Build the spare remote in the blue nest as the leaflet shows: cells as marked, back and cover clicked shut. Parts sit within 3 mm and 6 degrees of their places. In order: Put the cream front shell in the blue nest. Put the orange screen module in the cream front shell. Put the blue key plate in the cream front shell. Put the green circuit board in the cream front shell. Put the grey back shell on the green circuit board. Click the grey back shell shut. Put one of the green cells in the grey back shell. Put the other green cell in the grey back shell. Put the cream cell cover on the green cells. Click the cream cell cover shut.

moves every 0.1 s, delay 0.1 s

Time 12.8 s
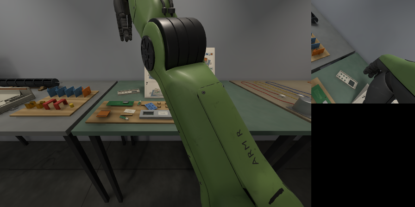C530 R472496362500600500467500594096t515488623i521606624m504606625r487607622e507504302

hold
Rm500498500
Ri498500500m500481499r500489501
Ri496500500m500456485r500458494
Ri495500500m502445462r502437467
Rm502459456r503450448
Ri498500500m502483469r502478458
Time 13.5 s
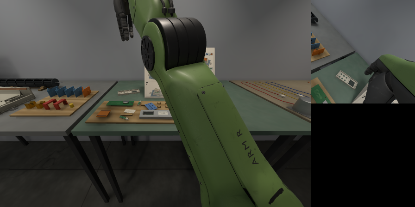C530 R472496362500600500467500594080t515488623i517606624m504561609r488562613e507504302

Rr501496479
Rm500499494r500499493
Rm500500496r500500495
B500500503
Rr500501498 B500500511
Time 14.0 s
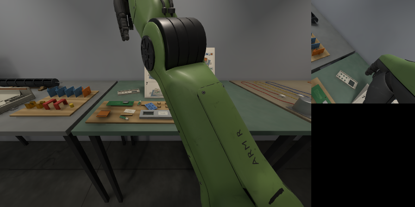C530 R472496362500600500467500594072t515488623i515605624m506543576r490539568e507504302

B500500523
R498500500 B500500534
B500500544
B500500553
R499500499 B500500561
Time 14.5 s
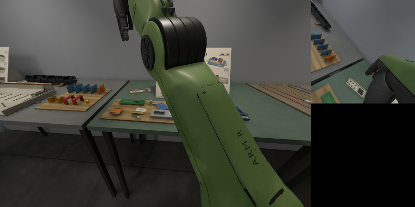C530 R472496362500600500467500594072t515488623i515605624m506544575r490540566e508504302

B500500568
B500500573
B500500577
B500500579
B500500580
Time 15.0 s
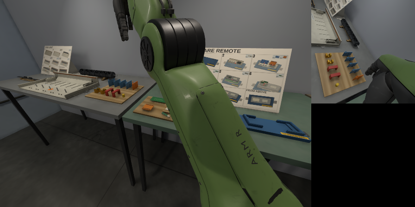C530 R472496362500600500467500594072t515488623i515605624m506544575r490540566e509504302

B500500578
B500500576
B500500572
B500500567
B500500559
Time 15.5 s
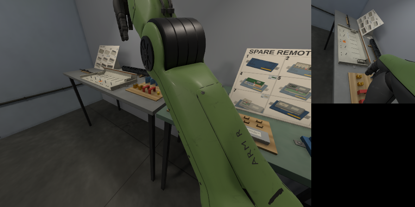C530 R472496362500600500467500594072t515488623i515605624m506544575r490540566e509504302

B500500551
B500500541
B500500531
R501500500 B500500520
B500500510
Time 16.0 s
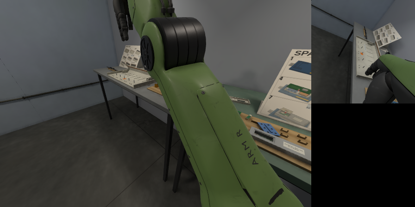C530 R472496362500600500467500594072t515488623i515605624m506544575r490540566e507504302

R502500501
hold
hold
hold
hold
R500498500e500498500
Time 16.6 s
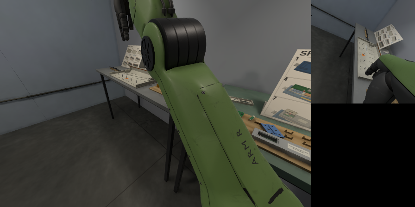C530 R472496362500600500467500594072t515488623i515605624m506544575r490540566e507504302

R500494500e500494500
R500489500e500489500
R500484500e500484500
R500479500e501478498
R500475500e502472494
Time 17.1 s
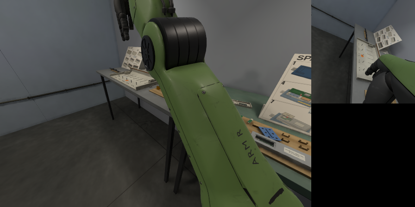C530 R472496362500600500467500594072t515488623i515605624m506544575r490540566e507505302

R500472500e504466489
R499474500e502469492
R499475500e501474497
R499476501e501476498
R500476501e501477499
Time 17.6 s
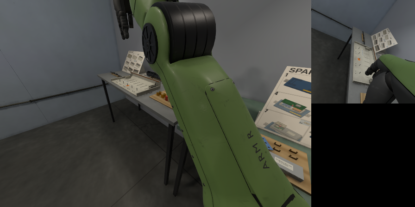C530 R472495362500600501467499595072t515488623i515605624m506544575r490540566e508502299

R500477500e500478500
R499477501e500479501
R499477501e500479500
R499477500e500478500
R500476500e501476498
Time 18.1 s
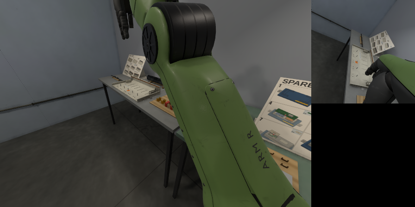C530 R472495362500600501467499595072t515488623i515605624m506544575r490540566e508502299

R500476500e501476499
R500477500e500479501
R499477501e500478500
R499477501e500477499
R500476500e501476498
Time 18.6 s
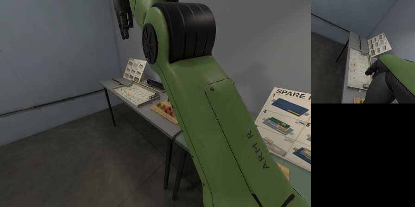C530 R472495362500600501467499595072t515488623i515605624m506544575r490540566e508501299

R500476500e500477499
R500476500e500478500
R500478501e499480502
R499481501e498486507
R499485500e496493512
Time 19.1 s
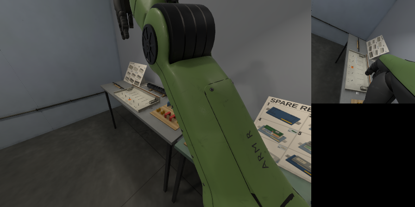C530 R472495362500600500467500594072t515488623i515605624m506544575r490540566e508502299

R500490500e497496507
R500496500e500497502
hold
hold
hold
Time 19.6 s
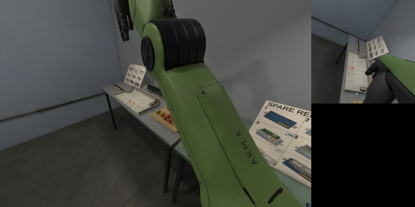C530 R472496362500600500467500594072t515488623i515605624m506544575r490540566e506504302

R506504508t500502500i500499500
R513509517t500510501i500491501
R523517527499501501500t500513501i500488501
R529522534t500515501i500485501
R533525535499502501500t500516501i500484501m500500498r500500499
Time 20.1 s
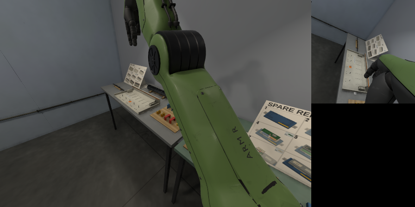C530 R477500369499600499467500594059t515497624i516597625m506544575r490540566e509508307

R534525532499502500500t500503500i500496500m500500499r501500500
R535526529499502500500t500513500i500488500r500500499
R536527527500503500500t500498500i500503500m500500501r500500501
R537529526500504500500
R537530524499504499500
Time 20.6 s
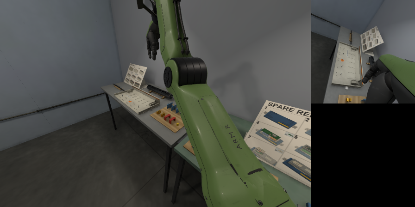C530 R496514386499600498471502596035t515512625i515581626m506544574r490540566e518520319

R538530520499504498500
R539531518500505498500
R539532516500506498500r500500499
R540533514500506498500
R540534511500506497500
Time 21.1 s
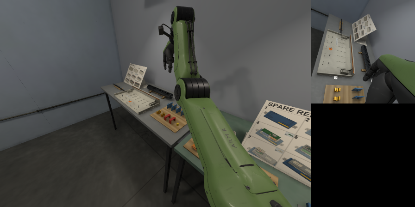C530 R518532398501600497481503598044t515507625i515587626m506544574r490540566e528535327

R540535508500507497500
R540535506499507496500
R539535504499507496500
R539535502500508496500
R539536501500509495500
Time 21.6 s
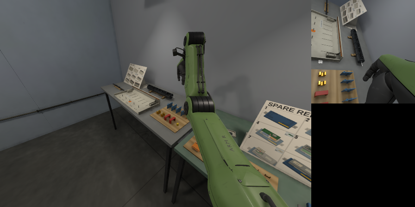C530 R540551401507600496494504600044t515506625i515587626m506544574r490540566e539553331

R539536499499509495500
R539536498499509495500
R539536496499509494500
R539536495499509494500
R538536494499509494500
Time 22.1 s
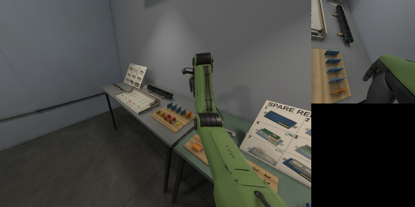C530 R562570401516598493512505599044t515506625i515587626m506544574r490540566e552571330

R538536493499509493500
R538535492499509493500
R538535491499509493500
R538535490499510493500
R538535489499510493500
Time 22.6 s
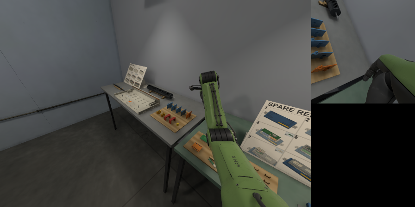C530 R582589396526596488529504596044t515506625i515587626m506544574r490540566e565586323

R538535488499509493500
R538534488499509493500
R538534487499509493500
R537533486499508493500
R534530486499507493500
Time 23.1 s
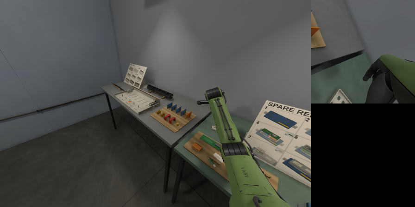C530 R604608390536591481545501589044t515506625i515587626m506544574r490540566e578596313

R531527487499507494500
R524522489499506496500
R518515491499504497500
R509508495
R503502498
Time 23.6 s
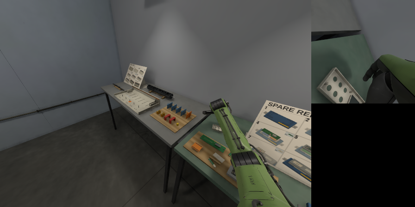C530 R617620383541588476554499584044t515506625i515587626m506544574r490540566e586600305

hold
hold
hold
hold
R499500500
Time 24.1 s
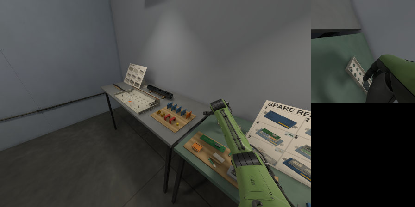C530 R618620383541588475554498584044t515506625i515587626m506544574r490540566e586600304

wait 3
R502500503
R507501509501499501500
R514503517502498502500
R519504522502497503500
R521505523503497504500
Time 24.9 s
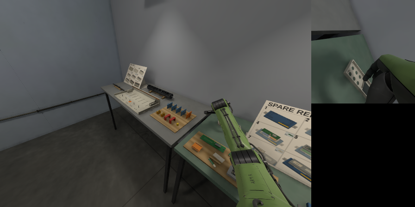C530 R621621387540589477553498585044t515506625i515587626m506544574r490540566e585598307

R520506520503497503500
R518507514502497502500
R516509508501497501500
R513510502500498499500
R510509498500499498500
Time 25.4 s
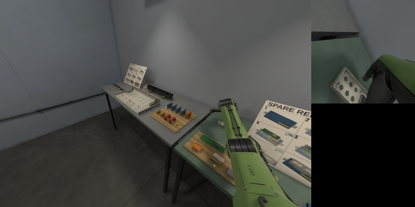C530 R631625396536592482548499588044t515506625i515587626m506544574r490540566e582590313

R506508497500500498500
R503506498
R501504499
hold
hold
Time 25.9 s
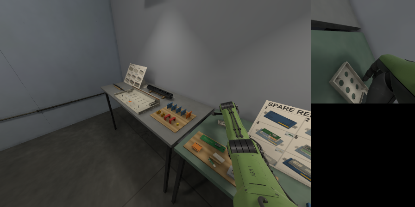C530 R634628395538591482547498588044t515507625i515587626m506544574r490540566e583590312

hold
R500500500t500502500i500497500
hold
Rt500503500i500496500
Ri499496500
Ri499496500
Rt500503500i500496500
Ri500495500
Ri500495500
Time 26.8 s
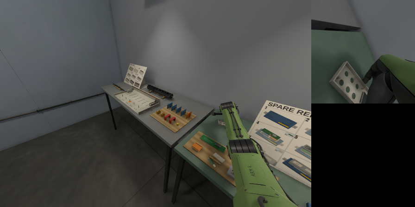C530 R634628395538591482547498588037t514510625i515580626m506544574r490540566e583590312

Rt501503500i500495500
Rt501503500i500494500
Rt501499500i500498500
Rt501505500i501494499m500500499
Rt501511499i501489498m500500497r500500497
Rt501516498i501486497
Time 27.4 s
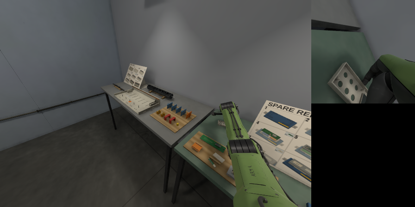C530 R634628395538591482547498588034t515510625i515575626m506544574r490540566e583590312

Rm500500497r500500497
R500499500t501516498i502484497m500500497r500500497
R500498500m500500497
R500495500m500500497r500500497
R500493500m500500497r500501497
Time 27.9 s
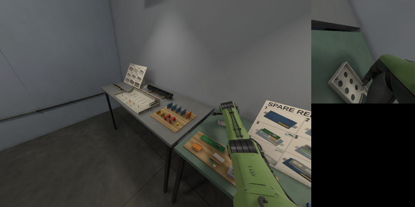C530 R634628395538591482547498588032t515512624i515574625m506544569r490540561e583590312

R500491500
R500489500m500500497r500501498
R500486500
R500484499m500500497r500501498
R499484499
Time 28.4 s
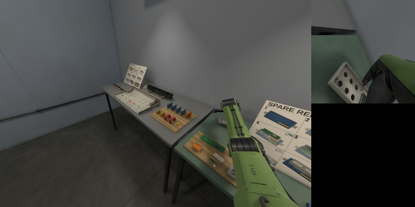C530 R634622395538591482548498588032t515512624i515574626m506544564r490542557e583589313

R499486500
R500492500
hold
hold
hold
R491499499
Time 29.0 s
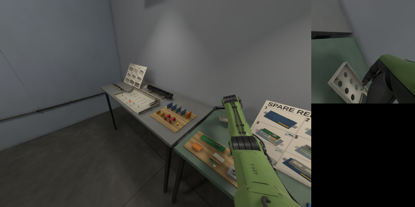C530 R634617395538591482547498588032t515512624i515574626m506544563r490542556e584587313

R482497497500500499500
R470496494499500498500
R462495490
R458495486499500499500
R457495483500500499500
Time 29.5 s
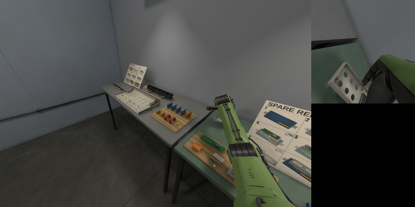C530 R620615392540590481547497588032t515512624i515574626m506544563r490542556e583594310

R457495481500499499500
R457496480501498499500
R458496478501498500500
R460496476501498500500
R464495475501498501500
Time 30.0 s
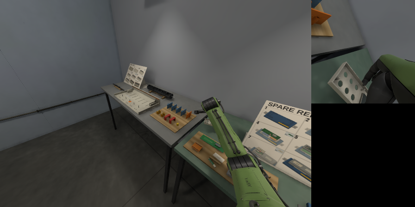C530 R597613381542589485544494589032t515512624i515574626m506544563r490542556e583604304

R469495476
R477495480499500502500
R484496485
R491498492
hold
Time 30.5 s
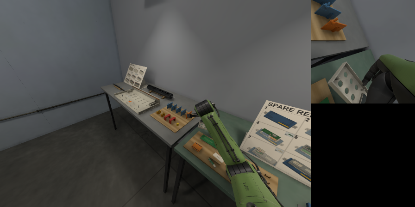C530 R584611371541590486543495590032t515512624i515574626m506544563r490542556e582609301

R499499500
hold
hold
R500500500 B493500493
B481500481
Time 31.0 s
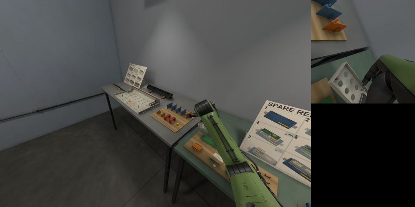C530 R584611371540590486543495590032t515512624i515574626m506544563r490542556e582609301

B467501467
R502497496 B456502455
R502498497 B447503447
B440503442
B437503439
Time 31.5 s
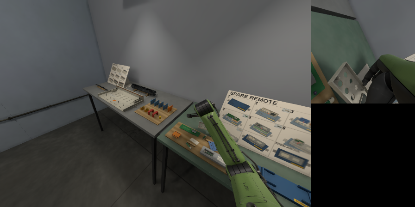C530 R584611370541590485543495590032t515512624i515574626m506544563r490542556e582609301

B438504438
B441503440
B447503448
B456502458
B467501468
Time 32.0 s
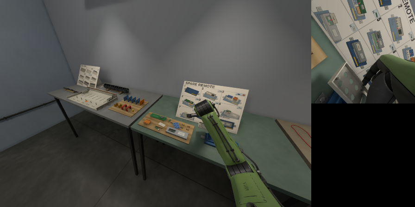C530 R584611371540590486543495590032t515512624i515574626m506544563r490542556e581609302

R499501502 B480501482
R498501502
R498501502
hold
hold
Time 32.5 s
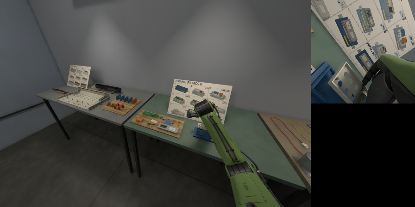C530 R584611371540590486543495590032t515512624i515574626m506544563r490542556e582609301

hold
R504507500498499499500 B500500500
R507514502496498498500
R506517502496498498500
R502515500
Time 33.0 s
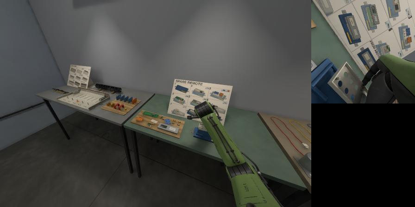C530 R586615371543589483542498591032t515512624i515574626m506544563r490542556e582609300

R499513500500500500500
R499511500
R500508500
R500504500
R499501500
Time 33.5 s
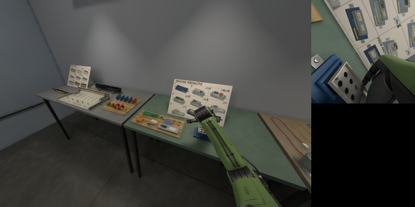C530 R586621371543589482541498591032t515512624i515574626m506544563r490542556e582612298

hold
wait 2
R500501501501500500500
R500503501
R500504501
R499505500
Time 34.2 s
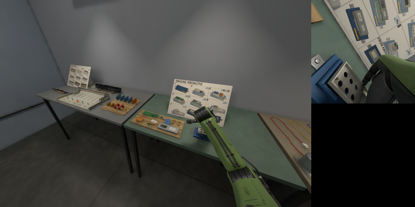C530 R586621371542589483541497591032t515512624i515574626m506544563r490542556e583612297

R499505500
R500504500
R500503500
hold
R499501500
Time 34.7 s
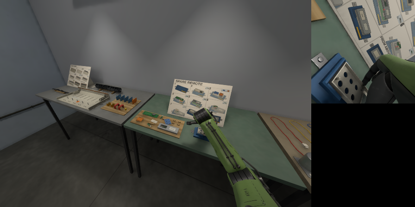C530 R586624371542589483541497591032t515512624i515574626m506544563r490542556e583613296

hold
R500500500
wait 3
Rt500508500i500492499m500501500
Rt499500500i500499500m500500499
Rt500498500i500501500m500499500
Rt500498500i500503500m500499500
Rt500497500i500504500
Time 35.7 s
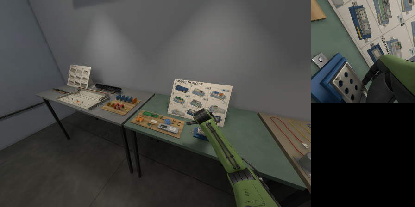C530 R586624371542589483541497591034t515510625i515575626m506544562r490542556e583613296

Rt500494500i500510500m500500503r500499502
Rt500496500i500508500m500500506r500499505
Rt500501500m500499507r500499505
R499499500m500500506r500499506
R499498500m500500505r500499505
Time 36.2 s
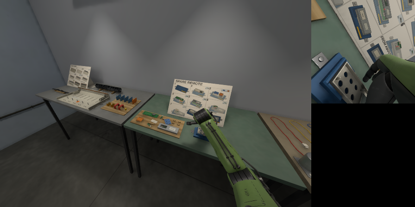C530 R586624371542589483541497591043t515506625i515585626m506543568r490541560e583613296

R499495500m500501504r500499504
R500493500
R500489500r500500501
R500486500
R500483500
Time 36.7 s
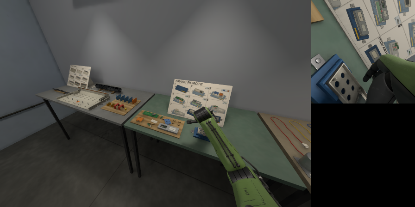C530 R586621371542589483541497591041t515508625i515585626m506544574r490540566e582612298

R500482500
R500485500
hold
hold
hold
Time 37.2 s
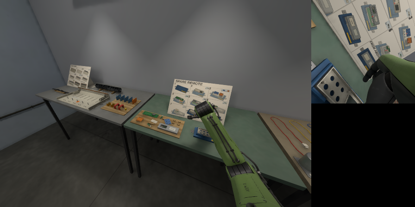C530 R586614371543589483541497591041t515508625i515585626m506544574r490540566e582609301

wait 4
Rt500499500i500501500
Rt500495500i500506500
Rt500488500i500514500
Rt500483499i500517498
Rt500485498i500513497
Ri500507498
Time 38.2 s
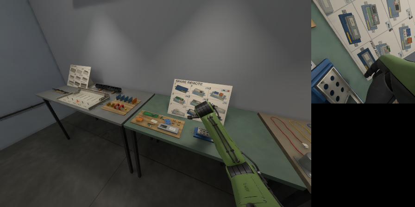C530 R586614371543589483541497591064t515494624i515601625m506544574r490540566e582609301

hold
hold
hold
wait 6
R493500503503501502500t500506502i500494502
R485501506506501505500t500515501i500484500
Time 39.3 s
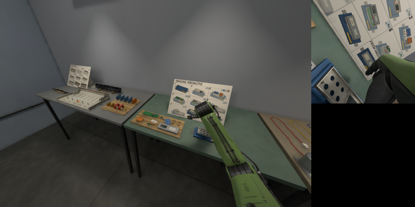C530 R586614372542589484541497591071t515488623i515606624m506544574r490540566e582609301

R475501508508501508500t500516499i500483498
R467500509510502511500t500511497i500488494
R463500507510503513500t501508491i501488483
R461501505509503513500t501511484i500494490
R460502503508503514500i500497492
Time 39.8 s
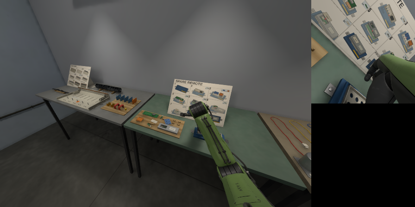C530 R570615376525597498546490588038t515509619i515580613m506544574r490540566e575613302

R459502501508503514500i500499497
R458502500507503515500t499500502i501497498
R459503499506503515500t500500499i500499498
R459503497506503515500t500500499i500500499
R460503496506504515500
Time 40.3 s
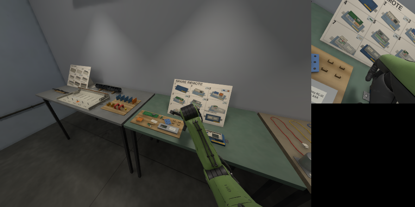C530 R547616377498599510554492584031t516515608i516578608m506544574r490540566e563619303

R464500495505504514500
R469498495504503513500
R475498495502503510500
R482498495501502508500
R490498497
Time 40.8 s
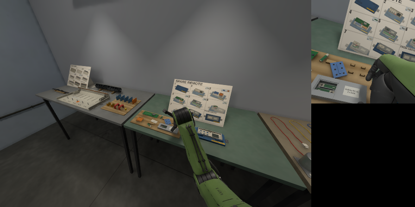C530 R530616374477595518560499580031t516516607i516578608m506544574r490540566e553624302

hold
hold
hold
B504500504
B516500516
B532501532
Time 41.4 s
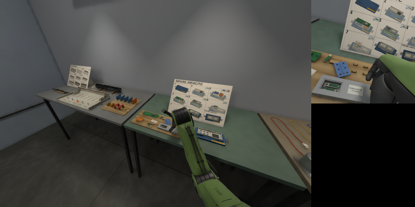C530 R528615374474595519560500580031t516516607i516578608m506544574r490540566e550624302

R497503504 B545502544
B551502550
R499500501500500500500 B549502547
B541502540
B528501527
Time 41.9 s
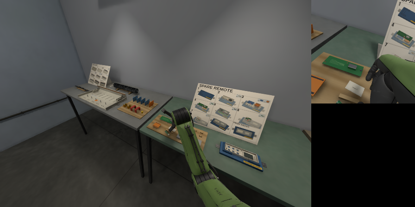C530 R528616374474595519560501580031t516516607i516578608m506544574r490540566e551624301

hold
R502498497
hold
hold
hold
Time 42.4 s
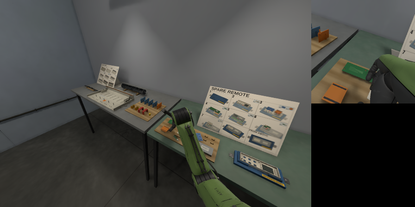C530 R528615374474595519560500580031t516516607i516578608m506544574r490540566e550624302

hold
hold
R496503502501500502500
R492509505502500503500
R488514508503500505500
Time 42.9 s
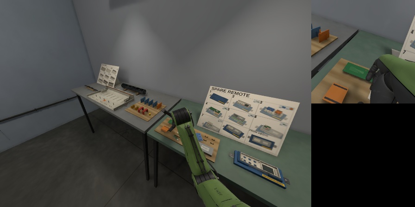C530 R527616375473594520560500580031t516516607i516578608m506544574r490540566e550625301

R485517510504500506500
R485518510505500507500
R487517509505500506500
R490514507504500505500
R492511505503500504500
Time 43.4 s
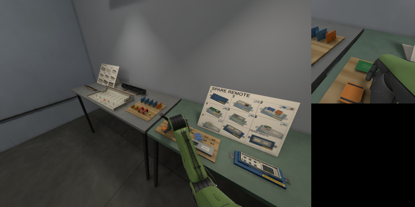C530 R520624380464589526560501580031t516516607i516578608m506544574r490540566e548629296

R495508503
R497506502501500501500
R499504501
R500503500
hold
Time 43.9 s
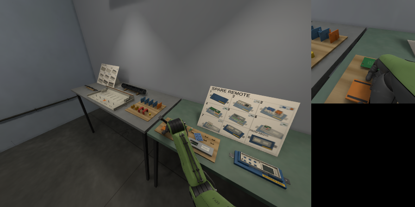C530 R517628382460587529560501580031t516516607i516578608m506544574r490540566e547631293

hold
hold
Rt501505499i501495500
hold
Ri501495500
Rt500499500i500499500
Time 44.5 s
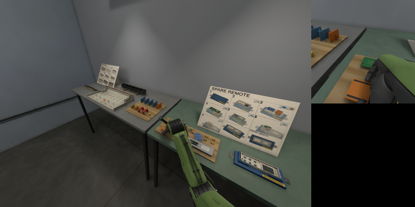C530 R518629382460587529560501580026t516519606i517575608m506544574r490540566e547631293

Rt500503499i500496498m500500499r500500499
Rt500507498i501493497m500500497r500500497
Rt500510498i501491497
Rm500500497r500500497
R499499500m500500497r500500497
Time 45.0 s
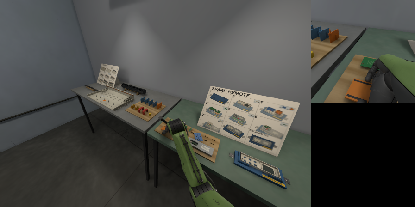C530 R518628382460587529560501580025t516519607i516575607m506544571r490540563e547631293

R499498500m500500497
R500496500i502490497m500500497r500500497
R500494500
R500492500m500500497r500501497
R500490500
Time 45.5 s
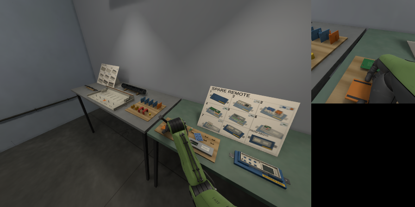C530 R517627382460587529560501580025t516519607i517575608m506544567r490540559e547631294

R500488500i501490497m500500497r500501498
R499485500
R500484500
R500485500500500499500m500501499r500501499
R500489500
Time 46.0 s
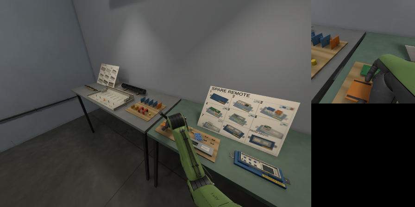C530 R517619382461587529560500580025t516519607i517574608m506544564r490542556e546628298

hold
hold
hold
R500499499
R500496499e500496500
R500492500e500491500
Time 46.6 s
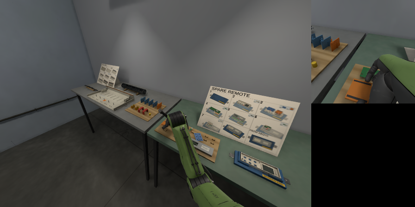C530 R517617381461587529560500580026t516519607i517574608m506545563r490542556e545627299

R500487500e500487500
R500484500e500484500
R500480500e499481501
R500477500e499478502
R500475500e499477503
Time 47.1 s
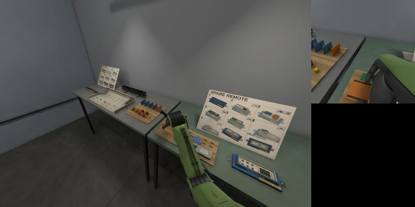C530 R518616381461587529560500580026t516519607i517574608m506545563r490542556e545628300

R500476500e499478502
R500480500e499480501
R500482500e500481500
R500481500e500481500
R499481499e500481500
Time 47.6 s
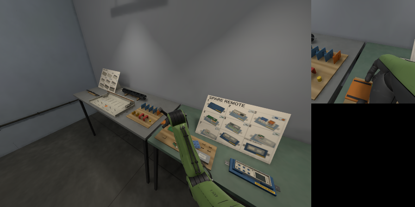C530 R518615382461588529560500580026t516519607i517574608m506545563r490542556e545627300

R499481499e500481499
R500481500e500480500
R500480500e500480500
R500481500e500480500
R500481500e500480500
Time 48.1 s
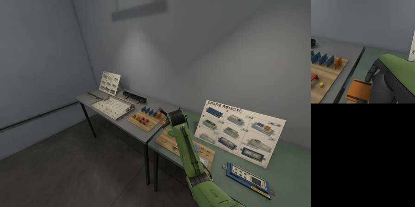C530 R517615381461587529560500580026t516519607i517574608m506545563r490542556e545627300

R500481500e500480500
R500479500e500479501
R500479500e500479501
R500480500e500480500
R500481500e500480500
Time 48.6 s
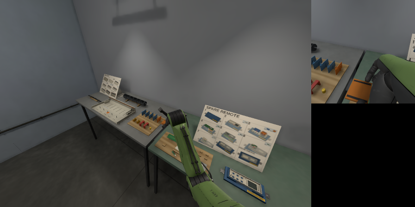C530 R518615382461588529560500580026t516519607i517574608m506545563r490542556e545626300

R500480500e500480500
R500480500e500480500
R500481499e500480500
R499480499e500480500
R499480500e499479500
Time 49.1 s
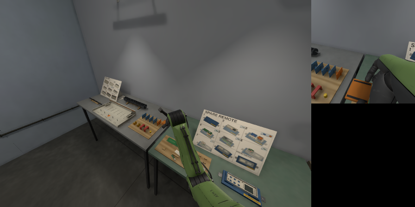C530 R518616381461588529560500580026t516519607i517574608m506545563r490542556e545627300

R500478500e499478501
R500480500t501510497r500501500e500479500
R500480500e500480500
R500481500e500480500
R500479500e500479501
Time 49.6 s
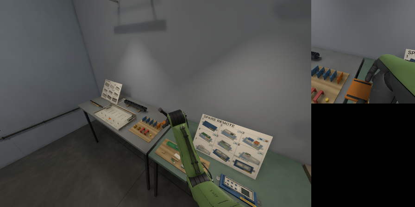C530 R518616382461587529560500580026t517519607i517575608m506545563r490543556e545627300

R500480500e500479500
R500481500e500480499
R500484500e500481498
R500488499e501485497
R500492499e500490498
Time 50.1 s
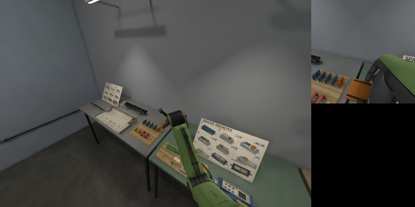C530 R518617382461587529560500580026t517519607i517575608m506545563r490543556e545628300

hold
hold
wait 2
R499499500
hold
R505505497500501499500
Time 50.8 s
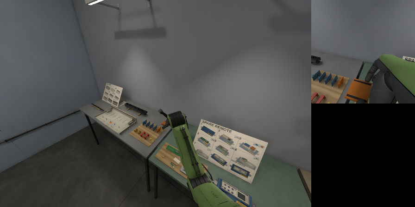C530 R518617381461587529560500580026t517519607i517575608m506545563r490543556e545627299

R512514493500502498500
R522524488500503497500
R529532484500504496500
R533535482501504495500
R535535481501504495500
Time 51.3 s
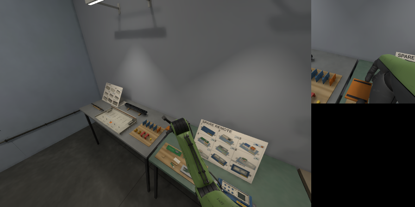C530 R526627377466589530563497577026t517519607i517575608m506545563r490543556e555631291

R535534481500505495500
R535533481500504496500
R535533480500504496500
R537532480500504496500
R537531480500503496500
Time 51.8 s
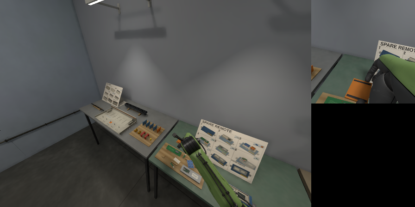C530 R545646366476591533568491572026t517519607i517575608m506545563r490543556e576632273

R538531480499502497500
R538530479499502497500
R539528479499502497500
R539527479498502498500
R540526478497501498500
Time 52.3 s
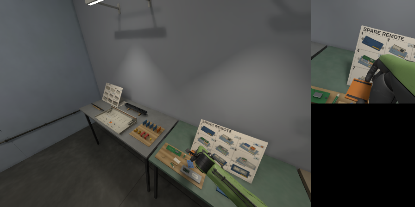C530 R566662355483593533571488569026t517519607i517575608m506545563r490543556e597621259

R541524478497501498500
R542523479497501498500
R542521479496501499500
R543520478496501499500
R545518478495501499500
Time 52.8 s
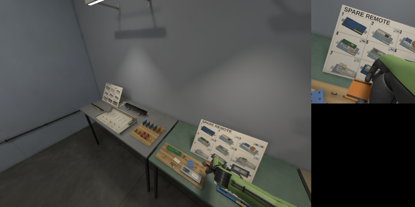C530 R589675344487595529572489569026t517519607i517575608m506545563r490543556e612602254

R546516478495501499500
R546513478494501499500
R547511478494501500500
R547509478493501500500
R547507478493501499500
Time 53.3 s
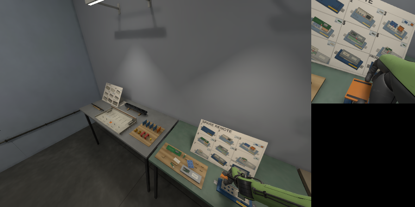C530 R614684332488597519573496568026t517519607i517575608m506545563r490543556e619585258

R544505479493501499500
R540503480493501499500
R532501483494501500500
R524500487496501500500
R514500492
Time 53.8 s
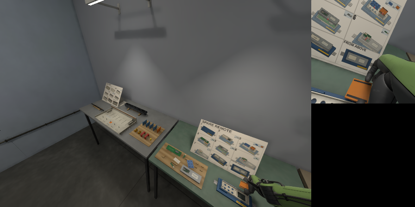C530 R636687321488599508574504567026t517519607i517575608m506545563r490543556e620575263

R505499497499500499500
hold
hold
hold
B493500506
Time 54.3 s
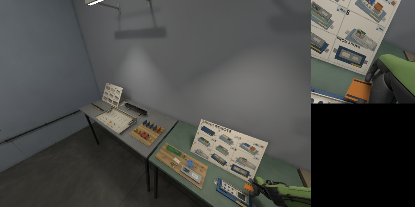C530 R640686319489599506574505567026t517519607i517575608m506545563r490543556e620574264

B479500518
Rt499510496i501490497 B463499535
R500498496 B453497551
R499498497 B449497554
Rt499507497i501490497 B452497549
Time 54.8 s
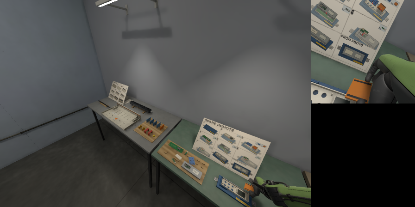C530 R640686319489599506574505567025t517520607i516575608m506545563r490543556e620574264

Rt499504498i501493498 B462497539
Rt499502499i501494498 B477498526
R500501502
hold
Rt499504498i501494498
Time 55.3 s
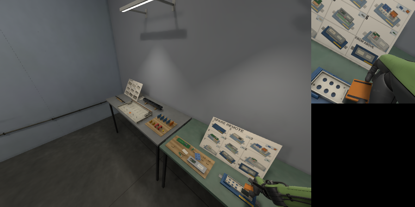C530 R639686319489599506574504567026t516520606i516575608m506545563r490543556e620574265

R500500500t500506498i501493498
Ri501492498
Rt500507498i502490497
Rt500508498i502489497
Rt500509497i502489496
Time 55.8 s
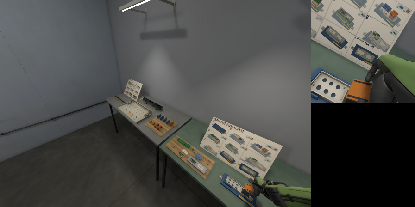C530 R640687319489599506574505567025t516520606i516575608m506545563r490543556e620575264

hold
hold
B500500497
B500500487
B500500477
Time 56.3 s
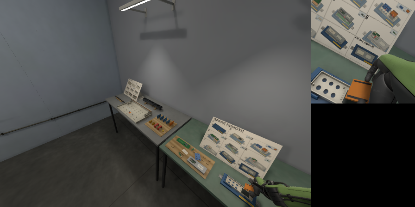C530 R640687319489599506574505567025t516520607i517575608m506545563r490543556e620575263

R501500499 B500500477
R500500499 B500500488
hold
hold
hold
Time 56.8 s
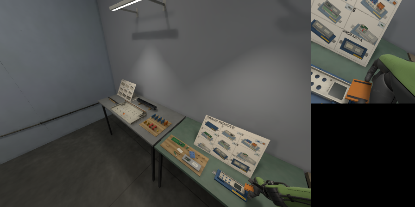C530 R639687319488599506574505567025t516520607i517575608m506545563r490543556e620575264

hold
hold
R497503506503498501500
R493506514507497502500
R488510517508496502500
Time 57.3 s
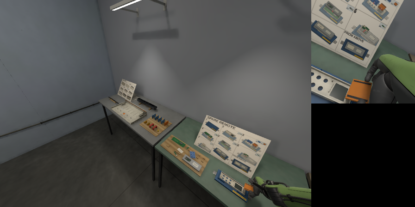C530 R639687320488599507573504568025t516520607i517575608m506545563r490543556e620576262

R486513516508496502500
R490516511507498503500
R497517504505499503500
R500516500504500502500
R501513500503500502500
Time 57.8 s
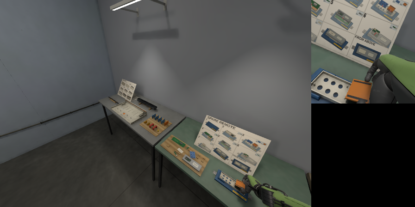C530 R634694326483597519570498572025t516520607i517575608m506545563r490543556e616594251

R500508500t501509498i501489496
R500505500501500501500
hold
hold
hold
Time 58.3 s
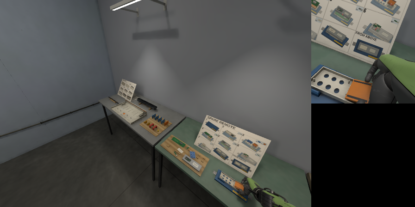C530 R634698326481596522570498572026t516519607i517575608m506545563r490543556e613600249

hold
R500501501501499500500
R500503501502498501500
R500504500
R500504500
R500503500501500500500
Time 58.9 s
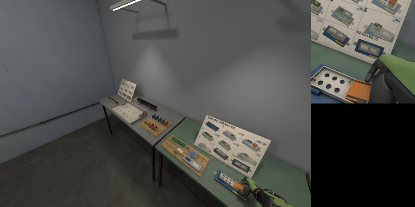C530 R634700327479595523569497573026t516519607i517574608m506545563r490543556e612602249

R500503500
R500503500
R500502500
hold
hold
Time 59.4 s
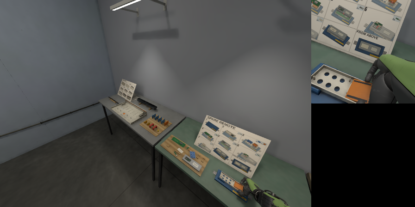C530 R635701327479595524568497573026t517519607i517575608m506545563r490543556e611604249

Rt500505499i500495499
Rt499500500i500499500
Rt500498500i500502500
Rt499497501i500503500
Rt500496502i500504500
hold
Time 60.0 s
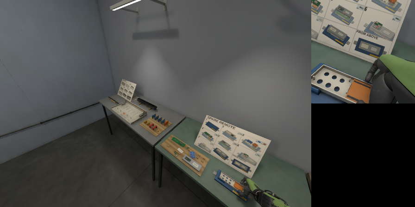C530 R635701327479595524569497573028t516518607i516577608m506545563r490543556e611604249

Rt499497502i500501500
hold
R500501500
R500500500t499497501
R500497500
R500494500499500500500
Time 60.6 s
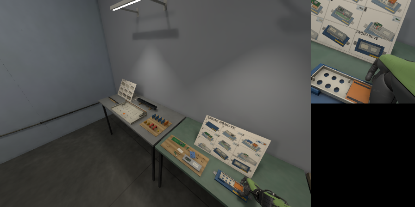C530 R635700327479595524569497573032t516515609i516578608m506545563r490543556e611604249

R503489498498500500500t500501499m500499504r500498504
R507485494496500499500m500498507r500499505
R510482490494500497500m500498507r500499505
R511481489492500496500i499500499m500500506r500499505
R508485491493500497500t500500499m500501504r500499505
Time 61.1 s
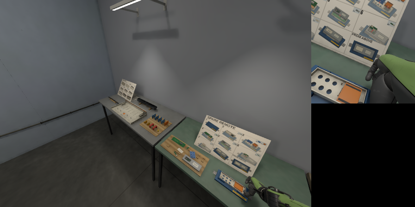C530 R638693323482597517569500573030t516515608i516578608m506543570r490542561e616593251

R503493496m500501503r500499504
hold
R500500499m500500501
hold
hold
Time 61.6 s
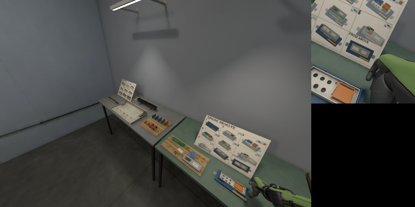C530 R640691321483598512569503573031t516516607i516578607m506544574r490540566e619585254

B501500500
B508500503
B521500508
B536500515
B548501520
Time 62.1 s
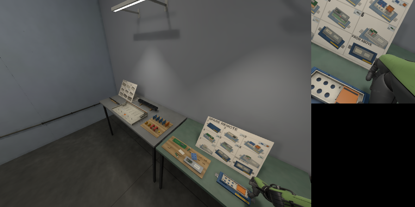C530 R639691322483598513569502573031t516516607i516578607m506544574r490540566e619586254

B556501524
R498499503 B559501523
B557501522
B550501520
B540501516
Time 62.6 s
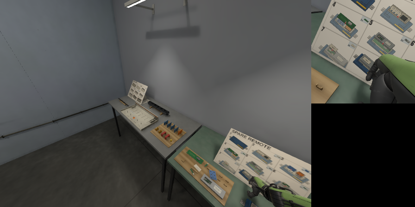C530 R640691321483598512569503573031t516516607i516578607m506544574r490540566e620585250

R501500498 B527501510
R501500497 B512500504
hold
hold
R497500500501503500500 B501500500
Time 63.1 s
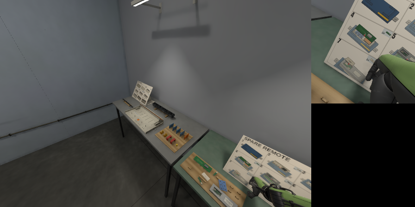C530 R640691321483598512569503573031t516516607i516578607m506544574r490540566e619585254

R492501506502507500500
R486503509504512500500
R484504507505515500500
R484502503505517500500
R483501503505517500500
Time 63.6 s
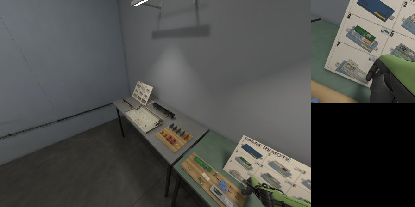C530 R635692324487597521581499558031t516516607i516578607m506544574r490540566e618589252

R482501506505516500500
R482502507505516500500
R483501505504517500500
R484501503504517501500
R484501503504517501500
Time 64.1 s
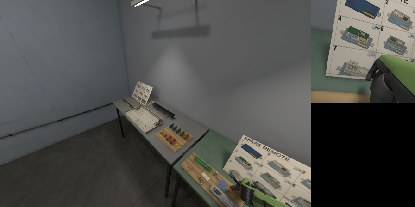C530 R626692327495594533595495530031t516516607i516578607m506544574r490540566e614599249

R484502503503517501500
R483502503502517501500
R483503503501517502500
R483504503501516502500
R484504502501516502500
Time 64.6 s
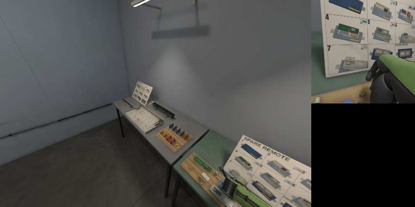C530 R617694329504593537600497498031t516516607i516578607m506544574r490540566e605612249

R486504502500516502500
R487504503500514502500
R490504503500511502500
R494503502500508501500
R497501501500505501500
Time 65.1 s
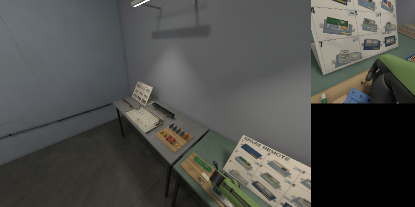C530 R611696330510593536596500473031t516516607i516578607m506544574r490540566e596623253

hold
R500500499500500500500
hold
R500501501
R501508507497500501500
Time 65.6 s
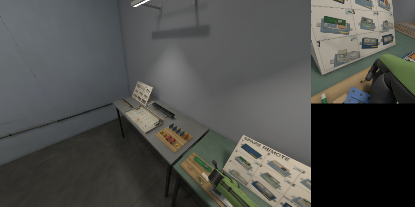C530 R610696330511593535595501470031t516516607i516578607m506544574r490540566e594624254

R502516512494500502500
R503516513494500502500
R502513509495500501500
R501508505497500501500
R500506502498499501500
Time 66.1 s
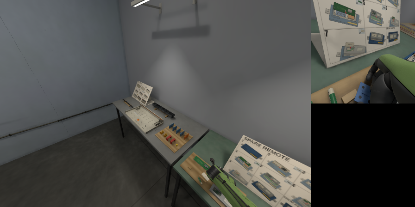C530 R611703335508596527595501470031t516516607i516578607m506544574r490540566e588628261

R500504500
R500502500499500500500
hold
hold
hold
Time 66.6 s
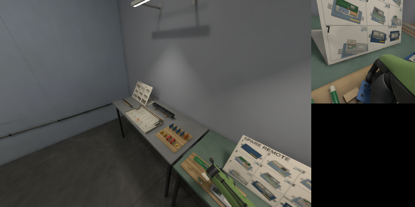C530 R611705335507597525596501470031t516516607i516578607m506544574r490540566e587628263

hold
Rt500503499i500496500
Rt501505499i501495500
Ri501495500
Rt501504500i501495500
Rt500503500i500495500
Rt500499500i500499500
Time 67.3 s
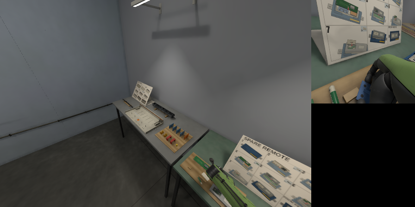C530 R611705335507597525596501470023t517520606i517573608m506544574r490540566e587628263

Rt499501500i500498499m500500499r500500499
Rt500502499i501497498m500500497r500500497
Rt500504499i501496499
Rt500504499m500500497r500500497
Rm500500497r500500497
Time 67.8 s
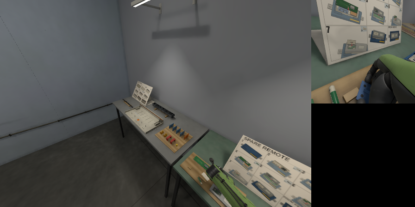C530 R611704335507597525596501470023t517520606i517572607m506544571r490541563e587628263

R500499500i500495499m500500497
R500497500501500500500m500500497r500501498
R501495500501500499500
R500493500501500499500
R499491500501500499500
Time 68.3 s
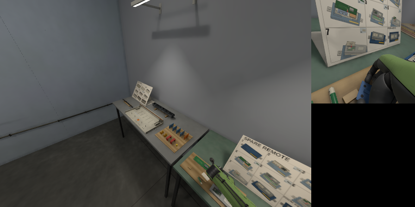C530 R612703335508596526596500470022t517521607i517572608m506544567r490541560e587628262

R499489500502500498500
R500486500502500498500
R501485500502500498500
R500485500503500498500
R499487499502500498500
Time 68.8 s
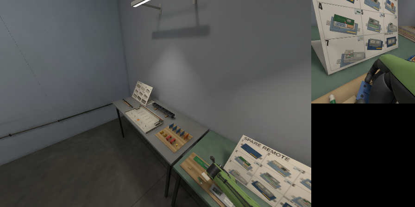C530 R612696335511595530595498470022t517521607i517572608m506544567r490542560e591626260

R500492500
R500497500
hold
hold
R502499500501496500500
R504499499501492499500
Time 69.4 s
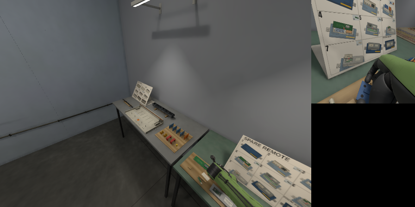C530 R612693335513594531595497470022t517521607i517572608m506544567r490542560e593624259

R507499498501487499500
R509499498502484499500
R509499497502483499500
R509499496501482499500
R509500496501482500500
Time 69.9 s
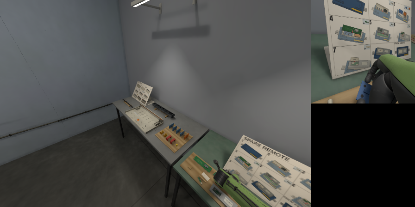C530 R615693335506593535600496494022t517521607i517572608m506544567r490542560e600618253

R509500496501482500500t500505498i501494498m500501498r500501498
R509499496500482500500
R510498497499482500500
R510497497499483501500m500500498r500501498
R509496498499483501500
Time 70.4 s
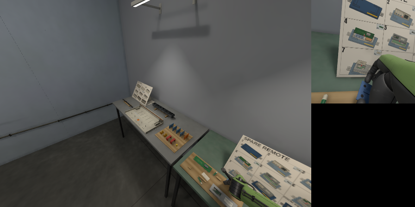C530 R620692333494593535596496528023t517521607i517572608m506545565r490543558e610606250

R509496498498483501500
R509495498498483501500
R508495499498484502500
R507495499498485502500
R506495499498488501500
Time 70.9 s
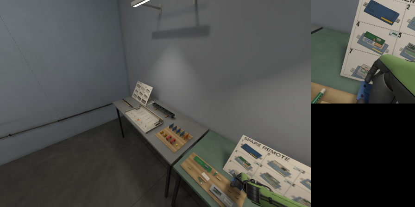C530 R624690332481594528583500556023t517521606i517572608m506544563r490543556e616593252

R504495500498492501500
R502497500499496500500
hold
R500500500
hold
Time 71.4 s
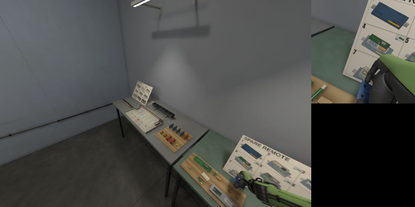C530 R626689331477594523574502567023t517521606i517572608m506544563r490543556e618588255

B499500500
B492500499
B478500497
B464500495
B452500493
B445500492
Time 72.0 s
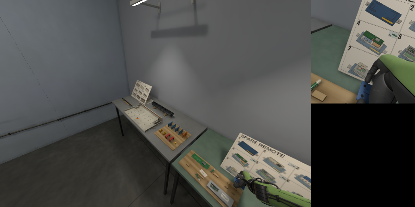C531 R626689330477595522575502567023t517521606i517572608m506544563r490543556e619588253

B441501492
B443501492
B450500494
B460500497
R499500502 B473500496
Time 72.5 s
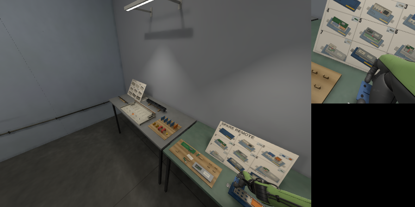C530 R626689331477594523575502567023t517521606i517572608m506544563r490543556e618588253

B488500497
hold
hold
hold
hold
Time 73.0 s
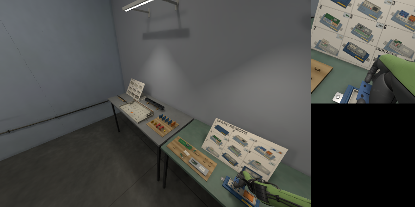C530 R626689331477594523575502567023t517521606i517572608m506544563r490543556e618588254

hold
R500507499501500500500
R499514499502501500500
R499518499503501501500
R500517499503500502500
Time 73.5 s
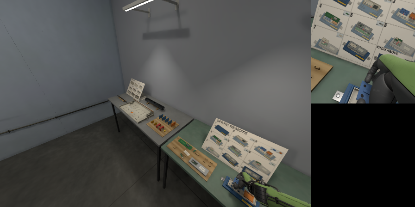C530 R626691331477594525575501566023t517521606i517572608m506544563r490543556e616593252

R500514499503500502500t500503499i501495499
R500511500m500500501r500499501
R500508501
R500505500501500500500m500500502r500499502
R500502500
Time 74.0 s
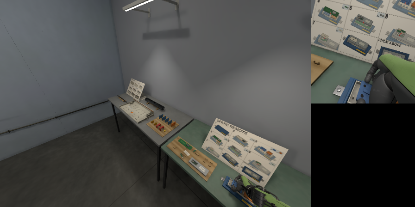C530 R626698331475593528575500566023t517521607i517572608m506544564r490543557e612603249

hold
hold
R499501501500501500500
R499502502501501501500
R500502501
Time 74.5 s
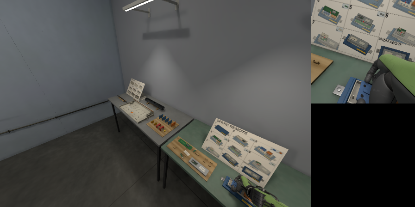C530 R626699331475592529575500566023t517521607i517572608m506544565r490542558e611604249

R500503500
R500503500
R500503500
hold
R500502500
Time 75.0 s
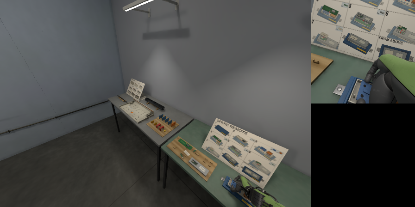C530 R626701331474592530575500566023t517521607i517572608m506544565r490542558e610606249

R500501500
R500500500500500501500m500500501
Ri500495498
hold
Ri500496499
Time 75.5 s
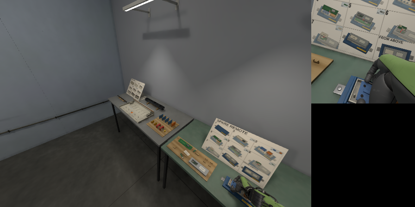C530 R626701331473592530575500566023t517521607i517572608m506544566r490542558e609607249

Rt500501500i500499500
Rt500499500i500501500
Rt500497500i500502500
Rt499496500i500504500
R499501500500500500500t499496500i500505500
hold
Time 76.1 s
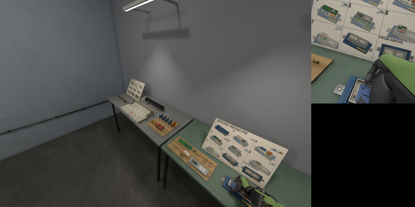C530 R626701331473592530575500566026t516518607i517574608m506544566r490542558e609607249

Rt500497500i500503500
R500501500t500497501
R500499500t500498500
R500497500t500501500i499502501
R500494500499500500500r500500501
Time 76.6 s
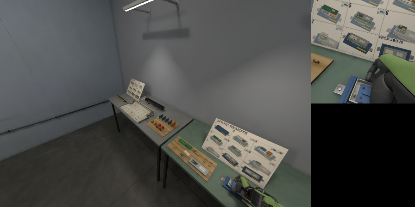C530 R626701331474592530575500566031t516515607i517578607m506544566r490542558e609607249

R501491498i500499500m500499504r500499504
R505487494497500499500m500499505r500499505
R510483489495500498500m500500506r500499505
R512481486493500497500m500500504r500499504
R511483486492501496500
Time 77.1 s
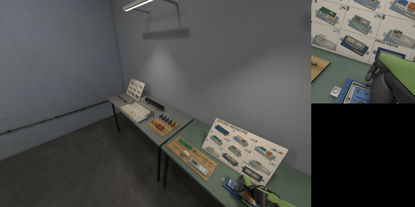C530 R628695329475593526576502565029t516516607i516578608m506544571r490541563e615597250

R507489491
Rm500500501
hold
hold
hold
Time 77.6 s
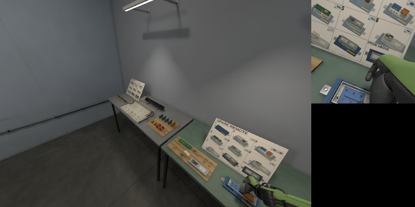C530 R632691325478596519576504564029t516516607i516578608m506543574r490540566e619587254

hold
B503500501
B513500504
B526500508
B539500512
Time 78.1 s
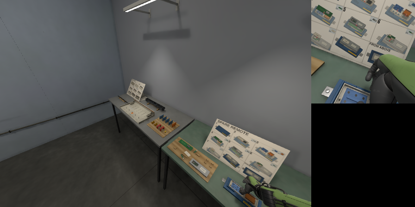C530 R631691325478596520576504565029t516516607i516578608m506544574r490540566e618587254

B549501516
B557501519
B561501519
B563501518
B561501519
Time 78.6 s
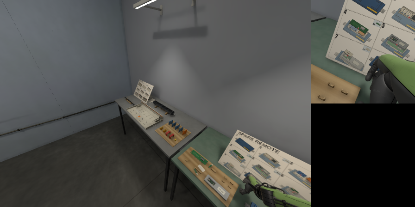C530 R632691325478596519576504565029t516516607i516578608m506544574r490540566e620587249

B556501517
B548501515
B537501511
B525500507
B511500502
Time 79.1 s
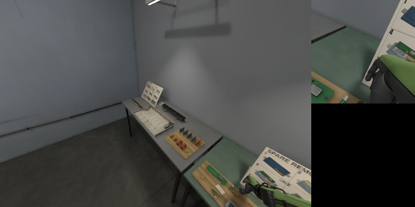C530 R632691324478596519576504565029t516516607i516578608m506544574r490540566e619587252

hold
hold
hold
hold
hold
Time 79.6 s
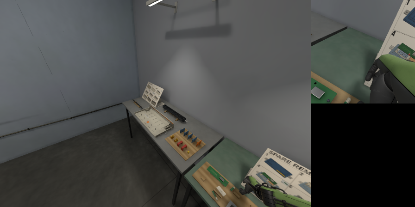C530 R632691325478596520576504565029t516516607i516578608m506544574r490540566e618587254

hold
hold
R492501504502502501500t500502500i500497500
R483503510504503501500t501506500i500495500
R472506516505505501500i500495500
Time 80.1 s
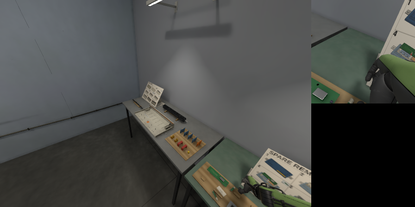C530 R629691326478595522577504563028t516517607i516576608m506544574r490540566e618588253

R467507519506506502500t500504499i500495500
R470506516505506502500t500502499i501495500
R479504511503504501500i501496500
R489502506501502501500t500497500i500499500
R497501502t500501500i500496499m500500499r500500499
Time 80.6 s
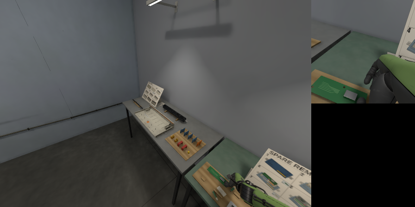C530 R616694334478593531583501556018t517523606i517568608m506544574r490540566e613601249

Rt500502500i500499500m501500500r500500501
Rt500505500m500500501
R499501501t500502500i500499500m499500500r499500500
R495509508502500501500i500499500m499500500
R491516514503500502500t501501500i500501500
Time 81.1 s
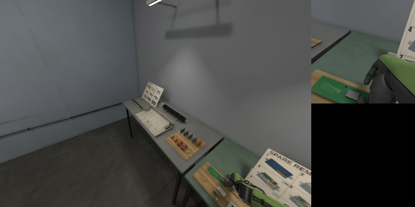C530 R615695335478592531583501556015t517525606i517567608m506543574r490540566e612602249

R491516513503501502500i500501500r501500500
R493512510
R496509506501500501500
R498506503
R499504501
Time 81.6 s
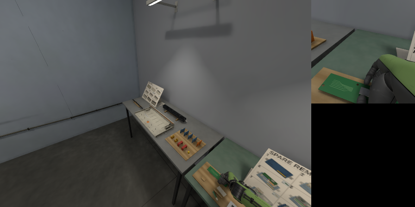C530 R612702340475590535583501556014t518526606i517567608m506543574r490540566e604614250

R500502501
hold
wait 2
Rt500505500i500495500
hold
Ri501495500
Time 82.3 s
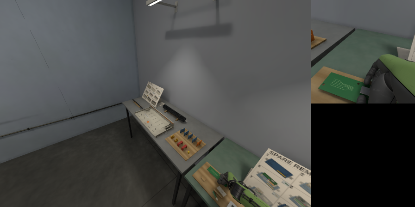C530 R612703340475590535583501556013t518527606i517566608m506543574r491540566e603615250

Rt500502500i501495500
Ri501495500
Rt500502500i500495500
Rt500498499i500499499
Rt500501498i500498498m500500499r500500499
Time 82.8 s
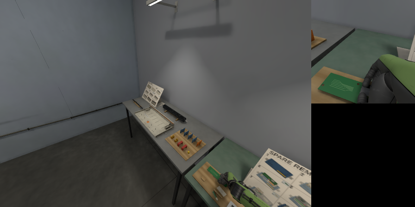C530 R612703340475590535583501556005t518532607i518560608m506543574r491540566e603615250

Rt501504498i501496497m501500497r500500497
hold
R500500500t500505499i501495498m500500497r500500497
Ri501494498m500500497r500500497
R500499500m500500497
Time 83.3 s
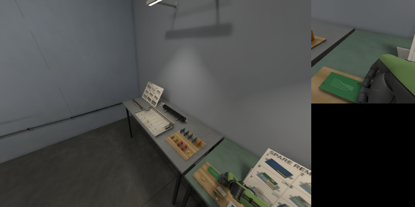C530 R612703340475590535583501556004t518533606i519560608m507543571r491540563e603615250

R500498500m500500497r500500497
R500496500
R500494500m500500497r500501497
R500492500
R500490500500500500500m500500497
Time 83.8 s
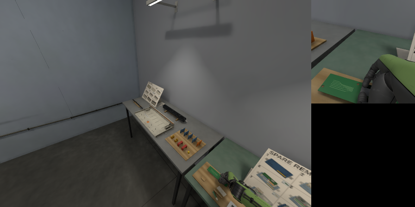C530 R612701340475590535583501556004t518533607i519559608m506543567r491541558e604614250

R500488500m500501498r499501499
R499485500
R500485499500500500500
R500485500m500501499r500501499
R500489500
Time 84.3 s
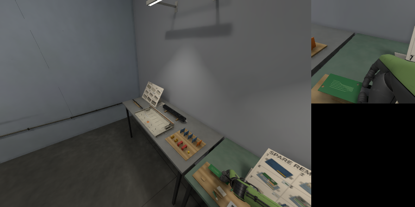C530 R612694340475590536583501556004t518533607i519559608m506544563r490542557e609607250

hold
R499499500
hold
hold
B500500496
B500500485
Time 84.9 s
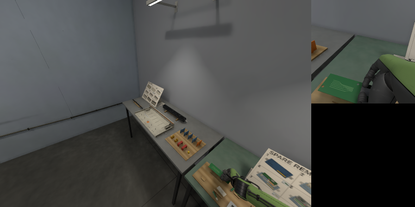C530 R612692340475590536583501556005t518533607i519559608m506545563r490543556e611604251

B500500468
R501500498 B500500451
R502500498 B500500440
R502499499 B500500433
B500500432
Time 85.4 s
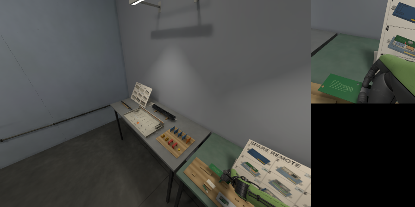C530 R612692340475590535583501556005t518533607i519559608m506545563r490543556e611604251

B500500434
B500500441
B500500452
B500500467
R498500501 B500500484
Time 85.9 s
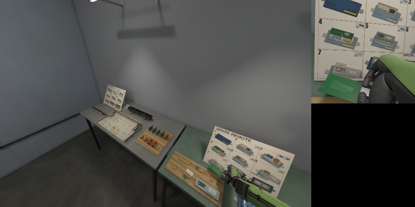C530 R612692340475590536583501556005t518533607i519559608m506545563r490543556e611603251

R497500502
hold
hold
hold
hold
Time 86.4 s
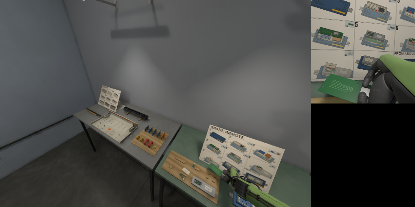C530 R612692340475590536583501556005t518533607i519559608m506545563r490543556e611604251

R506500499500498500500
R514501498501495501500
R522500496501493502500
R527499494501491503500
R529499492501490504500
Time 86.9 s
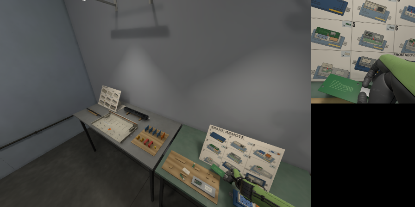C530 R617692339472589535579501561005t518533607i519559608m506545563r490543556e613601251

R528498490501490504500
R526497486501491503500
R525497482500491503500
R525497476500491504500
R524497471500492504500
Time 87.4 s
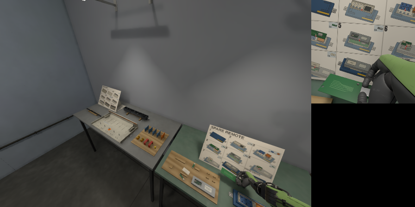C530 R631691332460587530567505574005t518533607i519559608m506545563r490543556e615597252

R523499465500492504500
R520500460501493504500
R515503460501494503500
R509504463501495502500
R504506469501497502500
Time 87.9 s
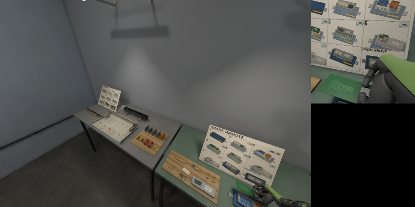C530 R642690313450583524555509583005t518533607i519559608m506545563r490543556e614599249

R501506477501498501500
R500504487
hold
hold
hold
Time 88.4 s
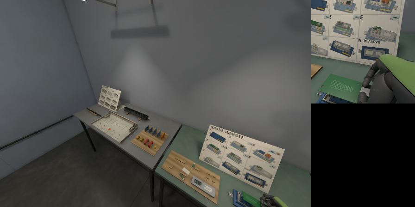C530 R644693303448582524552509585005t518533607i519559608m506545563r490543556e612602246

hold
R499505500501502499500
R498511500502503498500
R498513500500503496500
R499511500498501495500
R500507500498500496500
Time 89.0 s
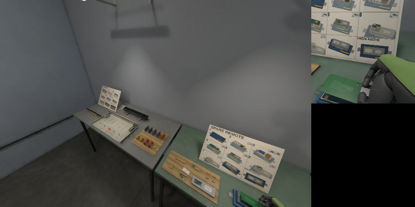C530 R643696303451583526555506583005t518533607i519559608m506545563r490543556e610605245

R500504500499500497500
hold
hold
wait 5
R500501500
R500502499
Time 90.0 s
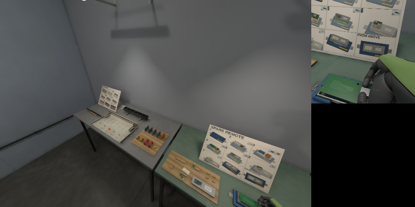C530 R643699303455586524555505583005t518533607i519559608m506545563r490543556e610605245

R499503499499501499500
R499503500499501498500
R500503500499500498500
R500503500500500498500
hold
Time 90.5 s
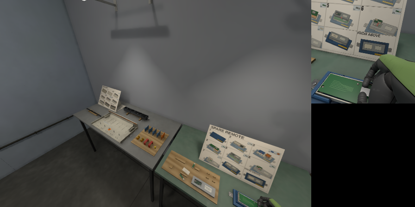C530 R643700303457587524556505583005t518533607i519559608m506545563r490543556e610606244

R499501500499500499500
hold
R500501500
R500501500
hold
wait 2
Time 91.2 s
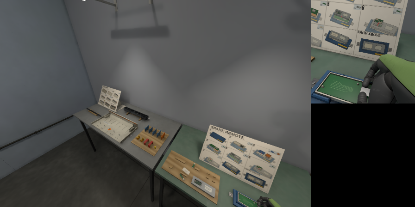C530 R644701303459588523556505583005t518533607i518559608m506545563r490543556e610606244

Rt500502499i500496498
Rt500501500i500499500
Rt500499500i500501500
Rt500497500i500503500
Rt500495501i500504500
Ri500504500
Rt500499500i500504500m500499504r500499503
Ri499502499m500499506r500498506
Rm500500506r500497507
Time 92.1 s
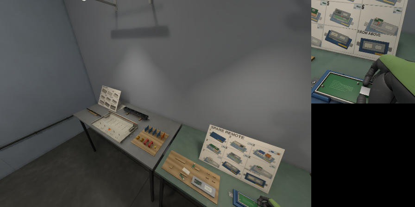C530 R643701303459588523556505583012t518528607i519564608m506545563r490543556e610606244

R500498500m500500506r500499506
R500496500501499501500m500500505r500500504
R501493500501499503500m500499504r500500503
R504490498501499503500
R510486493501499503500
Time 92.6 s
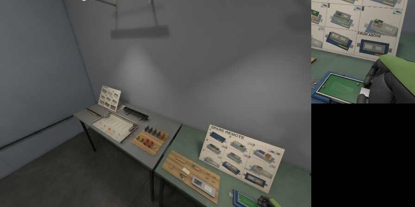C530 R643699303457587523555505583011t518529607i518565608m506544573r490540565e610605244

R515483489501499503500m500500501
R518482487501500503500
R516485488501500502500
R509491494
R502497499
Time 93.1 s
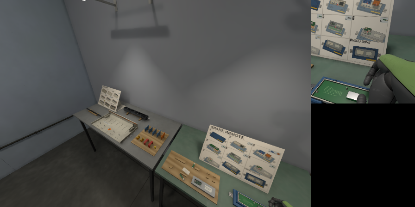C530 R651691298452584524554506584011t518529607i518565608m506543574r490540566e611603246

hold
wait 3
Rt500498502i499502504
Rt500490512i498513514
Rt500475517i497528517
Rt498466513i499531511
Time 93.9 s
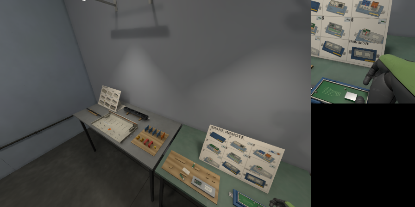C530 R651691297452584524554506584022t518522615i516574618m506543574r490540566e612603246

Rt497470505i500524502
Ri501512498
hold
hold
Ri500501500
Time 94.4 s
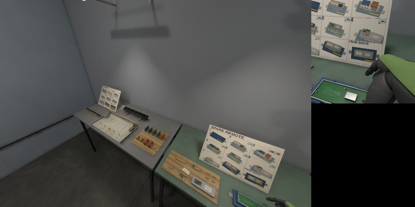C530 R651691297452584524554506584071t515488623i515605624m506543574r490540566e612603246

hold
hold
hold
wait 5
R495498509500499500500t500504501i500499500
R488497520499497501500t500516502i500491502
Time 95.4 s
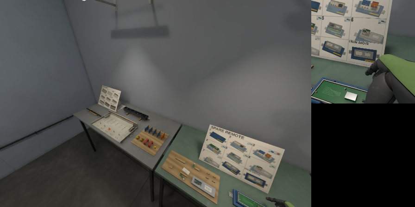C530 R651691297452584524554506584072t515488623i515606624m506543574r490540566e612603246

R479496530498496501500t500518501i500488501
R470497536498495501500t500511501i500487501
R464499537499495500500i500493501m500500499r500500499
R461501535499496498500t500502500i500498500m499500500r501500500
R458503530499497498500t500504500i500499500m499500500r501500500
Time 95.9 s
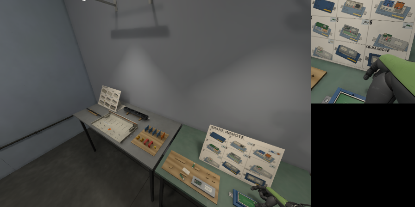C530 R639689313449584519548509588048t515504625i515591626m506543574r490540566e615596249

R455503527500497497500t500508500i500494500m500500499r500500499
R454504523501498497500t500511499i500490500m501500497r499500497
R452504519501499496500t500499500i500501500m501500500r499500501
R450504514501500496500t500494500i500503500r500500502
R449503510501500495500m500500502
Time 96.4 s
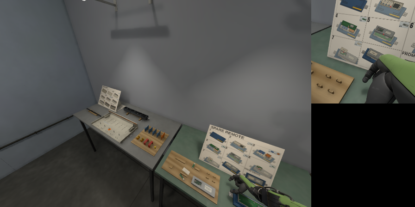C530 R617691326453587516544507589035t515514624i515583626m506543572r490540564e616594250

R449502506501501495500
R449500503501502495500
R452499501500502496500
R458498500500502496500
R467498500500502496500
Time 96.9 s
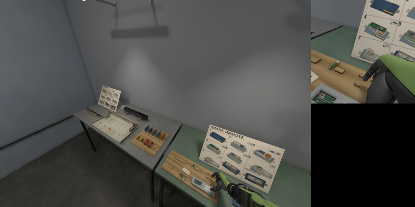C530 R588693330462591518547502588044t515506625i515588626m507543574r490540566e612602245

R475498500
R486499500
R496500499500500500500
R500500499
hold
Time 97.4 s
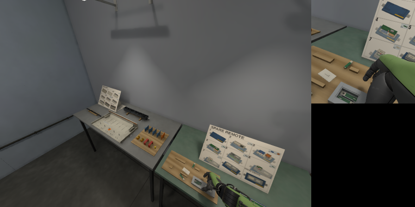C530 R577692330466592519548500588044t515506625i515588626m507543574r490540566e608609242

hold
hold
hold
R501501500
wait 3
B500500495
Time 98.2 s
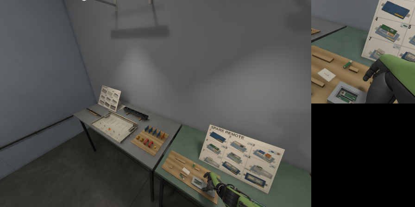C530 R577692330466592519548500588044t515506625i515588626m507543574r490540566e608609242

B500500483
B500500471
B500500469
B500500481
hold
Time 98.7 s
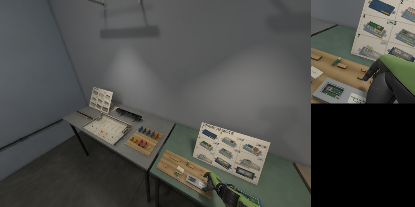C530 R577692330466592519548500588044t515506625i515588626m507543574r490540566e607609243

hold
R493505503502500503500 B500500500
R489510505504500506500
R487513506505500508500
R486513507506500509500
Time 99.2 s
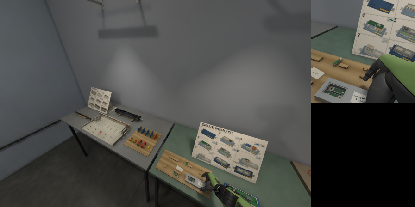C530 R574695332460589522548500588044t515506625i515588626m507543574r490540566e605613241

R488512507506500509500
R491510505505500508500
R494508503504500506500
R497507501503500504500
R499504501
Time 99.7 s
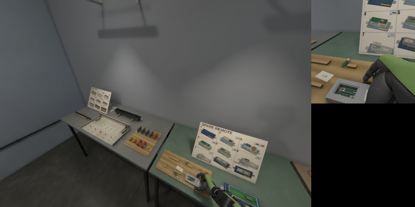C530 R569700334449581530548498588044t515506625i515588626m507543574r490540566e597622239

R500502501
R500501500
R500501499500500501500
hold
R500500500
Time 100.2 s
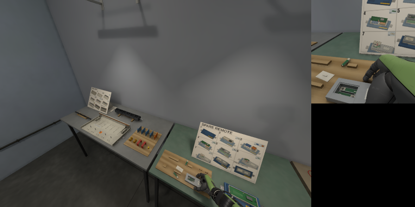C530 R569701335447579531548498588044t515506625i515588626m507543574r490540566e595623239

hold
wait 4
Rt500505500i500497500
hold
Rt500505500
Rt500504500i500497500
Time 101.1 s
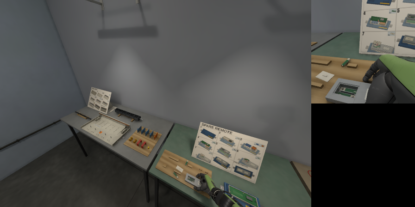C530 R569701335447579531548498587039t515510625i515585626m507543574r490540566e595623239

Rt500503500
Rt500503500i500497500
Rt500503500i500497500
Rt500503500i500496500
Rt500503500i500495500
Rt500499500i500499500
Rt500504499i500496499r500500499
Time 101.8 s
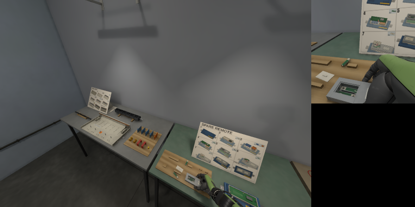C530 R569701335447579531548498587032t515515625i515580626m507543574r490540566e595623239

Rt500510499i500492499m500500497r500500497
Rt501514498i501488498
Rm500500497r500500497
R499499501t501514498i502486498m500500497r500500497
R499497500m500500497r500500497
R500495500m500500497r500500497
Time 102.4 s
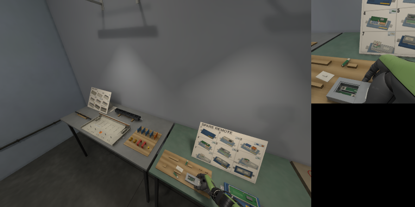C530 R568701335447579531548498587030t515517624i516578625m507544570r490540562e595623239

R501494500m500500497r500501497
R500492501499500499500
R500490500i500487498m500500497r500501498
R500488500499499500500
R500485500499499500500m500501497r500501498
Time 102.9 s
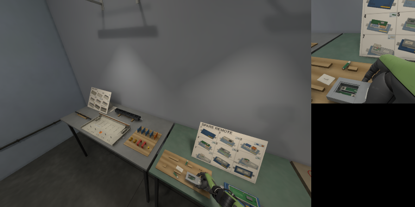C530 R569697335447580530548499588030t515516624i515578625m507544565r490541558e598620240

R499484500498500499500
R499485500498500499500
R499489500
R500494500
hold
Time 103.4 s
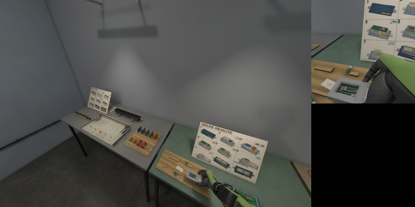C530 R568690335448581527547501588030t515516624i515578625m507545563r490542556e604614241

hold
hold
R509500501500499500500
R521499502501497501500
R534498503501496503500
R542498503501496504500
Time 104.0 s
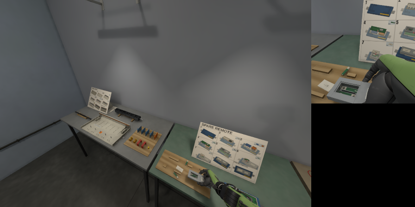C530 R571690335447581527546501589030t515516624i515578625m507545563r490542556e607610243

R546497501501496504500
R546496498501496504500
R546496495501497503500
R546496491501498503500
R545497487501499503500
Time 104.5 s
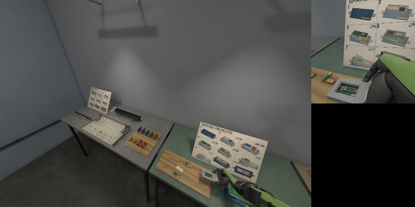C530 R597688335439576523539502592030t515516624i515578625m507545563r490542556e613601249

R545498483501500503500
R543498479502501503500
R540499476502502503500
R535500475502503502500
R530500476502503501500t500514498i502487498r500501500
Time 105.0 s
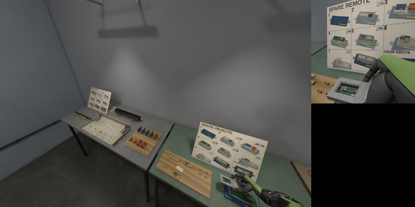C530 R620686325435572525539502592030t515516624i515578625m507545563r490542556e612602250

R523500480502503501500
R515500485
R507500492501501500500
R502500497
R500500500
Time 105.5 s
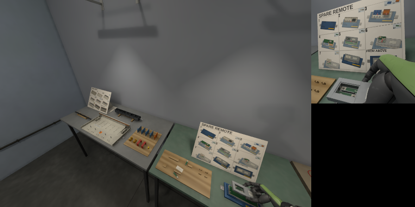C530 R631686316435570530542500591030t514516624i515578625m507545563r490543556e610605250

hold
hold
R500503500e500503500
R500506500e500507500
R500507500e500507500
hold
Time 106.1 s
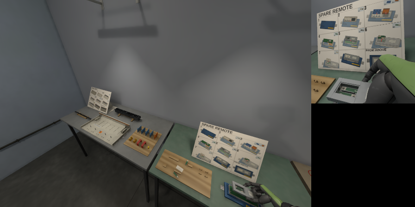C530 R631686316435570530543500590030t514516624i515578625m507545563r490543556e610606250

hold
hold
hold
R499506499499503500500
R500513499499505500500
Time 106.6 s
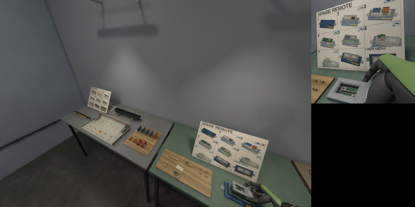C530 R632686316435570530543500590030t514516624i515578625m507545563r490543556e610606250

R499514500499504497500
R499512500498502495500
R499508500498501496500
R500504500498500497500t502514498
R500502500
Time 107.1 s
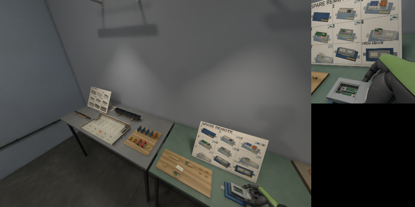C530 R631692316440573532548500588030t514516624i515578625m507545563r490543556e609608249

hold
hold
hold
R500501501500499498500
R500503501500499496500
R500503500
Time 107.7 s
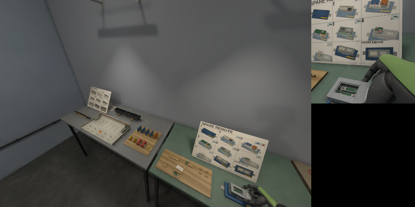C530 R631693315442575531548500588030t515516624i515578625m507545563r490543556e609607248

R499502500499500498500
hold
R500501500
hold
hold
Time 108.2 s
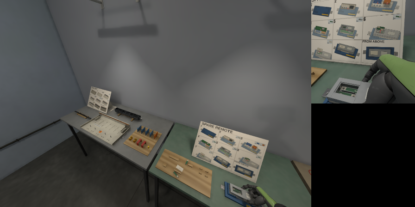C530 R631694316445578530547499588030t515516624i515578625m507545563r490543556e609607248

Rt501511499i500490499
Rt500504500i500497500
Rt500499500i500501500
Rt500498500i500502500
Rt500497500i500503500
Rt500496500i500504500
Rt500494500i500505500m500499505r500497503
Ri500503500m500498507r500498504
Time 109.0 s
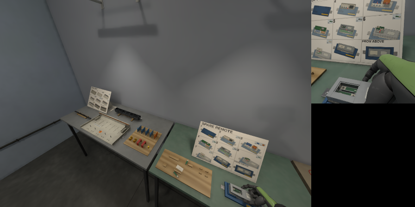C530 R632695316445578530547499588037t515512625i515583625m507545563r490543556e609607248

Rm500499508r500498509
Rm500500506r500499509
Rm500501504r500499508
R500498501r500501507
R500496501500499502500
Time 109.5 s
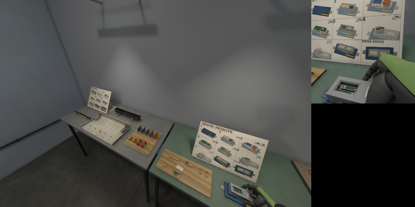C530 R632694316445578530547499588041t515508624i515585625m507543573r490539567e609607248

R499493500501498504500m500500501r500501504
R500490499501498504500t500504500i500496500r500500499
R500488500501498504500t500511500i500488500r500500496
R500488500501498505500t500511500i500488500r500500495
R500491499501499504500t500510500i500489500
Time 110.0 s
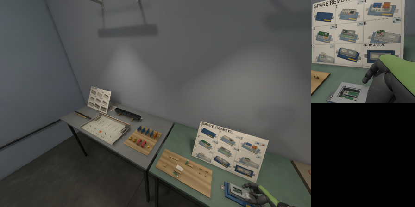C530 R632690316440574530544500590031t515514625i515577625m507544574r490540568e610606249

R501493500501499503500t500508500i500495500
R500495500501499502500t500500499
R500496500t500505499i500492499m500500498r500500498
R500498500t499500500i500499500m499500500r499500500
Rt500505500i500495499m500500499r500500499
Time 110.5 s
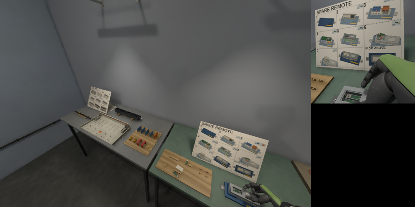C530 R632687316436571530543501590017t515523624i515567625m507544573r490540565e610605250

Rt500501500i500503500m500500501r500500501
hold
hold
hold
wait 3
R500507500498501497500
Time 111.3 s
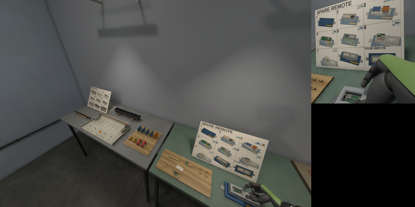C530 R632687316436571530543501590017t515525624i515569625m506544574r490540566e610605250

R501513500497502494500
R500512500497502494500
R499508501498501495500
R499506501499501497500
R498507500499501498500t500503500i500498500
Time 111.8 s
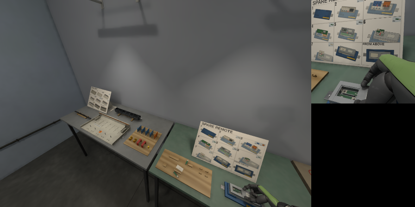C530 R632691316443577528545501589017t516524624i516569625m506544574r490540566e611605249

R498508500499501498500t499508499i500493499m500500498r500500498
R498510501t499513498i500489498m500500497r500500497
R497510500499501499500m500500497
R496510499498501499500m500500497r500500497
Rt497501500i499496500m500500497r500500497
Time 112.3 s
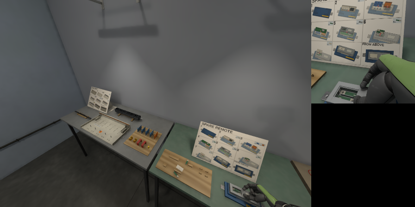C530 R633692317446579529546499589006t518533623i517564624m506544571r490540563e611605249

Rt497497500i499499500m500500497
Rt497495501i499501501m500500497r500500497
Rt497494501i499502501r500501498
Rt497493502i499503502m500501500r500501500
R495510496i498504502m500500502r500501502
Rt496492502m500500503r500500503
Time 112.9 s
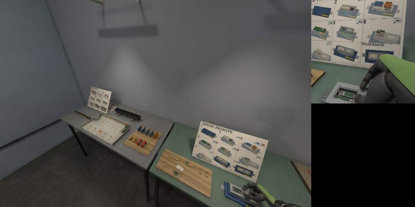C530 R634692318447580529547499589004t519534622i517563623m507544567r490541559e611605250

Ri498505502
Rm500500502r500499502
R496506495498500503500m500500502
R498501494499499504500r500500502
R499497496500498505500i498504501r500500501
R500493497501498505500t498496501m500500501r500500501
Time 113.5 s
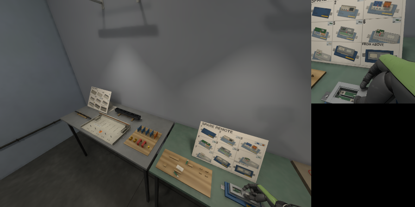C530 R633692317445578529546500589009t517530624i517565625m507544571r490541563e611605249

R501488498502498506500t499495500i499504500
R500484499503498507500t500493500i500506500m500500502r500500502
R500483499503498507500t500492500i500508500
R501485499503498506500t500494500m500500502
R500491499502499504500
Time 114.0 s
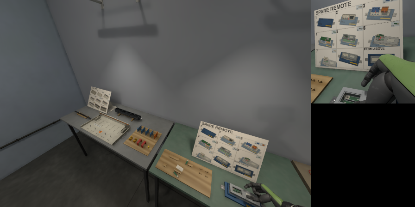C530 R633685316435570530543501590022t515521624i515573625m507544573r490541565e611604250

hold
hold
R499500500
Ri500501500
Rt500496501i500505501
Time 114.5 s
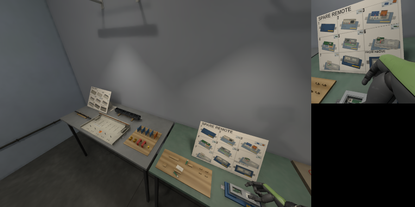C530 R633683316433568530542501591027t515518624i515576625m507544574r490541566e611604251

Rt500488502i500514502
Rt500478501i500523500
Rt500476498i500523497
Rt500482497
hold
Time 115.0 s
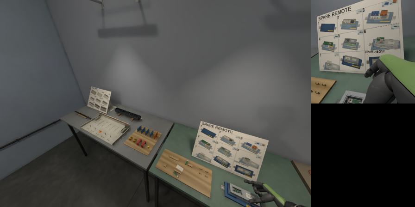C530 R633683316433568530542501591064t515494625i515601625m507544574r490541566e611604251

hold
hold
R501502506498503499500t500504501i500496500
R503505512495507499500t500512501i500488500
R505507519493511498500t500515501i500490500
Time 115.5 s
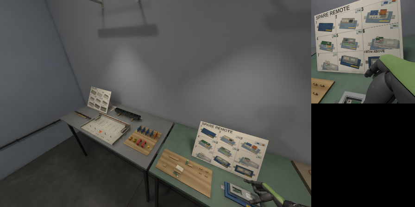C530 R633683317433568530543502590069t515489623i515600625m507544574r490541566e611604251

R507508523492514497500t500513497i500494498
R506507524493515496500t500510492i500492488
R505506522493515496500t501512484i501489482
R504505520494516496500t501510486i501490485
R503504518495517496500t501511490i501491492
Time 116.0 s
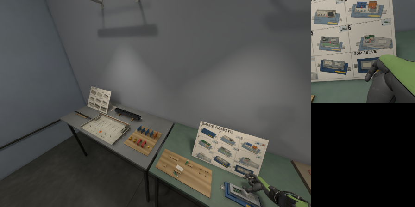C530 R637688329447576537567511574034t516513613i516579611m507544574r490541566e613600252

R501503515495517496500t501511496i501490498
R500502512496516495500t501512499i501488500
R499502509497516495500t501509499i501495500
R498501505497517496500i501495500
R496499502498517496500t500503500
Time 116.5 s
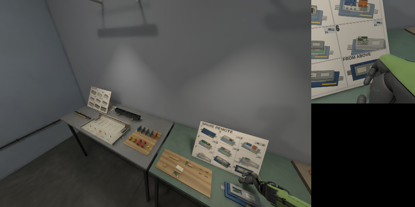C530 R638689336465583544587510549012t517528606i517566608m507544574r490541566e614597253

R495499499498517495500t499494500
R494498495498517495500t500498499i501495498m500500498r500500499
R493497492499517495500t500499500i499500500m499500500r500499500
R492496489499517495500t501503499i500498499m500500499
R490496486499517495500t500502500i499502501m500500501r500500501
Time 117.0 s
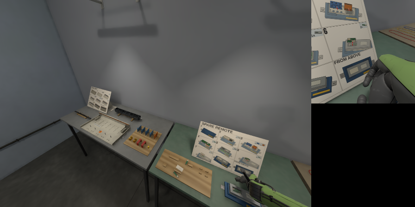C530 R636689335485586549597504522010t517527606i518561607m506544573r490540565e615597252

R488495483499516495500i500499500
R487494481499516495500t500503499i500497499m500500499r500501498
R488493480499515495500t500501500i500499500m500500501r500500499
R488493481499514495500t500501501i500502501r500500501
R489494483499511496500
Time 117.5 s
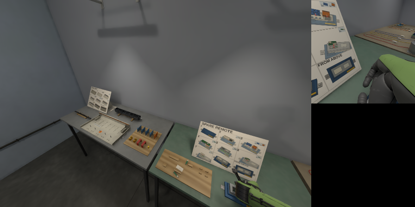C530 R630685325510587548599494490006t518531605i518561607m506543574r490540565e614599250

R491495487499508498500r500500501
R495498493499504499500
hold
R500500500500500500500
R500500500
hold
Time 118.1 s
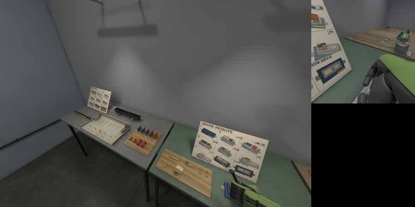C530 R627683320518587546597491480008t517531607i518563608m506544575r490540566e613601248

B497500505
B493500515
B487500527
R500499500 B482499537
R499499500 B478499547
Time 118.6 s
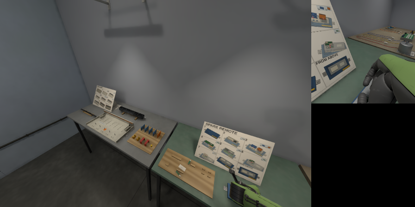C530 R627683320518587546598491480008t517531607i518563608m506544575r490540566e613601247

B474499555
B470498562
R500500500 B467498569
B464498573
R500500500 B463497576
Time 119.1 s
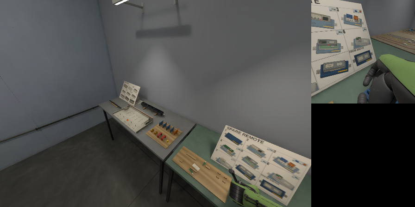C530 R627683321518587546598491480008t517531607i518563608m506544575r490540566e613601247

B462497580
B462497579
B462497577
B463497576
B465497571
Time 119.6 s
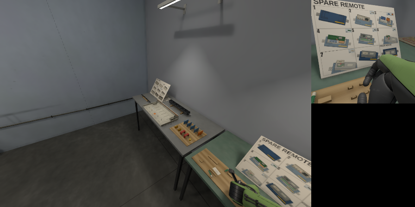C530 R627683321518587546598491480008t517531607i518563608m506544575r490540566e613602247

B468498565
B471498558
B475498551
R500500500 B479499543
B484499532
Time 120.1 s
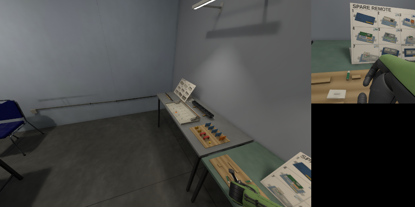C530 R627683321518587546598491480008t517531607i518563608m506544575r490540566e613602247

B489499523
R500500500 B494499513
R501500499
hold
R500500500
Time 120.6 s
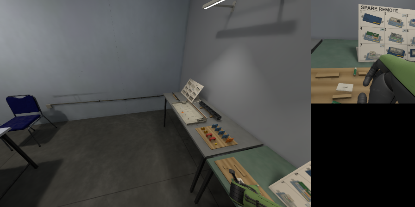C530 R627683320518587546598491480008t517531607i518563608m506544575r490540566e613601248

hold
hold
hold
R501512510497501501500 B500500500
R502524519493501501500
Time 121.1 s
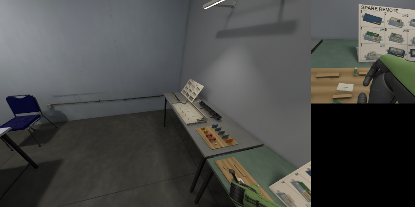C530 R627684321518587546598491480008t517531607i518563608m506544575r490540566e613601248

R502527520492501502500
R502524517492501502500
R502521514492501502500
R502518511493501501500
R502514509494501501500
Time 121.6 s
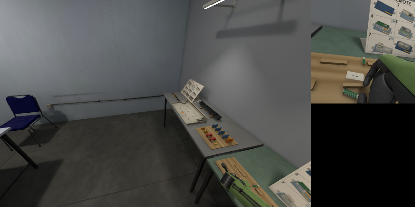C530 R628698330515594532597491479008t517531607i518563608m506544575r490540566e600618254

R501512507494500501500
R500509504495500501500
R500506502497500501500
R500503500
R500502500499500500500
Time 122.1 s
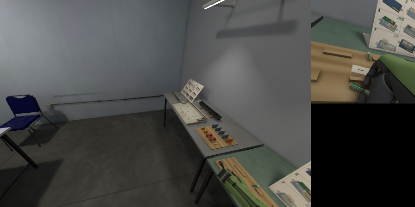C530 R629703332514596524597491479008t517531607i518563608m506544575r490540566e594623261

hold
hold
R500501500
Rt500504500i500496501
Rt500505500
Ri500495500
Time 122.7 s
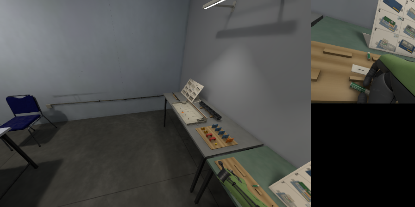C530 R629703332514596523597491479006t517532607i518562608m506544575r490540566e594623261

Ri500495500
Rt500501500i501495500
Rt500501500i501495500
Rt500502499
Rt500500499i500498498m500500499
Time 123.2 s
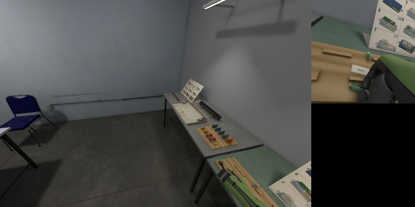C530 R629703332514596523597491479000t518536607i519557609m506544575r490540566e594623262

Rt500502498i500496497m500500497r500500497
hold
Rt501504498i501495498m500500497r500500497
Rm500500497r500500497
Rm500500497
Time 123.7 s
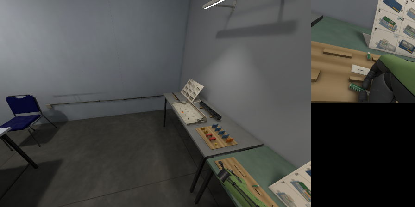C530 R629703332514596523597491479000t517535606i519556608m507544572r490540564e594623261

R500500500m500500497r500500497
R500498500501500500500
R500496500t500503498i501496498m500500497r500501497
R499494500501500499500t500502499i501498499r500501499
R499491500502500499500i500498499m500500499
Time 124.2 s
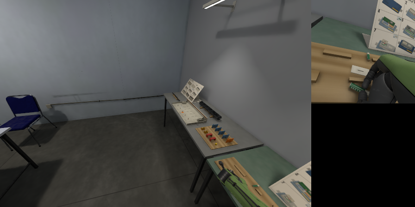C530 R629702332514596524597491479000t518535606i519556608m507544567r490541559e594623261

R500489500502500498500m500500501r500500501
R500486500502500498500r500500501
R500484500503500498500
R500485500503500498500
R500487500503499498500
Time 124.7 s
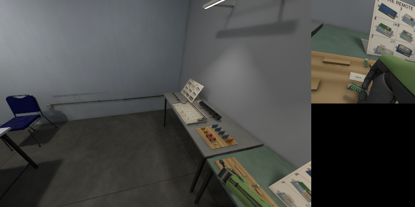C530 R629696332518595527597488479000t518535606i519556608m507544567r490541560e598620258

R500492500
hold
hold
hold
hold
R500499498499497500500
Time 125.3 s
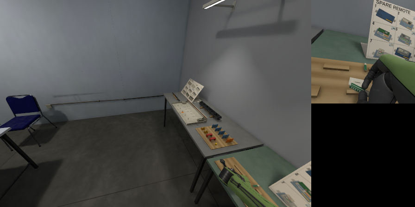C530 R629692332519593530597487479000t518535606i519556608m507544567r490541560e600617257

R500498496498493499500
R500498493497488499500
R501498491496484499500
R502498490496483499500
R502497490496483499500
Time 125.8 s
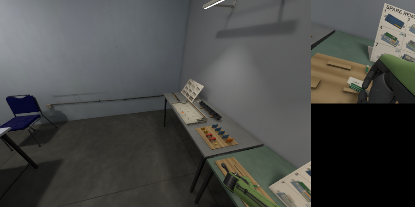C530 R629691329515595529599484500000t518535606i519556608m507544567r490541560e605613253

R501497490495483499500
R501497491494483499500
R501498491494484500500
R501498492494484500500
R501498492494484500500
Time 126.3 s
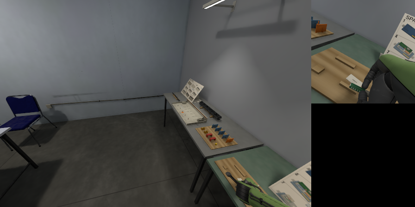C530 R630690324508597523594485531000t518535606i519556608m507544567r490541560e613601249

R500497493494484500500
R500496493493484500500
R500496494493484500500
R501496494492485500500
R501496495492485500500
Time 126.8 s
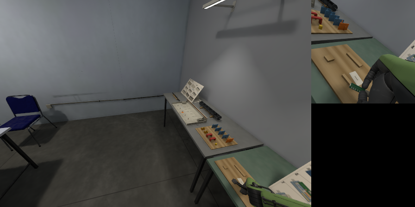C530 R630688320503599512580490560000t518535606i519556608m507544567r490541560e618587253

R501496495492486499500
R501496496492488499500
R500497497493491500500
R500498497495493500500
hold
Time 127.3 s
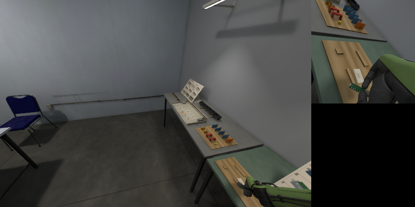C530 R630687317502600499564499576000t518535606i519556608m507544567r490541560e620575263

R500499499499499500500
hold
hold
B500500499
B502500493
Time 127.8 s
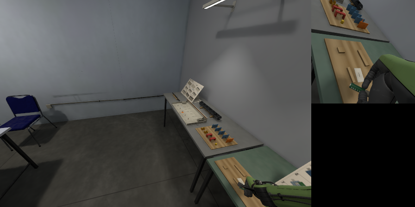C530 R630686317502600497563501578000t518535606i519556608m507544567r490541560e620573266

B506500482
B510500468
B514499456
R500500500 B517499446
R501500499 B520499438
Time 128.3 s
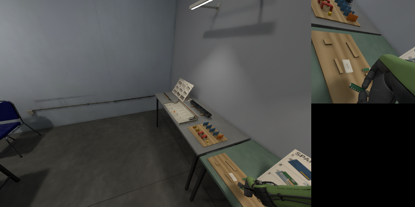C530 R630686317502600497563501578000t518535606i519556608m507544567r490541560e619573268

B522499432
B524498427
R500500500 B525498424
B525498424
B523498428
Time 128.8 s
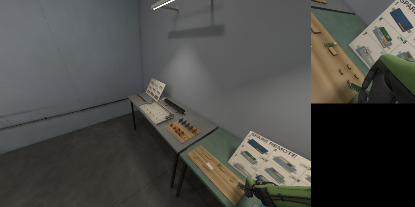C530 R631687317502600497563501578000t518535606i519556608m507544567r490541560e619573268

B522499433
B520499440
B517499447
B513499456
B509499469
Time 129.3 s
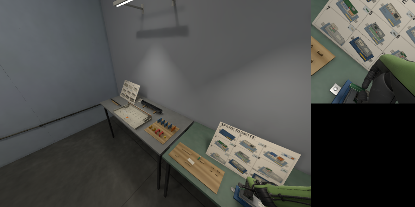C530 R631687317502600497563501578000t518535606i519556608m507544567r490541560e619573267

R499499500 B505500482
hold
hold
R499499500
hold
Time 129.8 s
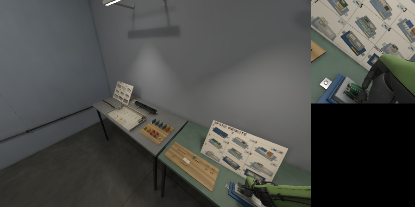C530 R630686317502600497563501578000t518535606i519556608m507544567r490541560e620573266

hold
R503507498502500501500
R505515497504500503500
R503518497504500504500
R501515499503499503500
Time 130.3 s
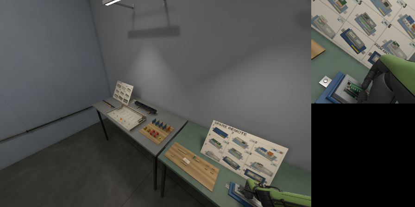C530 R632690316500600500563500578000t518535606i519556608m507544567r490541560e620579258

R499511501502499502500
R498507502
R499503501501500500500
hold
hold
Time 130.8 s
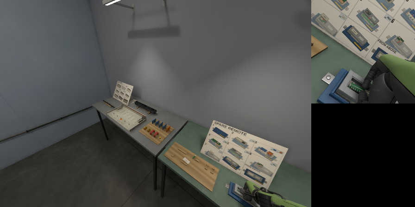C530 R631695316497600503562499578000t518535606i519556608m507544567r490541560e618588251

hold
hold
hold
R500499501
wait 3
R500501500
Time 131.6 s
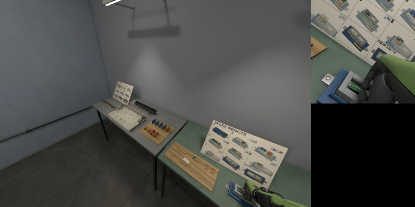C530 R631695317497600503562499578000t518535606i519556608m507544567r490541560e618588251

R500502500501501500500
R500502499
R500502499
R498502501501500501500
R497501502
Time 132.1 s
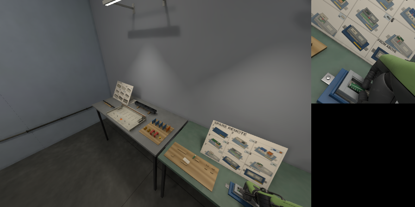C530 R632695317497600504563499578000t518535606i519556608m507544567r490541560e618590250

hold
hold
hold
Rt499501499
Rt500501500i500499500
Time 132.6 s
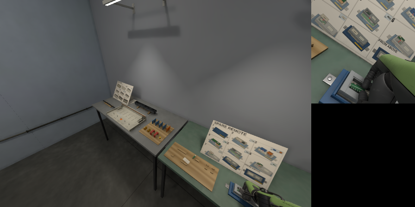C530 R631696317496600505563499578000t518535606i519556608m507544567r490541560e617591250

Rt500498500i500502500
Rt501497501i500503500
Rt500495500i499505500
Rt500498500i499505500m500500503r500499503
Rm500500504r500499504
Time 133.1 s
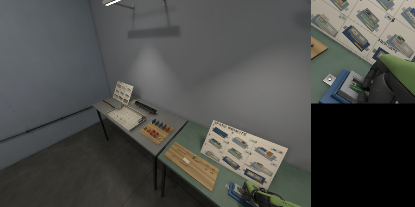C530 R631696317496600505563499578006t518531607i518560608m507544567r490541560e617590250

Rm500500505r500499504
R499499500i500500499m500500502r500500503
R499497500m500500502r500500502
R500495500499500500500m500500502r500500502
R501493500499500499500
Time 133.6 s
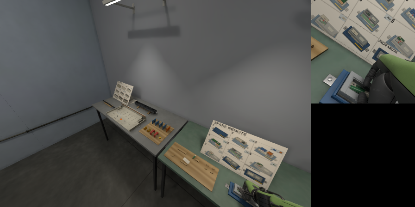C530 R631695317496600505563499578006t518532606i518562608m507543572r490540565e618590250

R502489498498500498500
R503485497496501497500
R504483495495501493500
R505482494495502487500
R504485495497502488500
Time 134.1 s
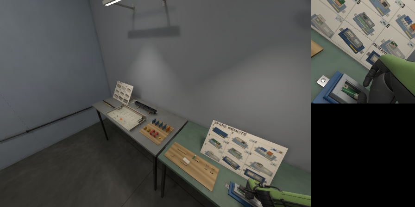C530 R633688316505600498564498577006t518532606i518562608m507543574r490540566e620578259

R502492497498501493500
hold
R501500499500500500500
hold
hold
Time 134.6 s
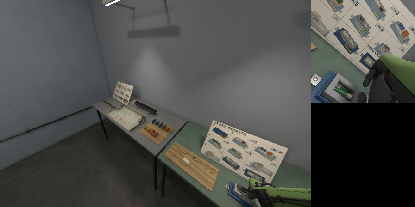C530 R634685315513599496565494576006t518532606i518562608m507543574r490540566e620573265

hold
Rt500504500i501496500
Rt500505500i501495500
hold
Ri500495500
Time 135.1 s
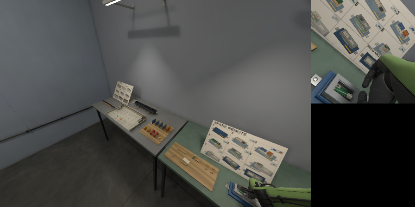C530 R634685315513599496565494576001t518535606i519558608m507543574r490540566e620573265

Ri500495500
Rt499501500i500495500
Rt500502500i501496500
Rt500503500
R501501499t500504500
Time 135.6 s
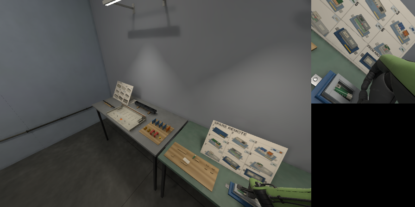C530 R634685315513599496565494576000t517537607i519552608m507543574r490540566e620573265

R505509495t500505500i500499500
R507518491t500501499i500498499
R505520493t500502498i500497498m500500498r500500498
R501517498m500500497r500500497
R499512502m500500497r500500497
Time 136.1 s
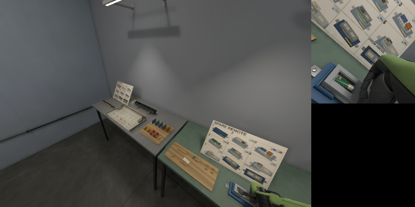C530 R636692312513599496565494576000t517540606i519551608m507544573r490540565e619584254

R498507503m500500497r500500497
R498503503501500501500r500501498
R497501502r500501498
R497500502m500500499
R497500503
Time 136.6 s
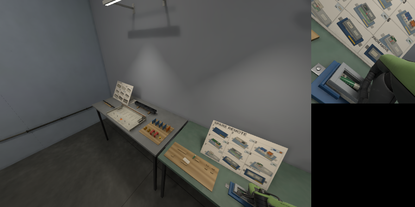C530 R635695313513599497565494576000t517540606i519551608m507544569r490541561e617591249

R497501503501500501500
hold
R499500500
hold
R501497499
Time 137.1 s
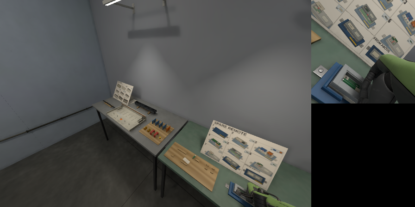C530 R634695314512599498565494576000t517540606i519551608m507544569r490541561e617592249

R501493499i501498499
R500489500t501501499
R498486501500500499500
R496479504499500498500
R494475505499500497500t500502499
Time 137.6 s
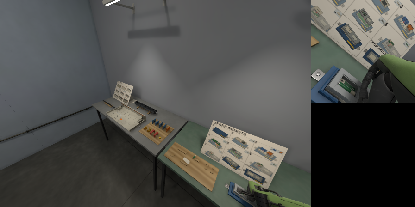C530 R634691314512599498565494576000t518539606i520551608m507544569r490541561e619585253

R491484506499500499500
R491495505500500502500i500499499
hold
R500500499500500501500
hold
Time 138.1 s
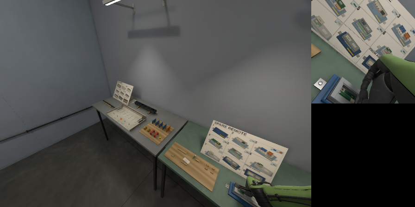C530 R631684316512599498565494576000t517539606i520551608m507544569r490541561e620573266

hold
hold
hold
R497501498502503501500t500501499i500500499
R493502497505507501500t500496500i499505500m499500502r500499502
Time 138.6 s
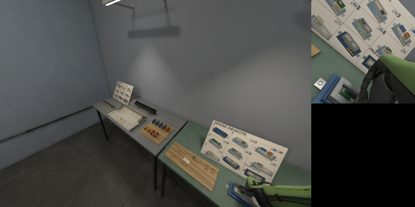C530 R631684316512599498565494576000t517539606i520551608m507544569r490541561e620573266

R489503495507512502500t500491501i499511501m499500505r500499505
R485504494508515502500t500490502i498512501m500500505
R483504495508517502500t500493501m500500502r500500503
R482504495508517503500t500497500m500500501
R483504495507517503500t500500499m500500501
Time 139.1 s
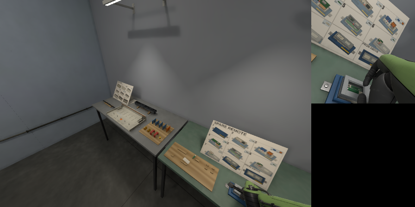C530 R624686314509599509582488556009t517529607i518564608m506544573r490540566e619584254

R483503496506518502500
R483503496506518502500
R484503496506518503500
R485503496506518502500
R486503496505518502500
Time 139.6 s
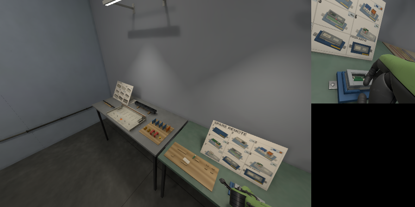C530 R615688312509598517596487524009t517530606i518565608m506543574r490540566e614599245

R485503497505518502500
R485503498505518502500
R485503498504518502500
R484503498504518502500
R483503499504518502500
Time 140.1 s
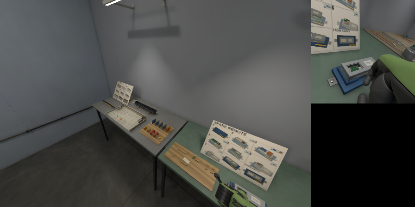C530 R607690311512597522599490489009t517530606i518565608m506543574r490540566e605613242

R483503500504519502500
R482502501504519502500
R481502501504518502500
R480501501503518502500
R480500501503518501500
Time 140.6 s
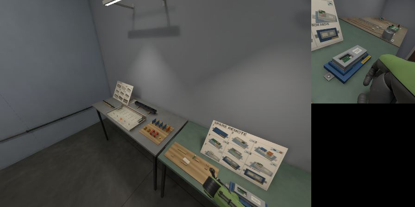C530 R598691311516596525589496455009t517530606i518565608m506544574r490540566e594625245

R481499502503517501500
R483498502502516500500
R486498501501513500500
R490498501501509500500
R494499501
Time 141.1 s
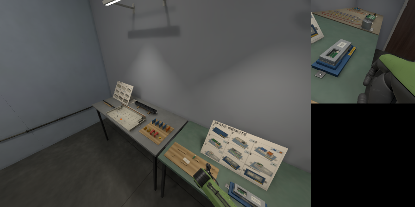C530 R590690311522595523574499433009t517530606i518565608m506544574r490540566e584632250

hold
R500500499500500500500
hold
R500500500
B506500499
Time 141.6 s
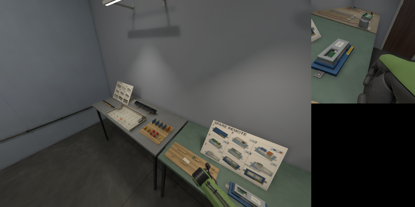C530 R588690312523595523572500430009t517530606i518565608m506543574r490540566e582633251

B517500498
B529500495
B540500492
B550499490
B557499489
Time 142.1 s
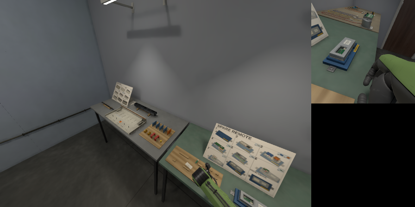C530 R588690312523595523572500430009t517530606i518565608m506544574r490540566e583633249

B562499489
B565499490
B566499490
B564499490
B560499491
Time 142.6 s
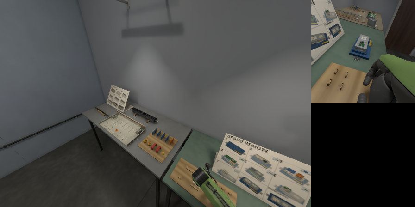C530 R588690312523595523572500430009t517530606i518565608m506544574r490540566e582633251

B554500492
B545500493
B535500493
B525500495
B513500498
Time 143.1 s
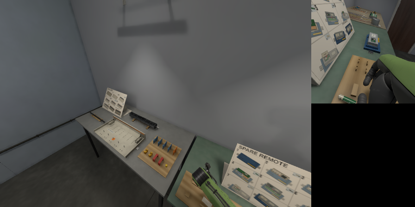C530 R589690311523595523572500430009t517530606i518565608m506544574r490540566e583633250

hold
hold
hold
hold
hold
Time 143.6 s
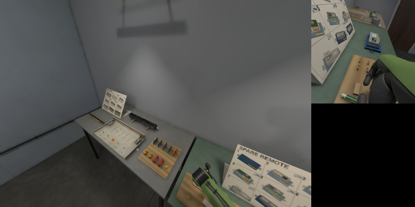C530 R588690312523595523572500430009t517530606i518565608m506544574r490540566e582633252

R505511506499500500500
R511521510497500501500
R511523511497500501500
R508519510497500501500
R506515507498500501500
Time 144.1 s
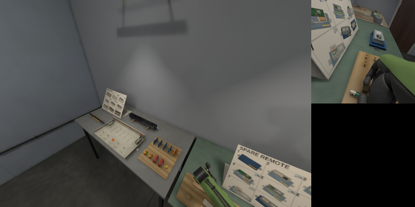C530 R592697315521596520572499430009t517530606i518565608m506544574r490540566e580634255

R505512505499500501500
R503509503499500501500
R501507502
R501504501
R500502500
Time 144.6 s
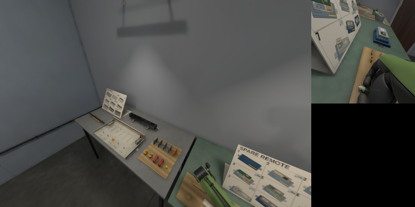C530 R594704317519597517571498430009t517530606i518565608m506544574r490540566e578635259

hold
hold
Rt500505501i500495500
hold
Rt500504500i501495499
R501501499i501494500
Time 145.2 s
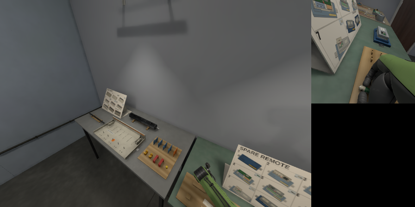C530 R594704318519597517571499430003t518534607i518561608m506543574r490540566e578635259

hold
Rt499501500i500495500
Rt500499500i500499499
Rt500502498i500498497m500500497r500500497
hold
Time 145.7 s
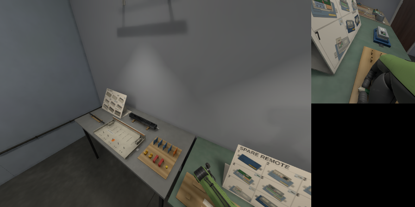C530 R594704318519597517571498430001t518534606i519556608m506544574r490540566e578635259

Rt500504499i500496499m500500497r500500497
R500499500m500500497r500500497
R500497500m500500497
R501496500t500503499i500498499m500500497r500500497
R501494500500500499500t500502499i500499499m500500497r500501498
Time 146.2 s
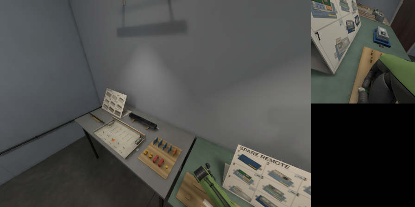C530 R594703317519597517571498430000t517535606i519555608m507544569r490540561e578635259

R500492500501500499500
R500490500501500499500m500501500r500501500
R500488499501500498500m500500501r500500501
R500485500501500498500
R500484500501500498500
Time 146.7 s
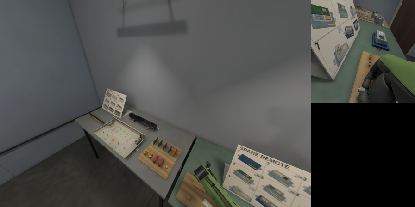C530 R594698317522596519571497430000t517535606i519556608m507544567r490541560e580634258

R500485500501500498500
R500489500
hold
R500499500500500500500
hold
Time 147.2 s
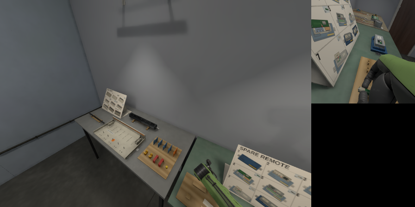C530 R594693317524595520572496430000t517535606i519556608m507544568r490541560e582633257

hold
hold
hold
R500500499
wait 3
R501500501501497500500
R503499502503494501500
R505497502504490501500
R506495502504488501500
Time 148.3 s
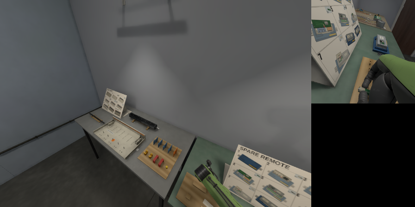C530 R595693318523595523575498433000t517535606i519556608m507544568r490541560e583632255

R504493502505486501500
R501492501504486501500
R499491500503487501500
R497492500502488501500
R497493501502490501500
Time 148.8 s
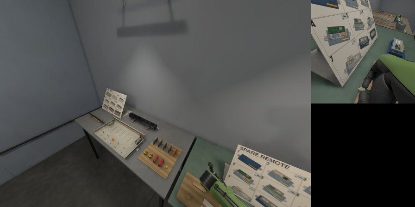C530 R596689319514593534588503453000t517535606i519556608m507544568r490541560e592626248

R497494501501493500500
R498497501500496500500
hold
hold
hold
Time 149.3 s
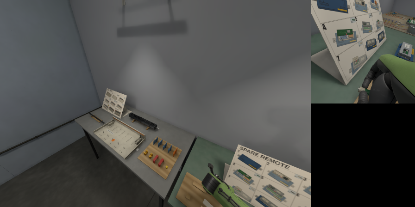C530 R595687320510592537593505464000t517535606i519556608m507544568r490541560e595623246

B500500496
B500500484
B500500467
R501500499 B500500452
B500500441
B500500434
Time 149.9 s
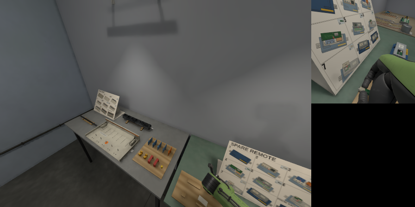C530 R595687319510592537593505464000t517535606i519556608m507544568r490541560e595623246

R500499499 B500500431
B500500433
Rt501502499i500497499 B500500440
B500500451
B500500464
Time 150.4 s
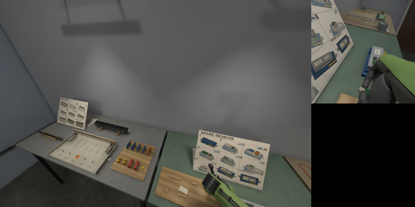C530 R595687319510592537593505464000t518535606i519556608m507544568r490541560e595623246

R499500501 B500500480
hold
R499500501
hold
hold
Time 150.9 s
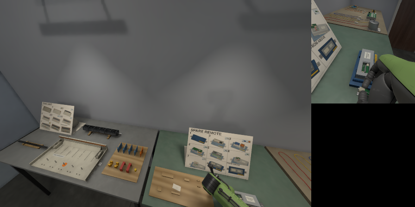C530 R595687320510592537593505464000t518535606i519556608m507544568r490541560e595623246

hold
R502500502501496500500
R503500504502492500500
R505500507503488501500
R507500509503484501500
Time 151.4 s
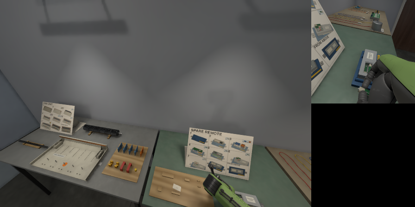C530 R596687320507592539595505469000t518535606i519556608m507544568r490541560e597622245

R508501511503482501500
R508502513503482501500
R507502514503482501500
R507502513503482501500
R507502512503482502500
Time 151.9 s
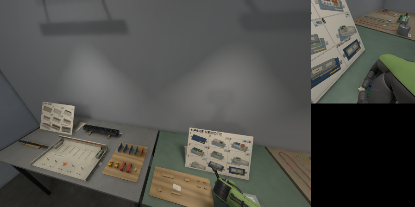C530 R599687326494590544600507498000t518535606i519556608m507544568r490541560e605612245

R507502512503482502500
R508502511502482502500
R508502511502482502500
R508502510502482502500
R508501507501483502500
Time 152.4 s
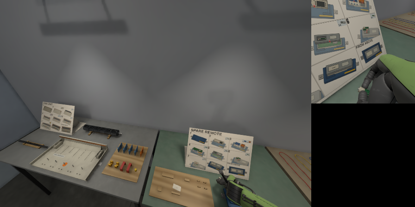C530 R602689333475587542593510535000t518535606i519556608m507544568r490541560e612602248

R508500505501482502500
R509501503501482502500
R510501501501482502500
R510500499501482502500
R510499496501482502500
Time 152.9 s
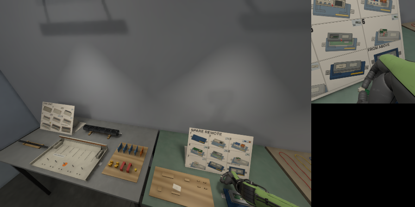C530 R607689335459585533576512564000t518535606i519556608m507544568r490541560e615595251

R511498493502482502500
R512498489502483503500
R512497485502483503500
R511497481503482502500
R510496478504482502500
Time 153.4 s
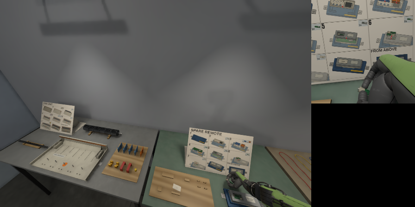C530 R613688330447582519551513585000t518535606i519556608m507544568r490541560e617592252

R509496477504484502500
R507495477504486502500
R505495480504489502500
R503496484503492502500
R501498491
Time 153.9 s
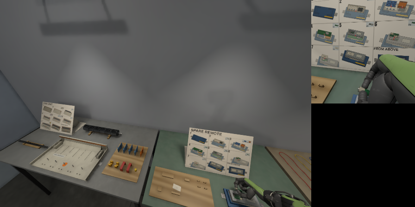C530 R617686318440579509524507597000t518535606i519556608m507544568r490541560e616593250

R500499497
R500499500500500500500
hold
R499501500
R498508501502501497500
R497514501503503494500
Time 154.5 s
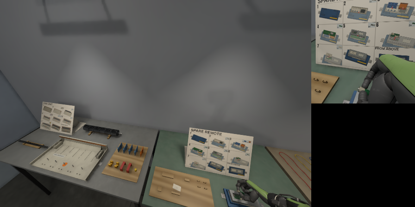C530 R617686315439579508521506598000t518535606i519556608m507544568r490541560e616593249

R498516501502503492500
R499515500500501491500
R499512500500500493500
R500507501500500495500
R499503501
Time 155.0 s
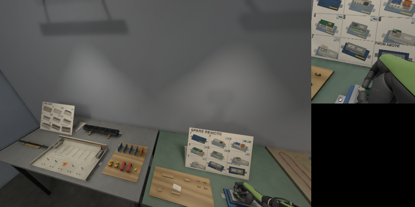C530 R617693316450586512524501597000t518535606i519556608m507544568r490541560e615597247

R499500500
hold
hold
R500501500500501500500
R500503500500502500500
R500504500501502499500
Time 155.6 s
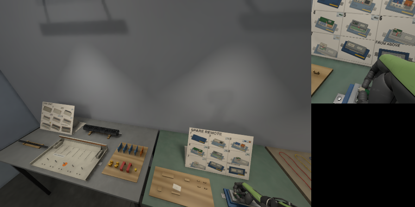C530 R617694316452587512525500597000t518535606i519556608m507544568r490541560e614598246

R500503499501501498500
R502502499
R503501499500500499500
hold
hold
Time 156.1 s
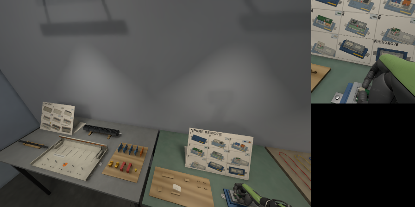C530 R618696316454587514527498596000t518535606i519555608m507544568r490541560e613600246

hold
R501500499t500501500i500499500
Rt500501500i500501500
Rt500499500i500502500
Rt500497500i500503500
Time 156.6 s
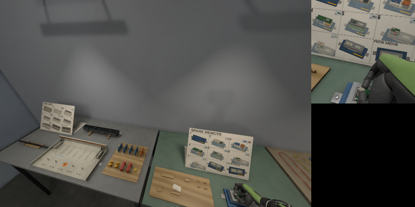C530 R618696316454588514526499596000t518534606i519556608m507544568r490541560e614600246

Rt500496500i499504500
hold
Rt500500499
Rt500501500i500502501
R500500501t500501500
R500499501
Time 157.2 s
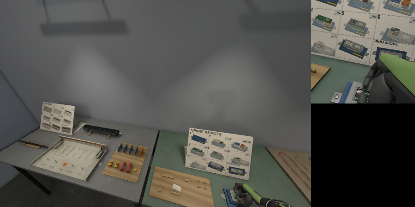C530 R618696316454588514527499596005t518531606i518560607m507544568r490541560e613600246

R501497501499499501500
R501494500499499502500i499502500m500500501r500500501
R506490499499498504500m500500503r500499503
R513485496500498506500m500500505r500499504
R519483495500498506500m500500505r500499504
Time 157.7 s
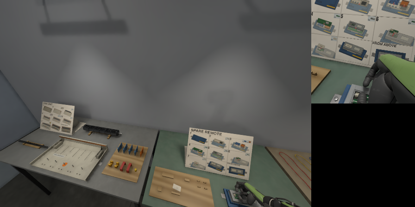C530 R620692316450586512524501597007t518532606i518562608m507544570r490540562e615597247

R522482494500499505500m500500502r500500503
R518485495m500500502
R508492497501500501500
hold
hold
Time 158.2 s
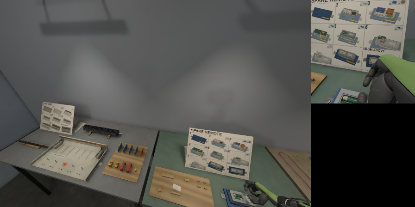C530 R628686313444582512523502597007t518532606i518563608m507543574r490540566e616595249

R500500500500500500500
R495501503t499492501i499508500
R486502508499499500500t499490501i499509499
R474503514498499500500t499492501i499507500
R462505519t500497500
R454506520499500499500t500500499i500501500
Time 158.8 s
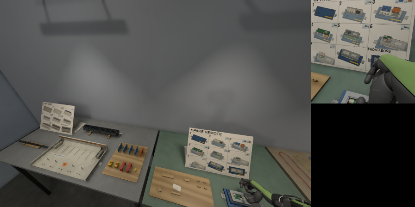C530 R622687317444582510522503597020t517523607i517571608m507543574r490540566e616594250

R451505517499500498500
R450505513500501498500
R449505510501502498500
R448503506501503498500
R448502503501503497500
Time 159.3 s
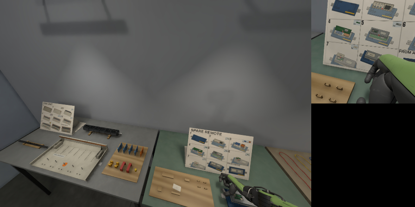C530 R596690325447584511524503597020t517523606i517572608m507543574r490540566e616595249

R448501500502504497500
R448501498502504497500
R449501495501505496500
R449502495500506496500
R451504495499506496500
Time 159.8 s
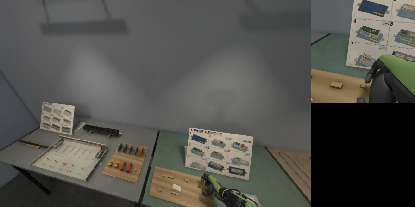C530 R568691325453587517531499595020t517523606i517572608m507543574r490540566e608607239

R456507497498505496500
R463509498497503496500
R471509499497502497500
R481507499497501498500
R492503499
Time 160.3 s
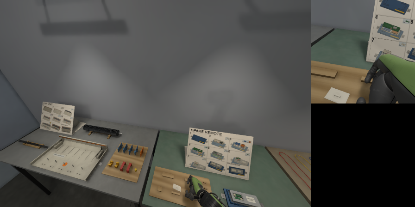C530 R546695324460590517539500592020t517523606i517572608m507543574r490540566e588628230

hold
hold
hold
R483505502496502498500
R465510505490503497500
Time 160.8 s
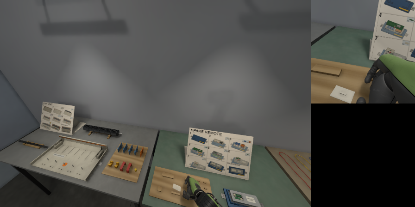C530 R544695324461591516539501592020t517523606i517572608m507543574r490540566e585630230

R451508505487501497500
R449504502486499499500
R466503501487500499500
R488504500489501498500
R498505500491501497500
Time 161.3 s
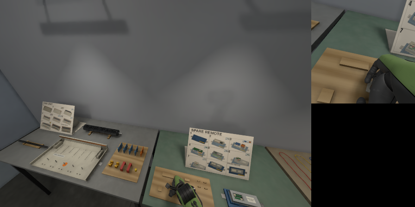C530 R524699325465594496541519589020t517523606i517572608m507543574r490540566e560642236

R499505500492502497500
R499505501495501498500
R499506500498500499500
R500504500
R502502499
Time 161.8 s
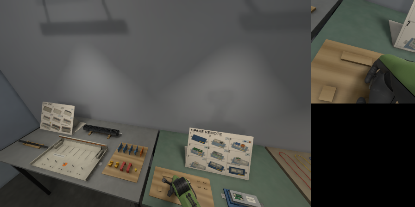C530 R523702325468594486544528586020t517523606i517572608m507543574r490540566e556644241

R507501497500501499500
R512501495500502499500
R514501494500503498500
R514500494
R509500496499502499500
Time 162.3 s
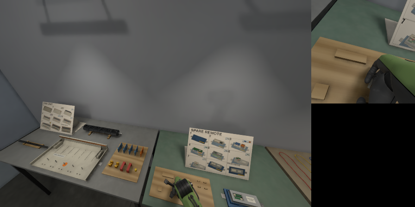C530 R527702323469594487546527585020t517523606i517571607m507543574r490540566e559643239

hold
R499496500500500500500
R501492500501500500500
R513494502507500500500
R524498503512500502500
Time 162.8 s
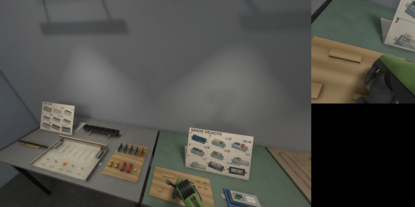C530 R530701322470595488548526584020t517523606i517572607m507543574r490540566e562642238

R528499502515500503500
R526497501515498504500
R521494499514496505500
R516491498512496506500
R512491497510496506500
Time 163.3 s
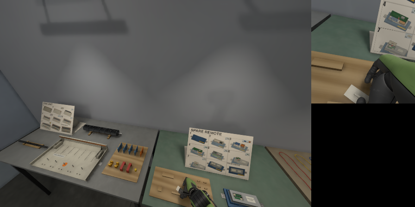C530 R542699324465593510544507589020t517523606i517572607m507543574r490540566e579634231

R508492496507496505500
R504496498504497503500
R501499500
hold
hold
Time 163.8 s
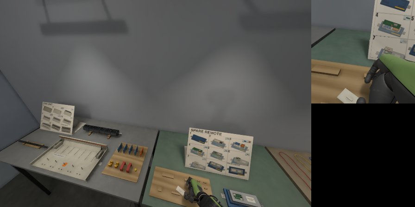C530 R546696323457589518539500592020t517523606i517572607m507543574r490540566e588627229

R492504504495504497500
R484507508489507494500
R476506508486507493500
R473504505485505494500
R482504503486504495500
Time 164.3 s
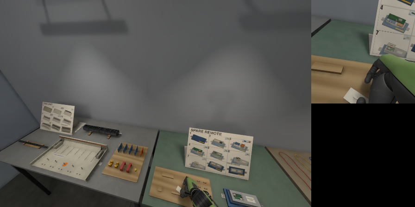C530 R540698325464593509546509588020t517523606i517572607m507543574r490540566e577635232

R494505501488503495500
R499506500489502495500
R499505500490501496500
R499505501494500497500
R499505500
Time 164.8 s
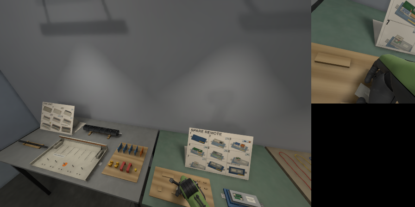C530 R536701325473596490552524582020t517523606i517572607m507543574r490540566e565641241

R500504500
R500502499
R495500496500499501500
R490500493500498502500
R492500495
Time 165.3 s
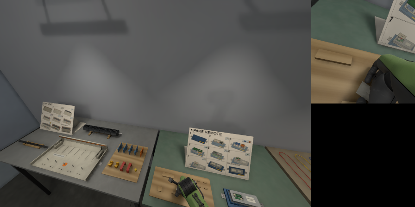C530 R535702324473596487552525582020t517523606i517572607m507543574r490540566e563642241

R496499498
R499495499
R502492500501500500500
R512494500506500500500
R523498499512498501500
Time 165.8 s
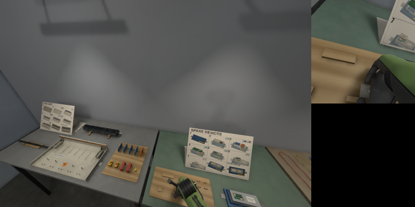C530 R533701323472595487550526583020t517523606i517572607m507543574r490540566e563641239

R526499497514497502500
R524496495514496504500
R519493494513494505500
R515492493511493505500
R510492493509494505500
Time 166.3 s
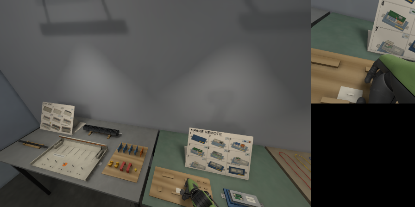C530 R544699322469595506545509589020t517523606i517572607m507543574r490540566e581632231

R506492493506495505500
R503495496503497503500
hold
hold
R499500500500500500500
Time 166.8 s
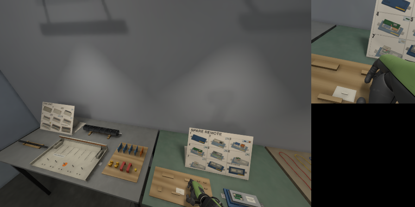C530 R548695319461591514536501593020t517523606i517572607m507543574r490540566e590625228

R499501500500499499500
R497505502499498495500
R494509505498496492500
R491511506497495490500
R490511505497494490500
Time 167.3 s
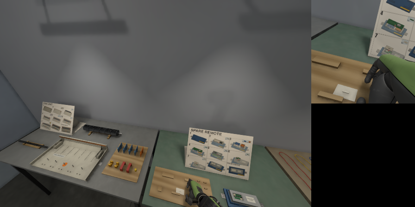C530 R546697320466593512533500594020t517523606i517572607m507543574r490540566e586628228

R491510504497495493500
R493510502498497496500
R495509501500498499500
R497507500
R498504500
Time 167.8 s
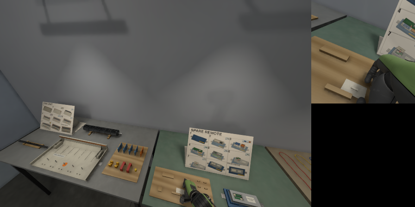C530 R543703322476597506526501597020t517523606i517572607m507543574r490540566e577634230

R499502500
hold
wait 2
R500501500t500504501i500496501
hold
Rt500504500i500495500
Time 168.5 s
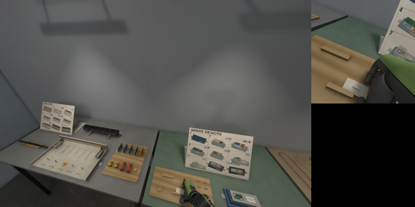C530 R542704322475597506526500597018t517524606i517570608m507543574r490540566e577635230

Rt500503500i501495500
Ri501495500
Rt500502500i501495500
Rt500499500i500499500
Rt500501499i500497498m500500498r500500499
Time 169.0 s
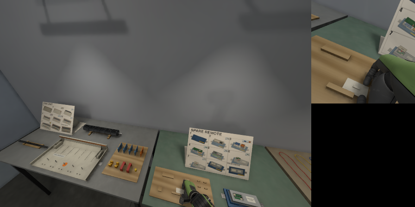C530 R542704322475597506526500597012t517527606i518565608m507543574r490540566e577635230

Rt500503499i501496498m500500497r500500497
Rm500500497
Rt500504499i501495498m500500497r500500497
R501500500m500500497r500500497
R500499500m500500497
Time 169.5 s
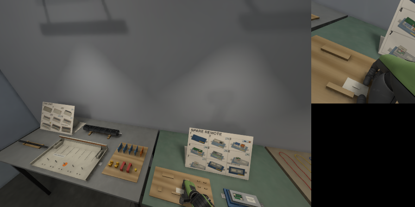C530 R542704322475597506526500597012t518527607i518565608m507544570r490540562e577635230

R500496501m500500497r500500497
R500493501t499501499i500496499m500500497
R500490500i500497499m500501498r500501499
R500489500m500501500
R500487500500500499500m500500501r500501501
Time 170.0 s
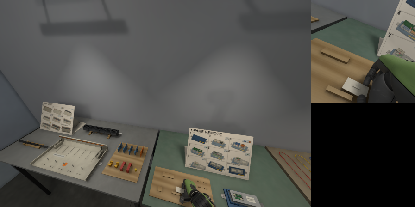C530 R542701322476597506526500597012t517527607i517565608m507544566r490541559e578634230

R500485500
R500485500
R500486500
R500492500500500500500
hold
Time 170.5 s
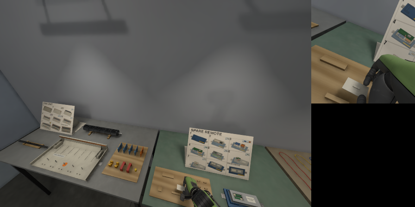C530 R542693322477597507526500597012t517527607i517565608m507544567r490542560e581632230

R499500500
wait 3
R500497500
R500491500e500492500
R500485500e499484500
R500484500e499482500
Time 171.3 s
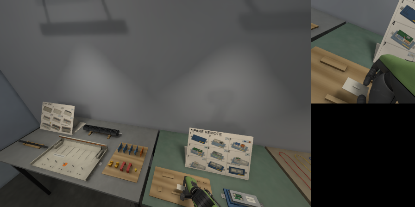C530 R542692322477597507526500596012t517527607i517565608m507544567r490542560e582632230

R500488500e499488500
hold
R500499500
hold
hold
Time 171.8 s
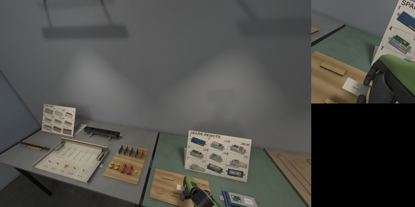C530 R542693322477597507526500596012t517527607i517565608m507544567r490542560e582632230

R510501498501500500500
R522503497
R536506496502500500500
R545507496502499500500
R549506497502498501500
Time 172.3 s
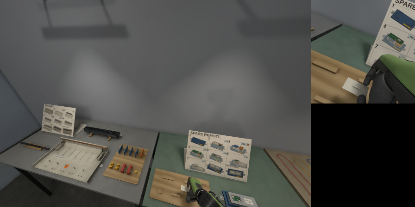C530 R551694321477597509526498596012t517527607i517565608m507544567r490542560e590626231

R549505498501497501500
R550503499500497501500
R550502500499497501500
R550500501499497502500
R549498502498497502500
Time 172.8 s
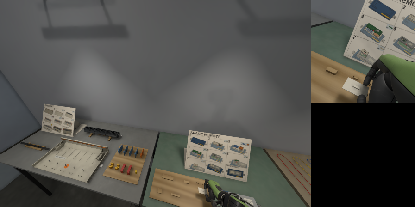C530 R578697319474596508521497598012t517527607i517565608m507544567r490542560e610606239

R549497501498498501500t500502498i501496498
R549496500498498501500i501495498
R549495498498498501500t500503498m500500499r500500499
R548495495498499500500i501494498m500501498r500501498
R544497491498500500500t499504498m500500497
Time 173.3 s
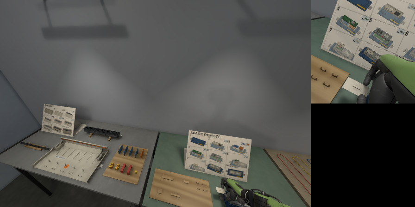C530 R605695319471596503517502599012t518528606i518565608m507544567r490542560e617592248

R538499488i501494497m500501497r500501498
R529500486r500501498
R520502487499501500500
R510501493t500502498
R504501498t500501499i501496498m500499501r500499501
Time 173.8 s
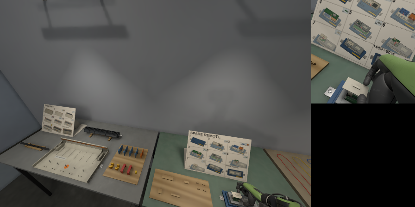C530 R623695313470595501517504598012t518528606i517565609m507545563r490543556e617590249

Rt499500499m500499503r500499502
R499500500r500499503
Rt499501499m500500503
hold
R500503500502501499500
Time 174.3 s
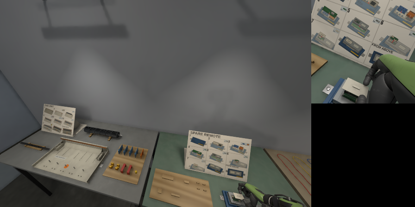C530 R624695312470595501517505598012t517527606i518564608m507544566r490542559e618590249

R500510500504502498500
R499514500504502497500
R499513500502501494500m500500501r500499501
R499509500500501494500
R499505501499500496500
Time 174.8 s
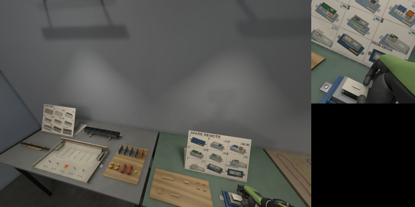C530 R624700313476597506520499598012t517527607i518564608m507544567r490542559e615597246

R499503501
R500501500500500499500
hold
hold
hold
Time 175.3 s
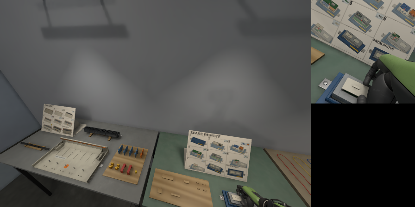C530 R624701313480598505520499598012t517527607i518564608m507544568r490541560e615597245

hold
R499501500500501499500
R499502500500501498500
R500502500500501498500
R500501500500501498500
hold
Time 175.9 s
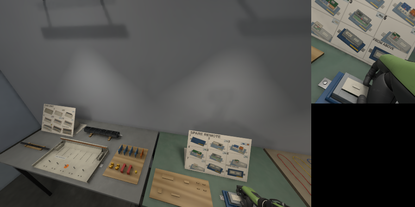C530 R624702313481598505521499598012t517527607i518564608m507544568r490541560e614598245

hold
hold
Ri500498499
Rt499500500i500499500
Rt500498500i500502500
Rt500497500i500503500
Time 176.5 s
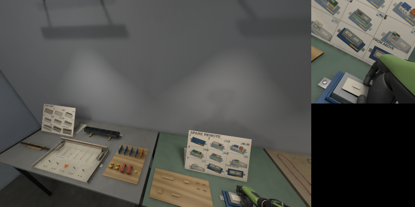C530 R624702313482598505521499598012t517527606i518565608m507544568r490541560e614598245

Rt500497500i500505500m500500501r500500501
Ri499504500m500499503r500499503
Rm500499504r500499504
Rm500500504r500499504
Rr500500503
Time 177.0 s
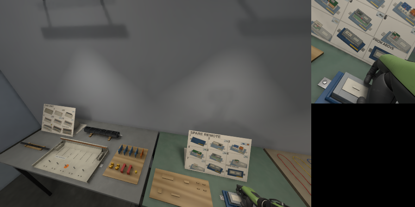C530 R624702313482598505521499598018t517524607i517570608m507543571r490540563e614598245

R500498500500500500500m500500502
R500495500499499501500t500509500i501491500
R500493500499499502500t500506500i500498499
R501492500499499503500t501503499i501497498m500500499r500500499
R502491499499499503500t501502500i501495500m499500500r500500501
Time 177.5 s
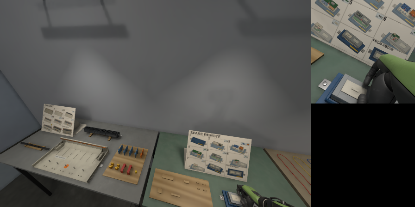C530 R624700313480598503520501598010t517530607i517566608m507543574r490540566e615595246

R503491499499499503500t500506500i500496501
R504492498499499503500t500502500i500496500m500500501r500500501
R504494498499500503500t500502500i500496500
R503496500499500502500t500501500
R502498500t500502500
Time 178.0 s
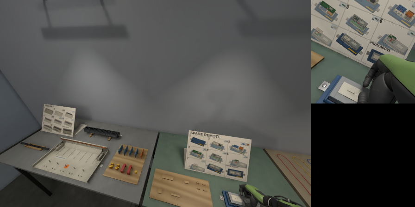C530 R626696312475597501519504598004t518533606i518560608m506543574r490540566e617592248

R500499500500500501500t500499499i500499499
Rt500501498i500496498m500500499r500500498
Rt500499500i500499500m499500500r500500499
Rt500502499i500497499m500500499r500500499
R500500500t500501501i500502501m500500501r500500501
R498501500500500499500
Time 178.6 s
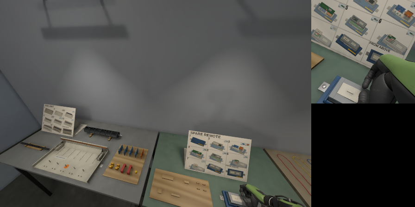C530 R626696312474597501519504598001t517534605i519557607m506543574r490540565e617591248

R489508502500501496500
R480514504500502492500
R484514503500502491500
R493511501500502493500
R498509500500502495500
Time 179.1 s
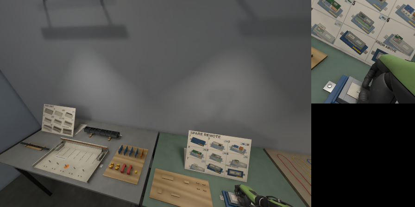C530 R621701313483599502521502598000t518535606i519558608m506543574r490540566e616595246

R499508500500501496500
R499506500500501497500
R499507499500501497500
R499508499i499500501
R500509499499500498500t501503500i500498500m500500498r500500498
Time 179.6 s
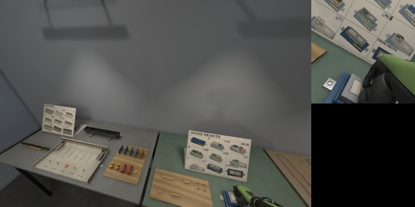C530 R621703314491600503524499597000t517535605i519558606m506543574r490540566e614599245

R500509499499500498500t501504500i500497500m500500497r500500497
R500509498m500500497
Rm500500497r500500497
R500509497m500500497r500500497
hold
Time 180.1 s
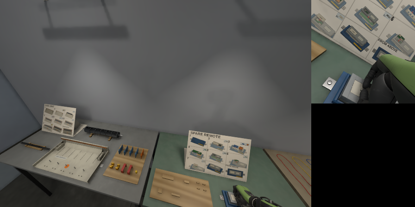C530 R621704315494600503524498597000t517537603i519556605m506543571r490540563e614600245

R500509497499500500500m500500497r500500497
hold
R500510497m500500497r500501497
R500514496499501498500
R499519495499502497500m500500497r500501498
R499519495499501498500
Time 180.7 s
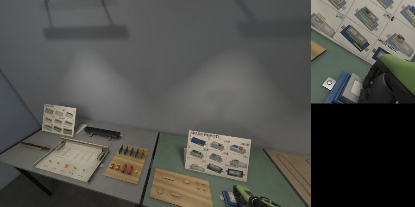C530 R622704315495600503524498597000t517537603i519557604m507543566r490541558e614601245

R503504504499500501500
Rm500501499r500501499
hold
Rm500501499r500501499
R502506501500500500500m500501499
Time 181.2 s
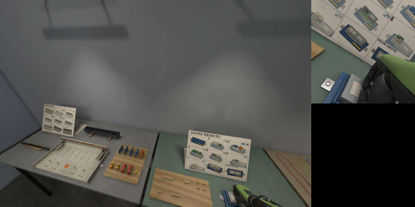C530 R622704316496600503525498597000t518536604i519555605m507544563r490542556e614600246

R502505501500500501500m500501500
R502502499501499505500t500502501i499502501m500500503r500499503
R503497498501498509500t500497502i499507502m500498507r500499506
R505491497500497510500t500493502i499510502m500499509r500499507
R506485497500497509500t500492502m500499507r500499506
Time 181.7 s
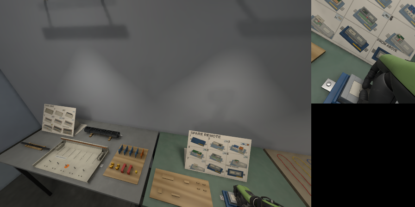C530 R621703315492600503524499597000t518536604i519556606m507545564r490542557e614599245

R510483496500497509500t500495501i499504501m500500505r500499505
R512484495500497509500
R508491498499498506500
hold
hold
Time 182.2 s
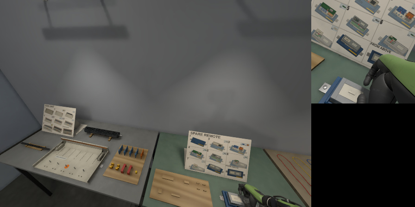C530 R625697313475597502519502598011t518528607i517565608m507543574r490541566e617592248

R499499500
R497498500500500501500t499495500i499505500
R492493502500498503500t498488501i498513500
R485488504499495506500t497483509i498520512
R476482505496492510500t498481515i498524517
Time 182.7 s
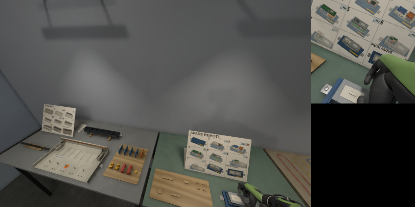C530 R624695313473596501518504598015t517526607i517568608m507543574r490541566e618590249

R469479503494491513500t500474515i500524513
R465479500492491514500t501477507i501516504
R465480497492491513500t500485501i500509499
R468482494491492512500i500504499
R473485493492493510500
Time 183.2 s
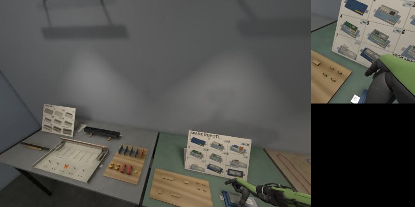C530 R607684313453587485500517599069t516490624i515603624m507543574r490541566e620579258

R479488493493494508500
R485492494494496506500
R491495497
R497498499
hold
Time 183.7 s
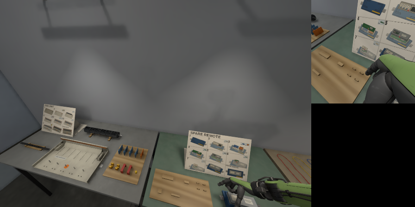C530 R597679310444578471488527595071t515488623i515606624m507543574r490541566e620574265

hold
hold
hold
hold
hold
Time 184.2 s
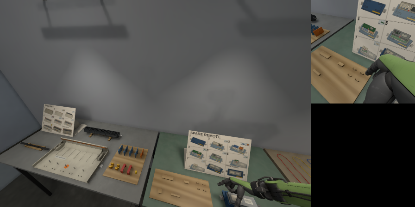C530 R596679310444578471488527595071t515488623i515606624m507543574r490541566e620574265

hold
hold
hold
hold
hold
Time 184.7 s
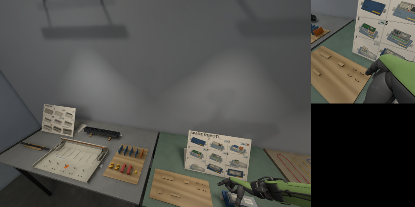C530 R596679310444578471488527595071t515488623i515606624m507543574r490541566e620574265

done
